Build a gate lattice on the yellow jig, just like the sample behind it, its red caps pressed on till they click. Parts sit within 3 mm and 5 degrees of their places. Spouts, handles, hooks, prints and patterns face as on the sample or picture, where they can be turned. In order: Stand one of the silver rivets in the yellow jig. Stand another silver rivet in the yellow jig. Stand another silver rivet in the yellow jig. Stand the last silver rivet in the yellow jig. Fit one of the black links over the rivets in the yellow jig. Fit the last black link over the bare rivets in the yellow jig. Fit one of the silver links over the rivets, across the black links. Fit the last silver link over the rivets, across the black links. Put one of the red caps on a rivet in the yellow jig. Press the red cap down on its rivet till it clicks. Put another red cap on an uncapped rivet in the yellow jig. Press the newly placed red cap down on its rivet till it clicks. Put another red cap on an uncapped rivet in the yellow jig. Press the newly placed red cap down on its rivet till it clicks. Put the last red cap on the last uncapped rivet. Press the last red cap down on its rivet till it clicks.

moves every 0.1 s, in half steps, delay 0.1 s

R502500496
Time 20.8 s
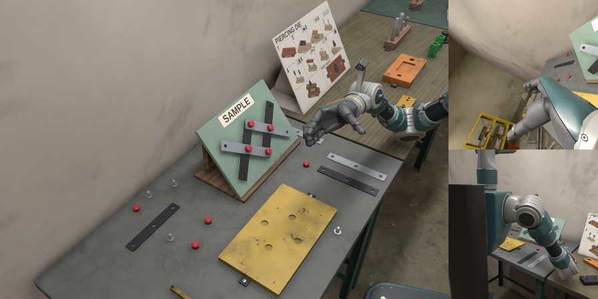C540 R559648439490490401401512508096t515488623i521606624m504606625r487607622l472604602e643705515

Rm500498500
Ri498500500m500481499r500489501l500498501
Ri496500500m500456485r500458494l502476507
Ri495500500m502445462r502437467l506446496
Rm502459456r503449447l507439468
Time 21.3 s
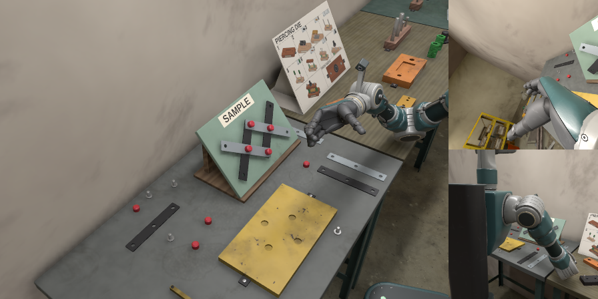C540 R559648439490490401401512508086t515488623i518605624m504573618r487578620l473589608e643705515

Ri498500500m502482469r502476456l505461455
Rr501496479l501489465
Rm500499493l500501483
R501498497i500499500r500501495
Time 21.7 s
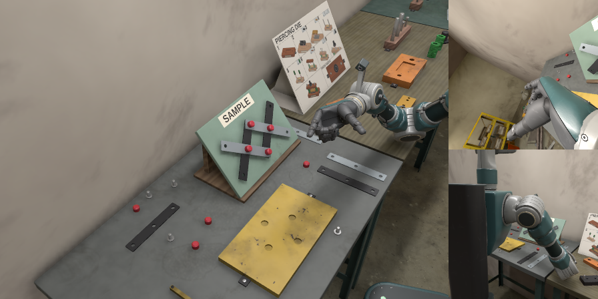C540 R559648439490490401401512508072t515488623i516605624m506544579r490539570l478539564e643705515

R501496497t500506501i500494501r500501496l501500497
R501494497t500511501i500489501
R502494499t500512501i500485501
Rt500513500i500486500
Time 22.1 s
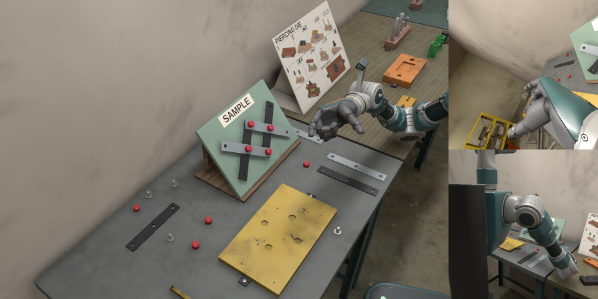C540 R559647439490490401401512508059t515496624i516596625m506544575r490540566l479539560e642704515

Rt500513500i500487500
Rt500513500i500487500
Rt500513500i500487500
Rt500511500i500488500
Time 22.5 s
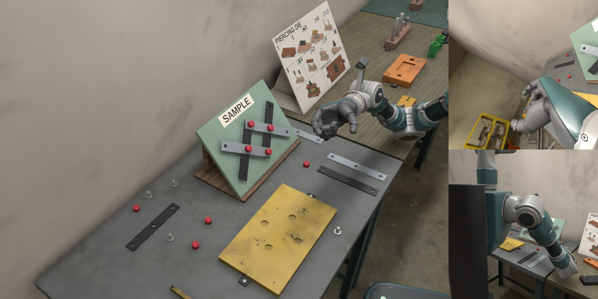C540 R559647439490490401401512508035t515511624i516579625m506543575r490540566l479539560e642704516

Rt500510500i500489500
R503500493t500509500i499496500
Rt500509500i499495500
R503498493t500503499i500494499m500500499r500500499l500500499
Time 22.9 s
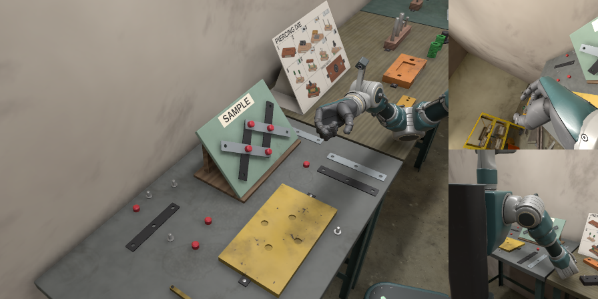C540 R559647438490490401401512508017t515524624i515568625m506543575r490540566l479539560e642705515

Rt501512497i502483496m500500497r500500497l500500498
Rt500499500i500499500m501500500r500500499l500500499
Rt500507499i500495499m500500499r500500499
Rt499497502i498508502m500500502r500500502l500500501
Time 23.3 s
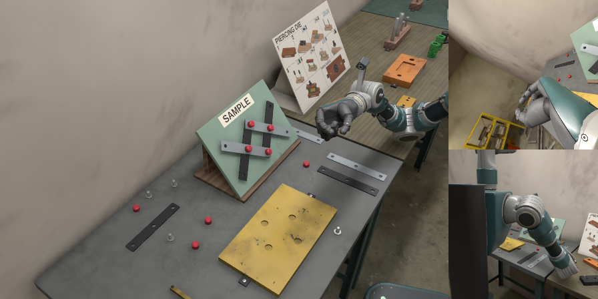C540 R559647438490490401401512508006t516530623i516559624m506543573r490540565l479539558e642705515

R504498495500498500500i499505501
R507492489496494498500i499506501r500500501
R513484480490490495500e492494505
R519476470484484493500e486490508
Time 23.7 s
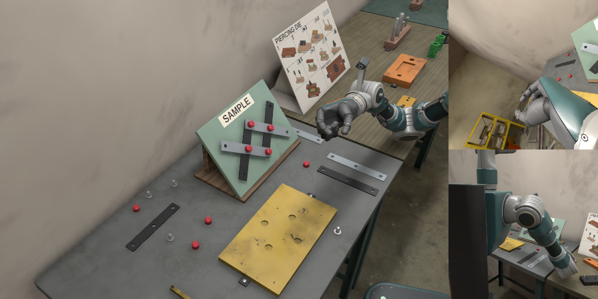C540 R560646438492489401401513507010t515529625i515564625m506543575r490540566l479539559e642704515

R526468463478480490500e482486509
R532462457474474485500e478486509
R539456452470468481500e473482510
R543452452466464476500e468478513
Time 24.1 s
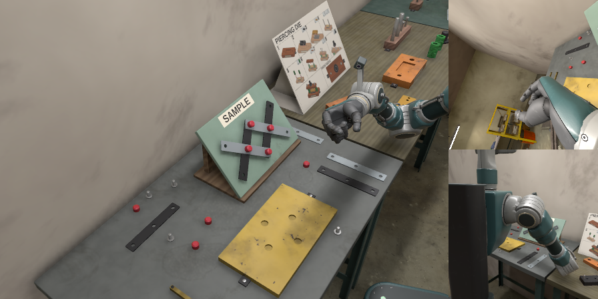C540 R566639430506473404403521488011t515528625i515565625m506543575r490540566l479539559e636701517

R546450453464460468500e466474514
R547448454464458461500e462470514
R544450456463454452500e461466513
R540454459463452445500e459462514
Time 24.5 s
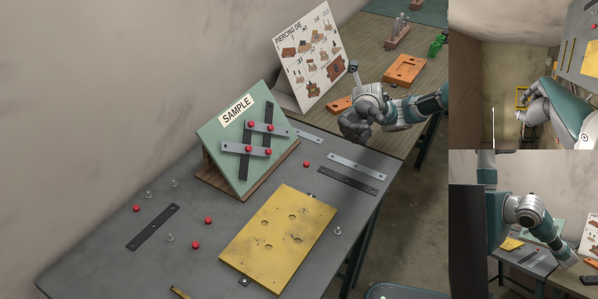C540 R575627421522446418417535455011t515528625i515565625m506543575r490540566l479539559e629695520

R532458461466452438500e459458514
R523464462471454431500e456456513
R513474464475456422500e458454512
R502488461478458415500e461450513
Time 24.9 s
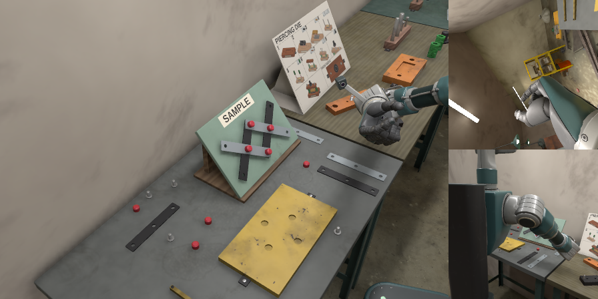C540 R580618415514421441457549424011t515528625i515565625m506543575r490540566l479539559e620686523

R490502461483460409500e462448512
R480520461489466406500e464444513
R473538460495472402500
R468554463500478398500
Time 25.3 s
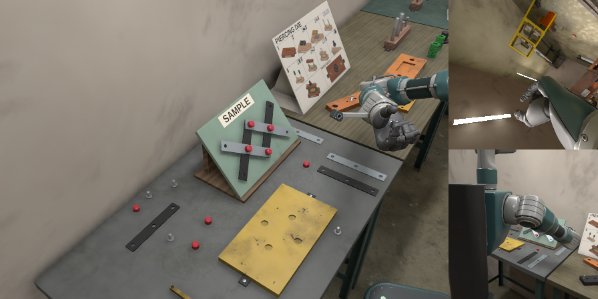C540 R576620408475417450511549414011t515528625i515565625m506543575r490540566l479539559e612675525

R466572467504484396500
R467590473508492396500
R470602481512500398500e481436512
R474612493516508401500e484436512
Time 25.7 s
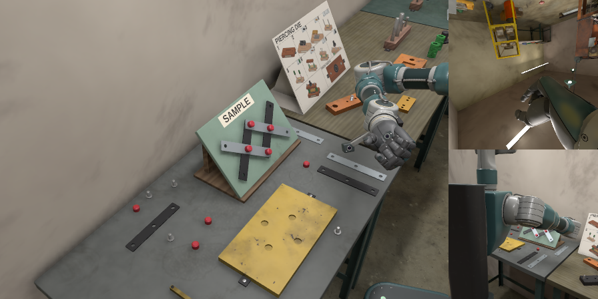C540 R567637402431454444549528417011t515528625i515565625m506543575r490540566l479539559e608662528

R482618504518512404500e487440510
R487620517519518410500e489438509
R495616529521522416500e493438511
R502610537522526422500
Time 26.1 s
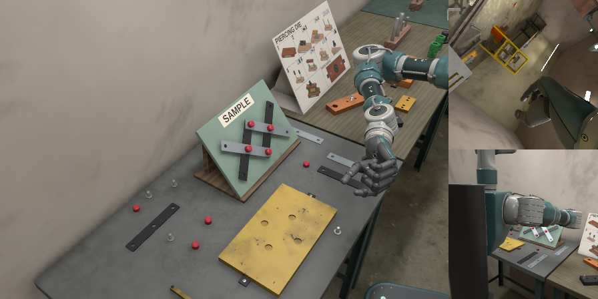C540 R562662404414512450551504414011t515528625i515565625m506543575r490540566l479539559e605651529

R509600544521528428500
R512590546519528436500
R516578549520528445500e499452506
R518566548520526452500
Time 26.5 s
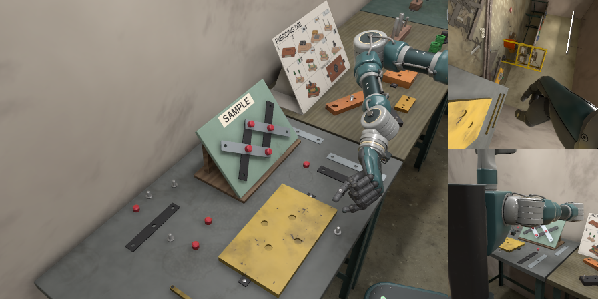C540 R563682413421553468536496407011t515528625i515565625m506543575r490540566l479539559e605645531

R518552543517522459500
R517542534513520468500
R514530527511516476500
R512520519508512483500e498484501
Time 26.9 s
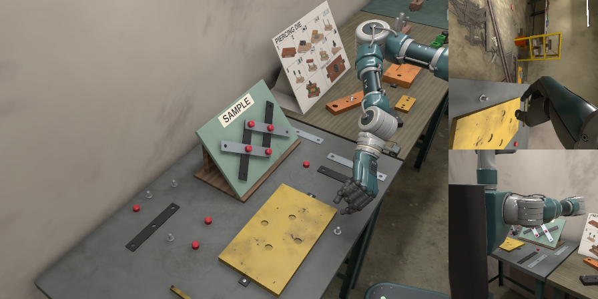C540 R568695424438578488517499402011t515528625i515565625m506543575r490540566l479539559e605638531

R506510510504506491500e502484503
R504504502e502488503
Re498496501
hold
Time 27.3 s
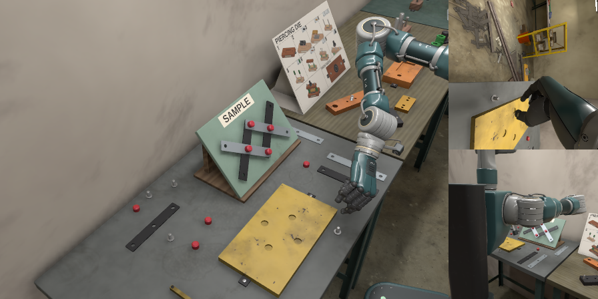C540 R569697426442581492513500401011t515528625i515565625m506543575r490540566l479539559e606635531

hold
R502500496502500499500
R503502493501500497500
R504506491501500494500
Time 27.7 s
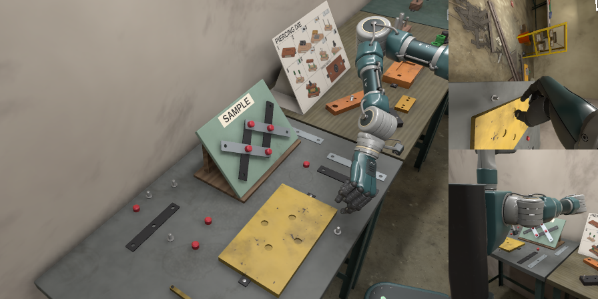C540 R569697426443582493513500401011t515528625i515565625m506543575r490540566l479539559e605635531

R502518492502500487500
R500528493504500483500
R500532496503500482500
R501530497502500485500
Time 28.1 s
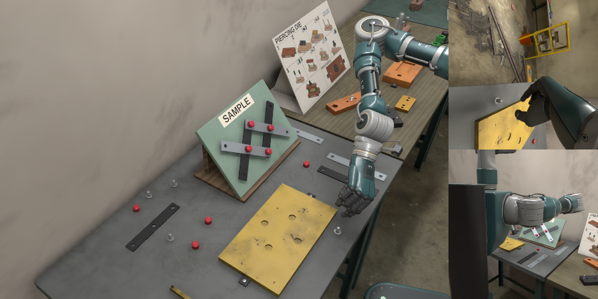C540 R569702425450587494513500401011t515528625i515565625m506543575r490540566l479539559e602634528

R501522497502500487500
R501516497502500492500
R501508497
hold
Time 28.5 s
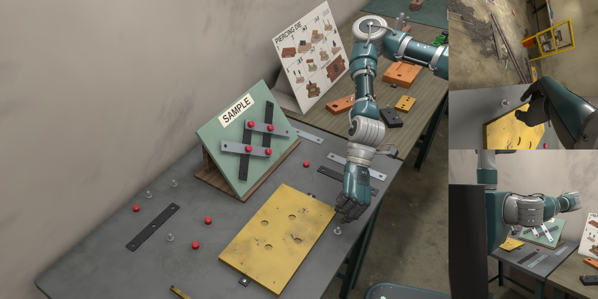C540 R569706425457590494513500401011t515528625i515565625m506543575r490540566l479539559e600633526

R503500498
hold
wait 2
R502510492501500497500
R502520485
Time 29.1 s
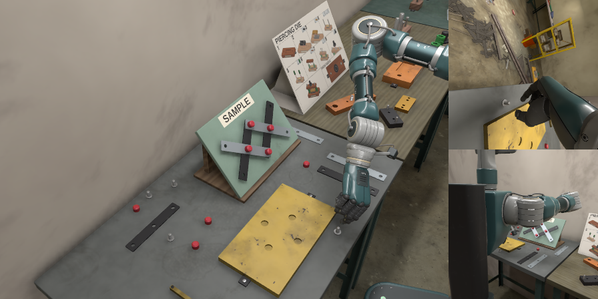C540 R569706425457590494513500401011t515528625i515565625m506543575r490540566l479539559e600633526

R503540486
R502550492
R503548498
R502532499t500505499i500498500
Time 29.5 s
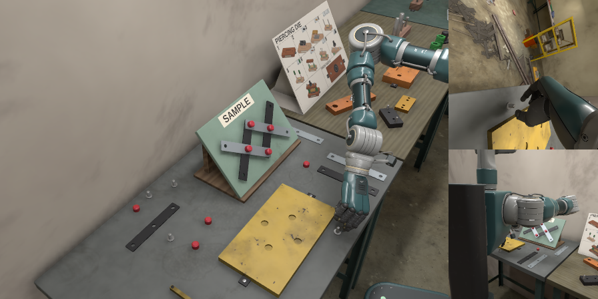C540 R569715423459591495513500401011t515528625i515565625m506543575r490540566l479539559e599641524

R502518499t500508499i500496500
R501508497
Rt500504500i500495500
Rt500503500i500495500
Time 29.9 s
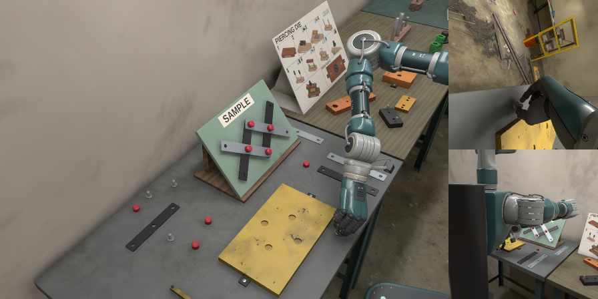C540 R569718423458591495513500401002t515536624i515561625m506543575r490540566l479539559e599643524

Rt500503500
Rt500499500i500499500
Rt501504498i501495498m500500498r500500499l500500499
Rt501506498i501493498m500500497r500500497l501500497
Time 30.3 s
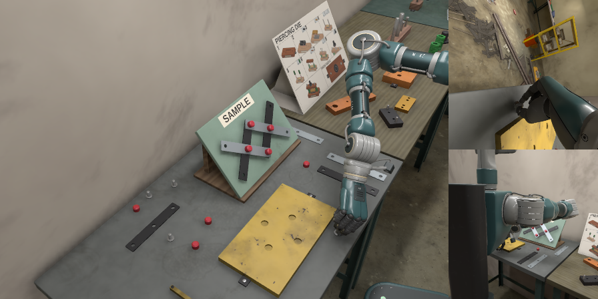C540 R569718423458591495513500401000t515536624i516559626m506543575r490540566l479539559e599643524

Rt501507498i501494498m500500497
R503494498i501494498m500500497r500500497
R503486498m500500497r500500497l500500498
R494472494500498500500m500500497l500500498
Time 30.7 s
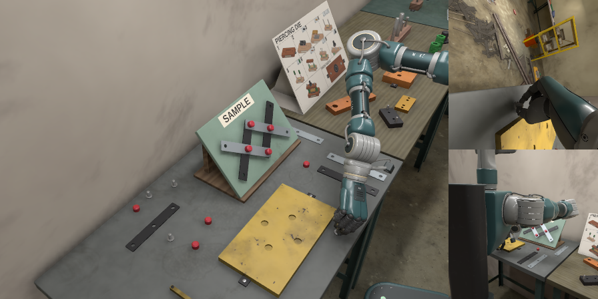C540 R569717423458591495513500401000t515537624i516557625m506544571r490540563l479539556e599642524

R480460491500496500500m500500497r500500497l500500498
R454458484500494500500t501507498m500500497l500501498
R433470476500494500500
R415484470500494500500m500500497r500501498l500501499
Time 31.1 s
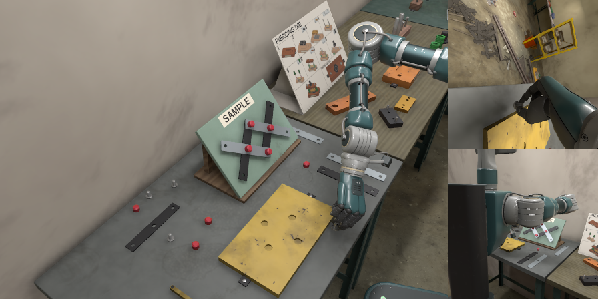C540 R563710422459591493516500401000t515537624i516557625m506544567r490540560l479540554e595631519

R410494469500494500500
R418502471500494500500
R436510476500494500500m500501499r499501499l500501499
R457514484
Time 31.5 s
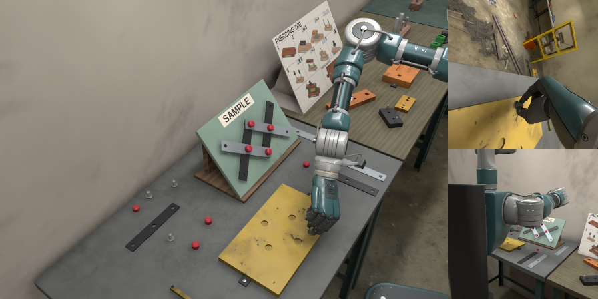C540 R546709416459591492520500402000t515537624i516557625m507544565r490541558l478540553e589632510

R476516489501498502500
R493514493501498502500
R500508496
hold
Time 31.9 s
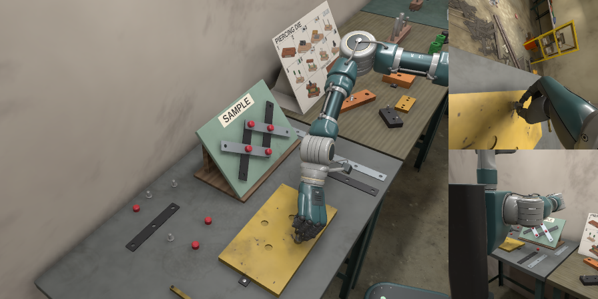C540 R541712414459591491522500402000t515537624i516557625m507545564r490541557l478541552e588636508

hold
hold
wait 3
R501502497497500499500
R499506498496500500500
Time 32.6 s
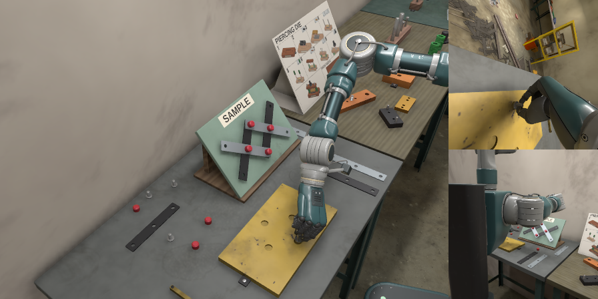C540 R541712414459591491522500402000t515537624i516557625m507545564r490541557l478541552e589637509

R500510500496500500500
R502510499
R502510496
R502508496
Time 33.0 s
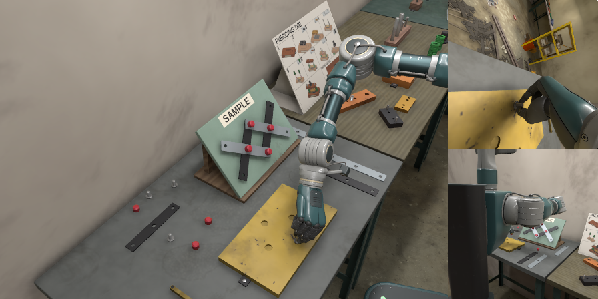C540 R541714415459590489522498402000t515537624i516557625m507545564r490541557l478541552e589640509

R502506496
Rr500501500
Rt500504499
hold
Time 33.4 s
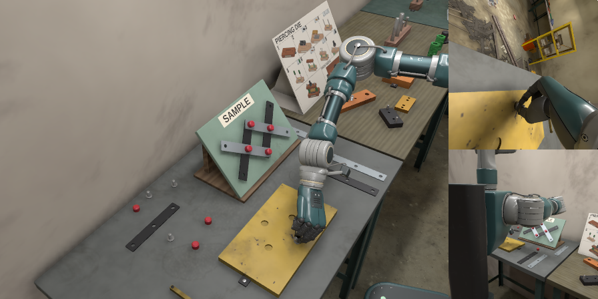C540 R541715414458590489522498402000t515539623i516555624m507545564r490542557l478541552e589640509

hold
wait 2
Rt500502499i500498499
Rt500499500i500499500
Ri500501500
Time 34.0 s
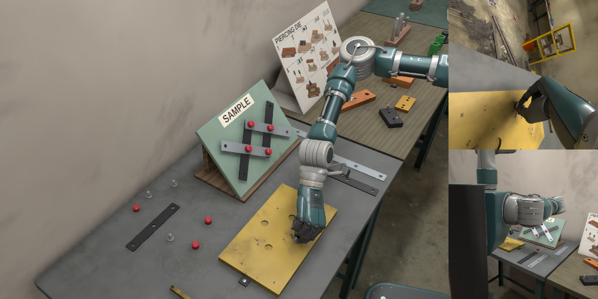C540 R541715414459590489522498402000t515539623i516555624m507545564r490542558l478541552e589640509

Rt500498500i500502500
Rt500497500i500503500
Rt500497500i499504500
Rt500492501i499507501m500500502r500499502l500500502
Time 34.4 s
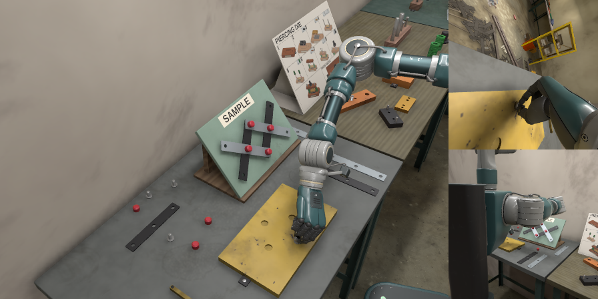C540 R541715414459590489522498402000t515537623i516556624m507545564r490542558l478541552e589640509

Rt500491501i499507501m500497504r500497503
Rt500494501m500498505r500499506l501498504
Rm500500503l500499503
R502498499m500500502l500500503
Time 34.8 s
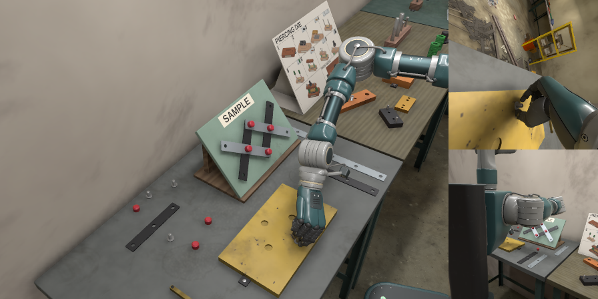C540 R541715414459590489522498402010t515529624i515564625m507543568r490540561l478541555e589640509

Ri500501500m500500502r500500502l500500502
Rr500500502
Rm500500502
Rm500500502r500500501l501500501
Rm500500502
Rm500500502l501499501
R501496497m499501502
R501488497
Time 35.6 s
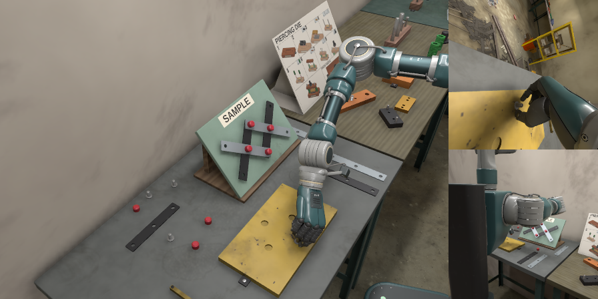C540 R541715415459590489522498402011t515528624i515566625m507543573r490540566l479540559e589640509

R502478499e499482503
R499466506500504500500
R491456515500508500500
R477456538502512499500
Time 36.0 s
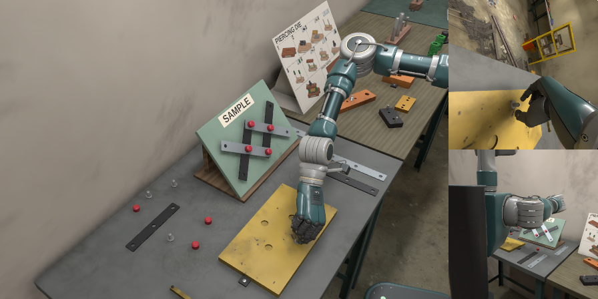C540 R540710415458590489520498402011t515528624i516566625m506543574r490540566l479539559e590635511

R463468561502514499500
R456484572503514501500
R455496571501514502500e518510533
R462506559501512502500e515512524
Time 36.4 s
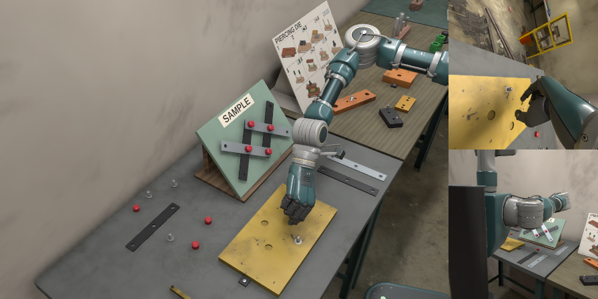C540 R533704428458590494511499401011t515528624i516566625m506543574r490540566l479539559e594635518

R470510547500510500500e510510515
R484518527500506500500e504514507
R491514512501504502500
hold
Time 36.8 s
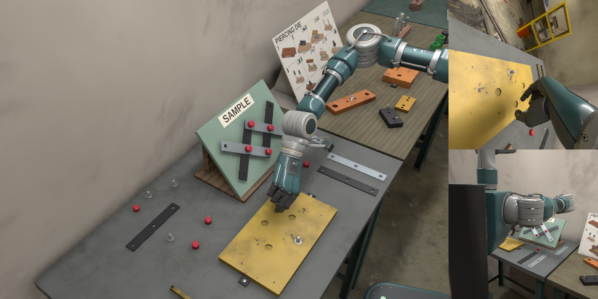C540 R527707437457590496505498400011t515528624i516566625m506543574r490540566l479539559e596636520

R502502499
hold
hold
hold
B501502499
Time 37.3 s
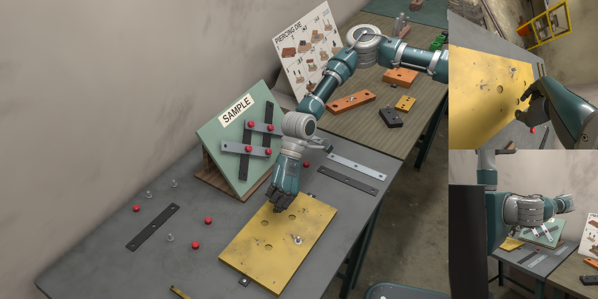C540 R527708437457590497505499400011t515528624i516566625m506543574r490540566l479539559e596636520

B502507496
B505516492
B508525487
B512534483
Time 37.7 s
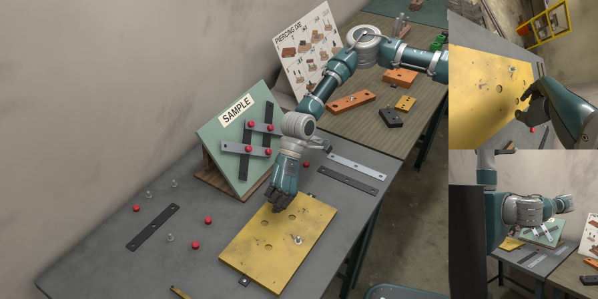C540 R525707436457590497503499400011t515528624i516566625m506543574r490540566l479539559e594636516

B515542479
B518549476
B520555473
B521560470
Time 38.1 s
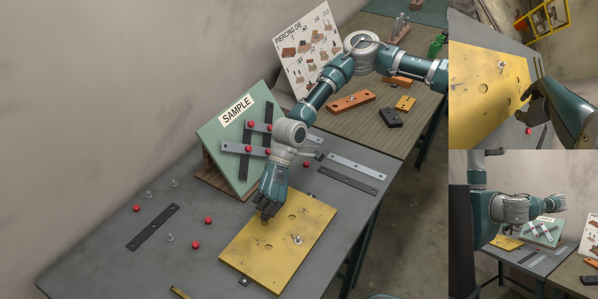C540 R517708431457590500498499400011t515528624i516566625m506543574r490540566l479539559e590636508

B523564468
B524567466
B526570465
B526571463
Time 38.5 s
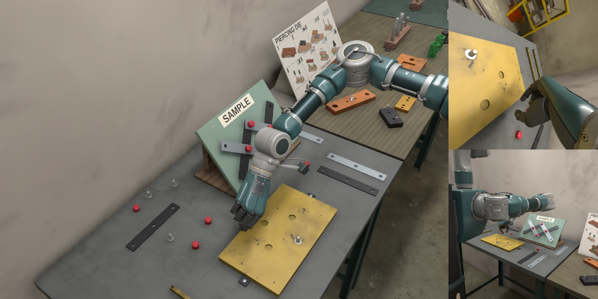C540 R500708421457590504488499401011t515528624i516566625m506543574r490540566l479539559e580636489

B526571463
B525570464
B525568466
B524565467
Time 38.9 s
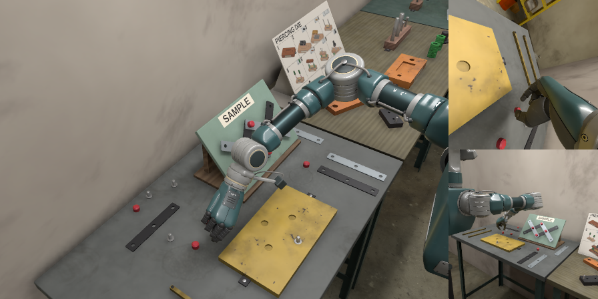C540 R483708413457590508478499402011t515528624i516566625m506543574r490540566l479539559e570636473

B522561469
B520556472
B517550475
B515543478
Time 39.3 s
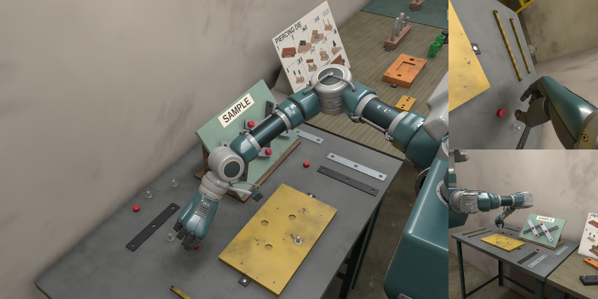C540 R469708409458590512471499404011t515528624i516566625m506543574r490540566l479539559e562636463

B512535482
B510527486
B506518491
B503510495
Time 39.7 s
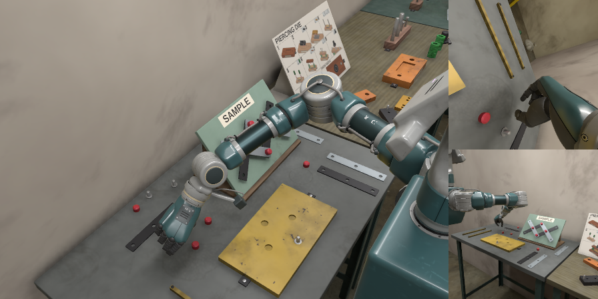C540 R459708406459590514465499406011t515528624i516566625m506543574r490540566l479539559e554636455

hold
hold
hold
hold
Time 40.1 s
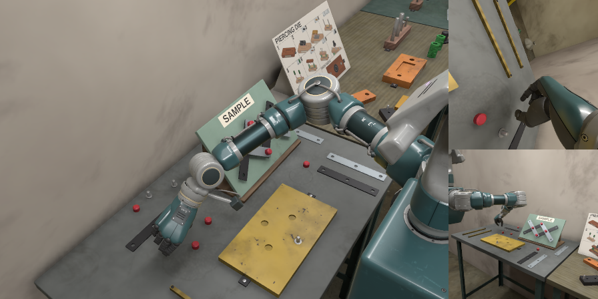C540 R458707406459590514465499406011t515528624i516566625m506543574r490540566l479539559e554636455

hold
hold
hold
hold
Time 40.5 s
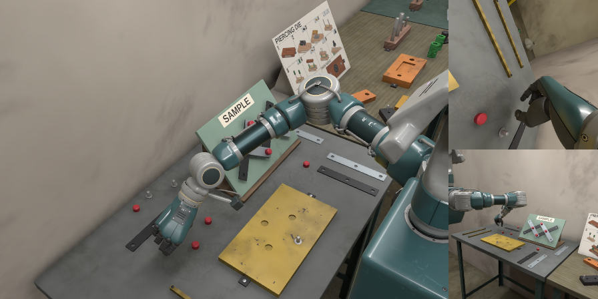C540 R458708406459590514465499406011t515528624i516566625m506543574r490540566l479539559e554636455

R500494507500502500500
R497490518500504500500
R492490540500508500500
R490498556500512500500
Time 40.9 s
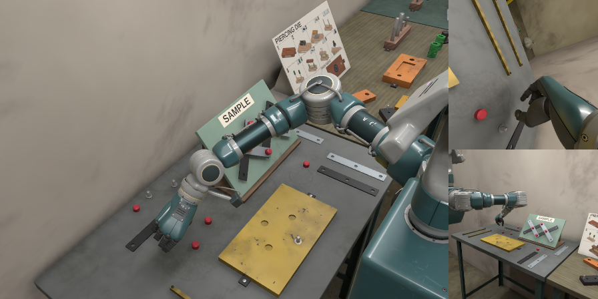C540 R457706410459590515463499407011t515528624i516566625m506543574r490540566l479539559e555637455

R490514560500512500500
R493528549500512500500
R496530528500510500500
R497522511
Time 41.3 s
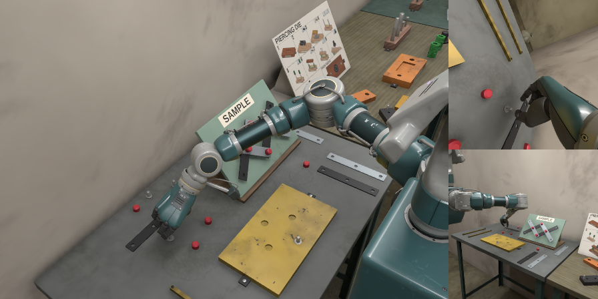C540 R456710420461590518456498410011t515528624i516566625m506543574r490540566l479539559e557640456

R500514500
Re496496498
hold
hold
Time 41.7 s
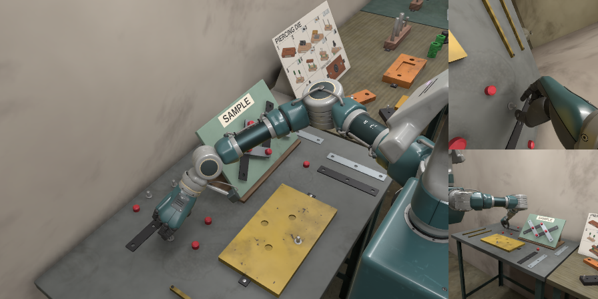C540 R455712421461590518454498411011t515528624i516566625m506543574r490540566l479539559e557641456

hold
R502510496501502502500
R503518498
R503522498
R500518500502500499500t500503500i500498500
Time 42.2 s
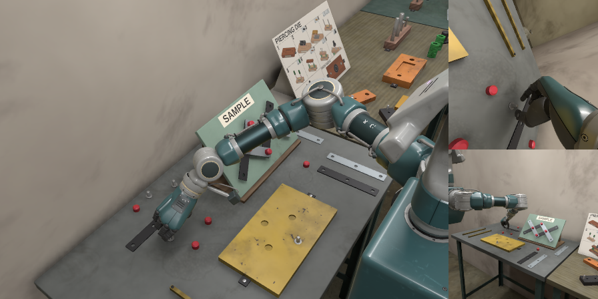C540 R456715421460590519454498411011t515528624i516566625m506543574r490540566l479539559e557642456

R501512497t500505500i500496500
R500508496t500505500i500496500
Rt500505500i500495500
R501500497t500504500i500495500
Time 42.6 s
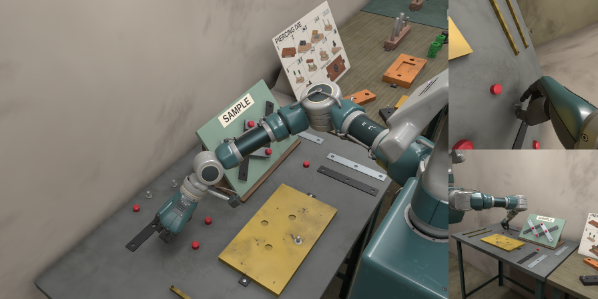C540 R456717421461590520454499411005t515533624i516562625m506543574r490540566l479539559e556643456

Rt500504500i500495500
Rt500504500i501495500
Rt500501499i500498499
Rt500505498i501495498m500500499r500500499l500500499
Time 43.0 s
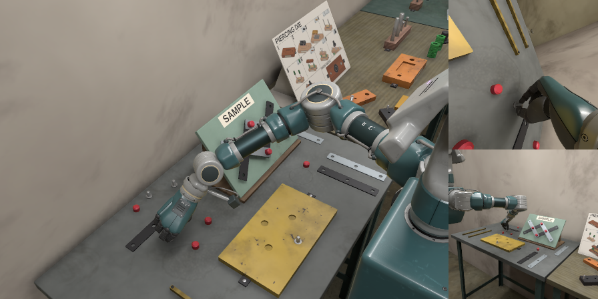C540 R456717421461590520454499411000t515536625i516558626m506544574r490540566l479539559e556643456

Rt501507497i501493497m501500497r500500497l500500497
R501494497t501508498
R502482496m500500497r500500497
R511468498500502500500m500500497r500500497l501501498
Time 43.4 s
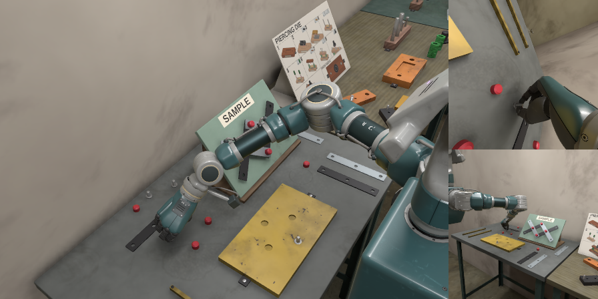C540 R456717421461590520454499411000t515536624i516557625m507544572r490540563l479539557e557642456

R526456500500504500500m500500497l501501498
R552452503500506500500m500500497r500500497l501501498
R578458508500506500500m500500497r500501497l500500498
R598470510500506500500e583450531
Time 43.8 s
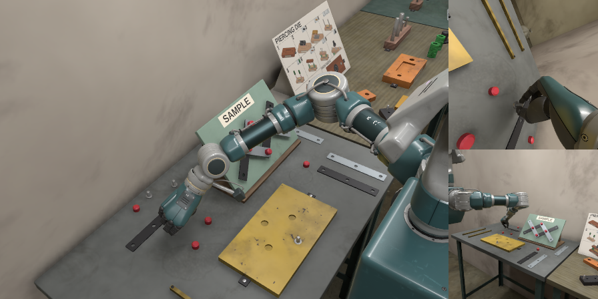C540 R463708422461590521451499413000t515537624i516557625m506544568r490540560l479540554e565634460

R606482512500508500500m500500497l500501498e587456526
R608490511500508500500e588466521
R607496509499508498500r500501499e593484517
R607498509499506498500e607508516
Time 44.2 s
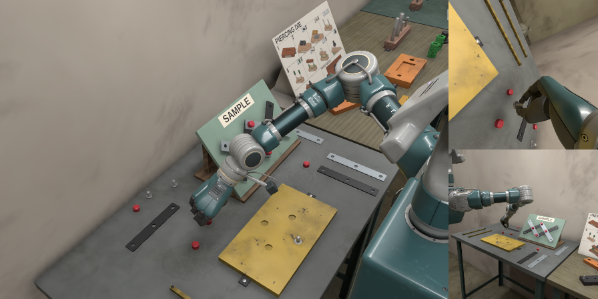C540 R481705425462590522447499415000t515537624i516557625m507544565r490541558l479541552e579627464

R608502511501506497500e619520513
R608504511502508499500
R602506509500508500500e619530494
R591514507500506500500e610536488
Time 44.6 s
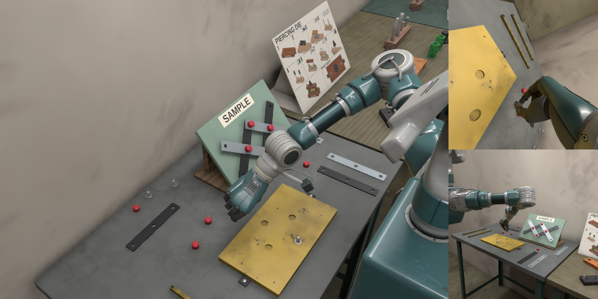C540 R506706428463590524443499418000t515537624i516557625m507544565r490542558l479541552e608630466

R572522507499506498500
R549526503
R523524500
R508518497
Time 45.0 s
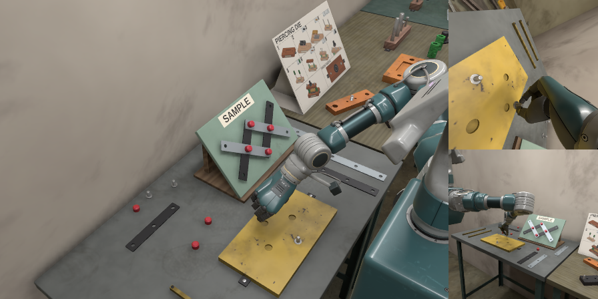C540 R519710430465590525440498420000t515537624i516557625m507544565r490542558l479541552e620635463

hold
R501502497
hold
hold
hold
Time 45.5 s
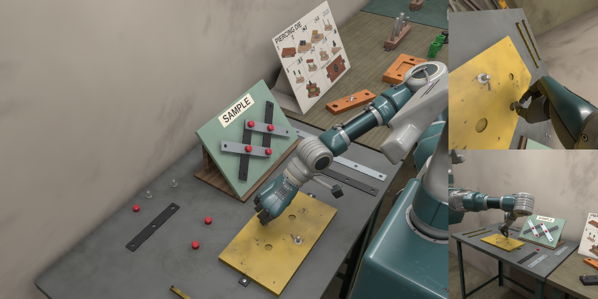C540 R520712430465590525440499420000t515537624i516557625m507544565r490542558l479541552e620635463

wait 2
R502502499
R501506502501502502500
R503508501
R502506499
R501506497
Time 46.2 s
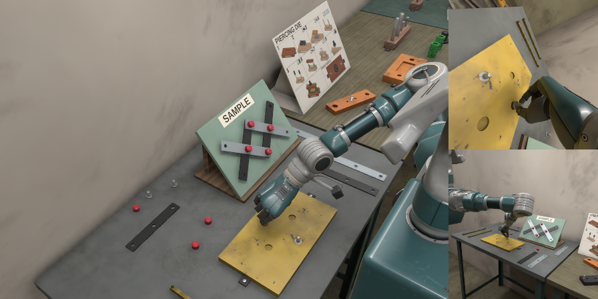C540 R520713430464590525439498421000t515537624i516557625m507544565r490542558l479541552e620636463

R500508496
R500510496
R500510496
hold
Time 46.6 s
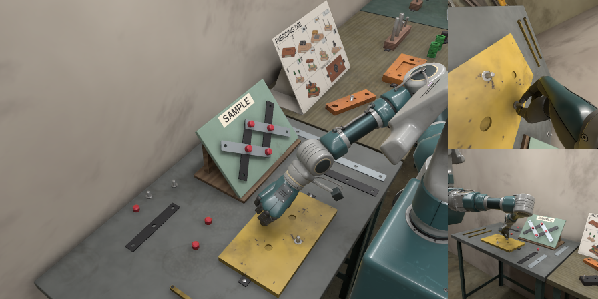C540 R520715431464590526439498421000t515537624i516557625m507544565r490542558l479541552e619637463

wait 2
Rt500503499i500497499
Rt500501500i500499500
Rt500499500i500501500
Rt500498500i500502500
Rt500498500i500502500
Rt500497500i499503500
Rt500494500i499505500m500500502r500500502l500499502
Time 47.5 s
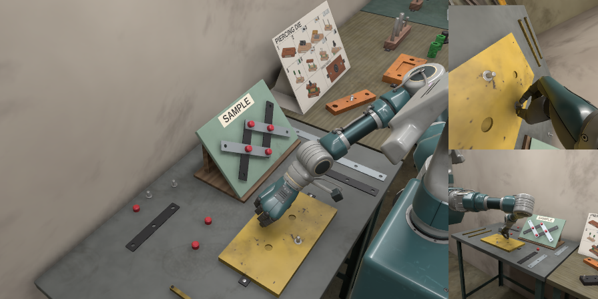C540 R520715431464590525439498421003t515534625i516559625m507544565r490542558l479541552e619637463

Ri499505500r500500504l500499504
Rm500499507r500499503l500499503
Rl501498503
Ri500501500m500501504r500500502l501498503
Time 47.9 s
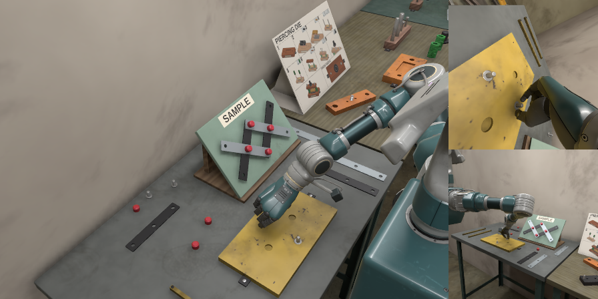C540 R520715430464590525439498421010t515529624i515565625m507543570r490541561l478540555e619637463

R501498497m500500502r500500502
Rm500500502
Rr500500502l500500501
Rm499500502
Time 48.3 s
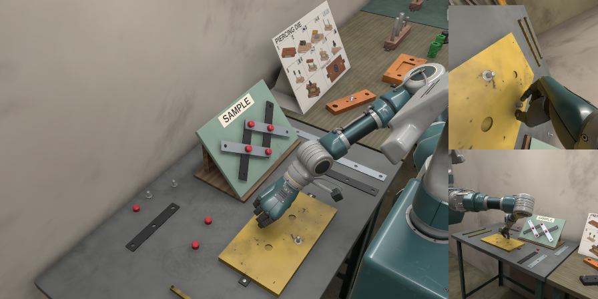C540 R520715431464590525439498421011t515528624i515566625m507543573r490541564l479538558e620637463

Rr500500502l500501501
hold
R500496496r500499502l500501501
R500488496
R498476497
R482464502500506500500
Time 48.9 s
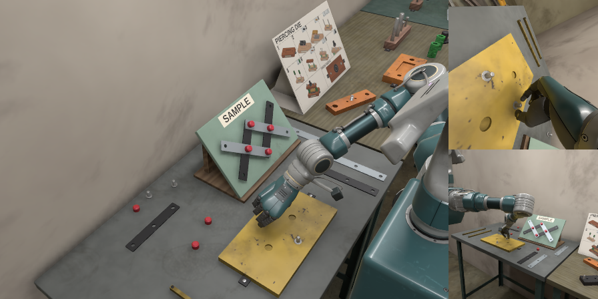C540 R520714431464590525439498421011t515528624i515566625m506543574r490540566l479539560e620636463

R460458511500512500500
R430468520502518499500
R408482529502520499500e418486516
R395494532501524502500e407492513
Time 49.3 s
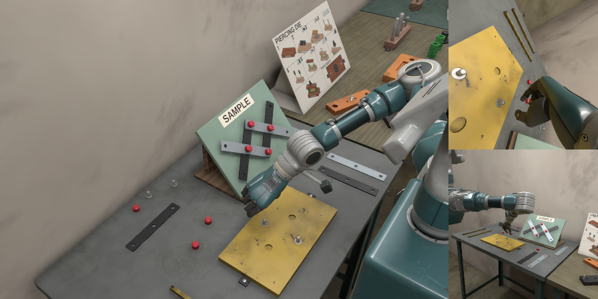C540 R508707435468590529431499428011t515528624i515566625m506543574r490540566l479539560e610634465

R394496533501524502500
R395500532501524502500
R395496532501524502500
R396498534501524502500
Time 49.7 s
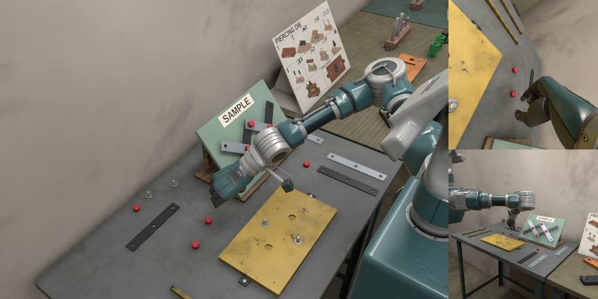C540 R486706442473590534420498440011t515528624i515566625m506543574r490540566l479539560e591634466

R395498535503524501500
R395500535503524501500e407508480
R394500533501524502500e404506475
R395498535501524502500
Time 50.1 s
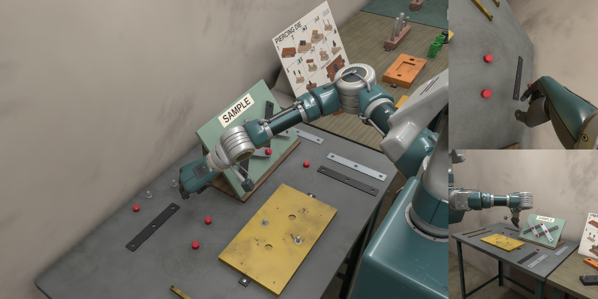C540 R465706450479590538411498454011t515528624i515566625m506543574r490540566l479539560e572636463

R395498535503524501500
R396502534503524501500
R401508534501522502500
R418518527501520502500
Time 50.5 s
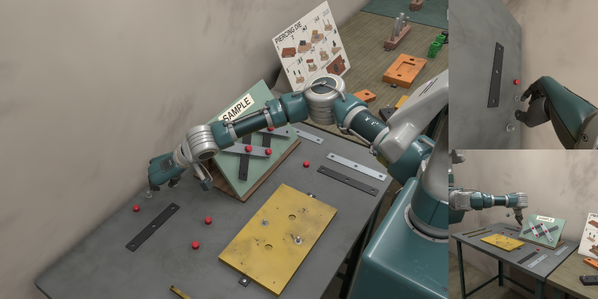C540 R444707457485590540405498469011t515528624i515566625m506543574r490540566l479539560e553640454

R440524521503516501500
R467526511503510501500e460520466
R484522505504506502500
R497514502
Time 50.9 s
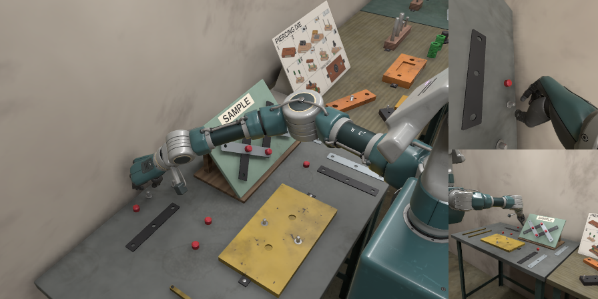C540 R436711460488590542403498477011t515528624i515566625m506543574r490540566l479539560e544643448

R501506497501502502500
hold
hold
hold
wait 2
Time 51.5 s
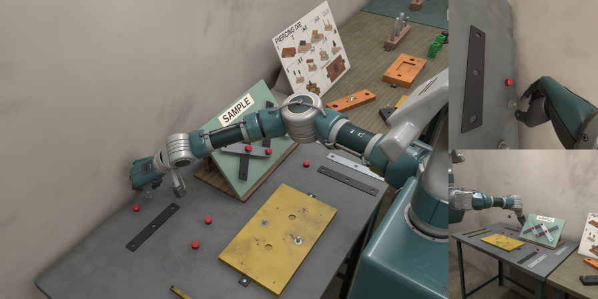C540 R435712461488590543402498478011t515528624i515566625m506543574r490540566l479539560e543644447

hold
R503498498
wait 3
R499508494
R497516492501500497500
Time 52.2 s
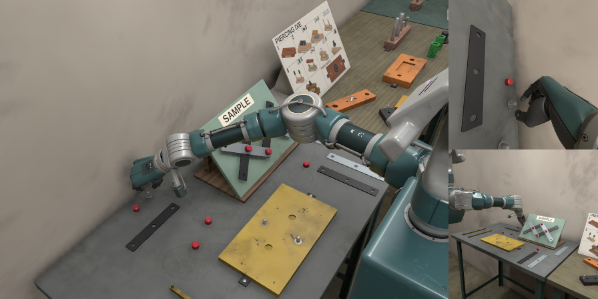C540 R436712461488590543402498478011t515528624i515566625m506543574r490540566l479539560e543644447

R499522494
R501520497t500503500i500498500
R503514498t500505500i500495500
R502506496t500505500
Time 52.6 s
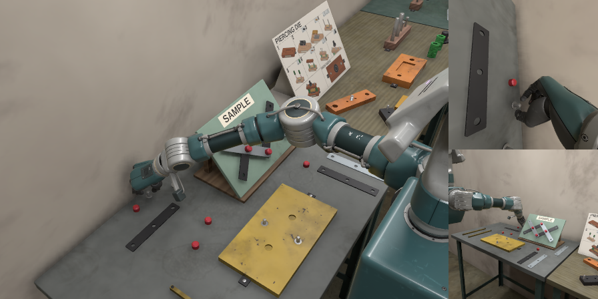C540 R435716460489590543402499478011t515529624i515565625m506543574r490540566l479539560e542646446

Rt500505500i500495500
Rt500505500i501495500
Rt500505500i501495500
Rt500505500i501495500
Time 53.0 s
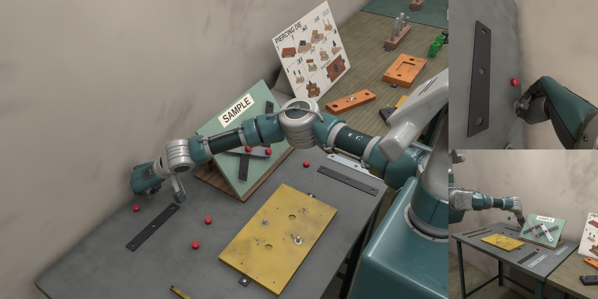C540 R435717460489590543402499478000t515535625i516559626m506543574r490540566l479539560e542647445

Rt500503499i500497499
Rt501507497i501493497m500500498r500501498l500500498
R501500497i501493497m501500497r500500497
Rt501509498i501492498l501500497
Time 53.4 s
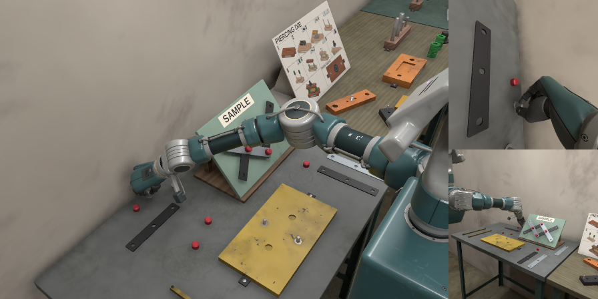C540 R435717460489590543402499478000t515537624i516557625m506543574r490540565l479539559e542647445

Rm500500497r500500497
R502492496t501508498m500500497r500500497l501501498
R502482496501498502500m500500497l500500498
R512466493501492502500m500500497r500500497l500500498
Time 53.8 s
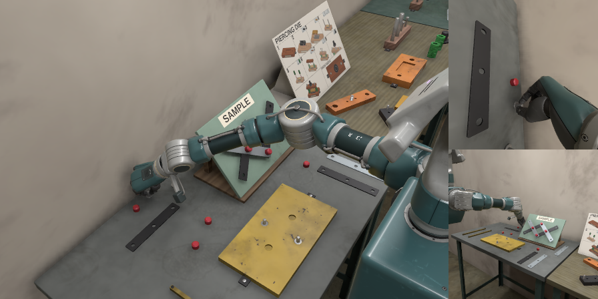C540 R435717460489590543402499478000t515537625i516557626m506543570r491540562l479540556e542647445

R527454483500484500500
R550450471500478500500m500500497r499501498l500501498e552460543
R572458457500472500500
R590470448500468500500
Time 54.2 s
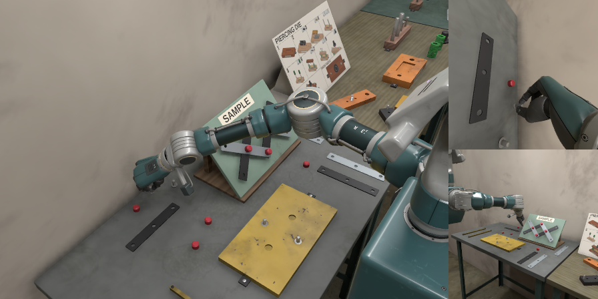C540 R441708457483589542406498467000t515537625i516557626m506543567r490540559l479540554e553639454

R597482444499466498500m500501498r500501499l500501499
R599492443499464498500e583486538
R600498440499464498500
R600500440500466500500
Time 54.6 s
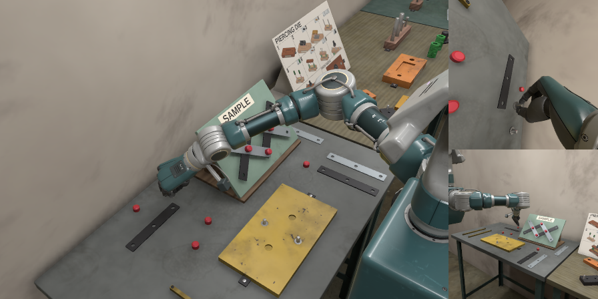C540 R460704446474589537416498445000t515537625i516557626m507544565r490541558l478541553e570636462

R600502440500466500500
R601500442499466498500
R601500442499464498500
R601502442499464498500
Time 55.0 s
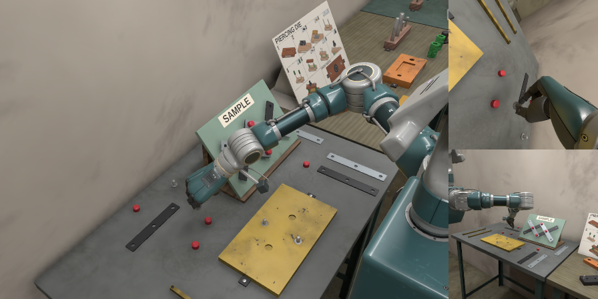C540 R480704435466589530431499427000t515537625i516557626m507545564r490541558l478541552e586635466

R598504441499466498500
R598502441499466498500
R598502441500466500500
R599504443500466500500
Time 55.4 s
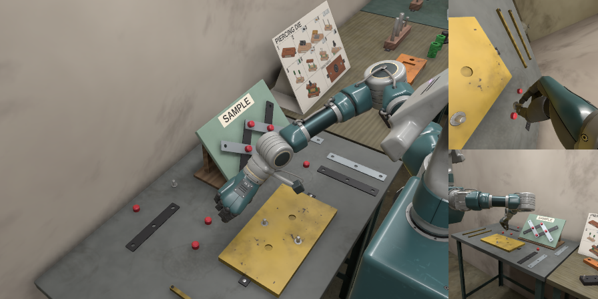C540 R499705423460589522450499413000t515537625i516557626m507545564r490541558l478541552e601636466

R597508444499466498500
R584516450501468497500e547496496
R566524459501474497500e531496497
R543526471499480498500
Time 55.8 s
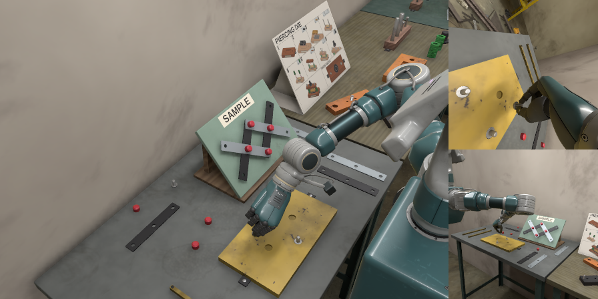C540 R517707413456589513471500404000t515537625i516557626m507545564r490541558l478541552e611636465

R523524484499488498500
R510518494500492500500
hold
hold
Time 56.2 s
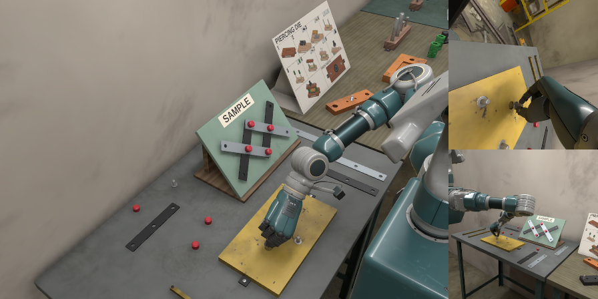C540 R521712411455589509479499402000t515537625i516557626m507545564r490541558l478541552e612638465

R500500496
hold
hold
hold
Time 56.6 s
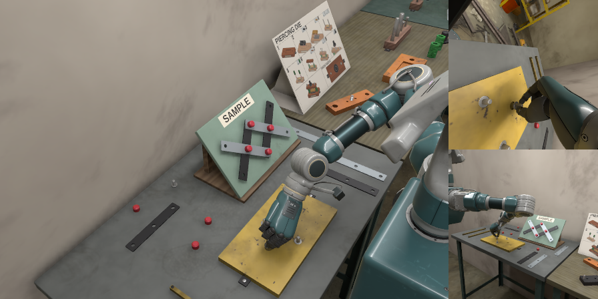C540 R521712410455589509479499402000t515537625i516557626m507545564r490541558l478541552e612638465

hold
R501504497497500499500
R501510497494500499500
R502512499
R501512497
R501510497
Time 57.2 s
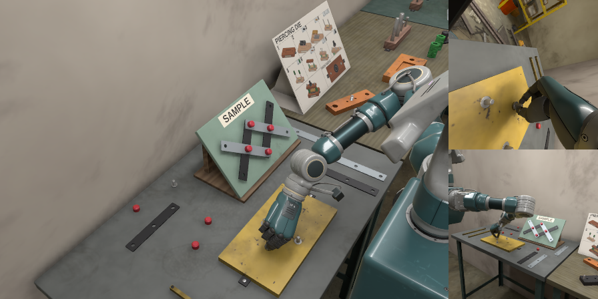C540 R521714411456589507479497402000t515537625i516557626m507545564r490541558l478541552e612639465

R500510496
hold
hold
hold
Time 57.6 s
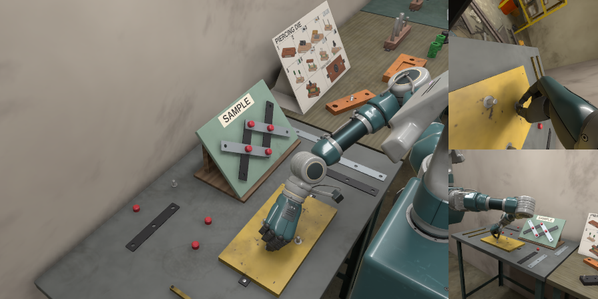C540 R521715411456589507479497402001t515535625i516557626m507545564r490541558l478541552e612640465

Rt501504499i501496499
Rt501500500i500499500
Rt500499500i500501500
Rt500498500i500502500
Rt500498500i500503500
Rt500498500i499503500
Rt500493500i499507500m500500502r500500502l500499502
Rt500495499m500501504r500498503l500500503
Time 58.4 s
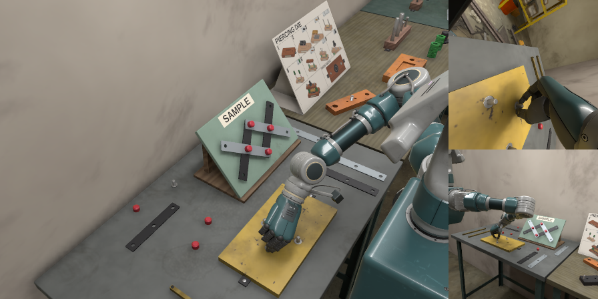C540 R521715411456589507479497402005t515533625i516560626m507545564r490541558l478541553e611640465

Rm500500505r500499506l500498505
Rm500501504l500499503
Rm500498505l500500502
Rr500500502l501500502
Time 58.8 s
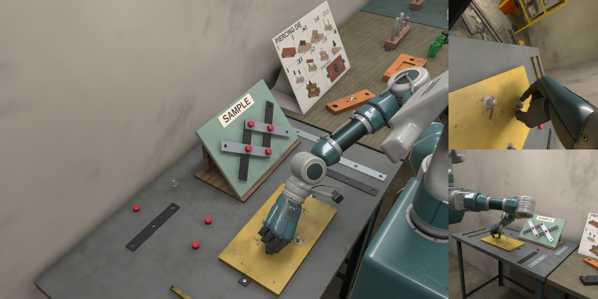C540 R521715411456589507479497402012t515528624i515566626m507545570r490540564l478540557e611640465

Rm500499504r500500502
R501498497
Rl500499501
hold
hold
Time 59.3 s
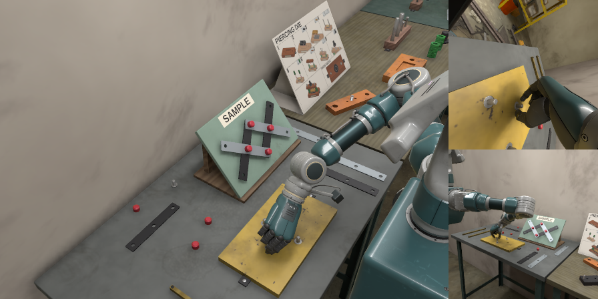C540 R521715411456589507479497402011t515528624i515566626m507544574r490540566l478539560e612640465

R500488496
R499476498500502500500
R492464505500510500500
R481462514500518500500
R461470529501526502500e492482503
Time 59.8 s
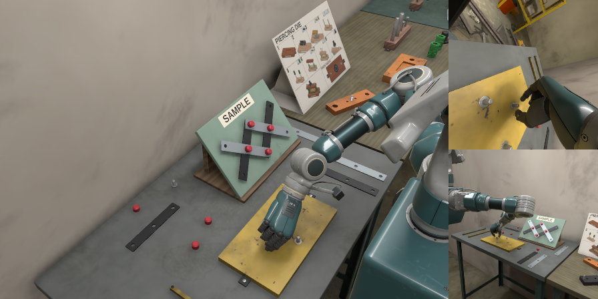C540 R520710412456589509475497403011t515528624i515566626m507544574r490540566l478539560e613638465

R445480541501534502500e482480504
R438490548500538500500
R436496549500538500500
R437498551502538499500
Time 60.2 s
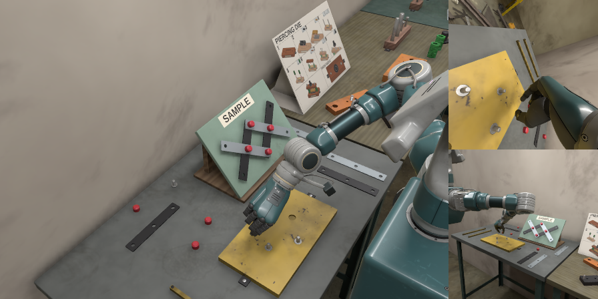C540 R510707421459589518453496412011t515528624i515566626m507544574r490540566l478539560e607635466

R437498551502538499500
R437498551500538500500
R436498552501538502500e459508502
R436498552503538501500
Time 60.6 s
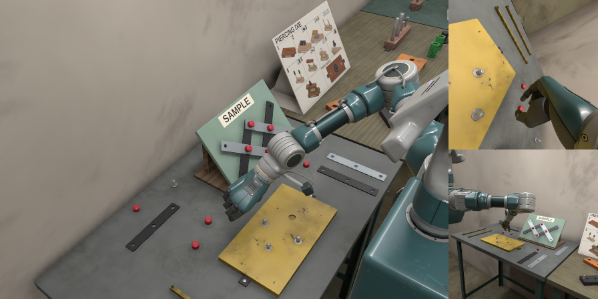C540 R497706432466590527432497427011t515528624i515566626m507544574r490540566l478539560e599636466

R435498550503538501500
R437498551500538500500
R436498552500538500500
R436498552500538500500
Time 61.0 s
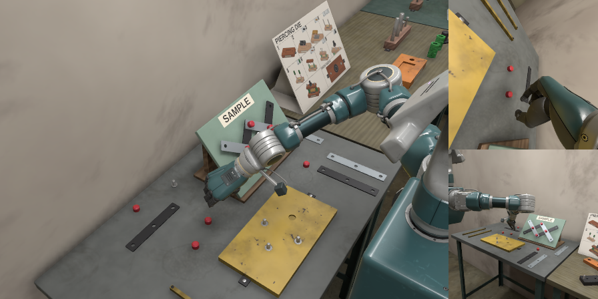C540 R485706444474590535415497447011t515528624i515566626m507544574r490540566l478539560e590639466

R436498552502538499500
R436498552503538501500e442508489
R436498552503536501500e437508485
R436500552500536500500e435510482
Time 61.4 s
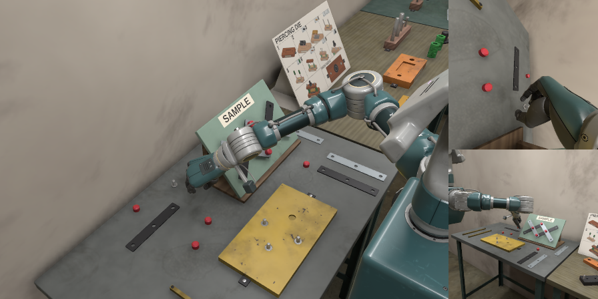C540 R472706455485590541404497471011t515528624i515566626m507544574r490540566l478539560e577641464

R438500552500538500500e432512478
R437506551500538500500e430512475
R442510548502534499500e428514472
R453518538502530499500e440516471
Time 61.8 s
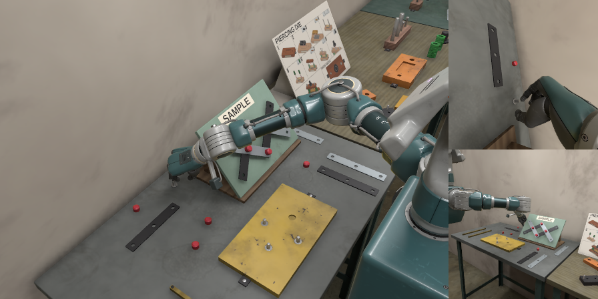C540 R460707466496591542400498496011t515528624i515566626m507544574r490540566l478539560e563644459

R466520528503524501500
R481522514501516502500
R492518505501510502500
hold
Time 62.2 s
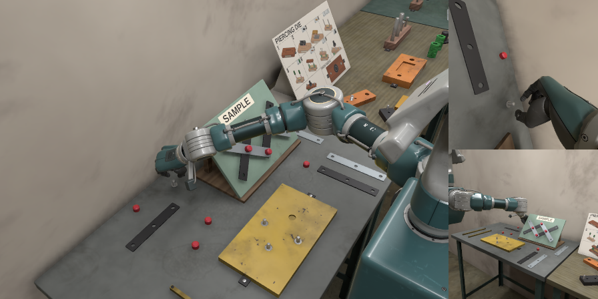C540 R454711472503591542401498511011t515528624i515566626m507544574r490540566l478539560e557647456

R501502497
hold
hold
R501500497
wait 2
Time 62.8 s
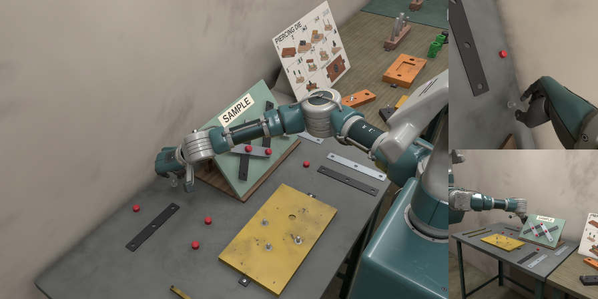C540 R453712472503590543401498512011t515528624i515566626m507544574r490540566l478539560e556647455

hold
R499508494502500499500
R497518492501500497500
R499526494
R500520496t500502500i500495499
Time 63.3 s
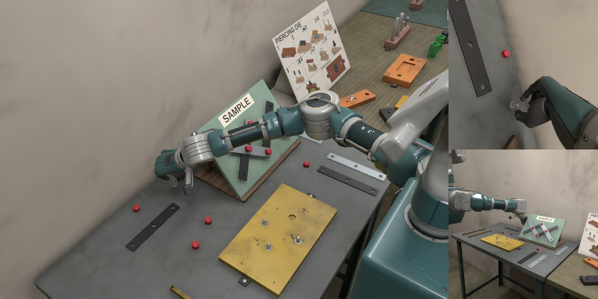C540 R453715471504590543401499512011t515528624i515566626m507544574r490540566l478539560e555649454

R501514497t500504500i500493499
R501506497
R501502497t500503500i501496500
Rt500503500i500496500
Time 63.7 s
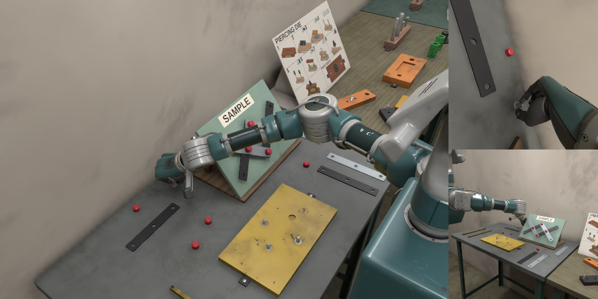C540 R453717471504590543401499512004t515532624i516559625m507544574r490540566l478539560e555650454

Rt500503500i500496500
Rt500503500i500496500
Rt500499500i500499500
Rt501504499i501496498m500500499r500500499l501500499
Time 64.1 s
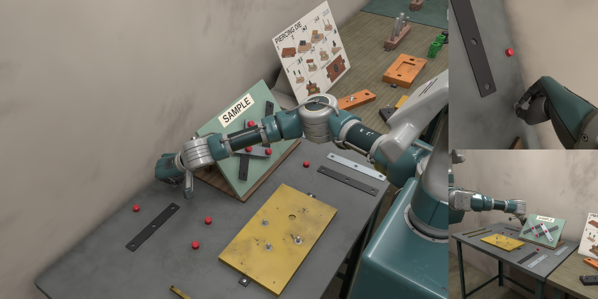C540 R453717471504590543401499512002t515533624i516556626m507544574r490540566l478539560e555650454

Rt501507498i501494497m500500497r500500497l501500497
R501494497
R501482497500498500500m500500497r500500497l501500497
R508466490500492500500m500500497r500500497l501500497
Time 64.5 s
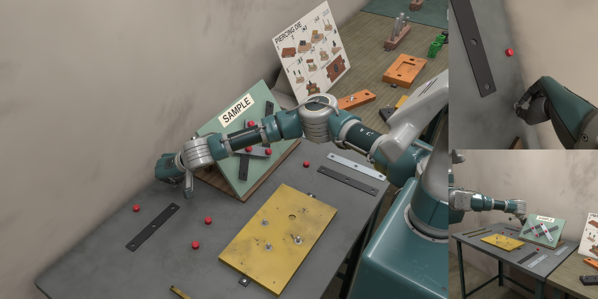C540 R453716471504590543401499512000t515534624i516555625m507544571r490540563l479539557e555649454

R522454479500484500500i501494499m500500497
R542452465500476500500t500505499i501495499m500500497r500500497l500501498e550466530
R563458449500470500500t500503499i500497499m500500497r500501498e569468535
R579472437500466500500e580474535
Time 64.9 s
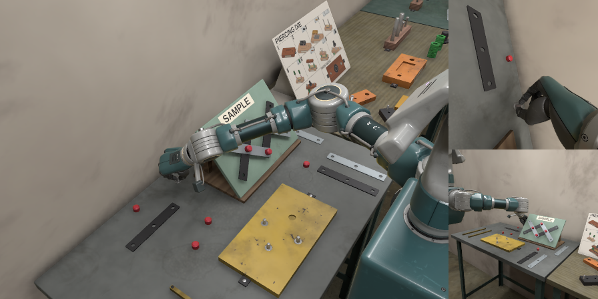C540 R460708465497590543400499497000t515534624i516555625m507544568r490540560l479540554e565643460

R584482431500464500500t501505499i501496499r499502500l500501500
R590490432500462500500t501506499i501495499r499501500
R592494436500462500500i501494498r500501499
R595498441499462498500t501507498i501493498m500500499l500500499
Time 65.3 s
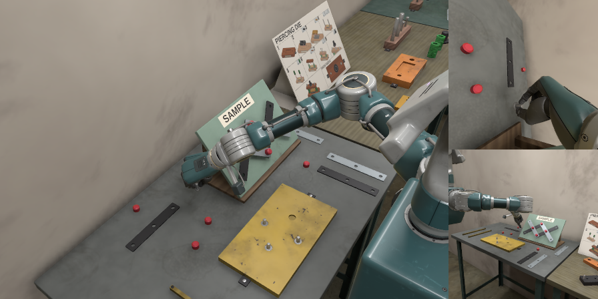C540 R477705452486590542404498472000t515535624i516556625m507544567r490541559l479541554e583641465

R597502444499464498500m500501498r500501498e589486511
R601502451499464498500i501493498e593482506
R605502456499462498500e600480501
R606502462499462498500
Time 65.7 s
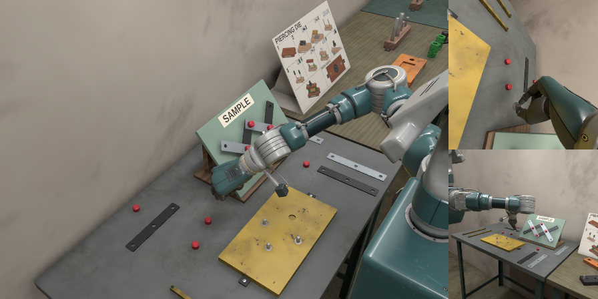C540 R497705442476590537414499448000t515535624i516555626m507545565r490542558l478541553e602638466

R606500469500462500500
R607500476499462498500
R610502481499462498500
R610506483499464498500
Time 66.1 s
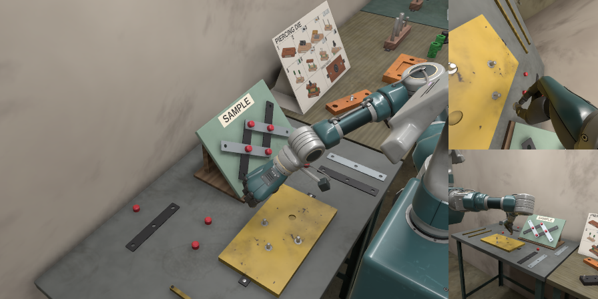C540 R515705438468590531428499430000t515535624i516555626m507545565r490542558l478541553e618636464

R608510487500464500500
R592514490500466500500
R573522492499472498500
R549526495499480498500
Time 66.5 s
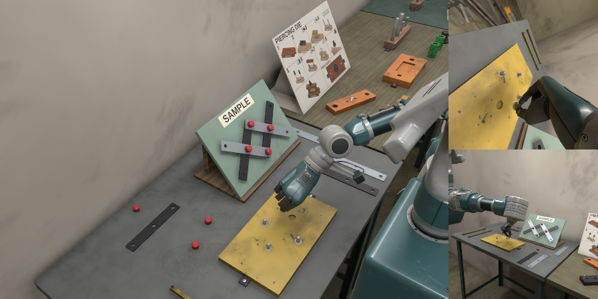C540 R536708435461589523448499414000t515535624i516555626m507545565r490542558l478541553e642638454

R527526498499486498500t501506498i501494498
R511518498t501504499i501496499m500499501r500500501
R503510498501496497500i500496499m500499502l500500501
R501502497r500499502
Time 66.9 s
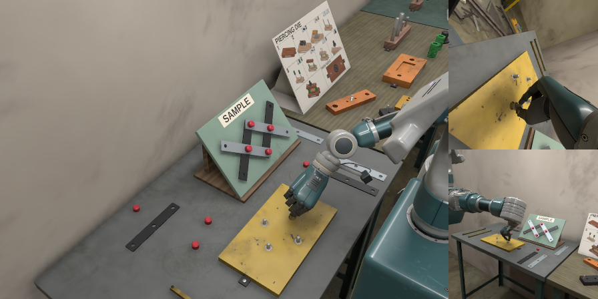C540 R540712435460590520454499411000t515535624i517556626m507544566r490542558l478541553e643639453

Rm500500502l501500501
hold
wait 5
R498500497
hold
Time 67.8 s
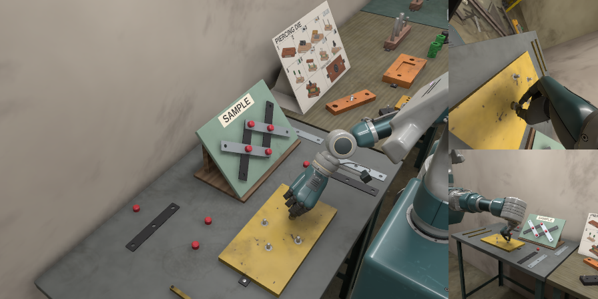C540 R540712435460590520454500411000t515534624i516556626m507544567r490541560l479541554e643639453

hold
hold
R501504497495500503500
R500508496492500505500
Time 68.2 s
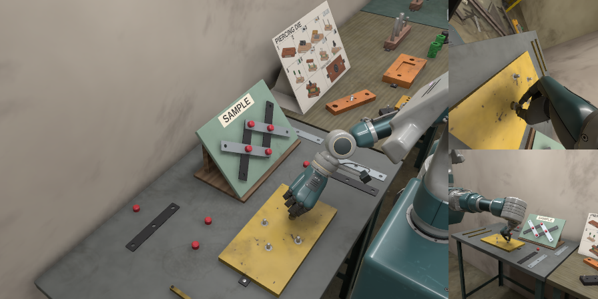C540 R539712435460590519454498411000t515534624i516556626m507544567r490541560l479541554e643639453

R501512497
R500510496
R498510497
R498508497
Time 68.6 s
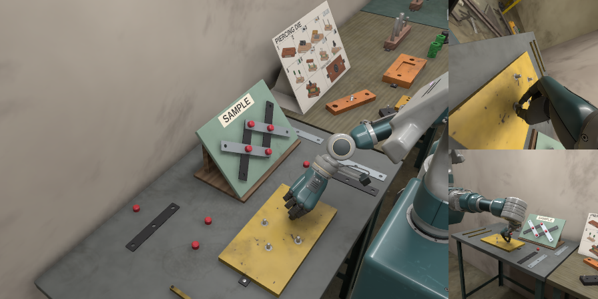C540 R539715435458589516454495411000t515534624i516556626m507544567r490541560l479541554e642639453

R501506497
R501502497
hold
Rt501505499i501495498l500500501
Rt501506498i501494498
Rt500503499i500497499l500499500
Rt500500499i500500501l500500499
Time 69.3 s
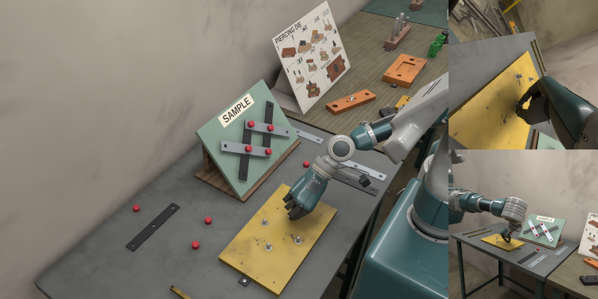C540 R539715435458589517454495411000t515534624i516555626m507544568r490541560l478540555e642639454

Rt500499500i500501500
Rt500498500i500502499
Rt500498500i500502499
Rt500497500i499503500
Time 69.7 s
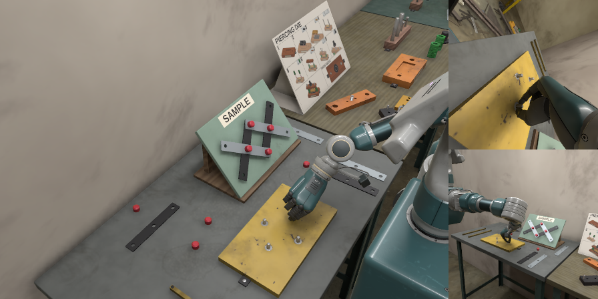C540 R539716435458589517454495411004t515532624i516557625m507544568r490541560l478541554e642639454

Rt500494500i499509500m500500502r500500502l500500502
Rt500496500i499508500m500499504r500499504
Rt500498500m499499505r500499505
Rr500499503l500500502
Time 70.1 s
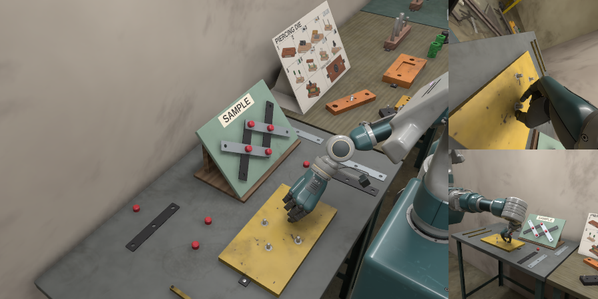C540 R539716435458589517454495411012t515528624i515564625m507543570r490541563l478540555e642639454

Rm500500502r500500502
R501496497m500500502l500500502
R501494497r500500501
R501492497l501499502
R500486496
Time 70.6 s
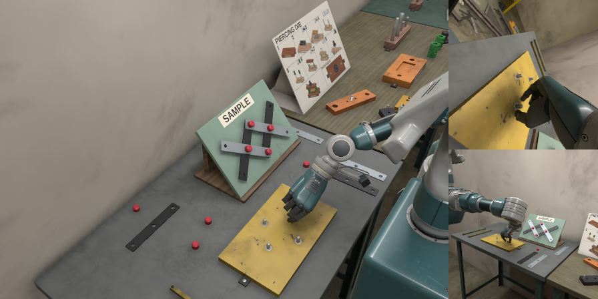C540 R539715435458589517454495411012t515528624i515566625m506543574r490540566l478540558e642639453

R500474496
R501464497
R501458497i500499500
R501464497
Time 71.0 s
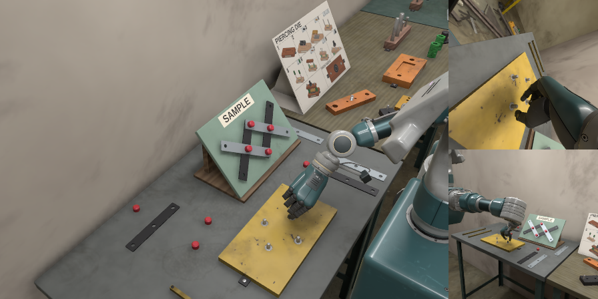C540 R539710435458589517454495411012t515528624i515566625m506543574r490540566l479539559e645639452

R500474496
R500486496
hold
hold
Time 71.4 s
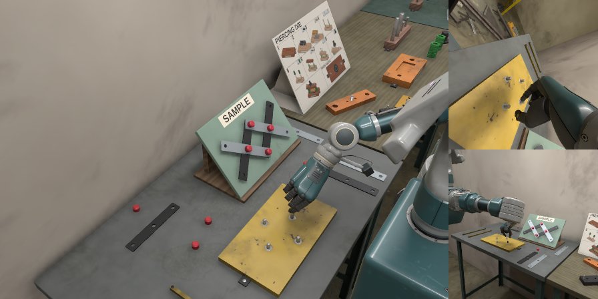C540 R539705435458589516454495411012t515528624i515565625m506543574r490540566l479539559e646639451

hold
Rt500499501i500502501
Rt500491502i499512502
Rt499477502i499524501
Rt500467499i500534498
Rt501471498
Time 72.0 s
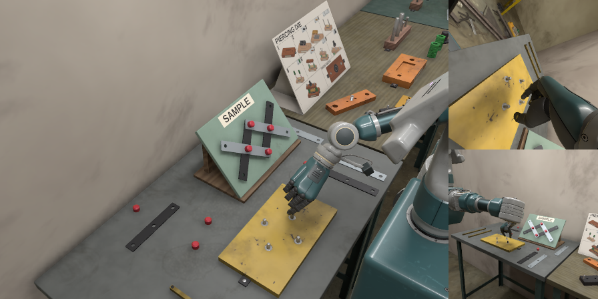C540 R539705435458589516454495411035t514513626i514583627m506543574r490540566l479539559e645639451

Rt501481497i501516497
hold
hold
hold
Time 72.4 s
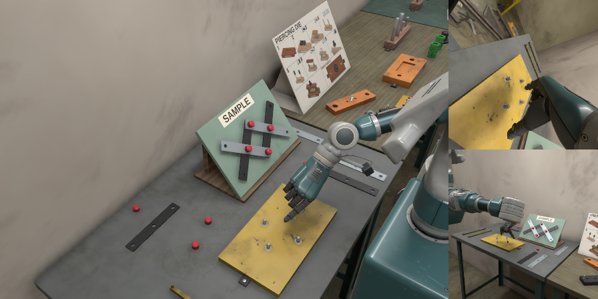C540 R539705435458589516454495411070t515488623i515603624m506543574r490540566l479539559e645639451

R496492498500504500500t500505501i500494501
R489484497499510498500t500511501i500489501
R472480496498518497500t500514500i500489500
R452482495499524494500t500512497
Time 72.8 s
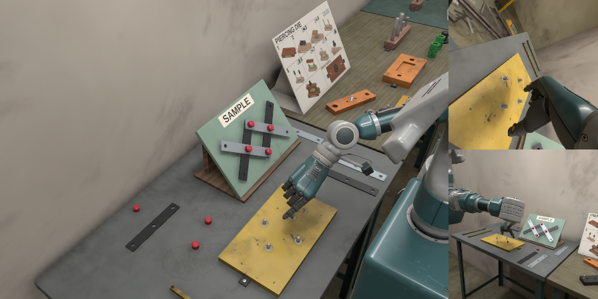C540 R537703435460590518449495414054t516499624i515592626m506543574r490540566l479539559e644638452

R433488495497530492500t500511491i500493490e437486539
R420492493496536493500t500513483i500489483
R418496492493538493500i501489484e408478538
R418498492493540493500t499504496i500497497e402478535
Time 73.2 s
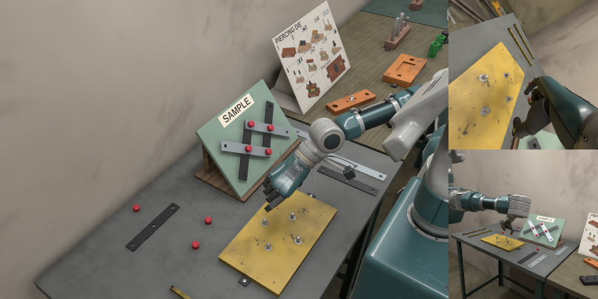C540 R523701434470593523431495428032t516515609i516579610m506543574r490540566l479539559e628635460

R416498493493540493500t500503499i500498501m500500498r500500499l500500499
R415498492493540493500t500503498i500497498m500501500r500500501l500500501
R416498493491540494500t500502498i500498497m500500499r500500499l500499500
R416498493492540495500t500502499i500498498m500500497r500500497l500500498
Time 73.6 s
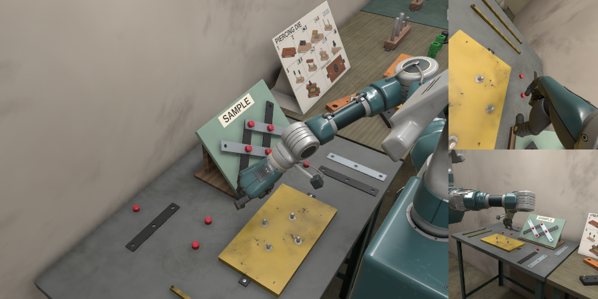C540 R506701434482595524414496449027t516518607i516576609m506544574r490540566l479539559e607633466

R417498495491540496500t500500499i500501499m500500501r500501500l501500500
R417498495491540496500t501501499i500502500m500500501r500500501l500500501
R417498495491540496500i500500499m500500502e406504493
R416500493492538498500
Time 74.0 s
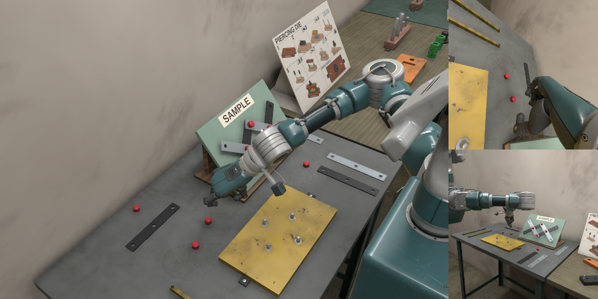C540 R489701433491597521403496475027t516519607i516577609m506543574r490540566l479539559e588634466

R417500495492538498500
R417500495490540499500t500499500
R418504497490540499500
R418508497491538501500
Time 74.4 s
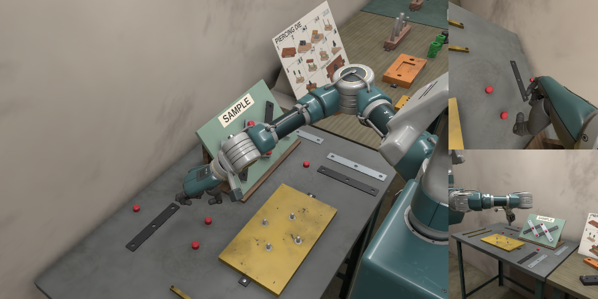C540 R472701433498599515400497502026t517518607i516576608m506543574r490540566l478539560e571637462

R420512496491538501500
R420516496491538501500e423516463
R422520496491538501500e421520457
R423526498490538504500e424524453
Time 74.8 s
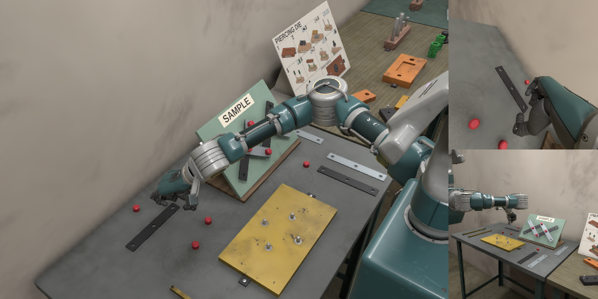C540 R456704432501600508404499528027t516518607i516576608m506543574r490540566l478539560e555640455

R431540496490538504500
R440546498492538505500
R458548498493532504500
R476546499495526503500
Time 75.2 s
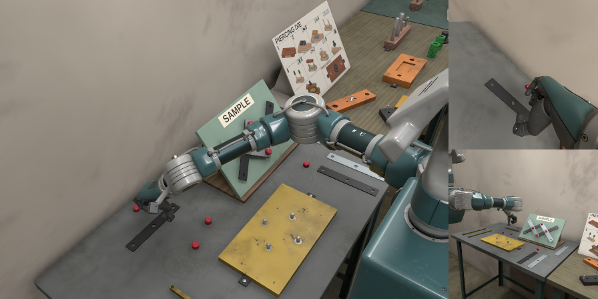C540 R444713432500600500414500552027t516518607i516576608m506543574r490540566l478539560e543647446

R489534497497518502500
R496524498499512503500
R501510497501506502500
R502504499
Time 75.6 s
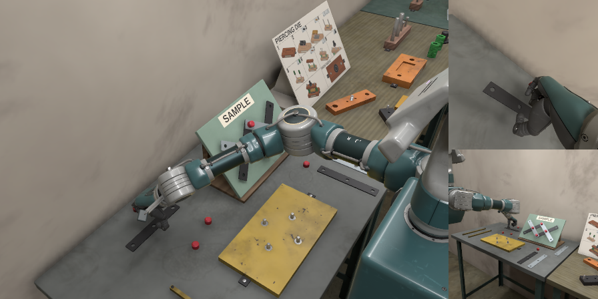C540 R442719432499600499420500560027t516518607i516576608m506543574r490540566l478539560e541651443

hold
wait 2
R498508497
R495518496
R498524497
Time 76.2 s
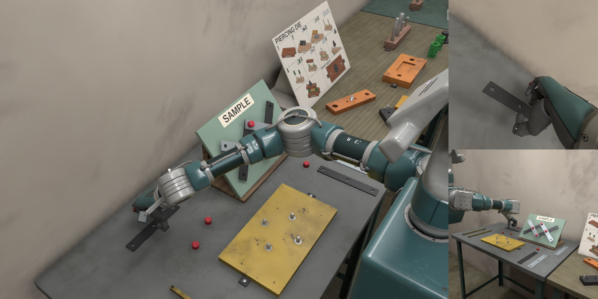C540 R442721432499600499420499560027t516518607i516576608m506543574r490540566l478539560e540652443

R500520496t500503500i500497500
R501514497t500505500i500495500
R501506497
Ri500495500
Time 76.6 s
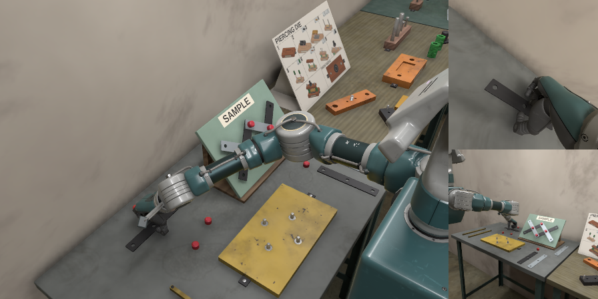C540 R441724432499600499420499560021t517522607i517572608m506543574r490540566l478539560e540654442

Ri500495500
Ri501495500
Rt501503500i501495500
Rt501504500i501495500
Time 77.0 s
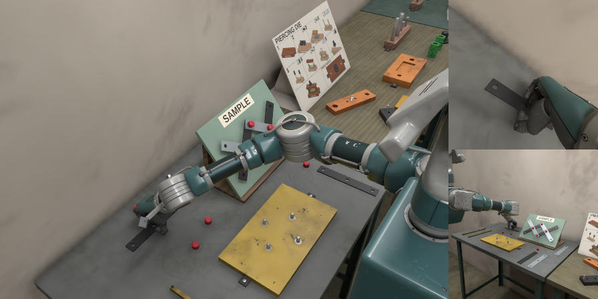C540 R442724432499600499420499560016t517524607i518566608m506543574r490540566l478539560e540654442

Rt501504500i501495500
Rt500501499i500498499
Rt500504498i500495497m500500498r500501498l501500498
Rt500508496i501492495m500500497r500500497
R501500497t500509497m500500497l501501497
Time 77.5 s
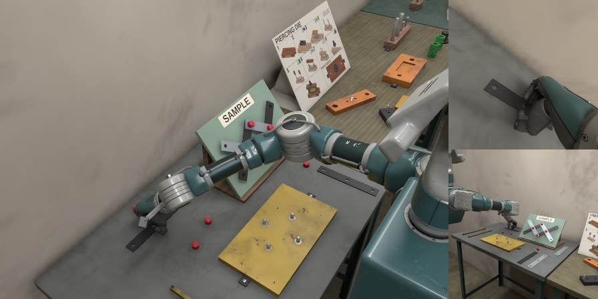C540 R442724432499600499420499560015t517525607i517565608m506543573r490540565l479539559e540654442

Rt500508497i502490496m500500497r500500497
R501494497m500500497r500500497l501500498
R501484497m500500497r500500497l500500498e499486503
R502462496500496500500
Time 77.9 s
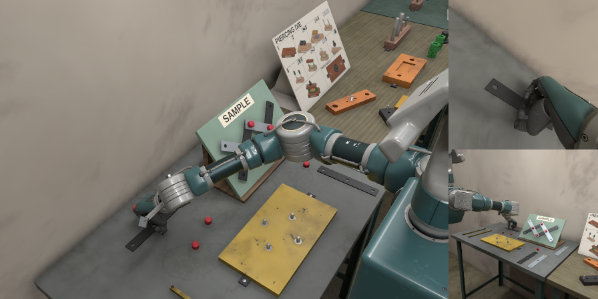C540 R442724432499600499420500560014t517525607i518566608m506543569r490540562l479540556e540654442

R505438492500488500500t500508496m500500497r500500497l500500498
R516422481500482500500
R530416465500478500500m500500497r500501497l500501498
R547428443500476500500e531458530
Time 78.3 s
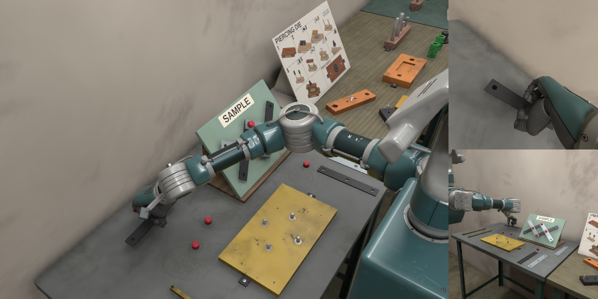C540 R444711430499600499415499553014t517525607i518566609m506543566r491540558l479540553e544646447

R561450427500474500500m500501498l500501498e531468528
R569476417500474500500r499501499e528482523
R569492414500474500500e526492519
R564506420501476497500
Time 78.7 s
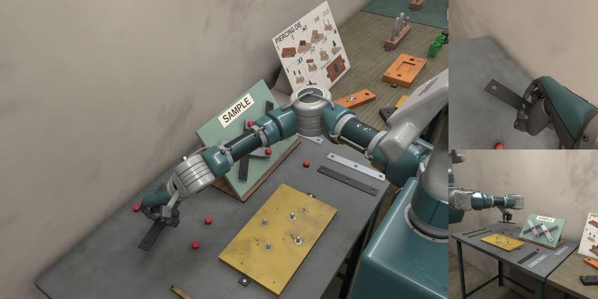C540 R456703416498600499407498537015t517525607i518566609m506544564r490541557l478541551e550641452

R553514434501480497500m500501499r500502499l500501500
R537520453499484498500
R522520475500490500500
R509516488500494500500
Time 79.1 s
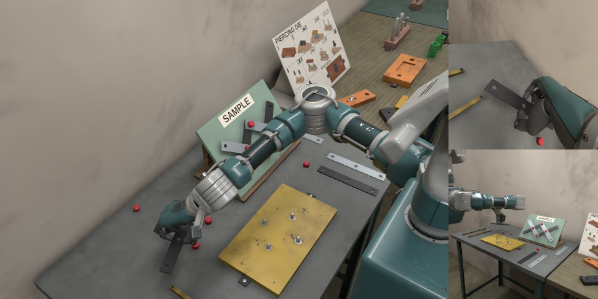C540 R465706404499600499403499524015t517525607i518566609m506545563r490543556l478542551e552643453

hold
R500502496
hold
hold
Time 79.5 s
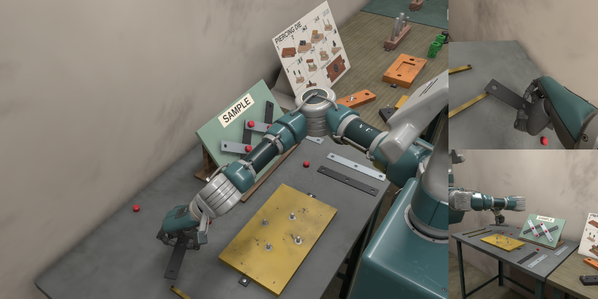C540 R465707403499600499403499523015t517525607i518566609m506545563r490543556l478542551e552644453

B499497500
B496489500
B492478500
B488466500
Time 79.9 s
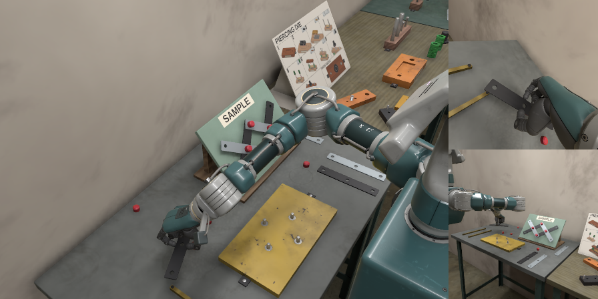C540 R467708404499600499403499523015t517525607i518566609m506545563r490543556l478542551e555644455

B485457500
B483450500
R503498501 B482447500
B481446500
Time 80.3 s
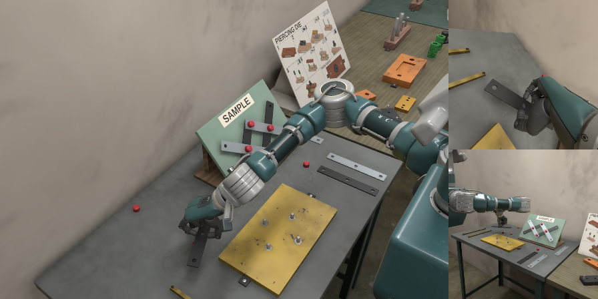C540 R483707415499600499403499523015t517525607i518566609m506545563r490543556l478542551e572644466

B482450500
B484455500
B488464500
B491474500
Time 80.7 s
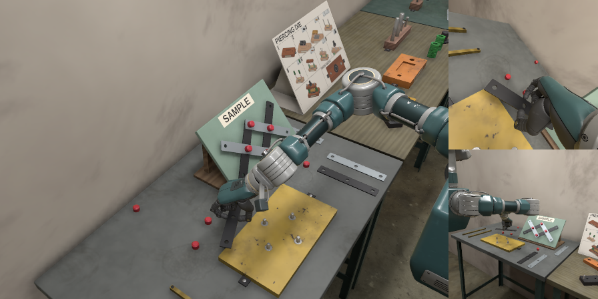C540 R501707426499600499403499523015t517525607i518566609m506545563r490543556l478542551e589644477

B495486500
hold
hold
hold
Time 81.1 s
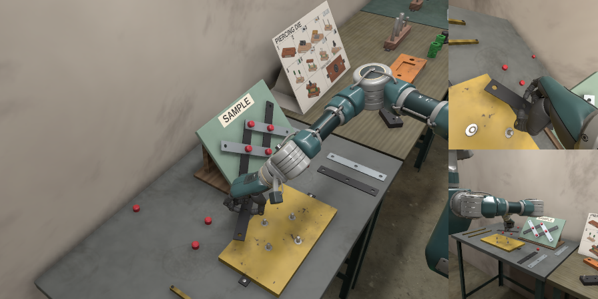C540 R506707429499600499403499523015t517525607i518566609m506545563r490543556l478542551e591644479

hold
hold
hold
hold
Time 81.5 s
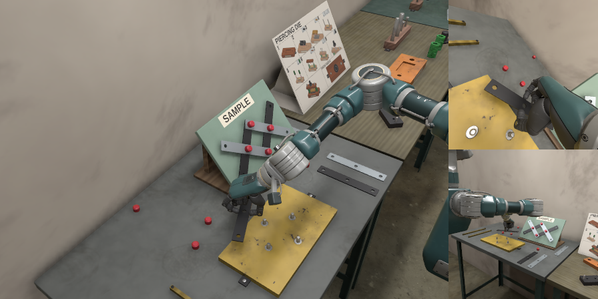C540 R505707429499600499403499523015t517525607i518566609m506545563r490543556l478542551e592644479

hold
R501490497
R503480493500498500500
R515476479500492500500
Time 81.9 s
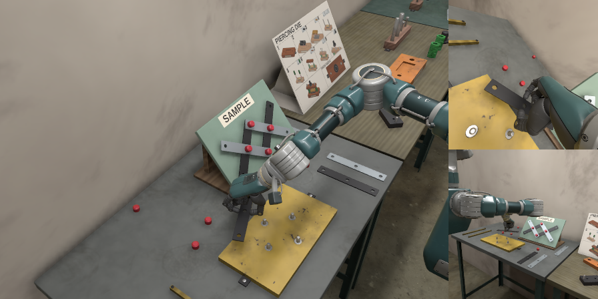C540 R506707429499600499403499523015t517525607i518566609m506545563r490543556l478542551e592644479

R530480460500488500500
R544488442500482500500
R551498431500480500500e500500500
R554516428502478499500e496508498
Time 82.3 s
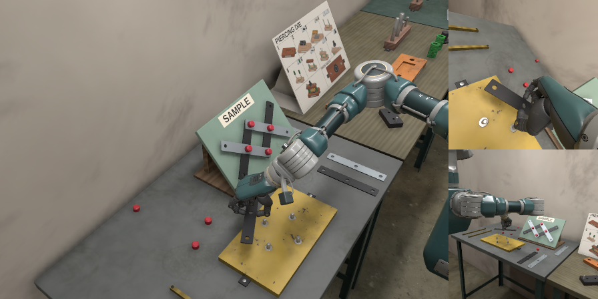C540 R512703421499600499401499513015t517525607i518566609m506545563r490543556l478542551e593643480

R549532434502478499500e495520496
R534542453500480500500e497526495
R518544472500484500500
R507536489500490500500
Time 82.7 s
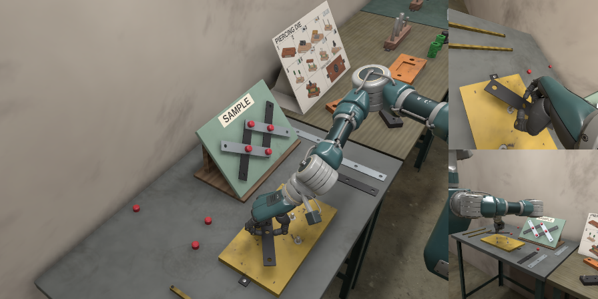C540 R520710410499600500400499499015t517525607i518566609m506545563r490543556l478542551e592647479

R503524493500494500500
R501512497
hold
hold
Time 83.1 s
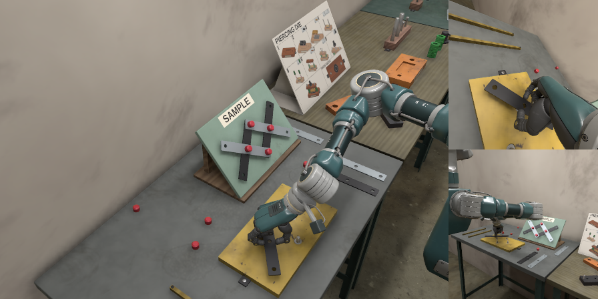C540 R521714409499600500400499495015t517525607i518566609m506545563r490543556l478542551e592649478

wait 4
R501500497497498499500
R498500497493498500500
R499502498
R501502497497500499500
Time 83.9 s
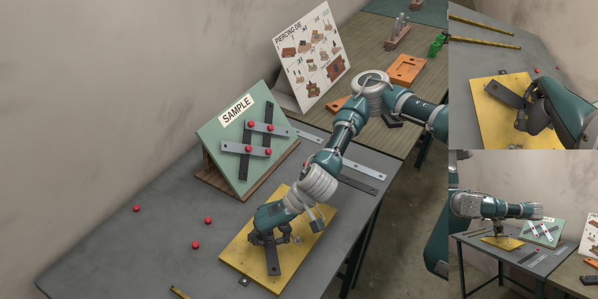C540 R520715409499600496400499494015t517525607i518566609m506545563r490543556l478542551e593650479

R501506497
R500508496
R501510497
R501510497
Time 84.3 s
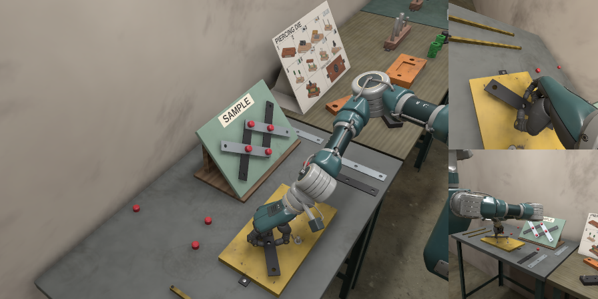C540 R520716409500600496400499494015t517525607i518566609m506545563r490543556l478542551e593651479

R501512497
R501514497
R501514497
R501510497
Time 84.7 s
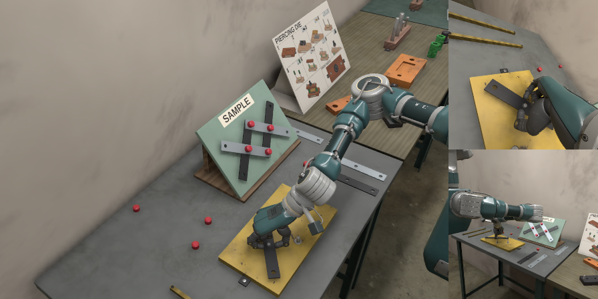C540 R520719409499600496400499495015t517525607i518566609m506545563r490543556l478542551e594653478

R501506497
hold
hold
hold
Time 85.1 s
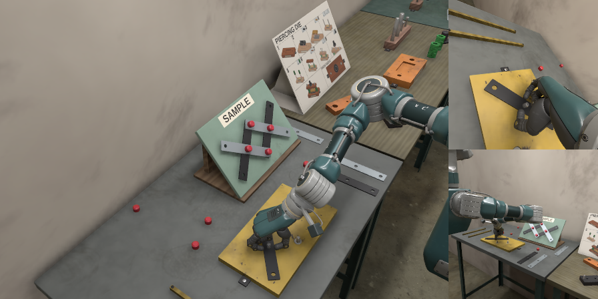C540 R520720409499600496400499495015t517525608i518566609m506545563r490543556l478542551e594653478

Rt500504498i501495498
Rt500500501i500499500
Rt500499500i500501500
Rt500498500i500502500
Rt500497500i500503500
Rt499494499i499508499m500499504r500498504l501498502
Rt499494499i499509499m500498507r500499504l501498503
Rt499496499m500498507r500498507l501498506
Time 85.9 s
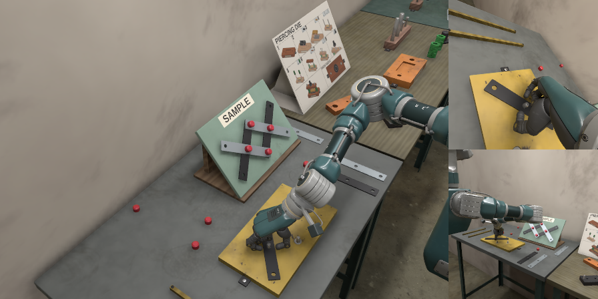C540 R520720409499600496400499495024t516519607i517573608m506544566r490542559l479540553e594653478

Ri499502500m500499507
Ri499500500m500500505r500500503l500499503
Rr500500502l500500502
R501498497r500500502l500500502
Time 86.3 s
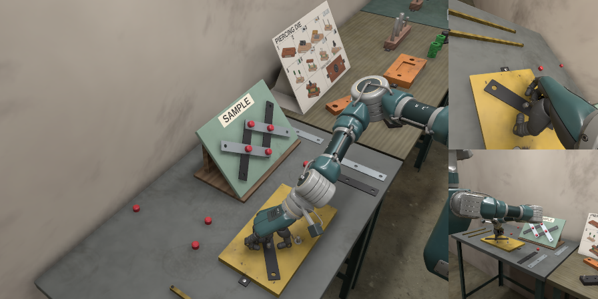C540 R520720409499600496400499495027t516518607i516575608m506543574r490541564l479539558e594653478

hold
Rr500500502
Rr500499501
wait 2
R501486497
R502474499
R514458510501492502500e517464516
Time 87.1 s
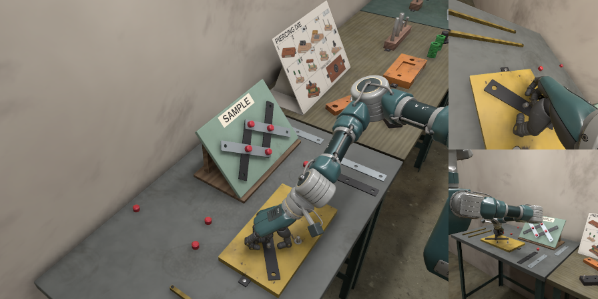C540 R520718409499600496400499494027t516518607i516575608m506543574r490540566l479539559e594652479

R530454526500484500500e540450530
R552458550502476499500e572444544
R571474564502474499500e599452549
R581486574502472499500
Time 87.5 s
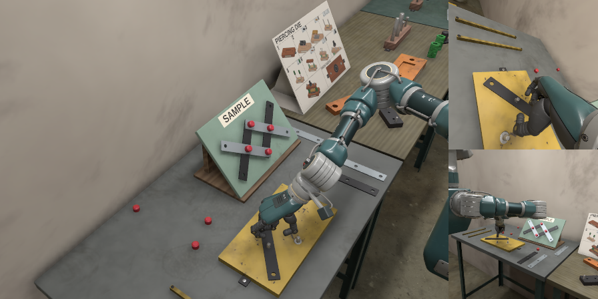C540 R528710416500600497402499483027t516518607i516575608m506543574r490540566l479539559e607642486

R584494575500470500500
R583498576500470500500
R583500576502470499500
R583500576502470499500e616460505
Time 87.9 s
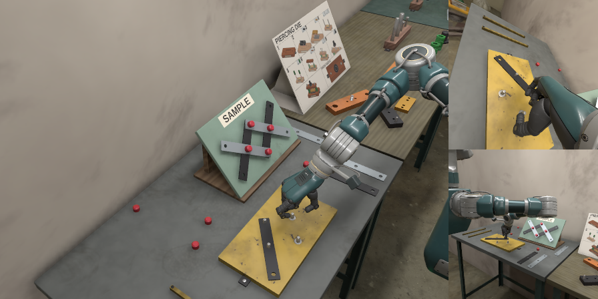C540 R545709432499600497407499464027t516518607i516575608m506543574r490540566l479539559e632635492

R584500578503470501500
R582500579503470501500
R583502576502470499500
R581502574502470499500
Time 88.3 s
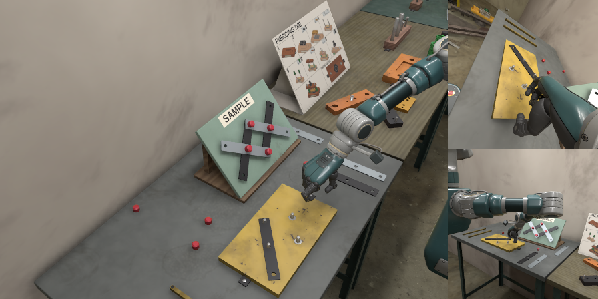C540 R562709449499600499416499446027t516518607i516575608m506543574r490540566l479539559e655632490

R581506574500468500500
R581514574500468500500
R577522570500470500500
R561532556503474501500
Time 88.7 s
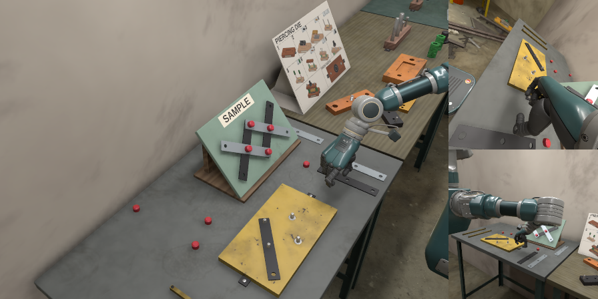C540 R578711464499600499429499430027t516518607i516575608m506543574r490540566l479539559e671636485

R543538539503480501500
R524536520502486499500
R511526507502490499500
R503514501
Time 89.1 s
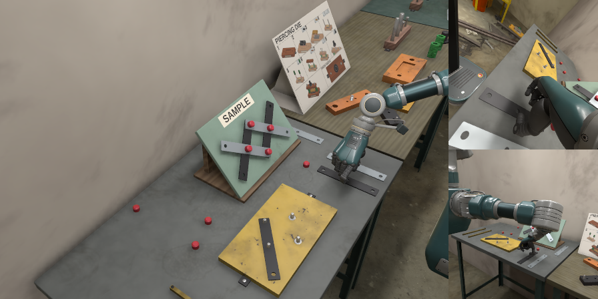C540 R586718472498600500438499422027t516518607i516575608m506543574r490540566l479539559e673638484

hold
hold
hold
hold
R499510498
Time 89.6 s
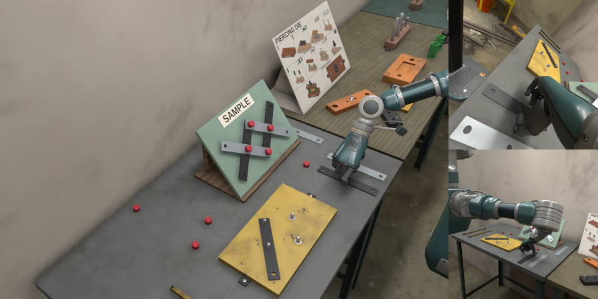C540 R586719472499600501439500421027t516518607i516575608m506543574r490540566l479539559e672638484

R500520500
R502524499
R501520497t500503500i500497500
R501514497t501505500i501495500
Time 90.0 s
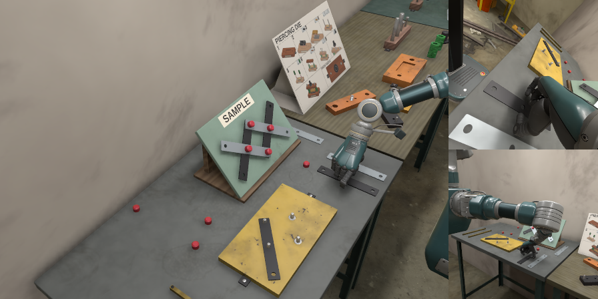C540 R586724473499600501439500421026t516518607i516575608m506543574r490540566l479539559e671639485

R499506498500500500500i501495500
Ri501495500
Ri500495500
Rt500501500i500495500
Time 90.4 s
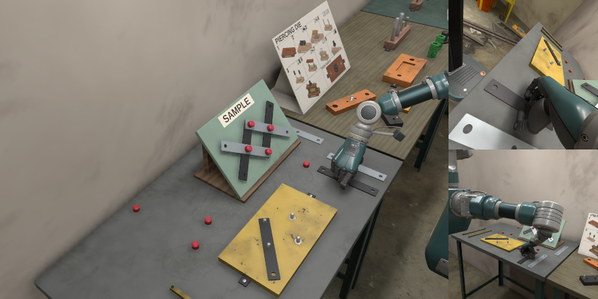C540 R586725473499600500439500421018t517523607i517568608m506543574r490540566l479539559e670639485

Rt500503500i500495500
Rt500504500i500495500
Rt500500499i500499500
Rt500503499i500497499r500500499
Ri501496498m500500498r500501498l500500498
Rt501504499m500500497r500500497
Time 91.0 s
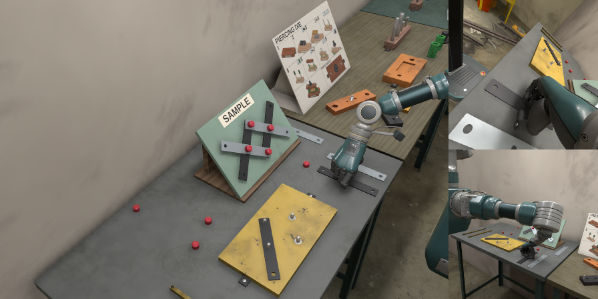C540 R586725473499600500439500421015t517525606i517565608m506543574r490540565l479539559e670639485

Rt500504499i501494498m500500497r500500497l501500497
Rt500504498i501493497m500500497r500500497
R501496497t500505498i501492497m500500497r500500497l501501498
R501484497500502500500
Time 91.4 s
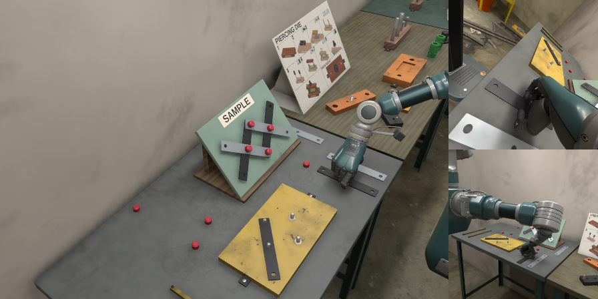C540 R586724473499600501439500421014t517526607i517566608m506543570r490540562l479539556e670639485

R496466493500508500500t500506497i501491496m500500497r500501498l500501498
R486446485500518500500
R470440471500526500500t500508496i502490495m500500497r500501498l500500498e512486497
R449442456500532500500
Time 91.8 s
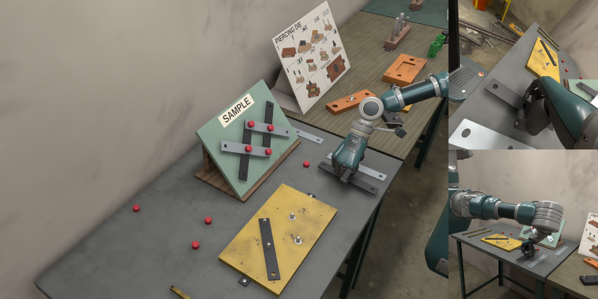C540 R585717471499600500433499426014t517525607i517566608m506543566r491541560l479540554e673637484

R431454442500536500500m500501498r499501497l500501498
R421468434500538500500
R417480431500540500500
R419488430500540500500m500501498r500501499l500501499e412474524
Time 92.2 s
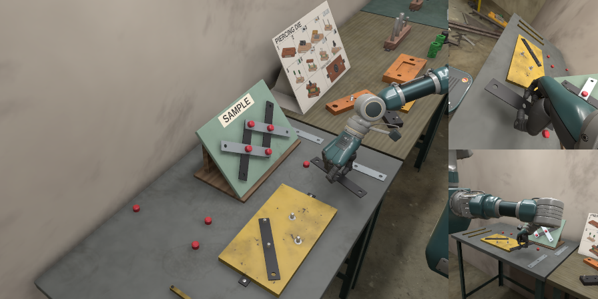C540 R571709460499600500417499444015t517526607i518566608m506544564r490542557l478541552e664635488

R418494429500540500500e404486524
R418496429500538500500e398508518
R418502429498540501500e391526511
R420504432499540503500
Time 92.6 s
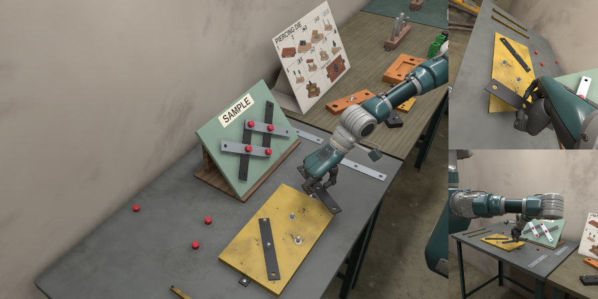C540 R554708446500600500405500467015t517526607i518566608m506545562r490543556l478542551e643635492

R427510439499536503500
R442518452499530503500
R461524468500524500500
R481524481500516500500
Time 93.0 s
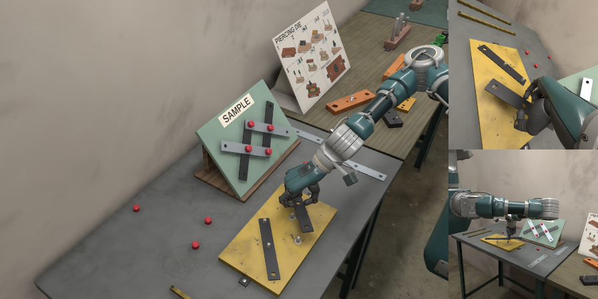C540 R540711435499600499401499490015t517526607i518566608m506545562r490543556l478542551e624642491

R495516492
R501508497501504502500
hold
hold
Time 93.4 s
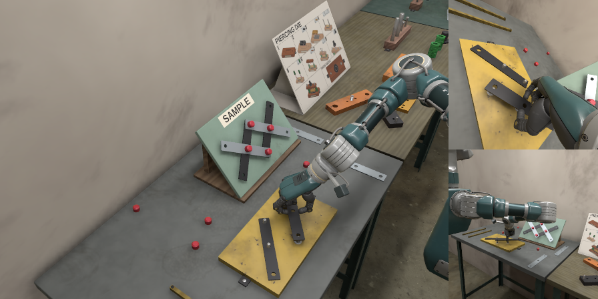C540 R539714434499600499400499495015t517526607i518566608m506545562r490543556l478542551e623645491

hold
hold
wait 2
R498500497497498499500
R498502497494496499500
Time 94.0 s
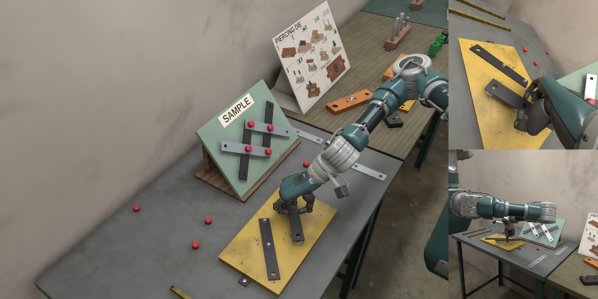C540 R539714434499600499400499495015t517526607i518566608m506545562r490543556l478542551e623645491

R501504497494496499500
R502504499
R501506497
R501508497
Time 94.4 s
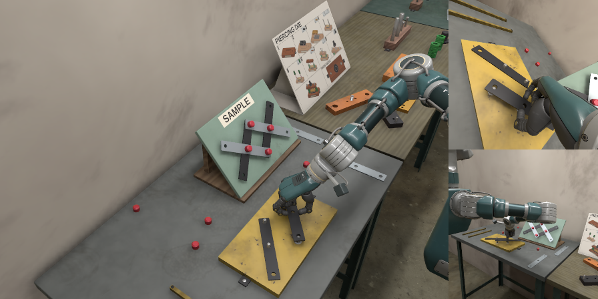C540 R539716434499600496400499493015t517526607i518566608m506545562r490543556l478542551e623645491

R501510497
R501510497
R501512497
R501514497
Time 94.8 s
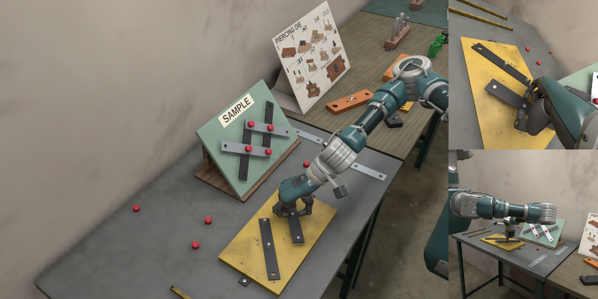C540 R538718434499600496400499493015t517526607i518566608m506545562r490543556l478542551e623647491

R501512497
R500510496
hold
hold
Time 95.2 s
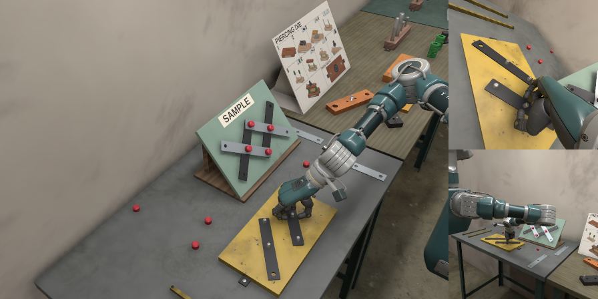C540 R538720434499600496400499493015t517526607i518566608m506545562r490543556l478542551e623648490

hold
R501500497t500504498i501495498
Rt500500499i500499500
Rt500499500i500501500
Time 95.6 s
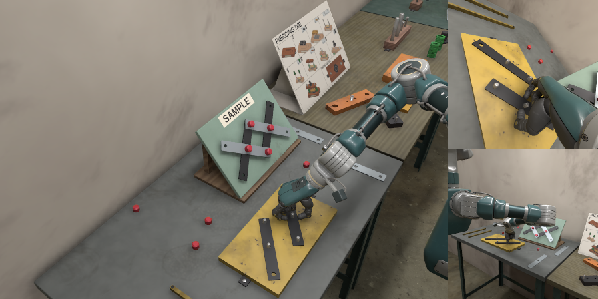C540 R538720434499600496400499493015t517526607i518566608m506545562r490543556l478542551e623648490

Rt500498500i500502500
Rt500497500i500503500
Rt499496500i499505500m500500501r500500501l500500501
Rt499493500i499508499m500499505r500499502l501498503
Rt499496500m500498507r500498506l501497504
Rm500498508r500499504l500499504
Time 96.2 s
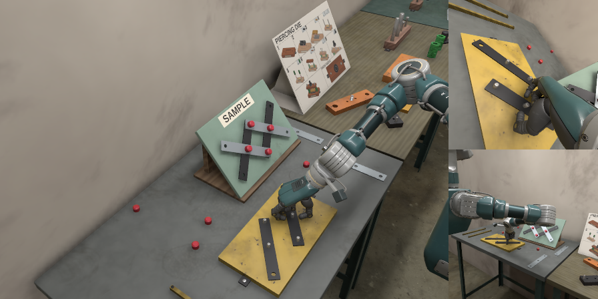C540 R538720434499600496400499493025t517519607i517573608m506544565r490542558l478541553e623648490

Rm500500506l500499502
R501498497m500500504r500500502l500500502
Rm500500503
R501496497m500500502r500500502l500500502
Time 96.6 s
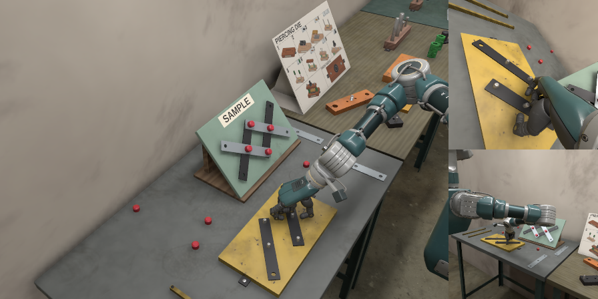C540 R539720434499600496400499493026t516518607i517576607m506543573r490541562l478540556e623648490

Rr500500502
Rr500500502l500500502
Rr500500502
Rl501500501
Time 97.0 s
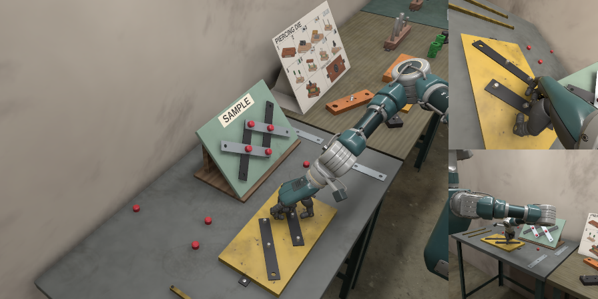C540 R539720434499600496400499493026t516518607i517576607m506543574r490541565l478540559e623648490

R501498497r500499501e501492502
R501488497e501486502
R503476501500498500500e507480503
R515468512501492502500e529468508
R534466528501484502500e556460510
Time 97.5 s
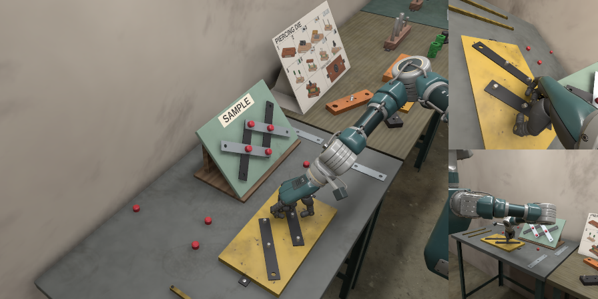C540 R539717434499600496400499492026t516518607i517576607m506543574r490540566l479540559e625644491

R557476549502476499500
R575488564502470499500
R580496572502466499500
R581500574502466499500
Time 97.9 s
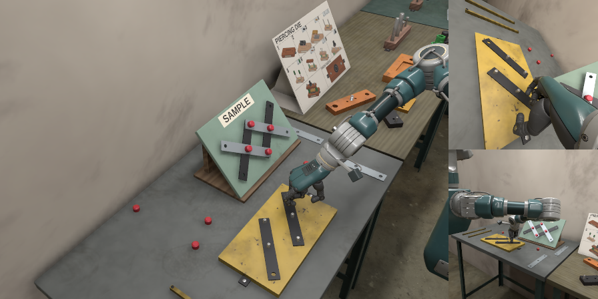C540 R551713445499600497403499475026t516518607i517576607m506543574r490540566l479540559e645636492

R579500573502466499500
R580500572503466501500
R583500573501466502500
R585500572500466500500
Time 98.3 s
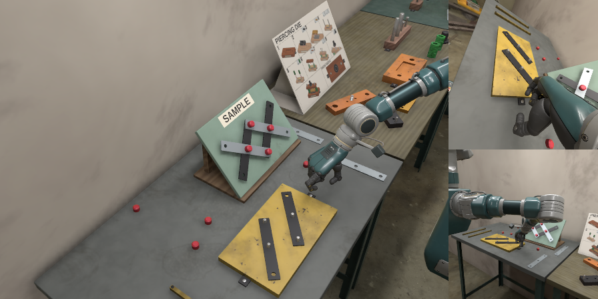C540 R567713461499600499411499454026t516518607i517576607m506543574r490540566l479540559e665635487

R582498571502466499500
R579498571503464501500
R579504571503464501500
R577510567502466499500
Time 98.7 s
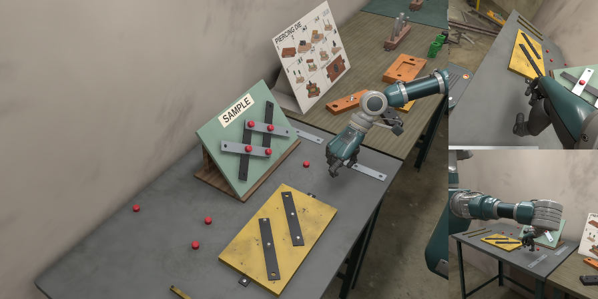C540 R584713476499600500424499435026t516518607i517576607m506543574r490540566l479540559e678638482

R564518557502472499500
R548524543500478500500
R528526523500484500500
R512522509502490499500
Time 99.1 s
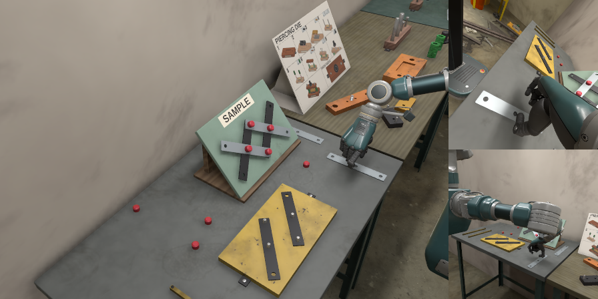C540 R596717487498600500436499423026t516518607i517576607m506543574r490540566l479540559e679638481

R503514501
hold
R501500497
hold
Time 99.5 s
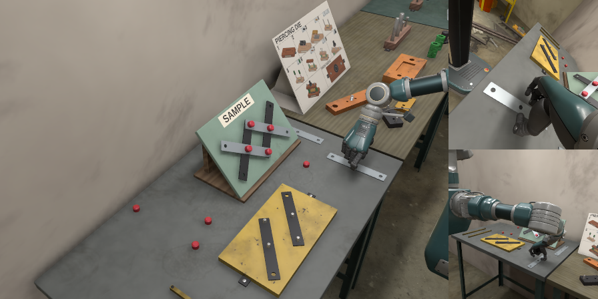C540 R597720488499600501439500421026t516518607i517576607m506543574r490540566l479540559e678639481

hold
R501508497
R499518498
R499524498
R501520497t500503499i500497500
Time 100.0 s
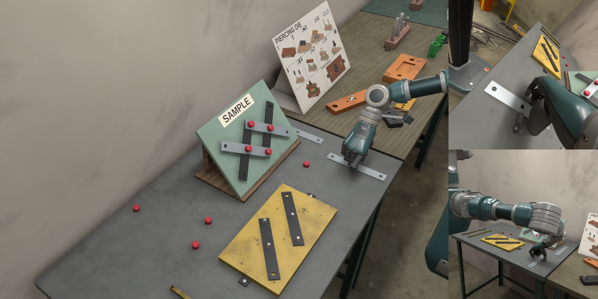C540 R597723488499600501439500421026t516518607i517576607m506543574r490540566l479540559e677639482

R501512497t500505499i500495500
R500506496
Ri501495500
R501500497i501495500
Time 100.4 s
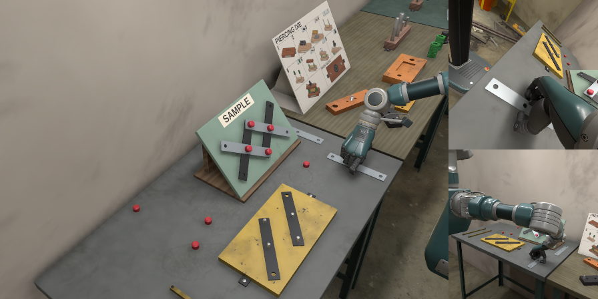C540 R597725488499600501439500421019t516523606i517570607m506543574r490540566l479540559e676639483

hold
Rt501503500i500495500
Ri500496500
Rt501504500i500495500
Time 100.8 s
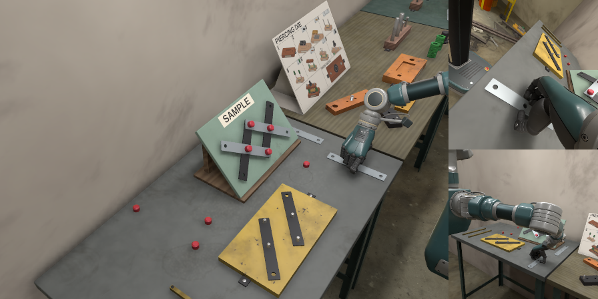C540 R597725488499600501439500421015t517524606i517566608m506543574r490540566l479540559e676639483

Rt500501500i500498500
Rt500503499i501497498m500500498r500501498l500500499
Ri501496498m500500497r500500497l500500497
Rt500505499i501494498m500500497r500500497
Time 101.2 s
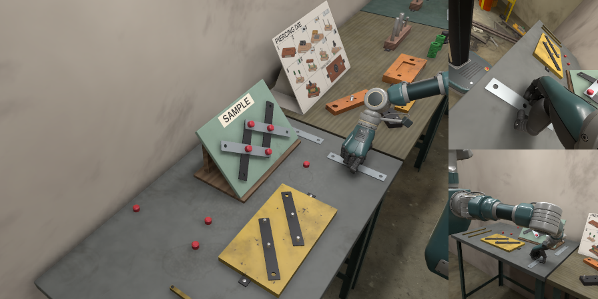C540 R597725488499600501439500421014t517526606i518566608m506544573r490540564l479540558e676639482

Rt500505498m500500497r500500497
R500494496i501492497m500500497r500500497l500501498
R501484497500498500500
R495464492500492500500t500507497i501491496m500500497r500501498l501501498
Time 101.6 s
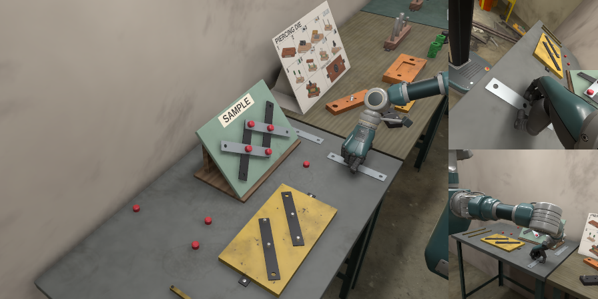C540 R597724488499600501439500421014t517526607i517566608m506544569r490540561l478540555e677639482

R484446482500484500500
R465440463500478500500t500508497i502490496m500500497r500501498l500501498e480488513
R445444445500472500500e457484522
R429456431500468500500t500509496m500500497r499501498l500500498e435484529
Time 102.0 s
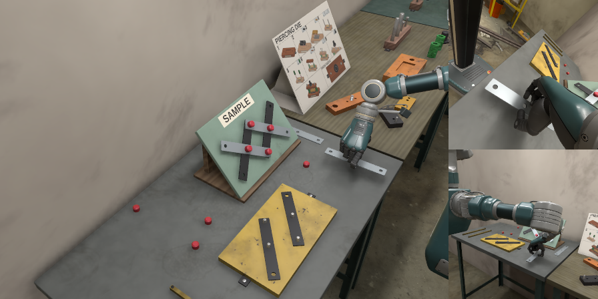C540 R591713482499600501451500413014t517526607i518566608m506544566r490541559l478541553e673637484

R421470422500466500500e417486530
R418482421500468500500e406490530
R417488420500468500500m500501499r500501498l500501499e398490526
R419492419500468500500e392494520
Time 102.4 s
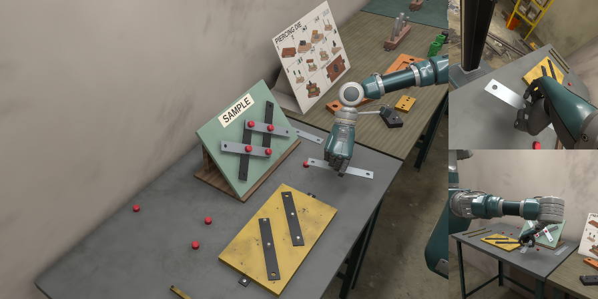C540 R574709467499600501472500404014t517526607i518566609m506544564r490542557l478541552e654634490

R419496419501466502500e388496513
R419498419499466503500e383500505
R419498419498468501500e377498496
R420500420500468500500
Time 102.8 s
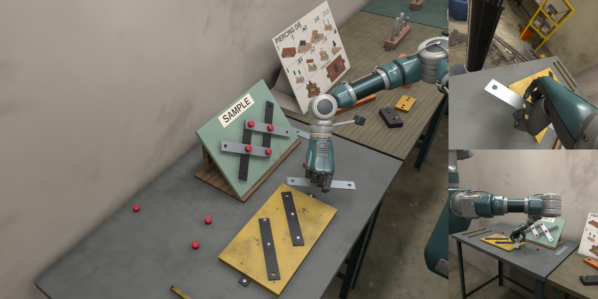C540 R557708451499600500495500400015t517526607i518566609m506545563r490543556l478542551e630634492

R419502423500468500500
R431512430500470500500e392518473
R442520442501476502500e409516472
R463524459501482502500e439514477
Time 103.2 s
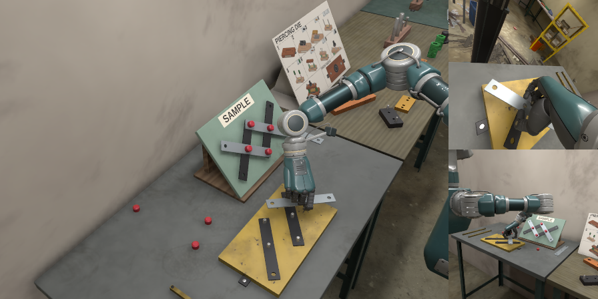C540 R543711437499600500516500401015t517526607i518566609m506545563r490543556l478542551e607636487

R482524478498488501500
R493516493498494501500
hold
hold
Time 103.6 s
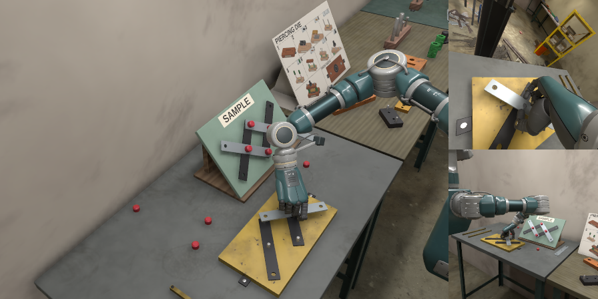C540 R540714435499600499521500402015t517526607i518566609m506545563r490543556l478542551e603639485

hold
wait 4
R499500498502500496500
R500502500504500491500
R499502498
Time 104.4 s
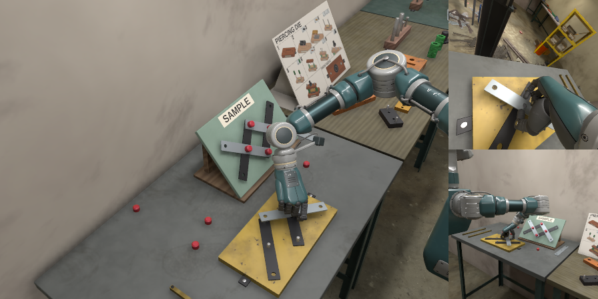C540 R540715435501600501521500402015t517526607i518566609m506545563r490543556l478542551e601639484

R499504498
R501506497
R501508497
R501508497
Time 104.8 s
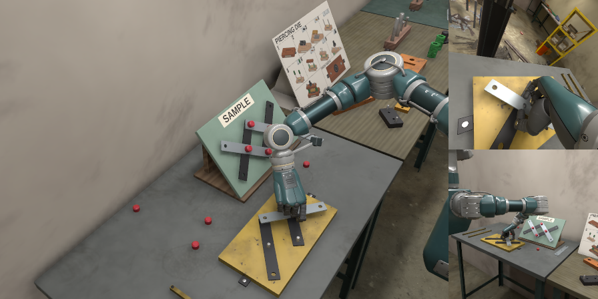C540 R540716435503600501521500402015t517526607i518566609m506545563r490543556l478542551e601639484

R499508498
R501508497
R501510497
R501508497
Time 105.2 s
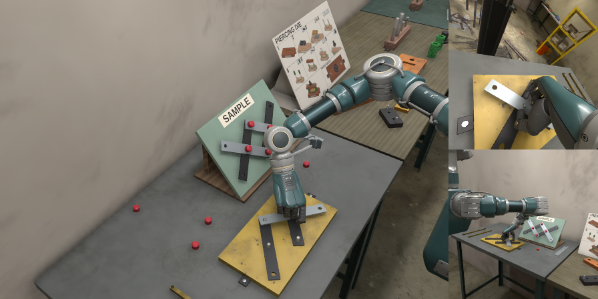C540 R540718435503600501521500402015t517526607i518566609m506545563r490543556l478542551e600641484

R501506497
R501502497
hold
hold
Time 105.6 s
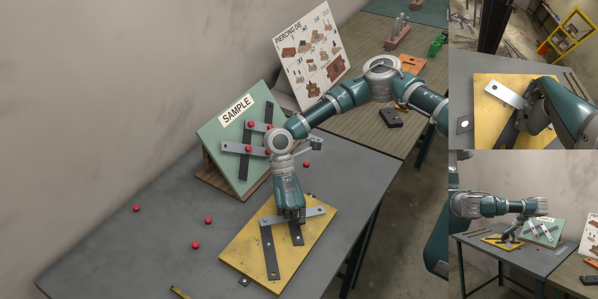C540 R540719435503600501521500402015t517526607i518566609m506545563r490543556l478542551e600641484

hold
R501500497t500504498i501495498
Rt499500500i500499500
Rt500499500i500501500
Rt500498500i500502500
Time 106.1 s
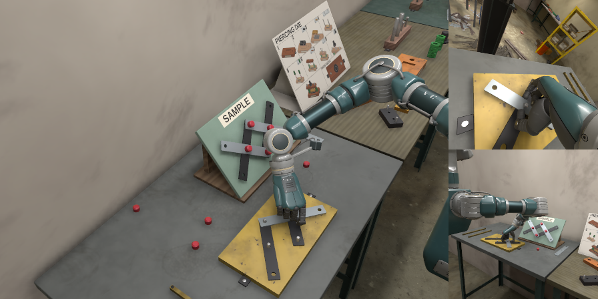C540 R540719435503600501521500402015t517525607i518566609m506545563r490543556l478542551e600641484

Rt500497500i500503500
Rt500496500i500504500m500500501r500500501
R501498497t499493500i499508499m500499505r500498503l500500503
Rt499495499m500498507r500498506l501498505
Ri499504499m500499507r500499504l501497506
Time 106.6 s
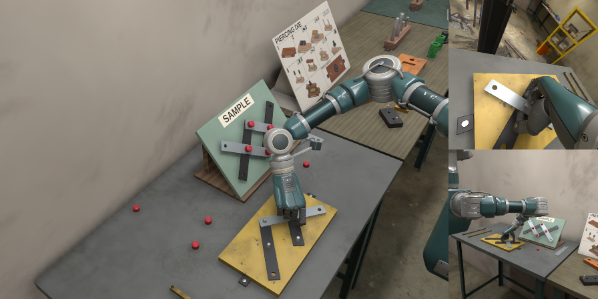C540 R540719435503600501521500402024t516519607i517573608m506544566r490541558l478542553e600641484

Rm500500506l500499503
Rr500500502l500500502
R501498497t500501500l500500502
Rr500500502l501499503
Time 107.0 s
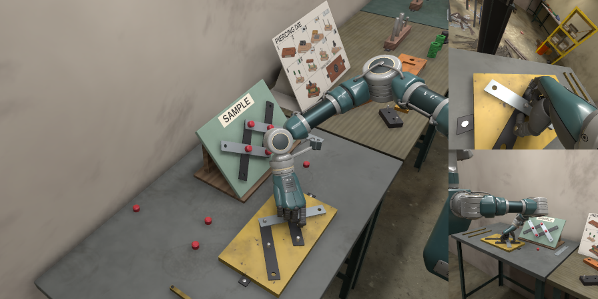C540 R540719435503600501521500402026t516518606i517575608m506543573r490541563l478540558e600641484

Rm500500501r500500502
Rr500500502
Rr500500502
hold
R501496497
R501486497
R502472499e504484502
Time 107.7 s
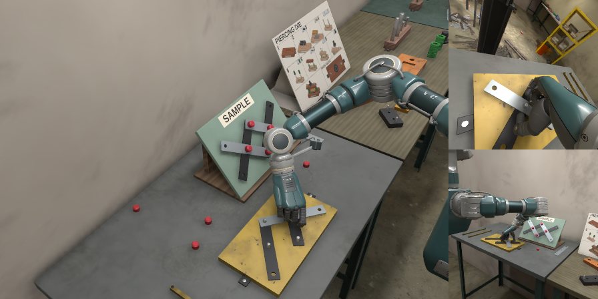C540 R540718435503600501521500402026t516519606i517575608m506543574r490541566l479539560e600641484

R503454505501502502500e514470508
R509442518502506503500t500497501i499503500e530466514
R522454550501514506500t499492508i498508508e560472524
R536474584502520511500t499490512i499508511e588484532
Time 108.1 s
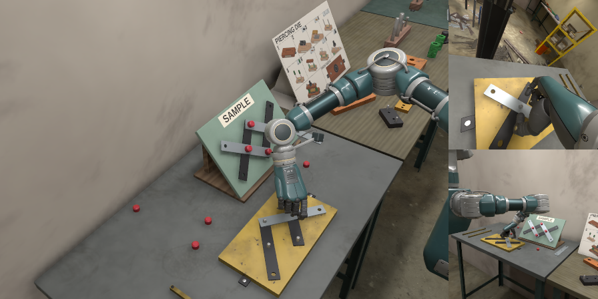C540 R541709438501600502519501402028t516517607i516577608m506543574r490541566l479539560e607635487

R543492603501522513500e602498531
R545496606502522515500i500504504e605500524
R544500605504522514500t499498501e595500516
R543500603506522513500t500499500
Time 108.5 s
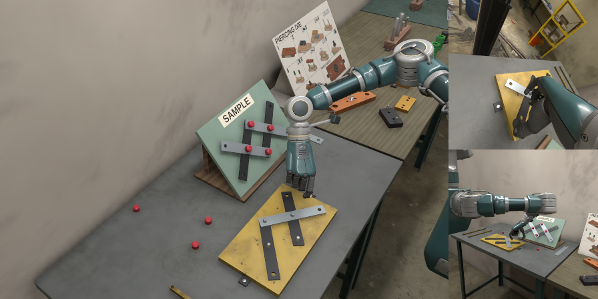C540 R549707459492600503503503400041t515508618i515585619m506543574r490541566l479539560e627634492

R541498604506522513500
R542500606506522513500
R544500605506522513500e573502497
R544500605506522513500
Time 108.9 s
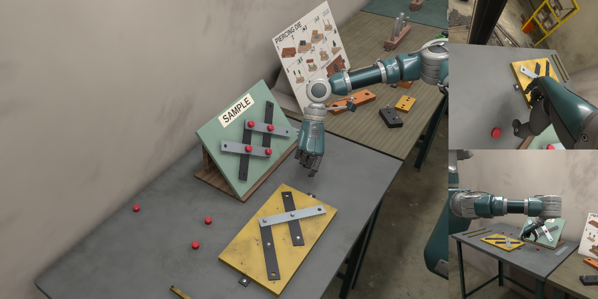C540 R556707478484598508489506401043t515507618i515587619m506543574r490541566l479539560e640635492

R541498604507522512500
R543502603506524510500
R541500604509524511500
R543502603509522511500e535504495
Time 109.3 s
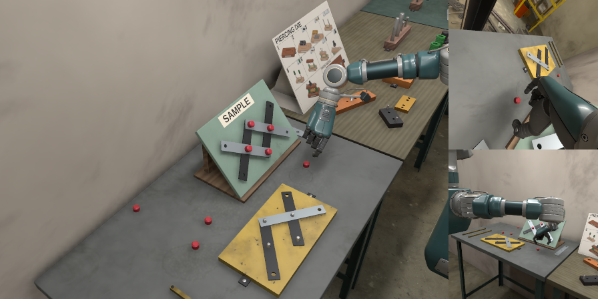C540 R566707503477596515471508405043t515507618i515587619m506543574r490541566l479539560e654637490

R542504601509522511500e525502494
R539510596509522511500e517504497
R533522579508520509500
R525530560507516507500
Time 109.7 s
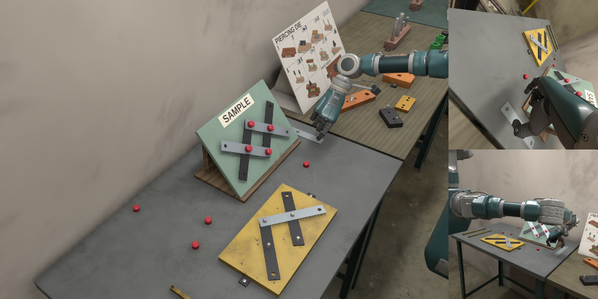C540 R574709524473593525456511411043t515507618i515587619m506543574r490541566l479539560e658638489

R514530534506510506500
R507524515504506502500
R503514501
R501504497
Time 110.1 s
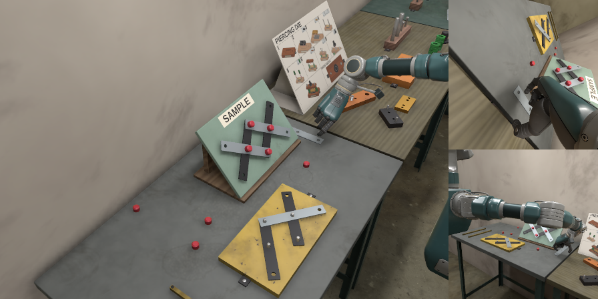C540 R577715531472592529449512415043t515507618i515587619m506543574r490541566l479539560e658640489

hold
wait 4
R500496496
hold
hold
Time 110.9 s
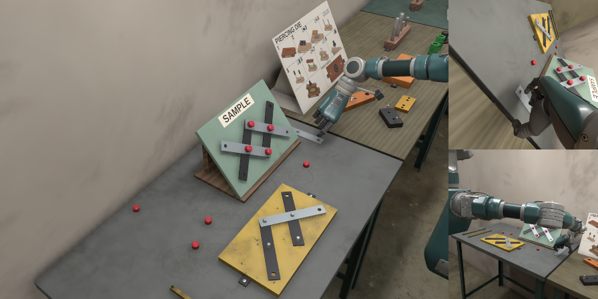C540 R577715531472591529449512415043t515507618i515587619m506543574r490541566l479539560e658640489

hold
R502508496501500502500
R504516495
R504522495503500501500
R501518497
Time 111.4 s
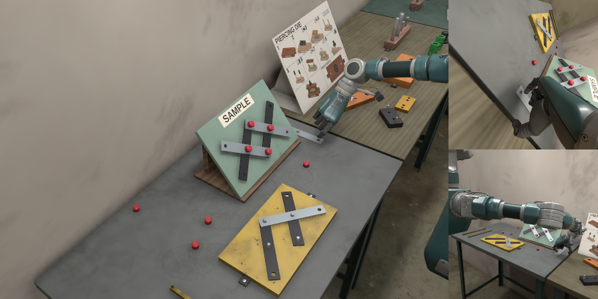C540 R577717531472591530449512415043t515507618i515587619m506543574r490541566l479539560e659641489

R500512496
R501506497
R507502493
R514500489
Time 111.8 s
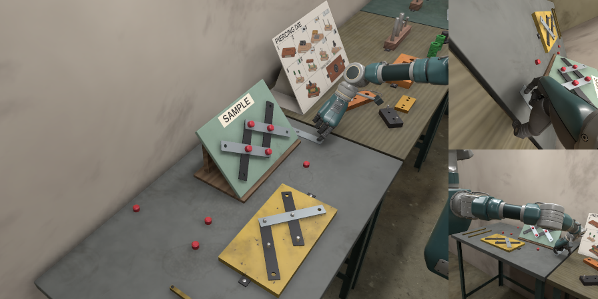C540 R577720531472591530449513415043t515507618i515587619m506543574r490541566l479539560e659641489

R525500480
R532500473
R544500465i501499501
R550500459
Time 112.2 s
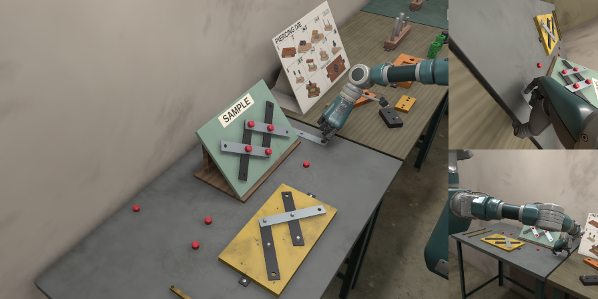C540 R583720527472591531449513415043t515507618i515587619m506543574r490541566l479539560e666641487

R555500456
R554502457
R546502464
R536502471i501501500
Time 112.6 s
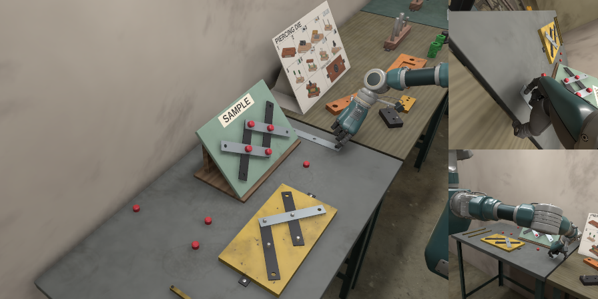C540 R593720519471591531449513415042t515507618i515585620m506543574r490541566l479539560e678640482

R525502480
R517500485
R507492493499502498500
R500484496498502497500t500502497i500498496
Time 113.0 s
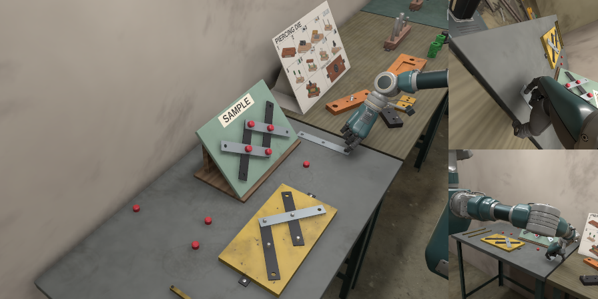C540 R598720515472591530449513415043t515507618i515586619m506543574r490541566l479539560e682639480

R482478502493504493500t501509488i500492488
R466480502488506489500t501510493i500493496e459496525
R448486507481508484500t500505499m500500499r500500499l500500499e431496536
R437492509477510482500t500501497i500498496m500501500r500500501l500500499
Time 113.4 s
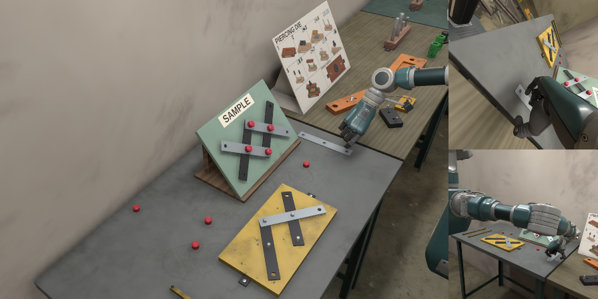C540 R594716516478594525447510416030t516516610i515579612m506543574r490541566l479539560e675639483

R433498509475512478500t501501496l500500499
R436500507476512480500m500500501r500500501l500500501
R447504505479510482500t500500499i500502500l500500501
R460508504483508487500t500504499i501496500m500500499r500500499l501500500
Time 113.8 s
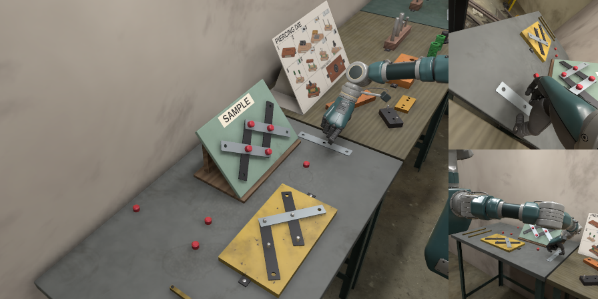C540 R581716517492599509442503419028t516517607i516577607m506544575r490540566l479539560e656640490

R478512502489506493500t500501499i500498500m500500499
R488510500492504495500t500503499i500497499l500500499
R497506499t500499500i500501500l499500500
Rm500500501l500500501
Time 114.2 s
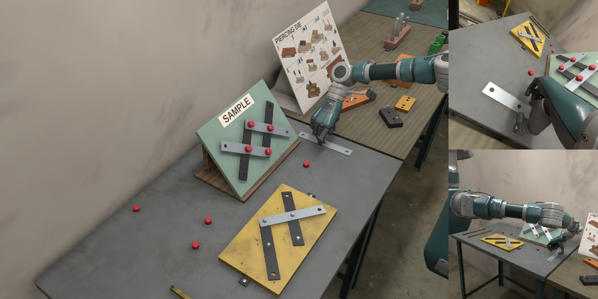C540 R577719518498600501439499421025t516520606i516575607m506544574r490540566l479539559e649642491

Rr500500501
hold
hold
R503508493502498499500
R504520491502496499500
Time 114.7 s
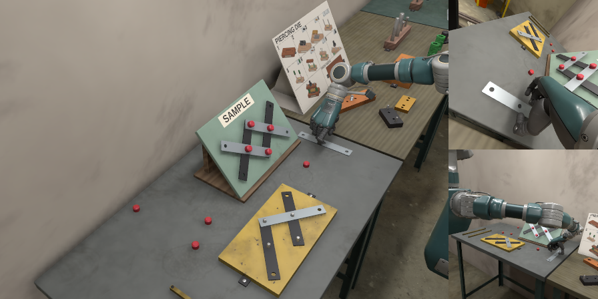C540 R577719518498600501439500421026t516519606i516576608m506544575r490540566l479539560e649642491

R503526493500496500500
R501520497t500503500i500497500
R501514497t500505500i500495500
Rt501505500
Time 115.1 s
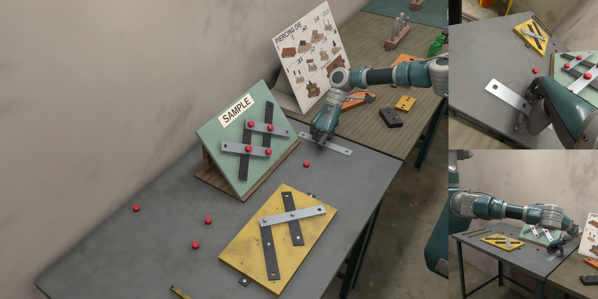C540 R577724518498600501440500420023t516521607i516573608m506544575r490540566l479539560e647644491

R502502496i501495500
Ri501495500
Ri501495500
Rt500502500i500495500
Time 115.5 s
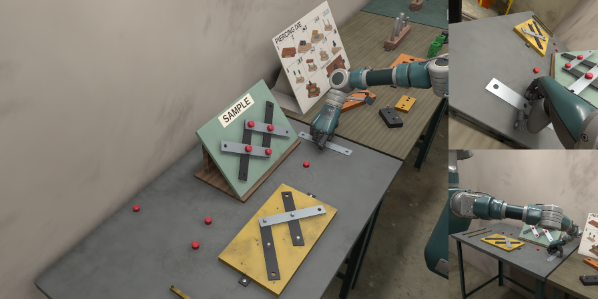C540 R577724517498600501440500420017t517524607i518567607m506544575r490540566l479539560e647645491

Rt500503500i500495500
Rt500500499i499500500
Rt500503499i500497499m500500499r500500499l500500499
Rm500500497r500500497l500500497
Rt501504499i501496499
R500500496t500504499i501495498m500500497r500500497
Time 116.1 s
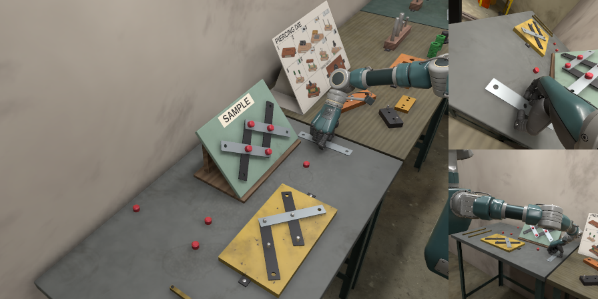C540 R577724518498600501440500420015t517525607i517566608m506544573r490540565l479539558e647645491

Ri501494497m500500497r500500497l501500498
R500494496t500505498i501493497m500500497r500500497l501501498e492492503
R501482497e498488501
R500460496t500506498i501492497m500500497r500501497l500500498
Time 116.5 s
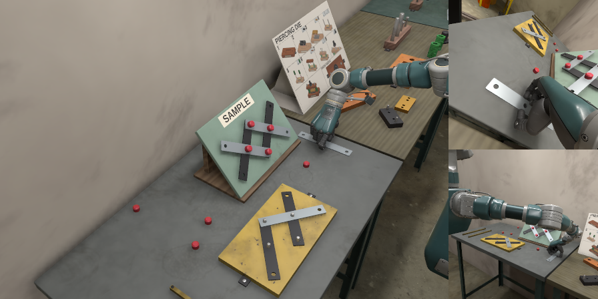C540 R577724517499600501440500420014t517526607i517566608m506544569r490540561l479539556e647644491

R499436491t500508497i502490496m500500497l500500498
R497414480
R493400466t500509496m500500497r500501498l500501498
R490398450
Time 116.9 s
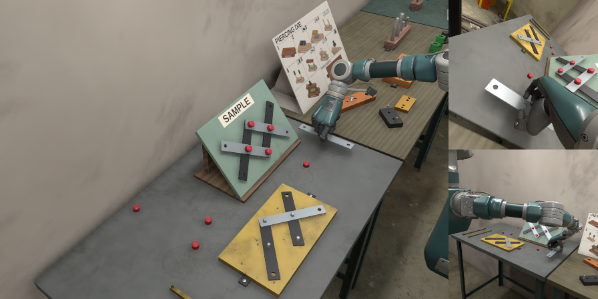C540 R577711515498600501440500420014t517526607i518566608m506544566r490541559l479540554e653638491

R485404434e532468492
R481418417m500501498r499501498l500501499e528468492
R479432405
R476446397
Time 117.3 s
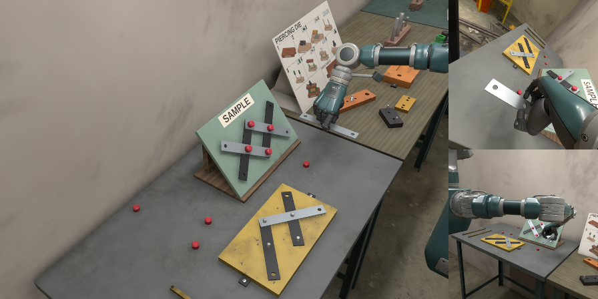C540 R574694504498600501440500420014t517526607i518566608m506544564r490542557l478541552e658633489

R472456395
R467466391500498500500
R465476390500494500500
R462482389500486500500e465486508
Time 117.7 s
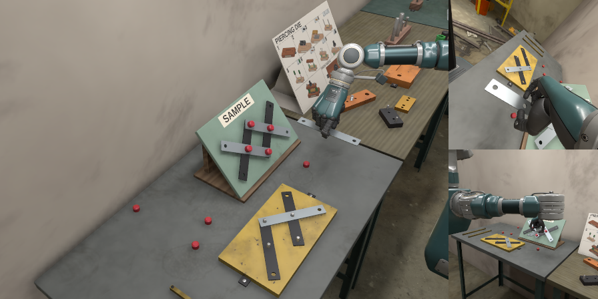C540 R568685481499600501441500419015t517526607i518566608m506545563r490543556l478542551e659630489

R456488391498478501500e445482511
R451492391498472501500e429482511
R450498392500470500500e414486509
R447500396500470500500e404490505
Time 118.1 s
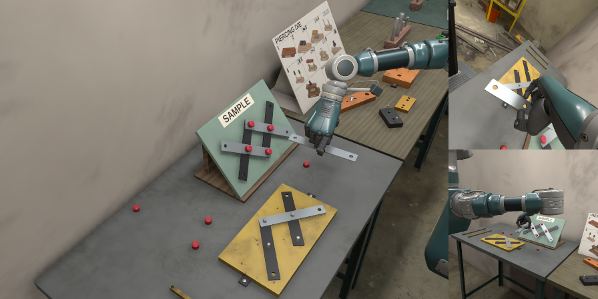C540 R560683462498600501452500412015t517526607i518566608m506545563r490543556l478542551e650627491

R442504399500470500500e397494501
R437508403498470501500e390496493
R435514404498470501500e382502484
R434520405498470501500e382506477
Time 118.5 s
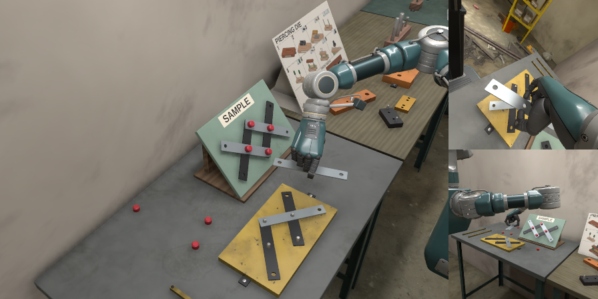C540 R546684439499600500475500403015t517526607i518566608m506545563r490543556l478542551e622625490

R431526409500472500500e381512468
R432536413501470502500e383522460
R435548418501470502500e388532452
R441562428498470501500e401548451
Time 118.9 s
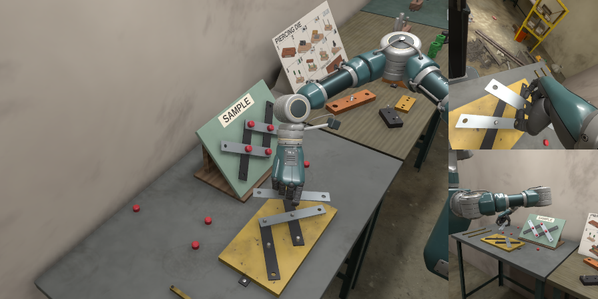C540 R532691422499600500495500400015t517526607i518566608m506545563r490543556l478542551e598629482

R450576439498472501500e412556449
R463580455498474501500
R478576472501478502500
R489562486501484502500
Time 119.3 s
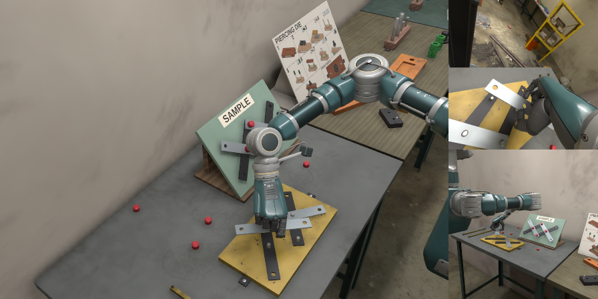C540 R523706411499600499514499401015t517526607i518566608m506545563r490543556l478542551e584640473

R497542495501488502500
R500522496e489512490
R501508497e495502496
Re496500498
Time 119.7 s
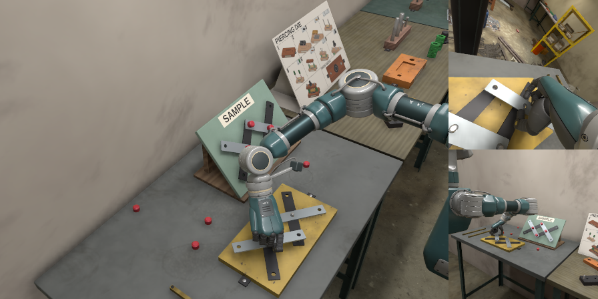C540 R522714410499600499521500402015t517526607i518566608m506545563r490543556l478542551e581644471

hold
hold
hold
hold
hold
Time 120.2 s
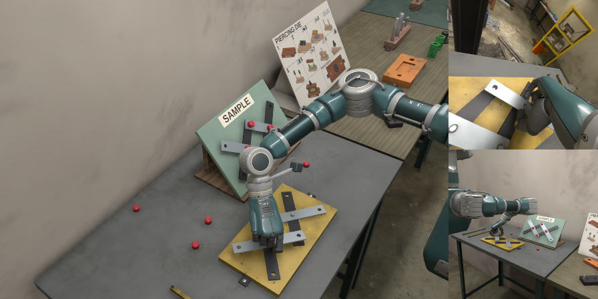C540 R522714410498600499521500402015t517526607i518566608m506545563r490543556l478542551e582644471

hold
hold
R502500499
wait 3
R499500498502500496500
R499502498503500493500
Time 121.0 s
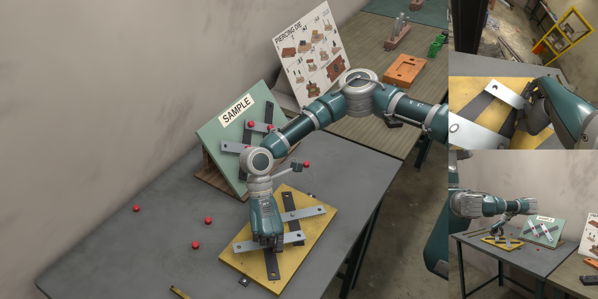C540 R522714410498600500521500402015t517526607i518566608m506545563r490543556l478542551e581644471

R499504498501500494500
R501506497
R502506499
R501508497
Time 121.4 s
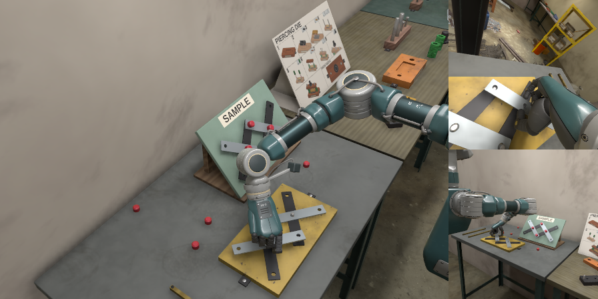C540 R522715410502600500521500402015t517526607i518566608m506545563r490543556l478542551e580645470

R501508497
R501510497
R501510497
R501510497
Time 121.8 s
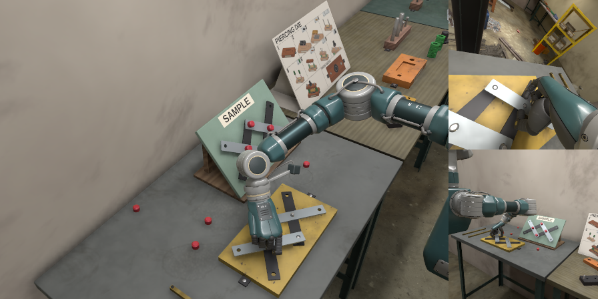C540 R522717410502600500521500402015t517526607i518566608m506545563r490543556l478542551e580646470

R501508497
R501506497
hold
R501500497
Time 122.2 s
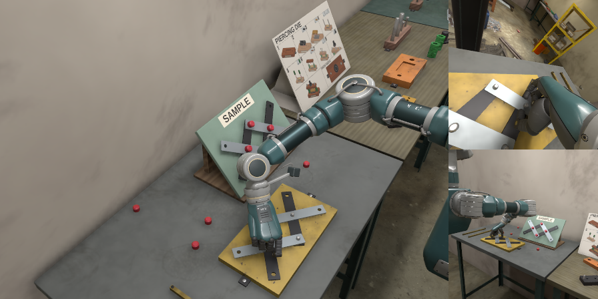C540 R522719410502600500521500402015t517526607i518566608m506545563r490543556l478542551e580647470

hold
hold
Rt500505498i501494498
Rt500500501i500499500
Rt500499500i500501500
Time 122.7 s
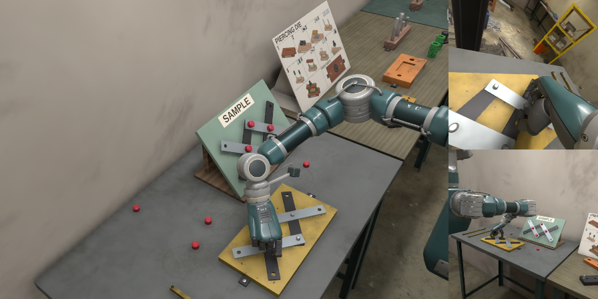C540 R522719410502600500521500402015t517526607i518566609m506545563r490543556l478542551e580647470

Rt500498500i500502500
Rt500497500i500503500
Rt499496500i499505500m500500501r500500501l500500501
Rt499493500i499508499m500499505r500500503
Rt499495499m500499506r500499503l501498505
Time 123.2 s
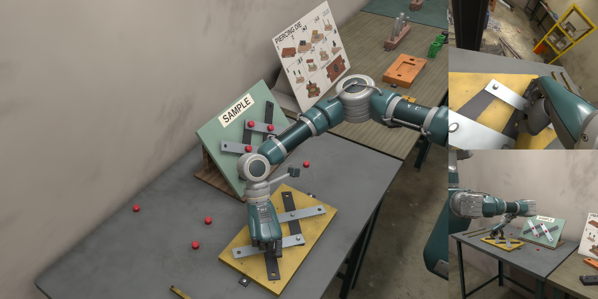C540 R522719410502600500521500402021t517522607i517570608m506545563r490542557l478542552e580647470

Ri499504499m500500506r500498507l500499504
Rm500500506
Rt500501500m500500505r500500504l500500502
R501498497r500500502
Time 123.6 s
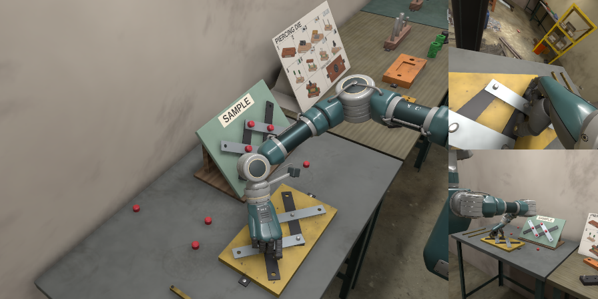C540 R522719410502600500521500402027t516518606i516576607m506544571r490540564l478540556e580647470

R501496497m500500502r500500502l501500502
R501492497
R501486497
R501474497l500499501e498482501
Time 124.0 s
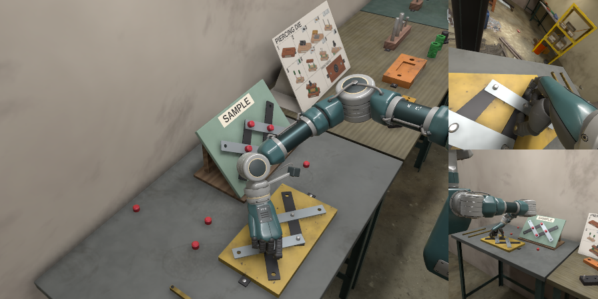C540 R522718410502600500521500402026t516518607i516576607m506544574r490540566l478540558e580646470

R501464497e499476503
R501458497e499476503
R502464499e503484505
R502474499e502488503
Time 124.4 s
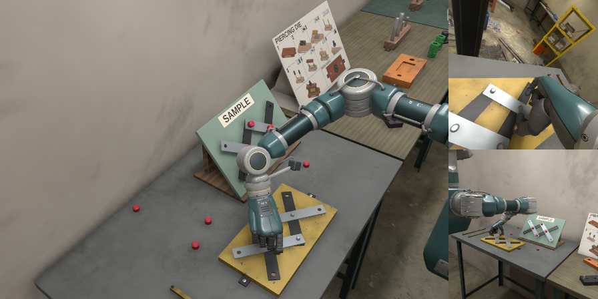C540 R522712410501600500521500402026t516519607i516576607m506544574r490540566l478539559e581642471

R501488497e500494500
hold
hold
R501500497
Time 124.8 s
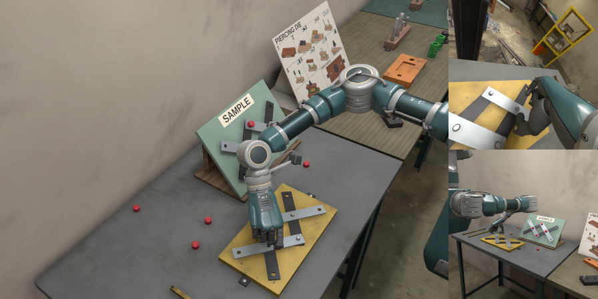C540 R522709410501600500521500402026t516519607i516576607m506544574r490540566l478539559e581640471

hold
hold
Rt501498504i499503506
Rt502490512i498512514
Rt501480516i498523516
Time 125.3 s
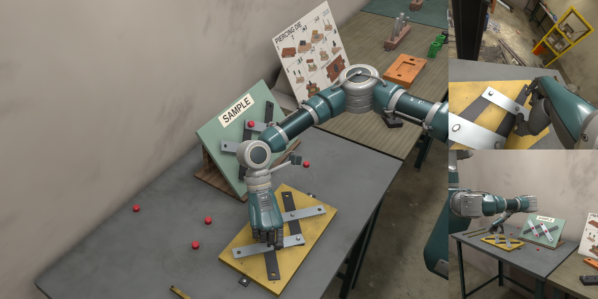C540 R522709410502600500521500402032t517516612i515581615m506544574r490540566l478539559e581640471

Rt497474512i500525509
Rt499480505
Rt499489500
Rt500496499
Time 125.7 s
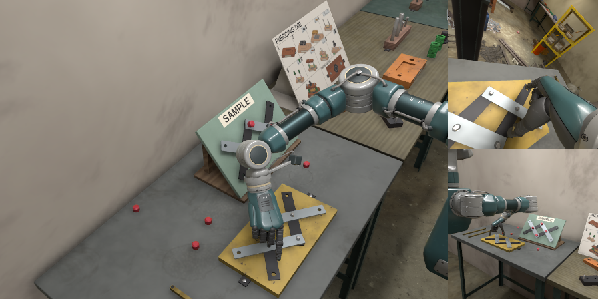C540 R522709410502600500521500402072t516488623i515606624m506544574r490540566l478539559e581640471

hold
Rt499503501i500498501
R497492499499504503500t499509501i500492502
R490484504499506506500t499512501i500489501
R476480515499510510500t500512500i500488501
R461484524498514513500t500511500i500489500
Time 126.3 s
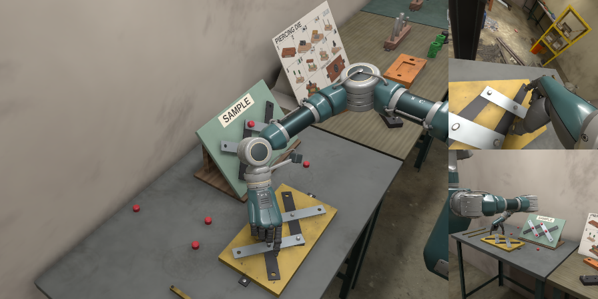C540 R520706412498600499518500402054t515500624i515594625m506544574r490540566l478539559e582640472

R444490535497520518500t500512500i500488500e510502508
R433496540498524523500t500514500i500489500e512504509
R426498544498526527500t500512500i500489500e509508506
R424500545500526526500t500510500i500488500e504512502
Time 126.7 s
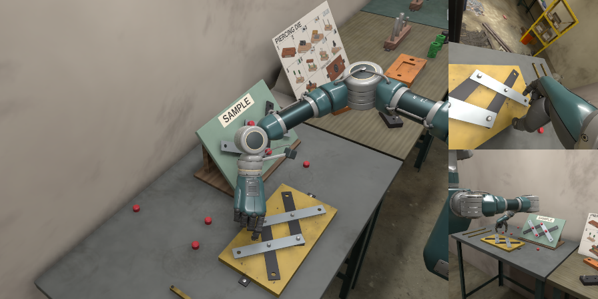C540 R508705419486599499504500400034t515513625i515581625m506544574r490540566l478539559e584640473

R423504546501528525500t500509500i500489500e499512498
R424506545502528527500t500502499i500496499l501500500
R426512544502526527500t500498500i500498500
R433520540504524526500t500502500i500499500
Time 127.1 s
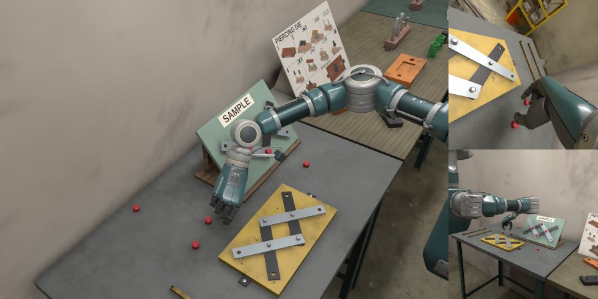C540 R490706430467594505483499401022t515521624i515571625m506544574r490540566l479539559e584643473

R447530528505520520500t500504500i500495500
R464534518506518517500t500502500i500498500e493520493
R481530507503512512500t500503500i500497500e501514497
R494522501501508509500t500501500i500501500
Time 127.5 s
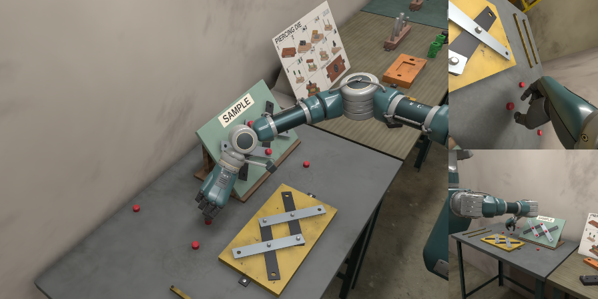C540 R481712436457589512471499404018t515523624i515568625m506544574r490540566l479539559e583647472

R499512498
R501504497
hold
hold
hold
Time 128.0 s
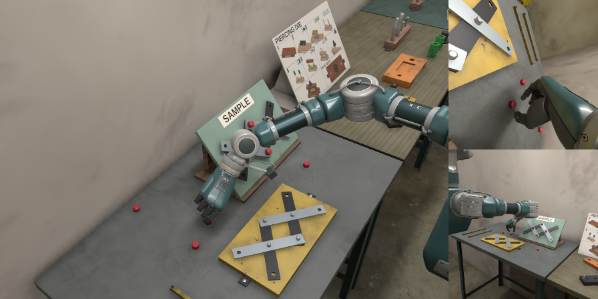C540 R481713436456589513470498405017t515525624i515569625m506544574r490540566l479539559e584648472

R501510497503500501500
R500520496
R501526494
R500522496t500502500i500498500
R501514497t500505500i500496500
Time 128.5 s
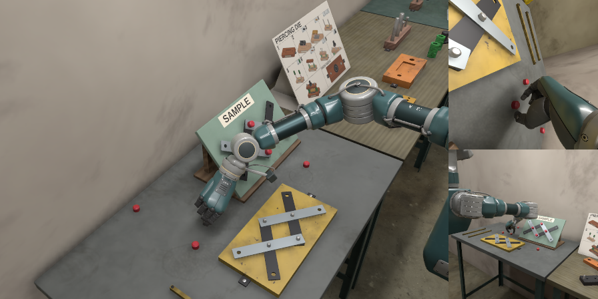C540 R481717436455589514470499405017t515525624i515569625m506544574r490540566l479539559e583651471

R501508497i500496500
Rt500504500i500495500
Rt500504500i500495500
Rt500504500i500495500
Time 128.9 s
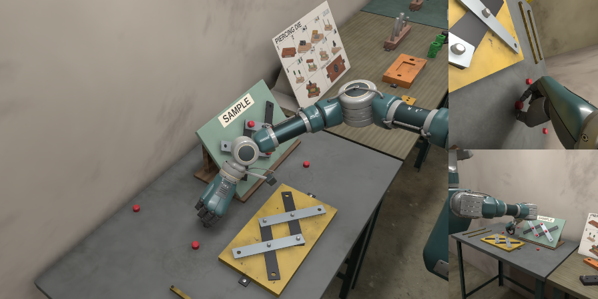C540 R481719436455588514470499405009t515530624i515564625m506544574r490540566l479539559e583652471

Rt500499500i500499500
Rt500504499i500495499
Rt501508497i502491497m500500497r500500497l500500498
Rt501512496i502489496
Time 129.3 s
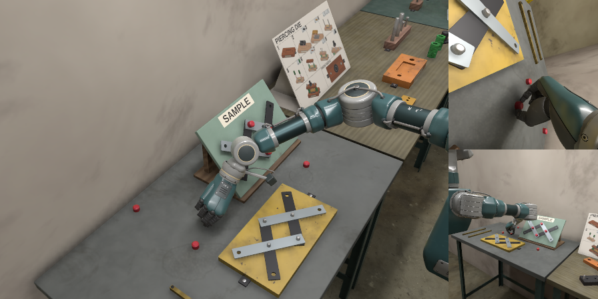C540 R481719436455588514470499405008t515530624i515562626m506544574r490540566l479539559e583652471

R501494497t501511497m500500497r500500497l501500497
R501484497t501512497i501490497m500500497r500500497
R507466496m500500497l501501498
R516448495500502500500m500500497r500500497l500500498e510460515
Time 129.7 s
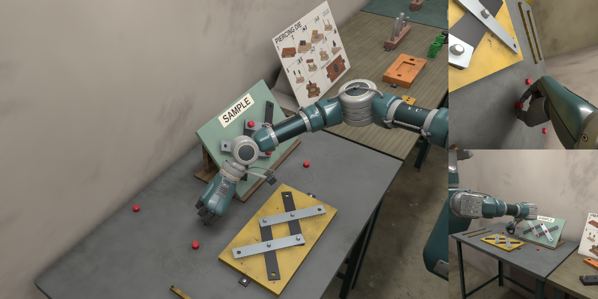C540 R481717436455588514470499405006t515532624i516561625m507544570r490540562l479539556e584650472

R538442493500504500500e528444530
R564444489500506500500t501510497i502488496m500500497r500501497l500500498e546436540
R589462487500506500500e559442546
R601474484500506500500e562440539
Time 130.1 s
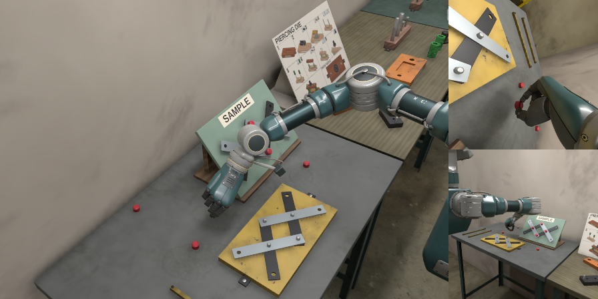C540 R490706434456588515467499406006t515532624i515562625m507544567r490541559l479540553e592637479

R605494484499504498500m500500497r500501498l500501498e563448534
R603500483499504498500
R592510485499504498500
R576516486499504498500i502489497m500501499r500501499l500501499
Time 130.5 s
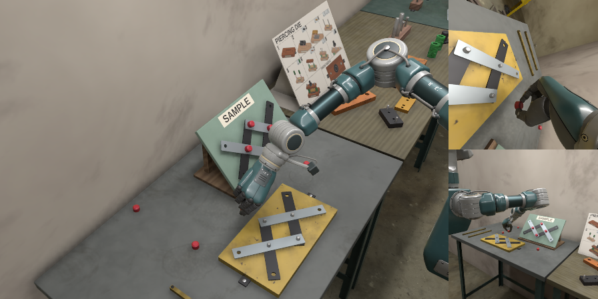C540 R511705432456588516464499407006t515532624i515561625m507544564r490542557l478541551e604626485

R552520489e521494508
R528520492502502499500e514512508
R510516494e510522508
R504510495500502500500e505516504
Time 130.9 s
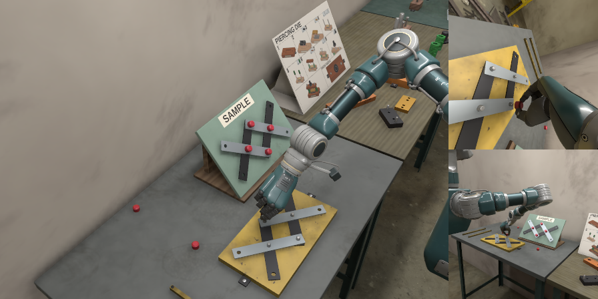C540 R520708431457589516463499407007t515532624i516561625m507545563r490542556l478542551e607625486

hold
hold
hold
hold
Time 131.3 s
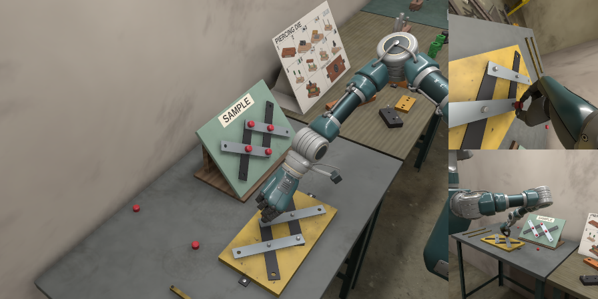C540 R520709430457589517462499408007t515532624i516561625m507545563r490543556l478542551e607627486

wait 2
R500504496
R497508495
R499510494498500501500
R500510496
R501510497500500500500
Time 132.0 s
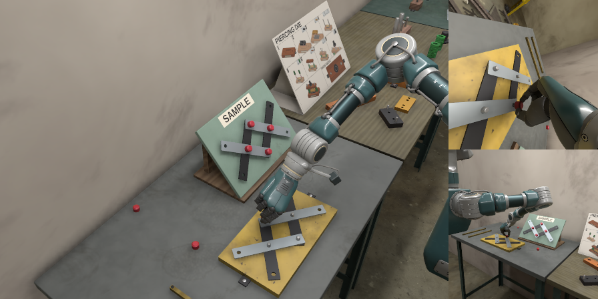C540 R520711430457589516462498407007t515532624i516561625m507545563r490543556l478542551e607628486

R501512497
hold
hold
hold
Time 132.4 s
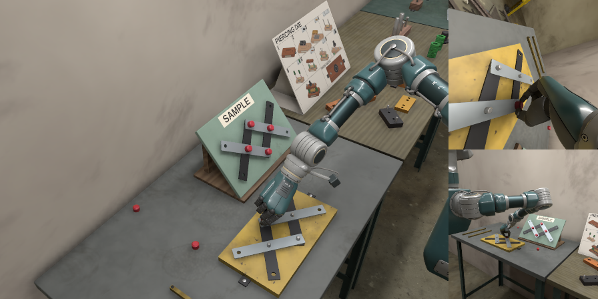C540 R519713430457589516462498407007t515532624i516561625m507545563r490543556l478542551e606630486

Rt501505499i501494499
Rt500499500i500499500
Ri500501500
Rt500499500i500501500
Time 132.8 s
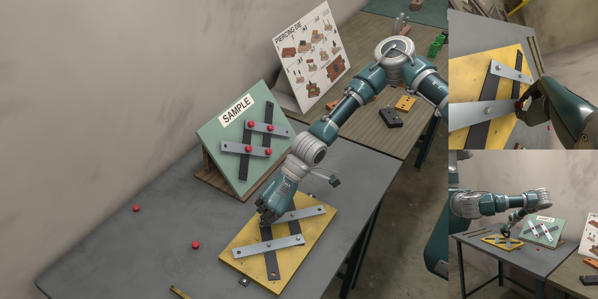C540 R520713430457589516462498407008t515530624i516562626m507545563r490543556l478542551e606630486

Rt500498500i500502500
Rt500497500i500503500
Rt500494500i499506499m500498503r500500503l500499503
Rt500496500m500499506r500499504
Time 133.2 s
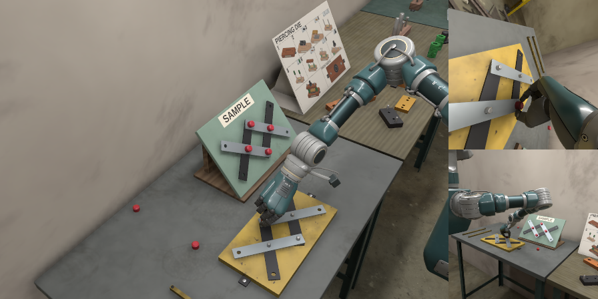C540 R520713430457589516462498407014t515527624i516566626m507545563r490542557l478541551e606630486

Rr500497504l501498506
Ri500501500m499500506r500498505l501499504
R500498496499500498500m499500502r500499505l500500503
R500494496498500497500m500500502l500500502
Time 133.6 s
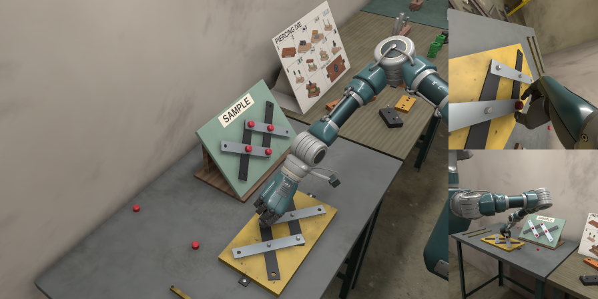C540 R520713430457589516462498408017t515524624i515570625m506544570r490540563l478540557e606630486

R499488498497500492500m500500502
R499484498495500484500r500500502
R497480495493500478500m500500502l500500501
R494480490490500473500m500500502
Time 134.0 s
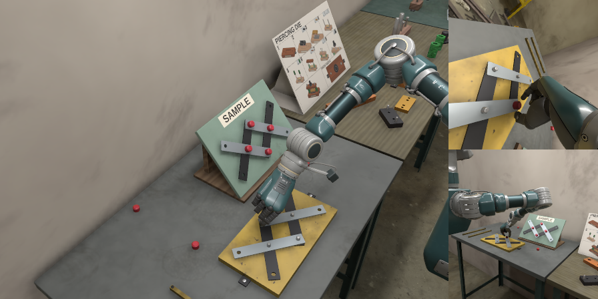C540 R519711430464592513462498408017t515524624i515570625m506543572r490540565l478540558e606629486

R490482485488500470500m500500502
R490488480487500468500l501499501e468514487
R489494479488500470500
R489500479490500473500
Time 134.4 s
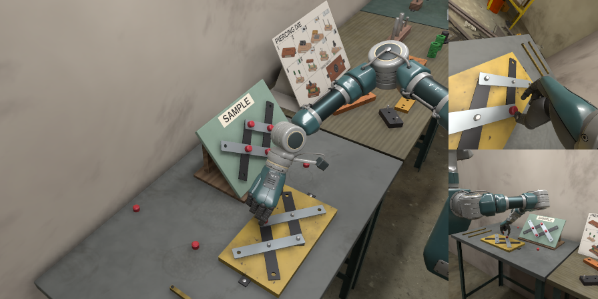C540 R518708427486599504462499408017t515524624i515569625m506543574r490540566l479539560e599632483

R492504484492500476500
R495504489494500483500
R497508492496500490500
R500514496500500496500
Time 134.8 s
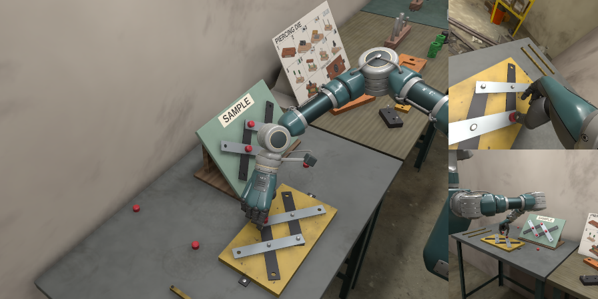C540 R517709424499600499462499408017t515524624i515569625m506543574r490540566l479539560e594635481

R501518497
R501520497
R502526499
R502530499
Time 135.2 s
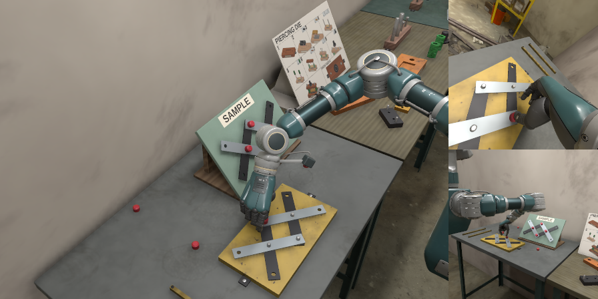C540 R517710424499600500461500408017t516524624i515569625m506543574r490540566l479539560e593636480

R502532499t499500501
hold
R503526498t498500501e504512502
R504514500t497500501e508506505
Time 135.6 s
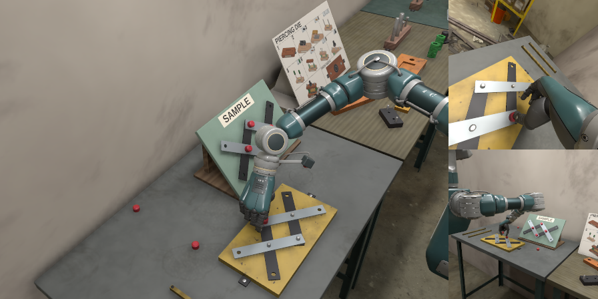C540 R517710424500600501461501408017t517525624i515569625m506543574r490540566l479539560e593635480

R504500500e510500505
R503484498t497499501
R503474498t497499501
R502472496t499500500
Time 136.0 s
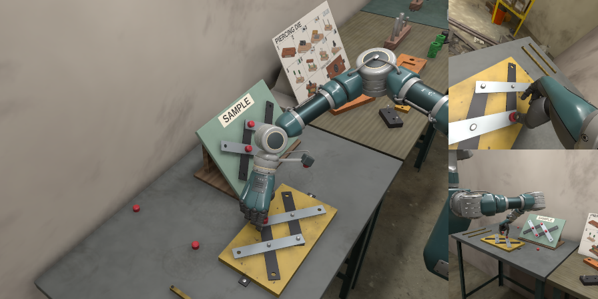C540 R517709424500600500462500408017t514524625i515569625m506543574r490540566l479539560e593634480

R502482496t501500499
R502492496
R501496497
Rt501500500
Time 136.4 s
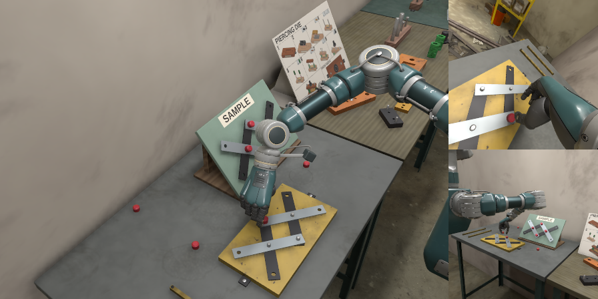C540 R517705424499600500462499408017t515524624i515569625m506543574r490540566l479539560e595633481

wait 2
R495492496502500503500
R486482492501498506500
R464480487505498511500
R443484484505498516500
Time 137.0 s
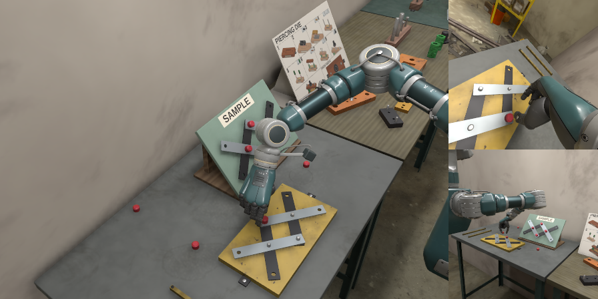C540 R515703424497600500462499407017t515524624i515569625m506543574r490540566l479539560e593632480

R420492477508496521500e451500467
R406498474509494525500e444504459
R398502472511494529500e441514454
R397506475511496529500e445526454
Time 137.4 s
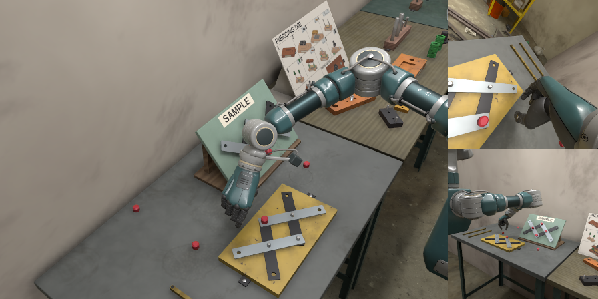C540 R498702420482598505465499406017t515524624i515569625m506543574r490540566l479539560e583633472

R401518474511496529500e446536451
R409530474510494527500e455546450
R431546480508496524500e468552461
R454548486505496520500e480550472
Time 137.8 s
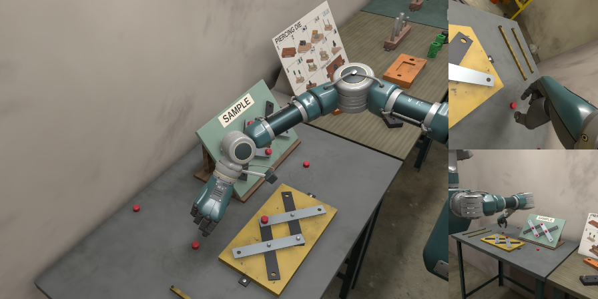C540 R478705416464593511469499405017t515524624i515569625m506543574r490540566l479539560e573640463

R481546493504498514500e492538486
R493528497502498511500
R502516499
hold
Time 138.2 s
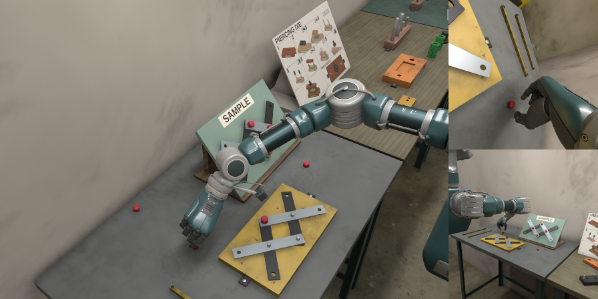C540 R473713415457589513470499405017t515524624i515569625m506543574r490540566l479539560e572645461

hold
hold
hold
R502510496
R502520496503502501500
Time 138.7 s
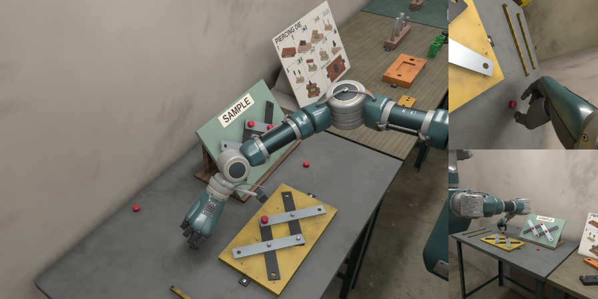C540 R473714415456589512470498405017t515524624i515569625m506543574r490540566l479539560e572646461

R502526496
R501522497t500502500i500498500
R502516499t500504500i500496500
R502508499
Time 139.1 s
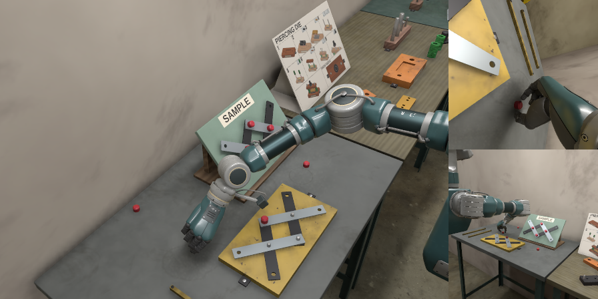C540 R473719415456589514469499405015t515526624i515568625m506543574r490540566l479539560e572649461

Rt500504500i500496500
Rt500503500i500496500
R501500497t500503500i500496500
Rt500503500i500496500
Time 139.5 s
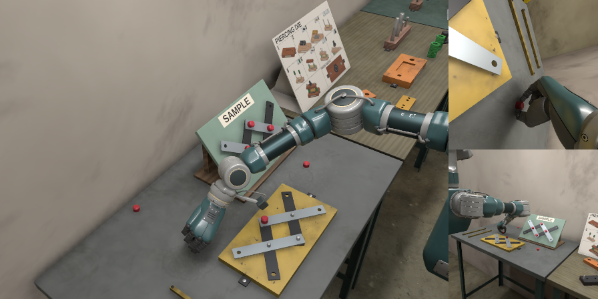C540 R473719415456589514469499405008t515530624i515563625m506543574r490540566l479539560e572649461

Rt499503500i500495500
Rt500502499i500497499
Rt501506498i501494498m500500498r500501498l500501498
R502494499t502511497i502490497m500500497r500500497l500500497
R502484499m500500497l501500497
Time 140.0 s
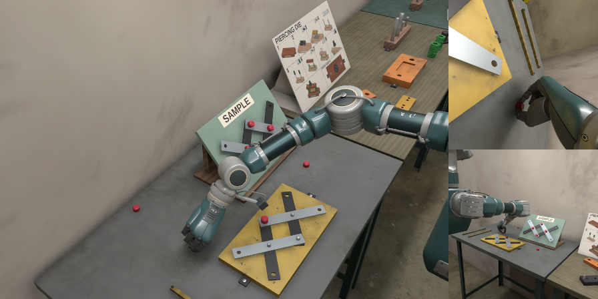C540 R473719415456589514469499405007t515531624i516561625m506544573r490540565l479539559e572649461

R505466497t501511497i501490497m500500497r500500497l501500497
R514450496m500500497r500500497e507462515
R534442493m500500497l500500498e520446528
R561442492m500500497r499500497l500500498e530434540
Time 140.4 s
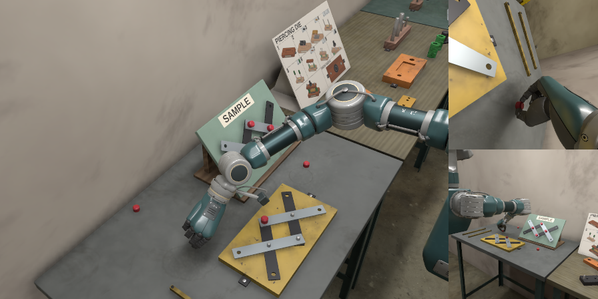C540 R475712415455588514469499405006t515532624i515561625m506544569r491540561l479539555e574641464

R585454489e541426543
R600468490499498498500m500500497r500501497l500501498e547426541
R605486487
R605494487m500500497r500501498l500501498
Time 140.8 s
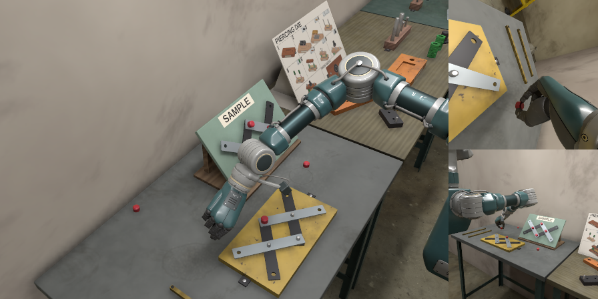C540 R492704413455589513470499405006t515532624i515561625m507544566r490540559l479540553e583626472

R605502487e535428511
R600506487e540456520
R590514486m500501499r500501499l500501499e548516539
R571520489
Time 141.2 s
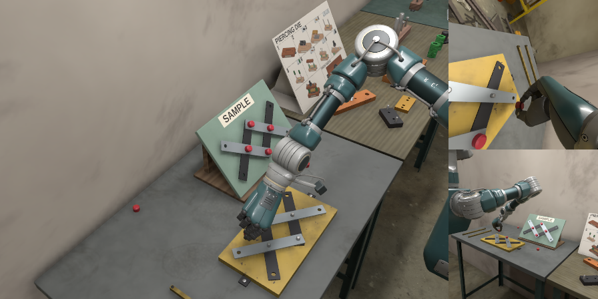C540 R510704411455589513471499404006t515532624i515561625m507544564r490541557l479541551e588615474

R550524493
R526522493500500500500r499501499
R510518494
hold
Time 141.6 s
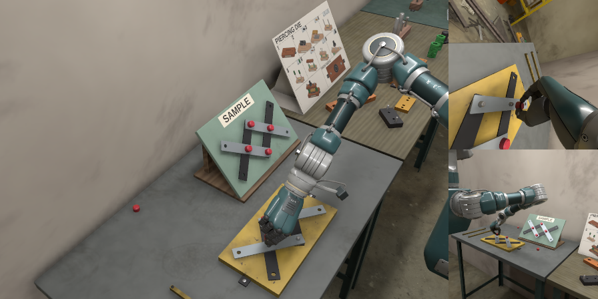C540 R521708410456589513471499404007t515532624i515561625m507545563r490542556l478542551e596626481

R501504497
hold
hold
hold
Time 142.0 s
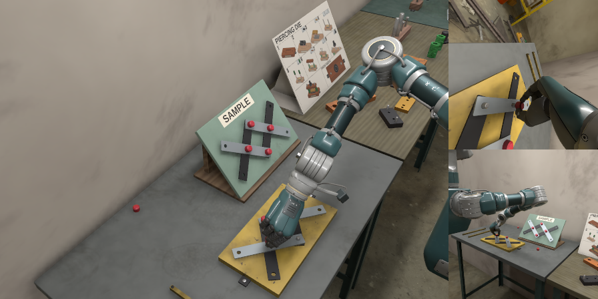C540 R521710410456589513471499404007t515532624i515561625m507545563r490542556l478542551e596627481

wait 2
R500504496
R500508496
R501512494
R502512496
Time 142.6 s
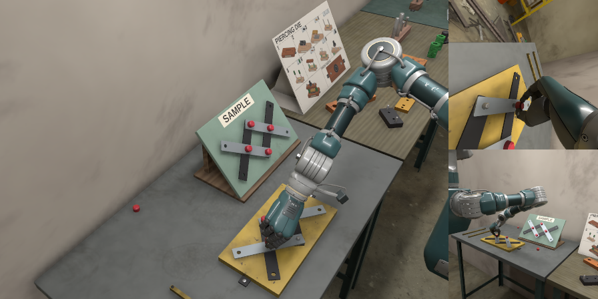C540 R521711410456589513471499404007t515532624i515561625m507545563r490542556l478542551e596629481

R501512497
R501512497
R501508497
hold
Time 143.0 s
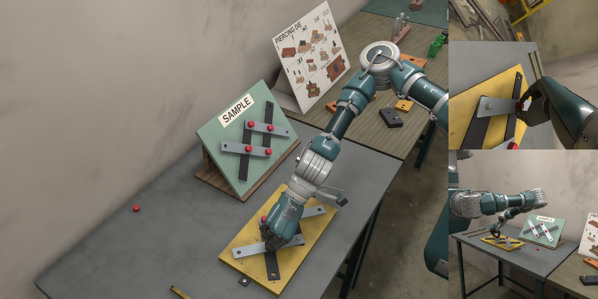C540 R521713410456589513471499404007t515532624i515561625m507545563r490542556l478542551e596631481

hold
hold
Rt500505499i501494499
Rt501500500i500499500
Rt500499500i500501500
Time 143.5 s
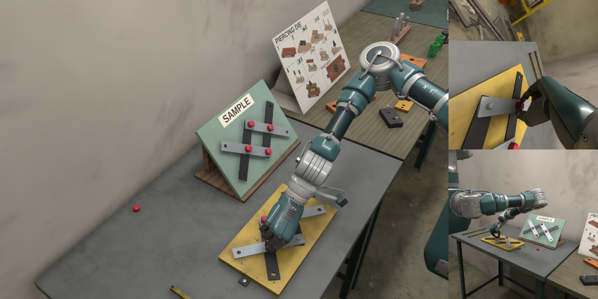C540 R521713410456589513471499404008t515531624i515562626m507545563r490542556l478542551e596631481

Rt500498500i500502500
Rt500498500i500502500
Rt500497500i500503500
Rt500496500i500505500m500498503r500500503l500499503
Rm500497505r500499503
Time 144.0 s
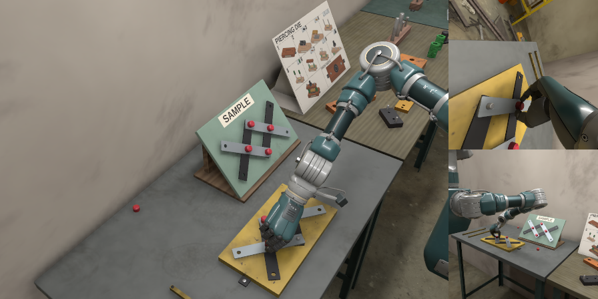C540 R521713410456589513471499404013t515527624i515566626m507544564r490542556l478541551e596631481

Rm500499508r500498507l501498506
Rt500499500r500500504l501499503
R501498497499500498500t500499500m500500503r500500503l500500502
R501494497500500496500m500500502r500500502l500500502
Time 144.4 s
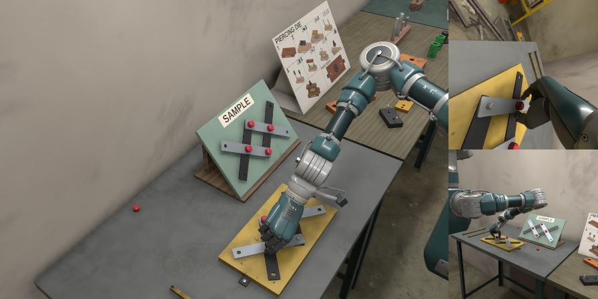C540 R521713410456589513471499404016t515525624i515569626m507543571r490541562l478540556e596631481

R500488496498500489500m500500502r500500502
R498484497497500483500r500500502e475440475
R493480497496502479500m499501502r500500502l501500502e481462481
R493480493493502474500e493504497
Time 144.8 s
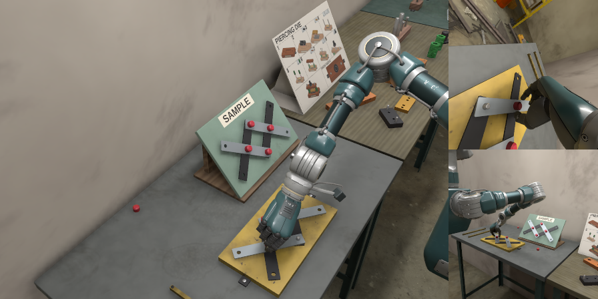C540 R521711410465593511470500405016t515525624i515569626m507543573r490541565l478540558e592621477

R493480485491500470500
R492488479489500467500r500499501
R490494476490500469500
R490498476491500470500
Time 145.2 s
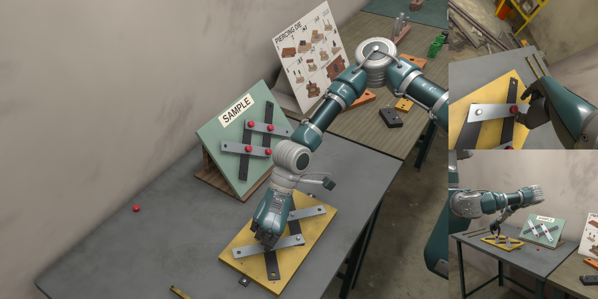C540 R520708407486599504470499405017t515525624i515569626m506543574r490540566l479540559e589628477

R491502482492500476500
R495506489496500482500
R499510494498500489500
R500514496500500496500
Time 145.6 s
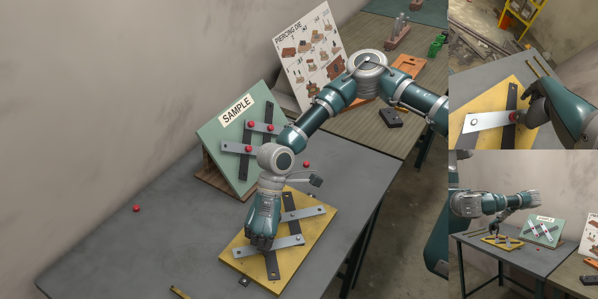C540 R519709404499600500470500405017t515525624i515569626m506543574r490540566l479540559e585633474

R501518497
R499520498
R500524500
R502530499t499499501
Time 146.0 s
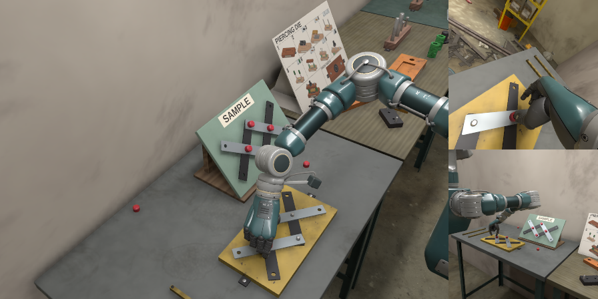C540 R519710404499600500470500405016t516525624i515569626m506543574r490540566l479540559e584634474

R502532499t498499501e498518501
Re501518502
R502526499
R504514500t497498502
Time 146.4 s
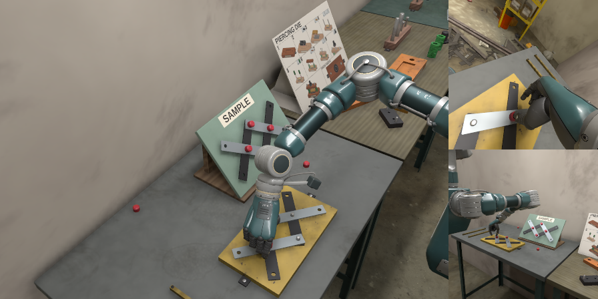C540 R519710404500600501469501405016t517525623i515569626m506543574r490540566l479540559e583633473

R503500498t496498502
R502484499
R502474499e509490506
R503472498t500500499e508482505
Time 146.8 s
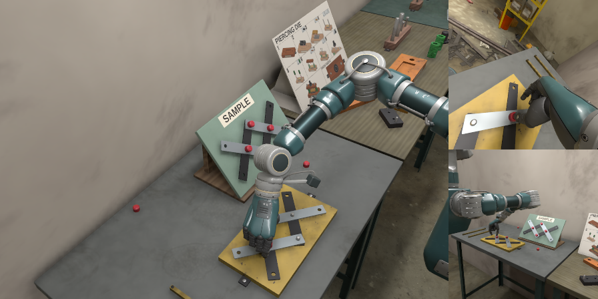C540 R519708404500600500470500405018t513523625i515569626m506543574r490540566l479540559e585632474

R504482495t502501499
R501490497
hold
hold
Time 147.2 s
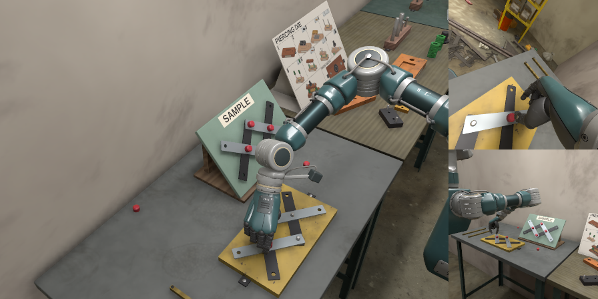C540 R519705404499600500470500405017t515524624i515569626m506543574r490540566l479540559e585630474

hold
hold
R504492502501502502500
R509482511501504502500
R518480533501508506500
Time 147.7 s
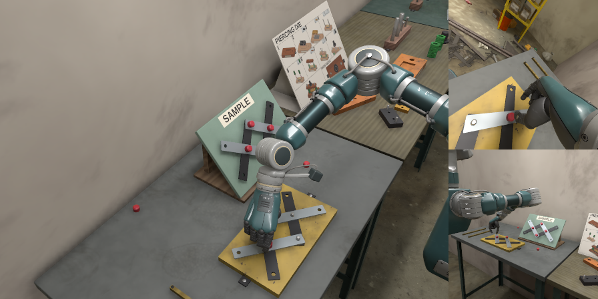C540 R520704405499600500469500405017t515524624i515569626m506543574r490540566l479540559e587629475

R528484556503512508500
R538492580505516511500e577482544
R545496595505518511500e592482546
R548500600506520513500e603484544
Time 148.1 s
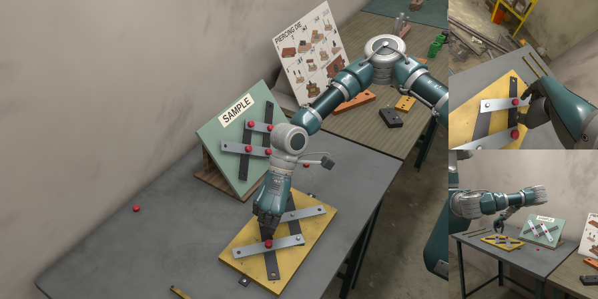C540 R526701421492600503459499409017t515524624i515569626m506543574r490540566l479540559e602625484

R549500601507520512500e607494539
R548500600507520512500e607500532
R546500601507520512500e607504525
R548502600507520512500e605506517
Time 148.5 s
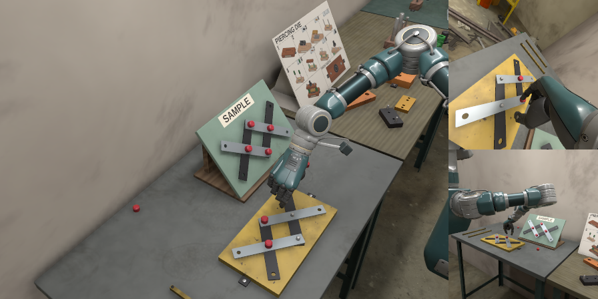C540 R536701442484598509447499415017t515524624i515569626m506543574r490540566l479540559e623624490

R548500600509520511500
R548500600509520511500
R548504600509520511500
R546506601509520511500e593518494
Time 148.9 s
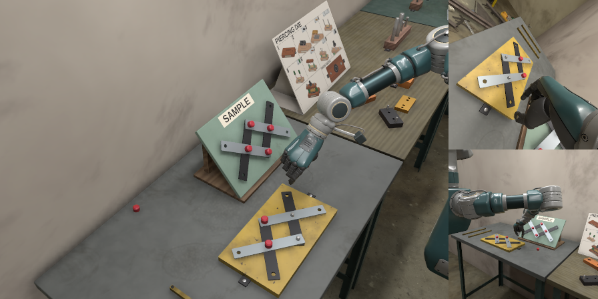C540 R545702463478596517435499424017t515524624i515569626m506543574r490540566l479540559e644627491

R545510599511520510500e581516490
R543518596510520508500e571518489
R542528590510518508500
R533538572510516508500
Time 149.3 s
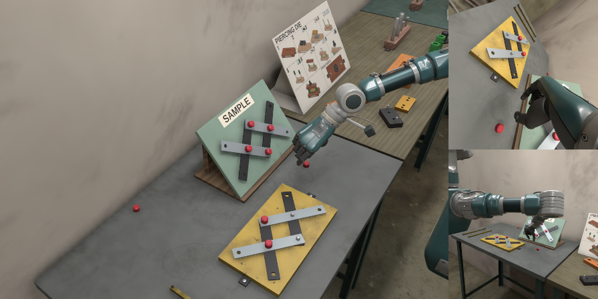C540 R554705484474593526426498433017t515524624i515569626m506543574r490540566l479540559e659631489

R523544549509514506500e529528494
R513538525507510503500
R507528507504506502500
R502514499
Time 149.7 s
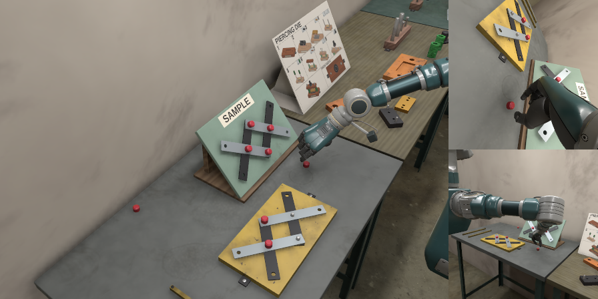C540 R558713491474591532421499439017t515524624i515569626m506543574r490540566l479540559e662635488

hold
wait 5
R499498494
hold
hold
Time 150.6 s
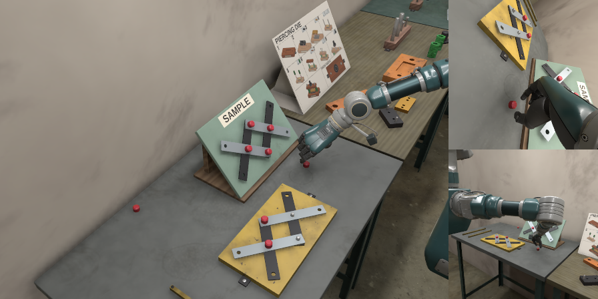C540 R558713491473591532421499439017t515524624i515569626m506543574r490540566l479540559e662635488

hold
R500508496
R500518496
R501524494502500499500
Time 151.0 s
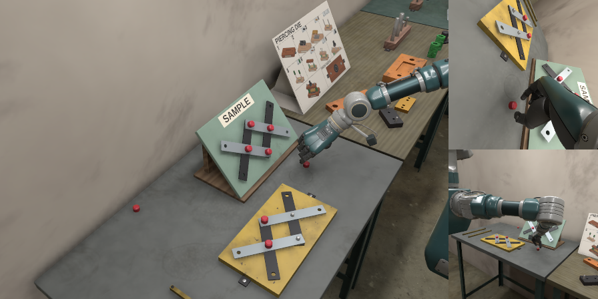C540 R558715491473591532421499439017t515524624i515569626m506543574r490540566l479540559e662635489

R501522494t500503500i500496500
R501514497t500505500i500494500
R501508497t500505500i500494500
Rt500505500i500493500
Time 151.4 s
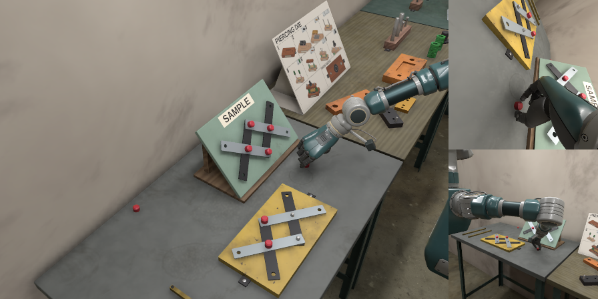C540 R558719491474591533421499439011t515528624i516564626m506543574r490540566l479540559e660636489

Rt500504500i500493500
Rt500502500
Rt501504499i501494498r500500499
Rt501509497i502491496m500500497r500500497l500500498
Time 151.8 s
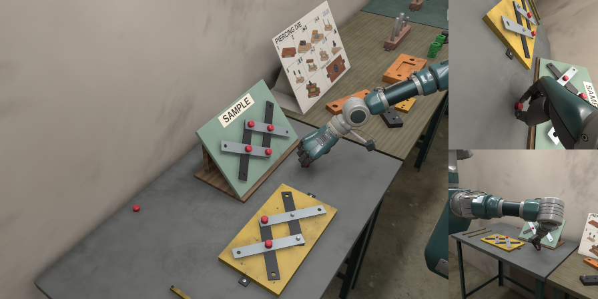C540 R558719491474591533421499439008t515529625i515560626m506544574r490540566l479540559e660636489

Rt501513496i502489495
Rr500500497l501500497
R500494496t501513497i502489497m500500497r500500497
R500484496r500500497l501501498
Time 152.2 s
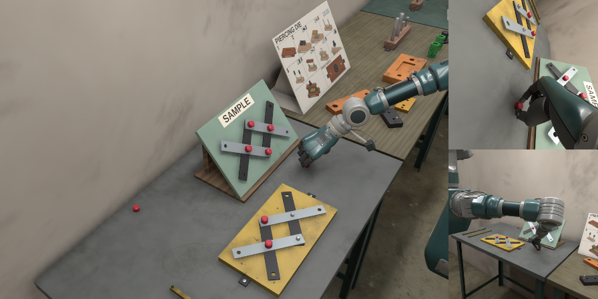C540 R558719491474591533421499439007t515530624i516560625m506544571r490540562l479540556e660636489

R499466491500498500500m500500497r500500497l500500498
R497450483500494500500t501511497i501487496m500500497r500500497l500500498
R489442464500490500500
R481442439500486500500m500500497r500501497l500501498
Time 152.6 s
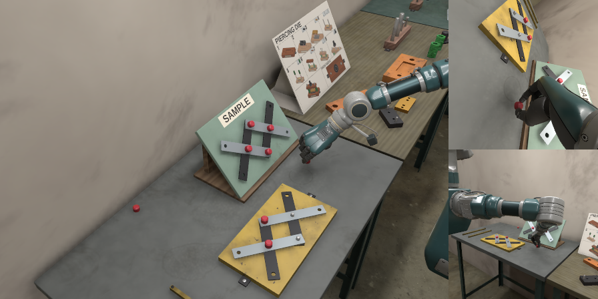C540 R557710488472591532423499436006t515531624i516560626m506544567r490540559l479540554e663635488

R474454417500484500500e477480505
R470468403500484500500m500500497l500501498
R469482397500484500500
R468490395500484500500m500501498r500501499l500501499
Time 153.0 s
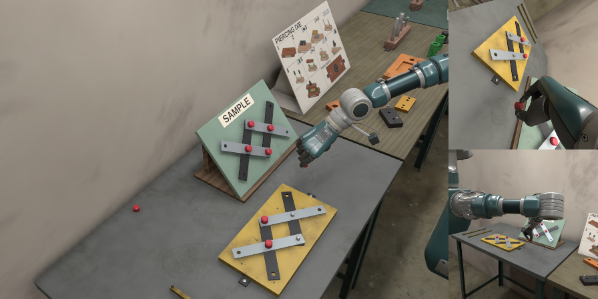C540 R551703470469591529431499428007t515531624i516560626m506544564r490541557l478541552e656631490

R469496397500484500500
R469500397498484501500
R472504398498486501500r500502499e429498507
R471506400500486500500
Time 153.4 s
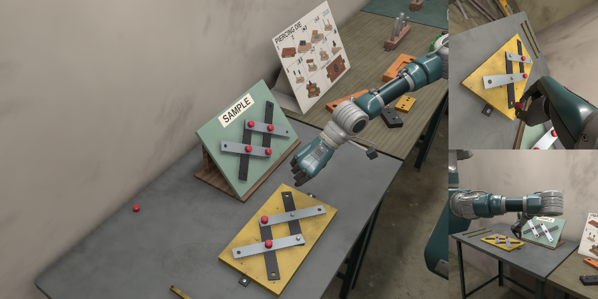C540 R544703450466591525439499421007t515531624i516560626m506545563r490542556l478542551e642630492

R474512413500486500500
R480522430500488500500
R488526454498492501500
R494524475500494500500
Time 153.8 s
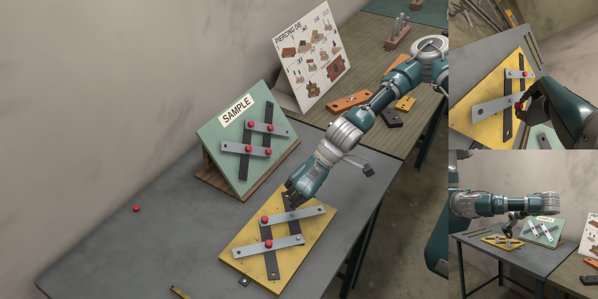C540 R540707436465591522446499416007t515531624i516560626m506545563r490543556l478542551e630634492

R498516489
hold
hold
hold
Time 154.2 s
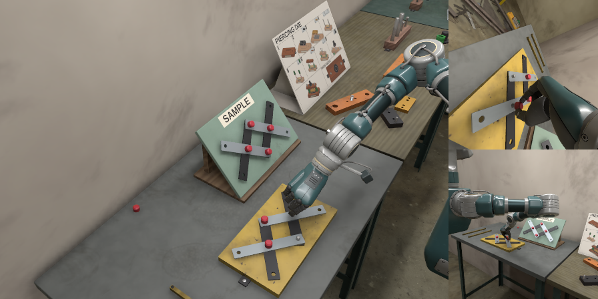C540 R539709435465591521447499415007t515531624i516560626m506545563r490543556l478542551e628635492

R501500497
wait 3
R500504496
R499508494
R499512494
R500510496
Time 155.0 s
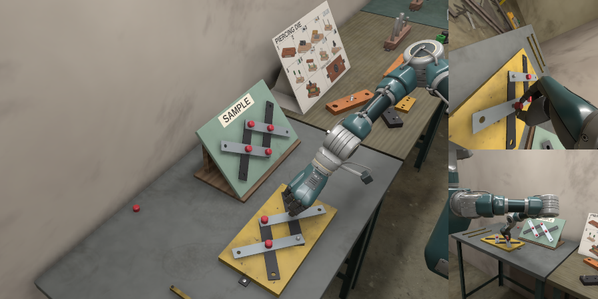C540 R539710434465591521447499415007t515531624i516560626m506545563r490543556l478542551e628636492

R501512497
R501512497
hold
hold
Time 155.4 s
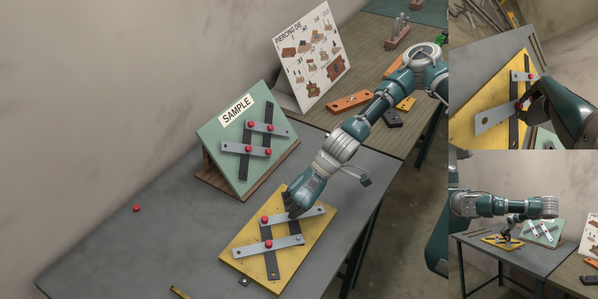C540 R539713434465591522447499415007t515531624i516560626m506545563r490543556l478542551e628638492

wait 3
R501502497
hold
hold
Rt500506498i501494498
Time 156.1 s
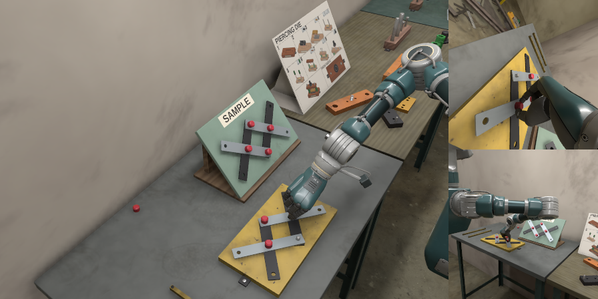C540 R539713434464591521447499415007t515531624i516560626m506545563r490543556l478542551e628638492

Rt501500500i500499500
Rt500499500i500501500
Rt500499500i500502500
Rt500498500i500502500
Rt500497500i499503500
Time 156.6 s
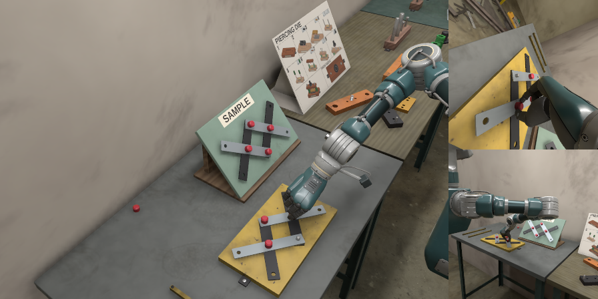C540 R539713434465591521447499415010t515529625i515562626m506545563r490543556l478542551e628638492

R501500497t500493500i499508500m500498503r500498504l501498502
Rt500496500m500499504l500499503
Rt500499500i500504500m500499508r500498507l500498505
Rt500501500
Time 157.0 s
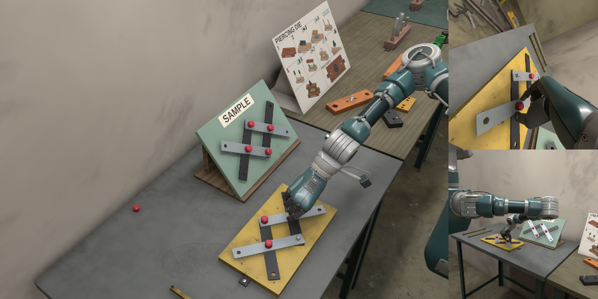C540 R539713434465591521447499415018t515523625i515570626m506544566r490541559l478541554e628638492

Ri500499499m500501504r500499504
Rm500500502l501500502
R501496497499500498500m500500502r500500502
R499492498498500497500m500500502l500500502
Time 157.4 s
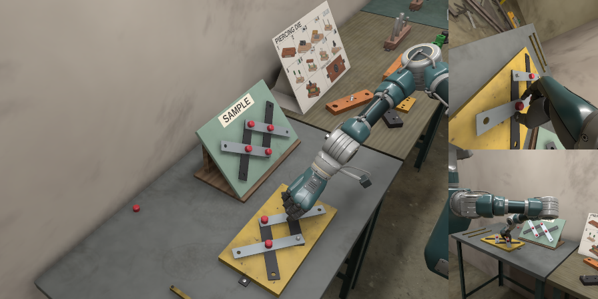C540 R539713434465591521447499415017t515524625i515569625m506544571r490540564l478539557e628638492

R499486498494500490500m500500502r500500502l500500502
R496482498489500483500e472448494
R491480494486500478500e467448492
R485482488485500472500e461468491
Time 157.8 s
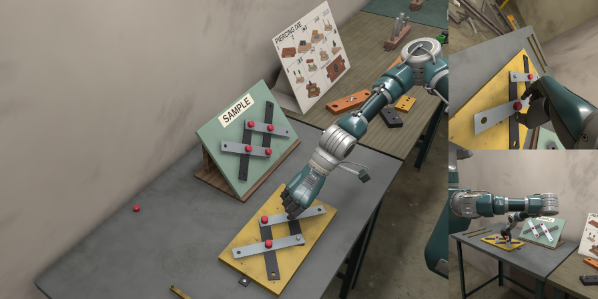C540 R539711434471594517447499415017t515524625i515569625m506543574r491540566l479539559e625632491

R484486482481500469500e459492490
R485494479481500469500
R487500480484500475500
R492506486488500481500
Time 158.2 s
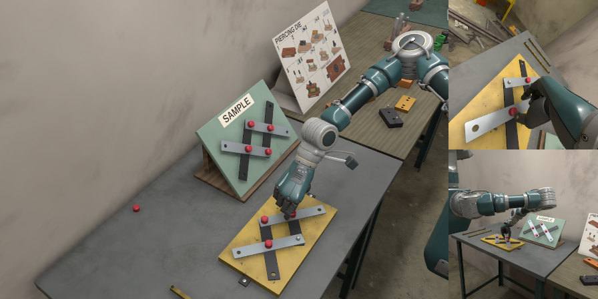C540 R536709431492600504447499416017t515524625i515569625m506543574r491540566l479539560e615630489

R495510492493500488500
R500514496
R501518494
R501524497
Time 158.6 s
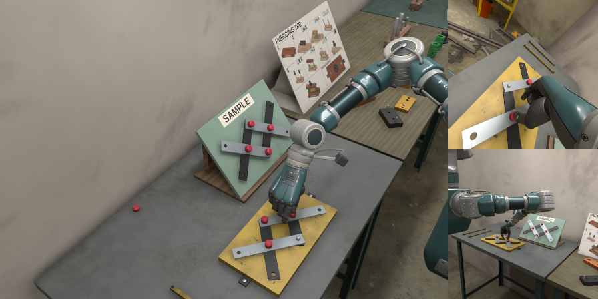C540 R536710430499600500447499415018t515524625i515569625m506543574r491540566l479539560e613632489

R501530497
R502534499
R504536500t499502500
Rt499503500
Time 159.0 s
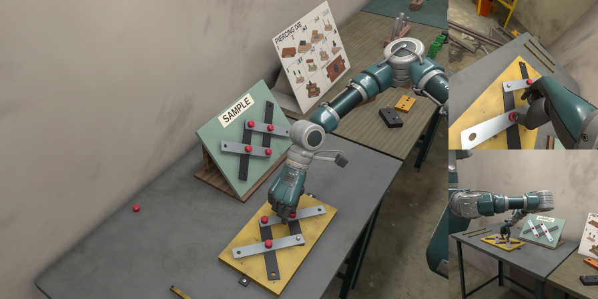C540 R535710430499600501446500416019t516523624i515569625m506543574r491540566l479539560e612632488

R505530497t498503500
R505518497t498503501
R505502497e515504505
R503488498t498503501e518496506
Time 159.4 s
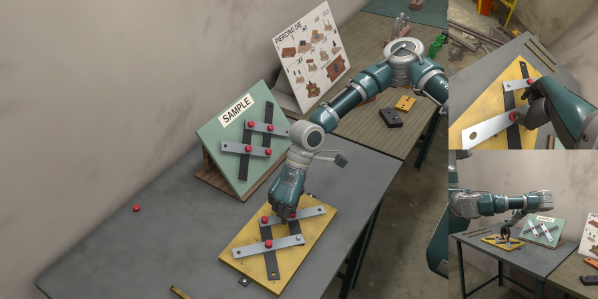C540 R535710430500600502446501416018t516524624i515569625m506543574r491540566l479539560e612632488

R502478496
R502474496t499500500
R504480495t501498500
hold
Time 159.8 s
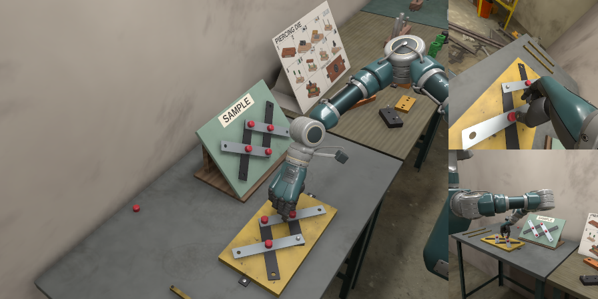C540 R536707430499600500447499415015t514526625i515569625m506543574r491540566l479539560e614630489

hold
hold
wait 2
R499488498
R496476500501502502500
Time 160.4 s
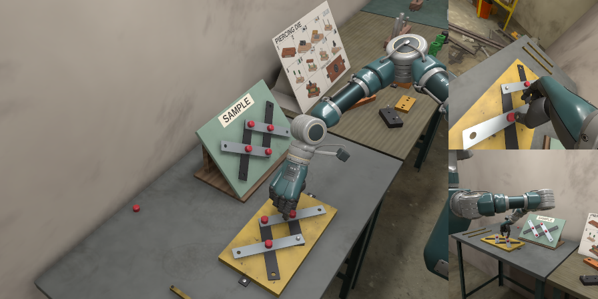C540 R536706430499600500446499416017t515524625i515569625m506543574r491540566l479539560e614630489

R477474512503506505500
R456482527506510506500e488490496
R430492543507516507500e473494491
R421502551509518511500e470500490
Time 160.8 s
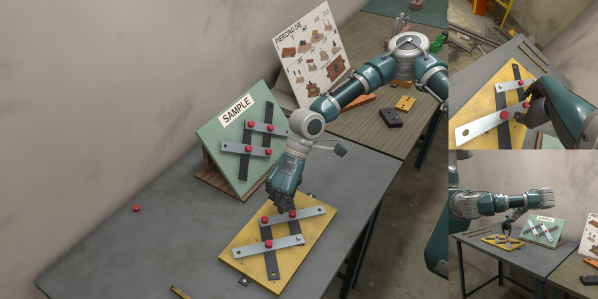C540 R530701434496600502442499418017t515524625i515569625m506543574r491540566l479539560e612627488

R431518545507518512500e474512493
R448526534506514510500e477512493
R471530518504510507500
R487526506505506504500
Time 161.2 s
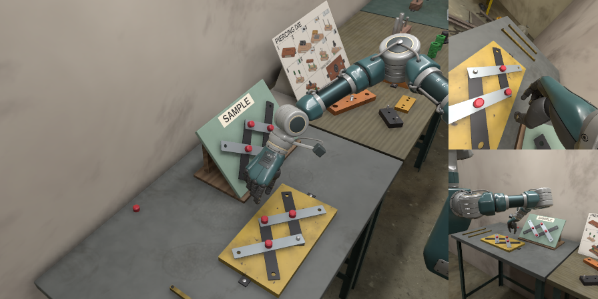C540 R516705443490599507434499425017t515524625i515569625m506543574r491540566l479539560e607629486

hold
hold
hold
hold
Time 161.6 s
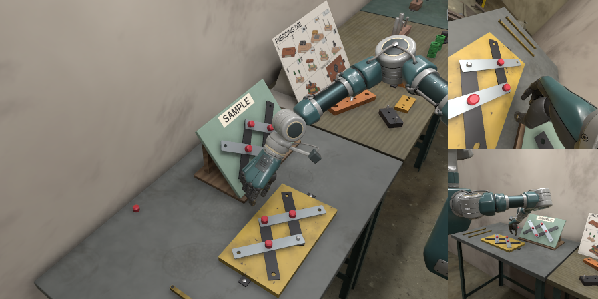C540 R516707444489599509432499426017t515524625i515569625m506543574r491540566l479539560e606629486

R501500497 B500501500
B503508500
B507520500
B512536500
B516548500
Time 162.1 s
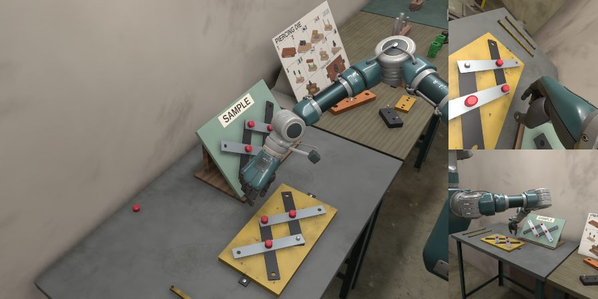C540 R512707442488599509432498426017t515524625i515569625m506543574r491540566l479539560e600629482

B519557500
B520561500
B520561500
B518556500
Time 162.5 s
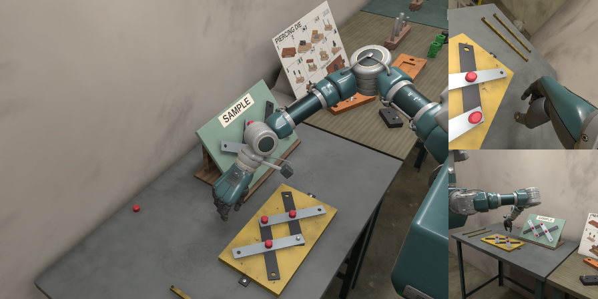C540 R494708429489599509432499426017t515524625i515569625m506543574r491540566l479539560e584629472

B515546500
B511534500
B507519500
hold
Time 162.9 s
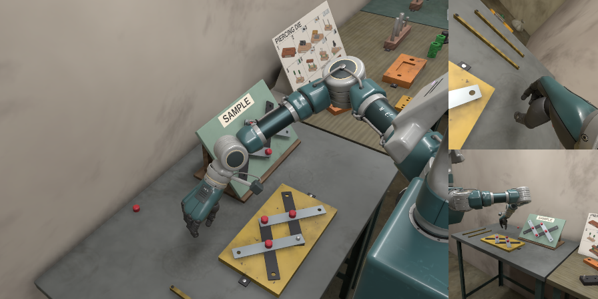C540 R476707417489599509432499426017t515524625i515569625m506543574r491540566l479539560e566629459

hold
hold
hold
hold
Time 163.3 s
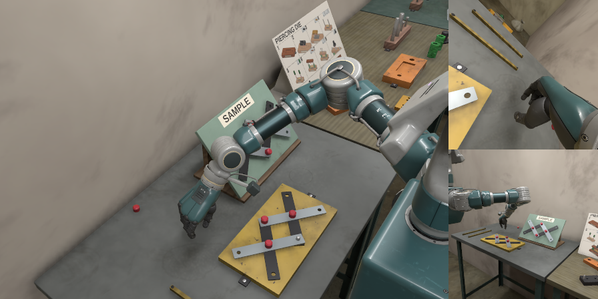C540 R476707418489599509432499426017t515524625i515569625m506543574r491540566l479539560e567629460

hold
R500500496500502500500
hold
hold
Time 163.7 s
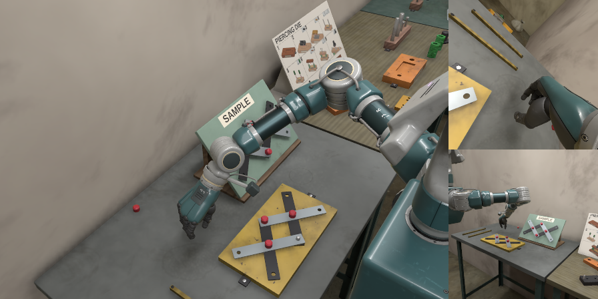C540 R476708417489599509432499427017t515524625i515569625m506543574r491540566l479539560e566629460

hold
R496490500501502502500
R489482505502504503500
R470480516505510504500
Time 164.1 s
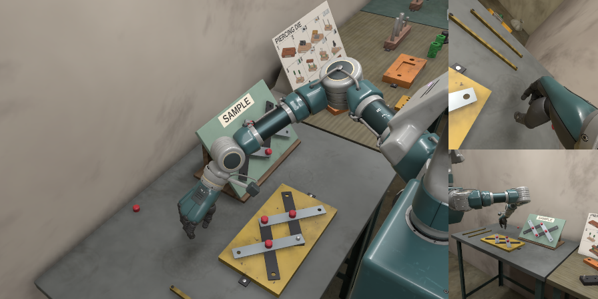C540 R475706417488599509431498427017t515524625i515569625m506543574r491540566l479539560e566628459

R451484528509514506500
R431490541510516508500e463492483
R419496548511518510500
R412500552512522511500
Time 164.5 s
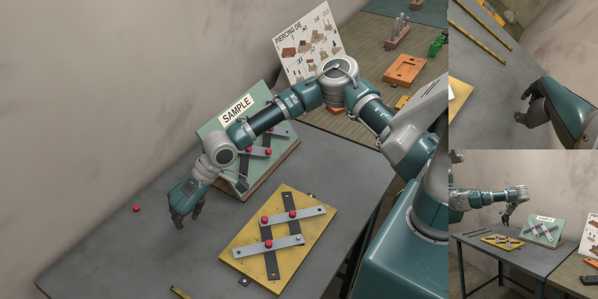C540 R464704424485598515425499434017t515524625i515569625m506543574r491540566l479539560e560626456

R411502553514522510500e442504468
R411502553514522510500
R409504554515522509500
R413514554515522509500
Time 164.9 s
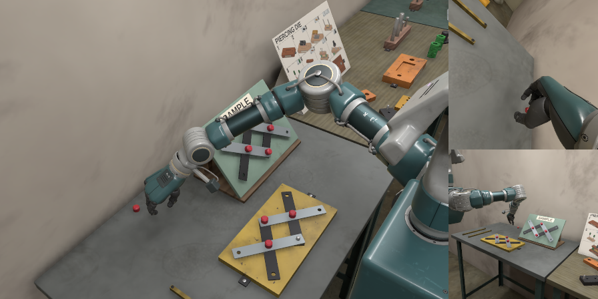C540 R448704435482595524417498445017t515524625i515569625m506543574r491540566l479539560e551627451

R419522551515520509500
R434530538512518509500
R452536525510514505500
R475534513508510505500
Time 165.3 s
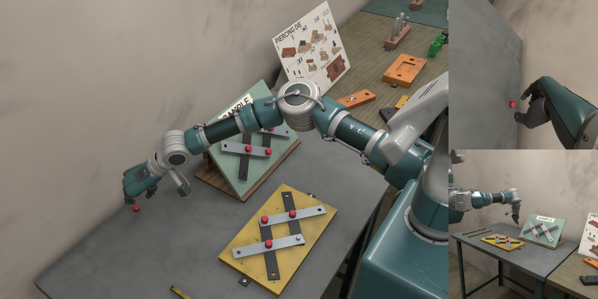C540 R432707446481592535410498457017t515524625i515569625m506543574r491540566l479539560e539634443

R490526504507506503500
R500514500504504502500
hold
hold
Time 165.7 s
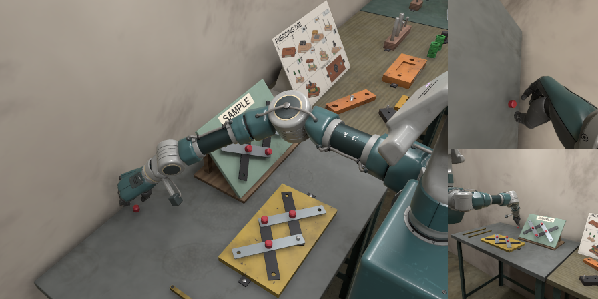C540 R428713448481590539408498462017t515524625i515569625m506543574r491540566l479539560e535638439

hold
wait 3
R504496495
hold
hold
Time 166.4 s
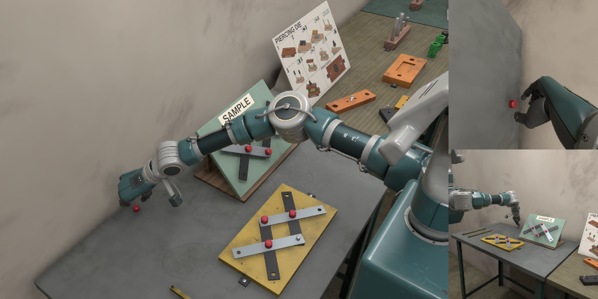C540 R429713448481590539408498462017t515524625i515569625m506543574r491540566l479539560e535637439

hold
R500510496
R499520494
R499524494
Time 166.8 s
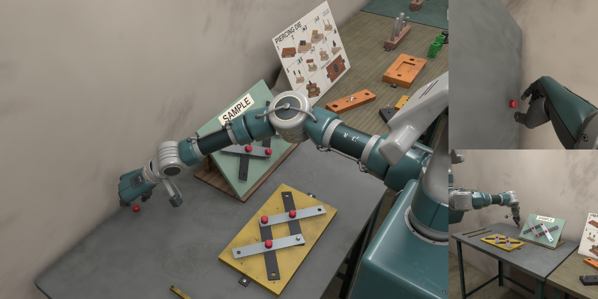C540 R428715448482590539408498462017t515524625i515569625m506543574r491540566l479539560e535639439

R501520494t500504499i500498500
R502514496t500507499i500496500
R502508496t500506500
Ri500496500
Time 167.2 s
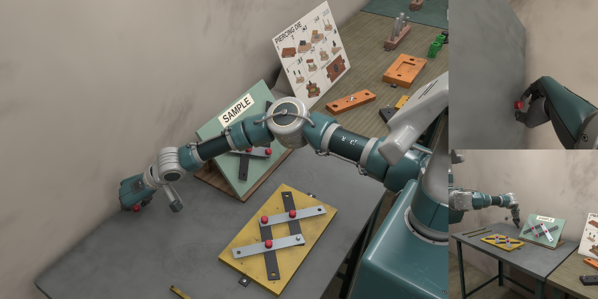C540 R428718448482590539408498462010t515530624i515567625m506543574r491540566l479539560e534642438

Rt500503500i500496500
Rt500504500i500496500
Rt500505500i500495500
Rt500502499i500497499
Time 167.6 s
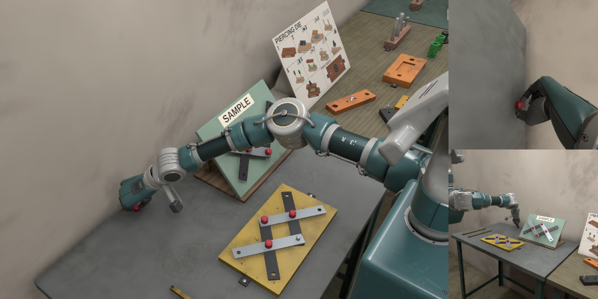C540 R428718448481590539408498462007t515532625i515564626m506543574r491540566l479539560e534642438

Rt501506498i501493498m500500498r500501498l500500499
Rt501510496i502489496m500500497r500500497l501500497
R502492496t501511497m500500497
R502480496502498499500t501512497m500500497r500500497
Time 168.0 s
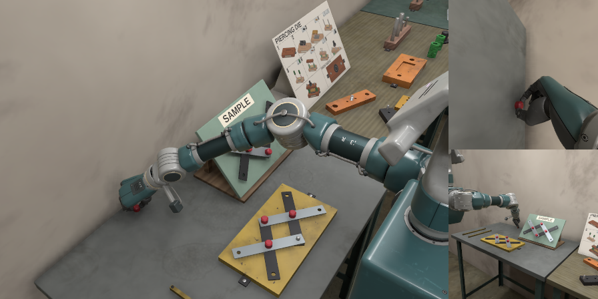C540 R428718448482590539408498462006t515532624i516562625m506543571r491540564l479540557e534641438

R513462494502492499500m500500497r500500497l500500498
R530446491500484500500m500500497l500500498
R556440484500478500500i501490497m500500497r499500497l500500498
R583446474500472500500m500500497l500501498
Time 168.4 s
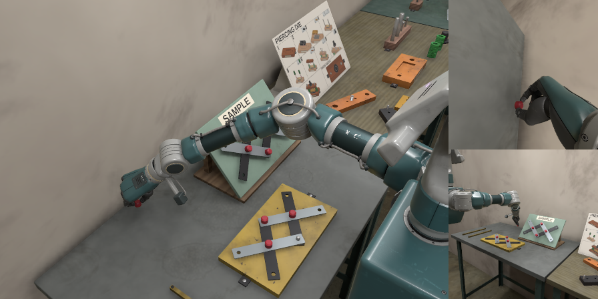C540 R433709446478590538412498453005t515533624i516562625m506544568r490540561l479540555e541635445

R603460469500468500500m500500497r500500497l500501498e590458564
R613472465499466498500
R616484463499466498500m500500497r500501498l500501498
R616492463499468498500
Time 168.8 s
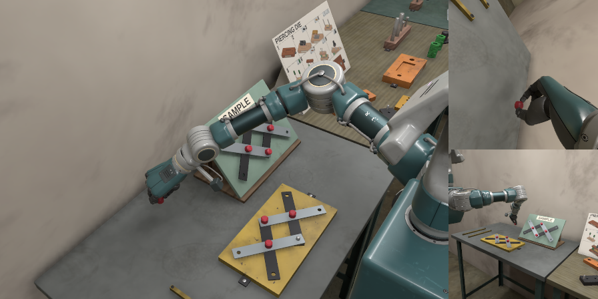C540 R454703440470590533424499435005t515533624i515562625m507544565r490540558l479541553e560628457

R615496466499468498500e598508540
R615498466499466498500m500501499r500501499l500501499e598510533
R617500465499466498500
R617500465499466498500
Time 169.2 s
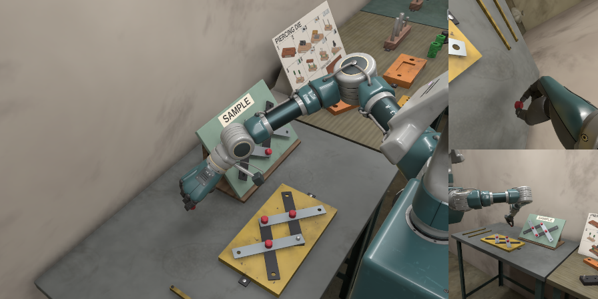C540 R477702434463589525441499419006t515533624i515562625m507544563r490541557l478542551e580629464

R615502466499466498500r499502499
R615502466500466500500e600520509
R615502466500466500500e597518501
R615502466501466497500e597514496
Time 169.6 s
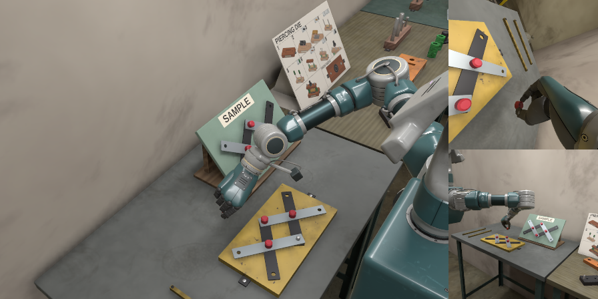C540 R500702427458589517461499408006t515533624i515562625m507545562r490543556l478542551e601632465

R615504466501466497500
R614500467499468498500
R613504465499468498500
R612508468499466498500
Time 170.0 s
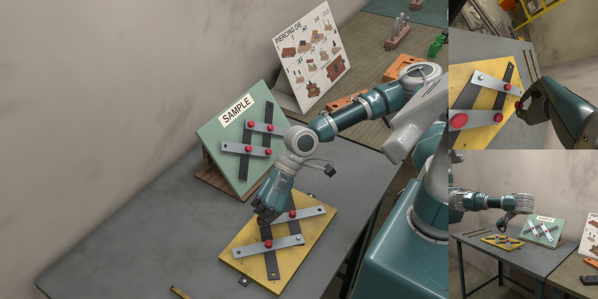C540 R520703421456589509479500402006t515533624i515562625m507545562r489543556l478542551e615635464

R601514470499468498500
R583522474499474498500
R557528481501480497500
R531528490501486497500
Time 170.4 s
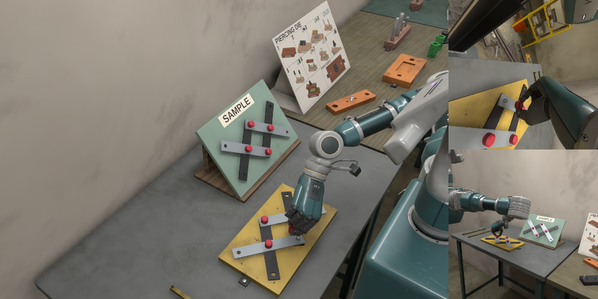C540 R539707415455589500500500400006t515533624i515562625m507545562r489543556l478542551e632638458

R511520495
R503510498
hold
R501500497
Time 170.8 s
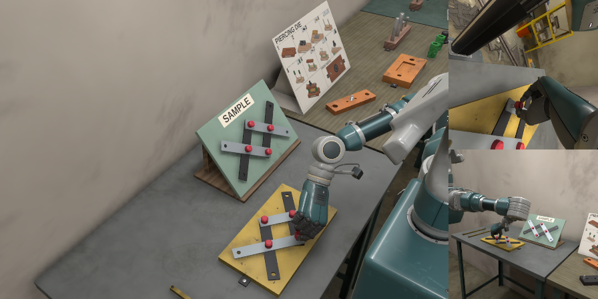C540 R541709415456590499503500400006t515533624i515562625m507545562r489543556l478542551e632639458

hold
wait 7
R499504498504500500500
R500508500507500500500
R500510500507498500500
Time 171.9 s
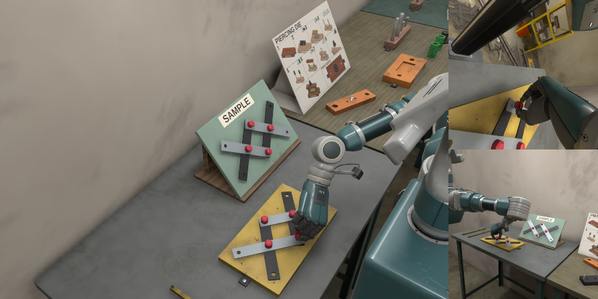C540 R541710415456590499503501400006t515533624i515562625m507545562r489543556l478542551e632639458

R502510499
R501512497
R501512497
hold
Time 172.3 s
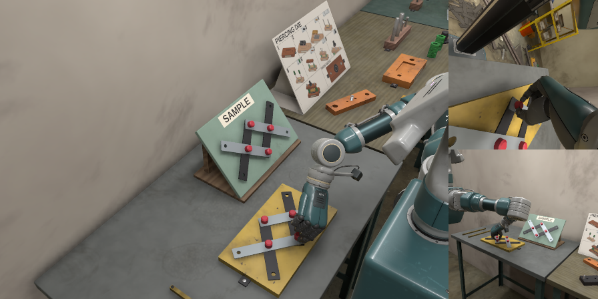C540 R541712416456590502504504400006t515533624i515562625m507545562r489543556l478542551e631640458

R501502497
hold
hold
Rt501506498i501495499
Rt501500500i500499500
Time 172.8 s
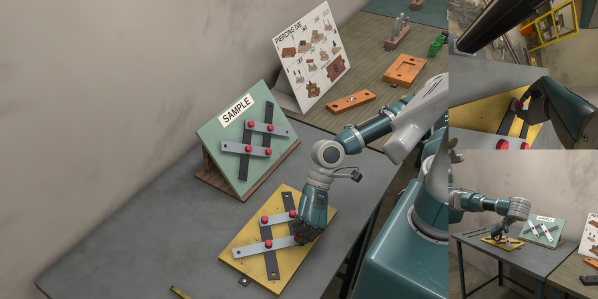C540 R541713416456590502504504400006t515533624i515563625m507545562r489543556l478542551e631640458

Rt500499500i500501500
Rt500498500i500501500
Rt500498500i500502500
Rt500497500i500503500
Rt500494500i500506500m500499504r500498504l501498502
Ri500504500m500498507r500499503l500499502
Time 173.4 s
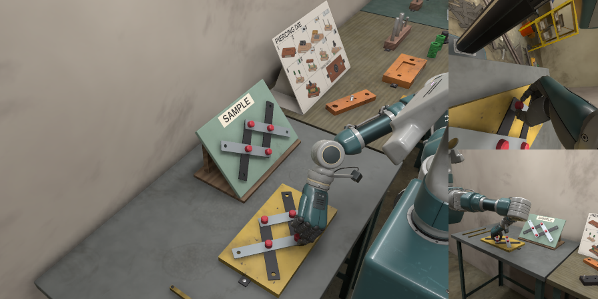C540 R541713416456590502504504400012t515529625i515566625m507545563r490543556l478542551e631640458

Ri500502500m500499509r500498507l500499504
Rr500500504l500499503
R500496496m500499503r500500504l501497504
R500492496501500494500m500500502r500500502l501498503e496490505
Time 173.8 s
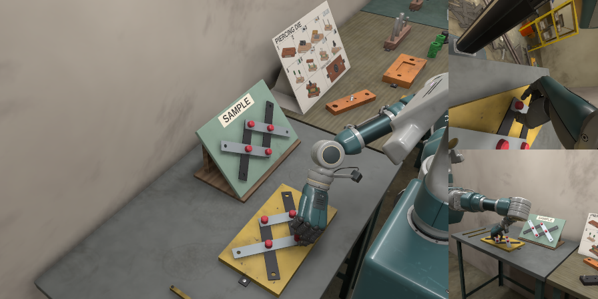C540 R541713416456590502504504400017t515525624i515569625m507543572r490541562l478540555e631640458

R498484497500500486500r500500502l501499503
R495480496501500478500r500500502
R495480489499502472500m499501501
R496482482499502465500r500499501l500501501
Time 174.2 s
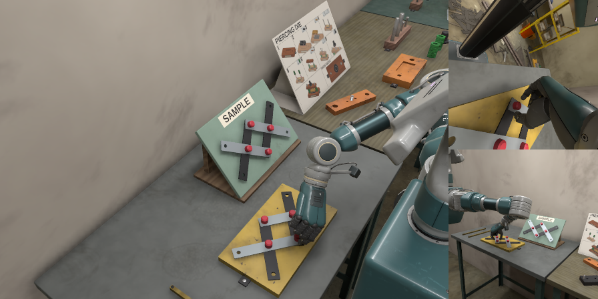C540 R541710415466594502505504400017t515524624i515569625m507543573r490541565l479538559e625637461

R496488474500500462500
R494494471498500463500m500500501r500499501
R496502474500500469500
R498506482500500477500
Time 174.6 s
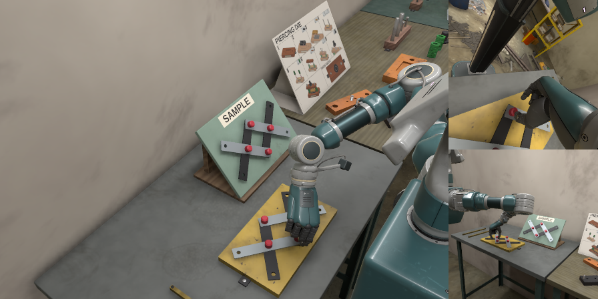C540 R540708411490599500504501400017t515524624i515569625m506543574r490540566l478539559e610636465

R501510490500500486500
R501514494
R502518496
R501520497500500500500e494504501
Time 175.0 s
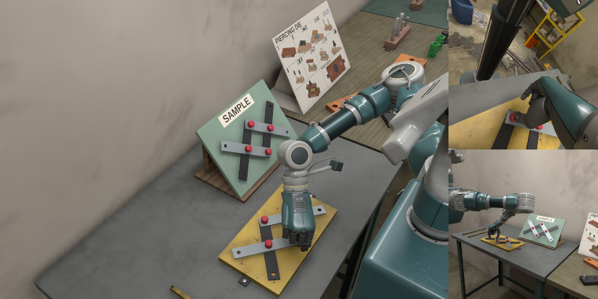C540 R541710409499600500504501400017t515524624i515569625m506543574r490540566l478539559e606636465

R499526498e491504501
R499530498
R502532499
hold
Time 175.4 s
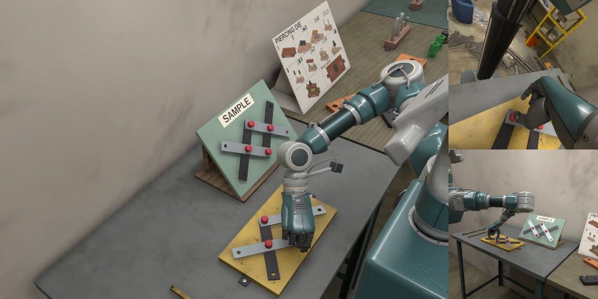C540 R540711409499600502504502400017t516524624i515569625m506543574r490540566l478539559e604635465

R502526499
R502514499
R502500499t499499502
R501484497t499499502
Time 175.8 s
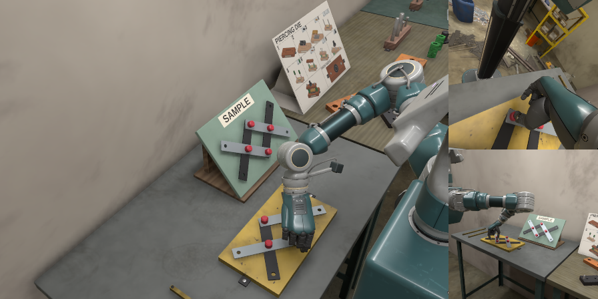C540 R540711409499600503504503400016t516525624i515569625m506543574r490540566l478539559e605635465

R502474496
R501472494
R501482494t500500499
R500492496
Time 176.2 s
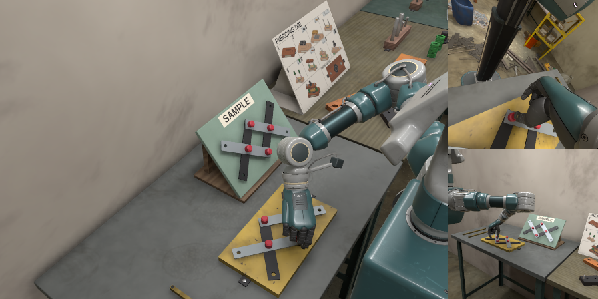C540 R541707409499600501504501400017t515524625i515569625m506543574r490540566l478539559e606634465

hold
R501498497
hold
hold
R501488497500500504500t500494500i499506500
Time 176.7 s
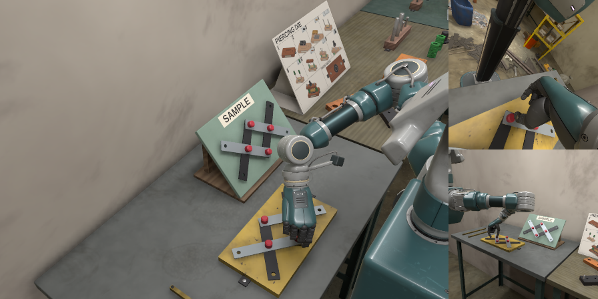C540 R541706409499600500504500400017t515524624i515569625m506543574r490540566l478539559e607634465

R501476497499500510500t500489500i499512500
R502454499499500517500t500484500i500516500
R500436500499500524500t500485500i500514500
R493418504498500532500e566484485
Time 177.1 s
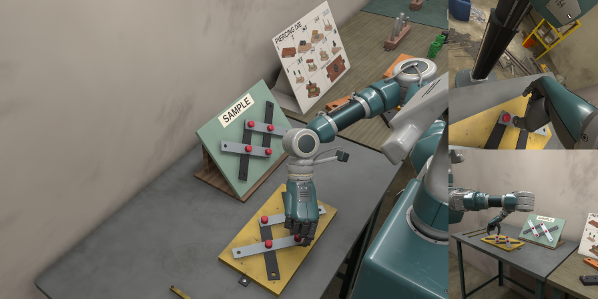C540 R540697409488599500504500400040t515509625i515585625m506543574r490540566l478539559e614633464

R487414506498500534500e562484483
R482422509498500532500
R479438511497500525500
R482456509497500518500
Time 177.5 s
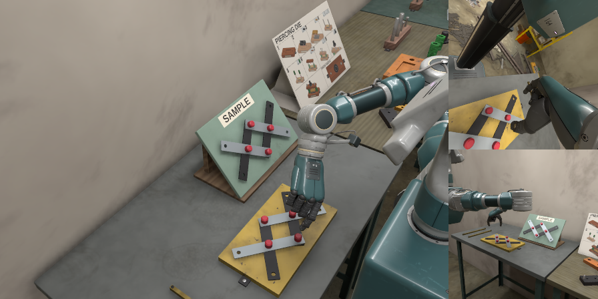C540 R537681411467594499504500400047t515504624i515589625m506543574r490540566l478539559e624630461

R486474504500500512500
R493488500
hold
hold
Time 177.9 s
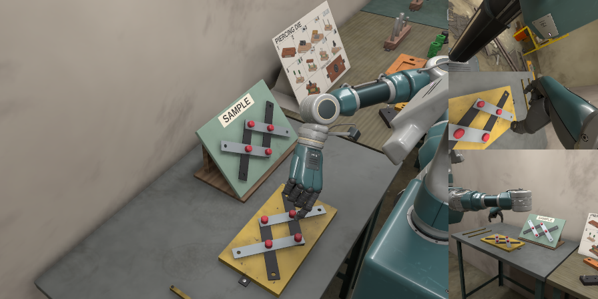C540 R535678412462592499504500400047t515504624i515589625m506543574r490540566l478539559e625630460

hold
hold
R501500497
hold
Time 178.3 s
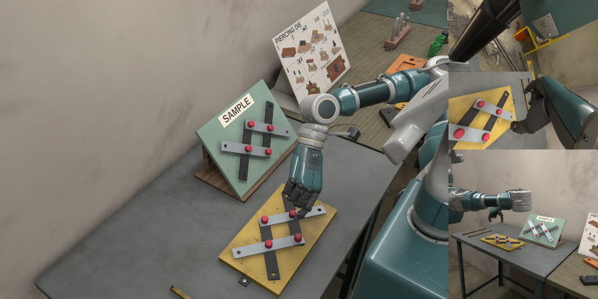C540 R535678412462593499504500400047t515504624i515589625m506543574r490540566l478539559e625630460

hold
hold
hold
hold
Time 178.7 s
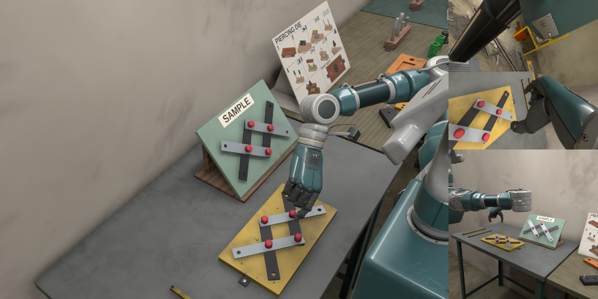C540 R535678412462593499504500400047t515504624i515589625m506543574r490540566l478539559e625630460

done
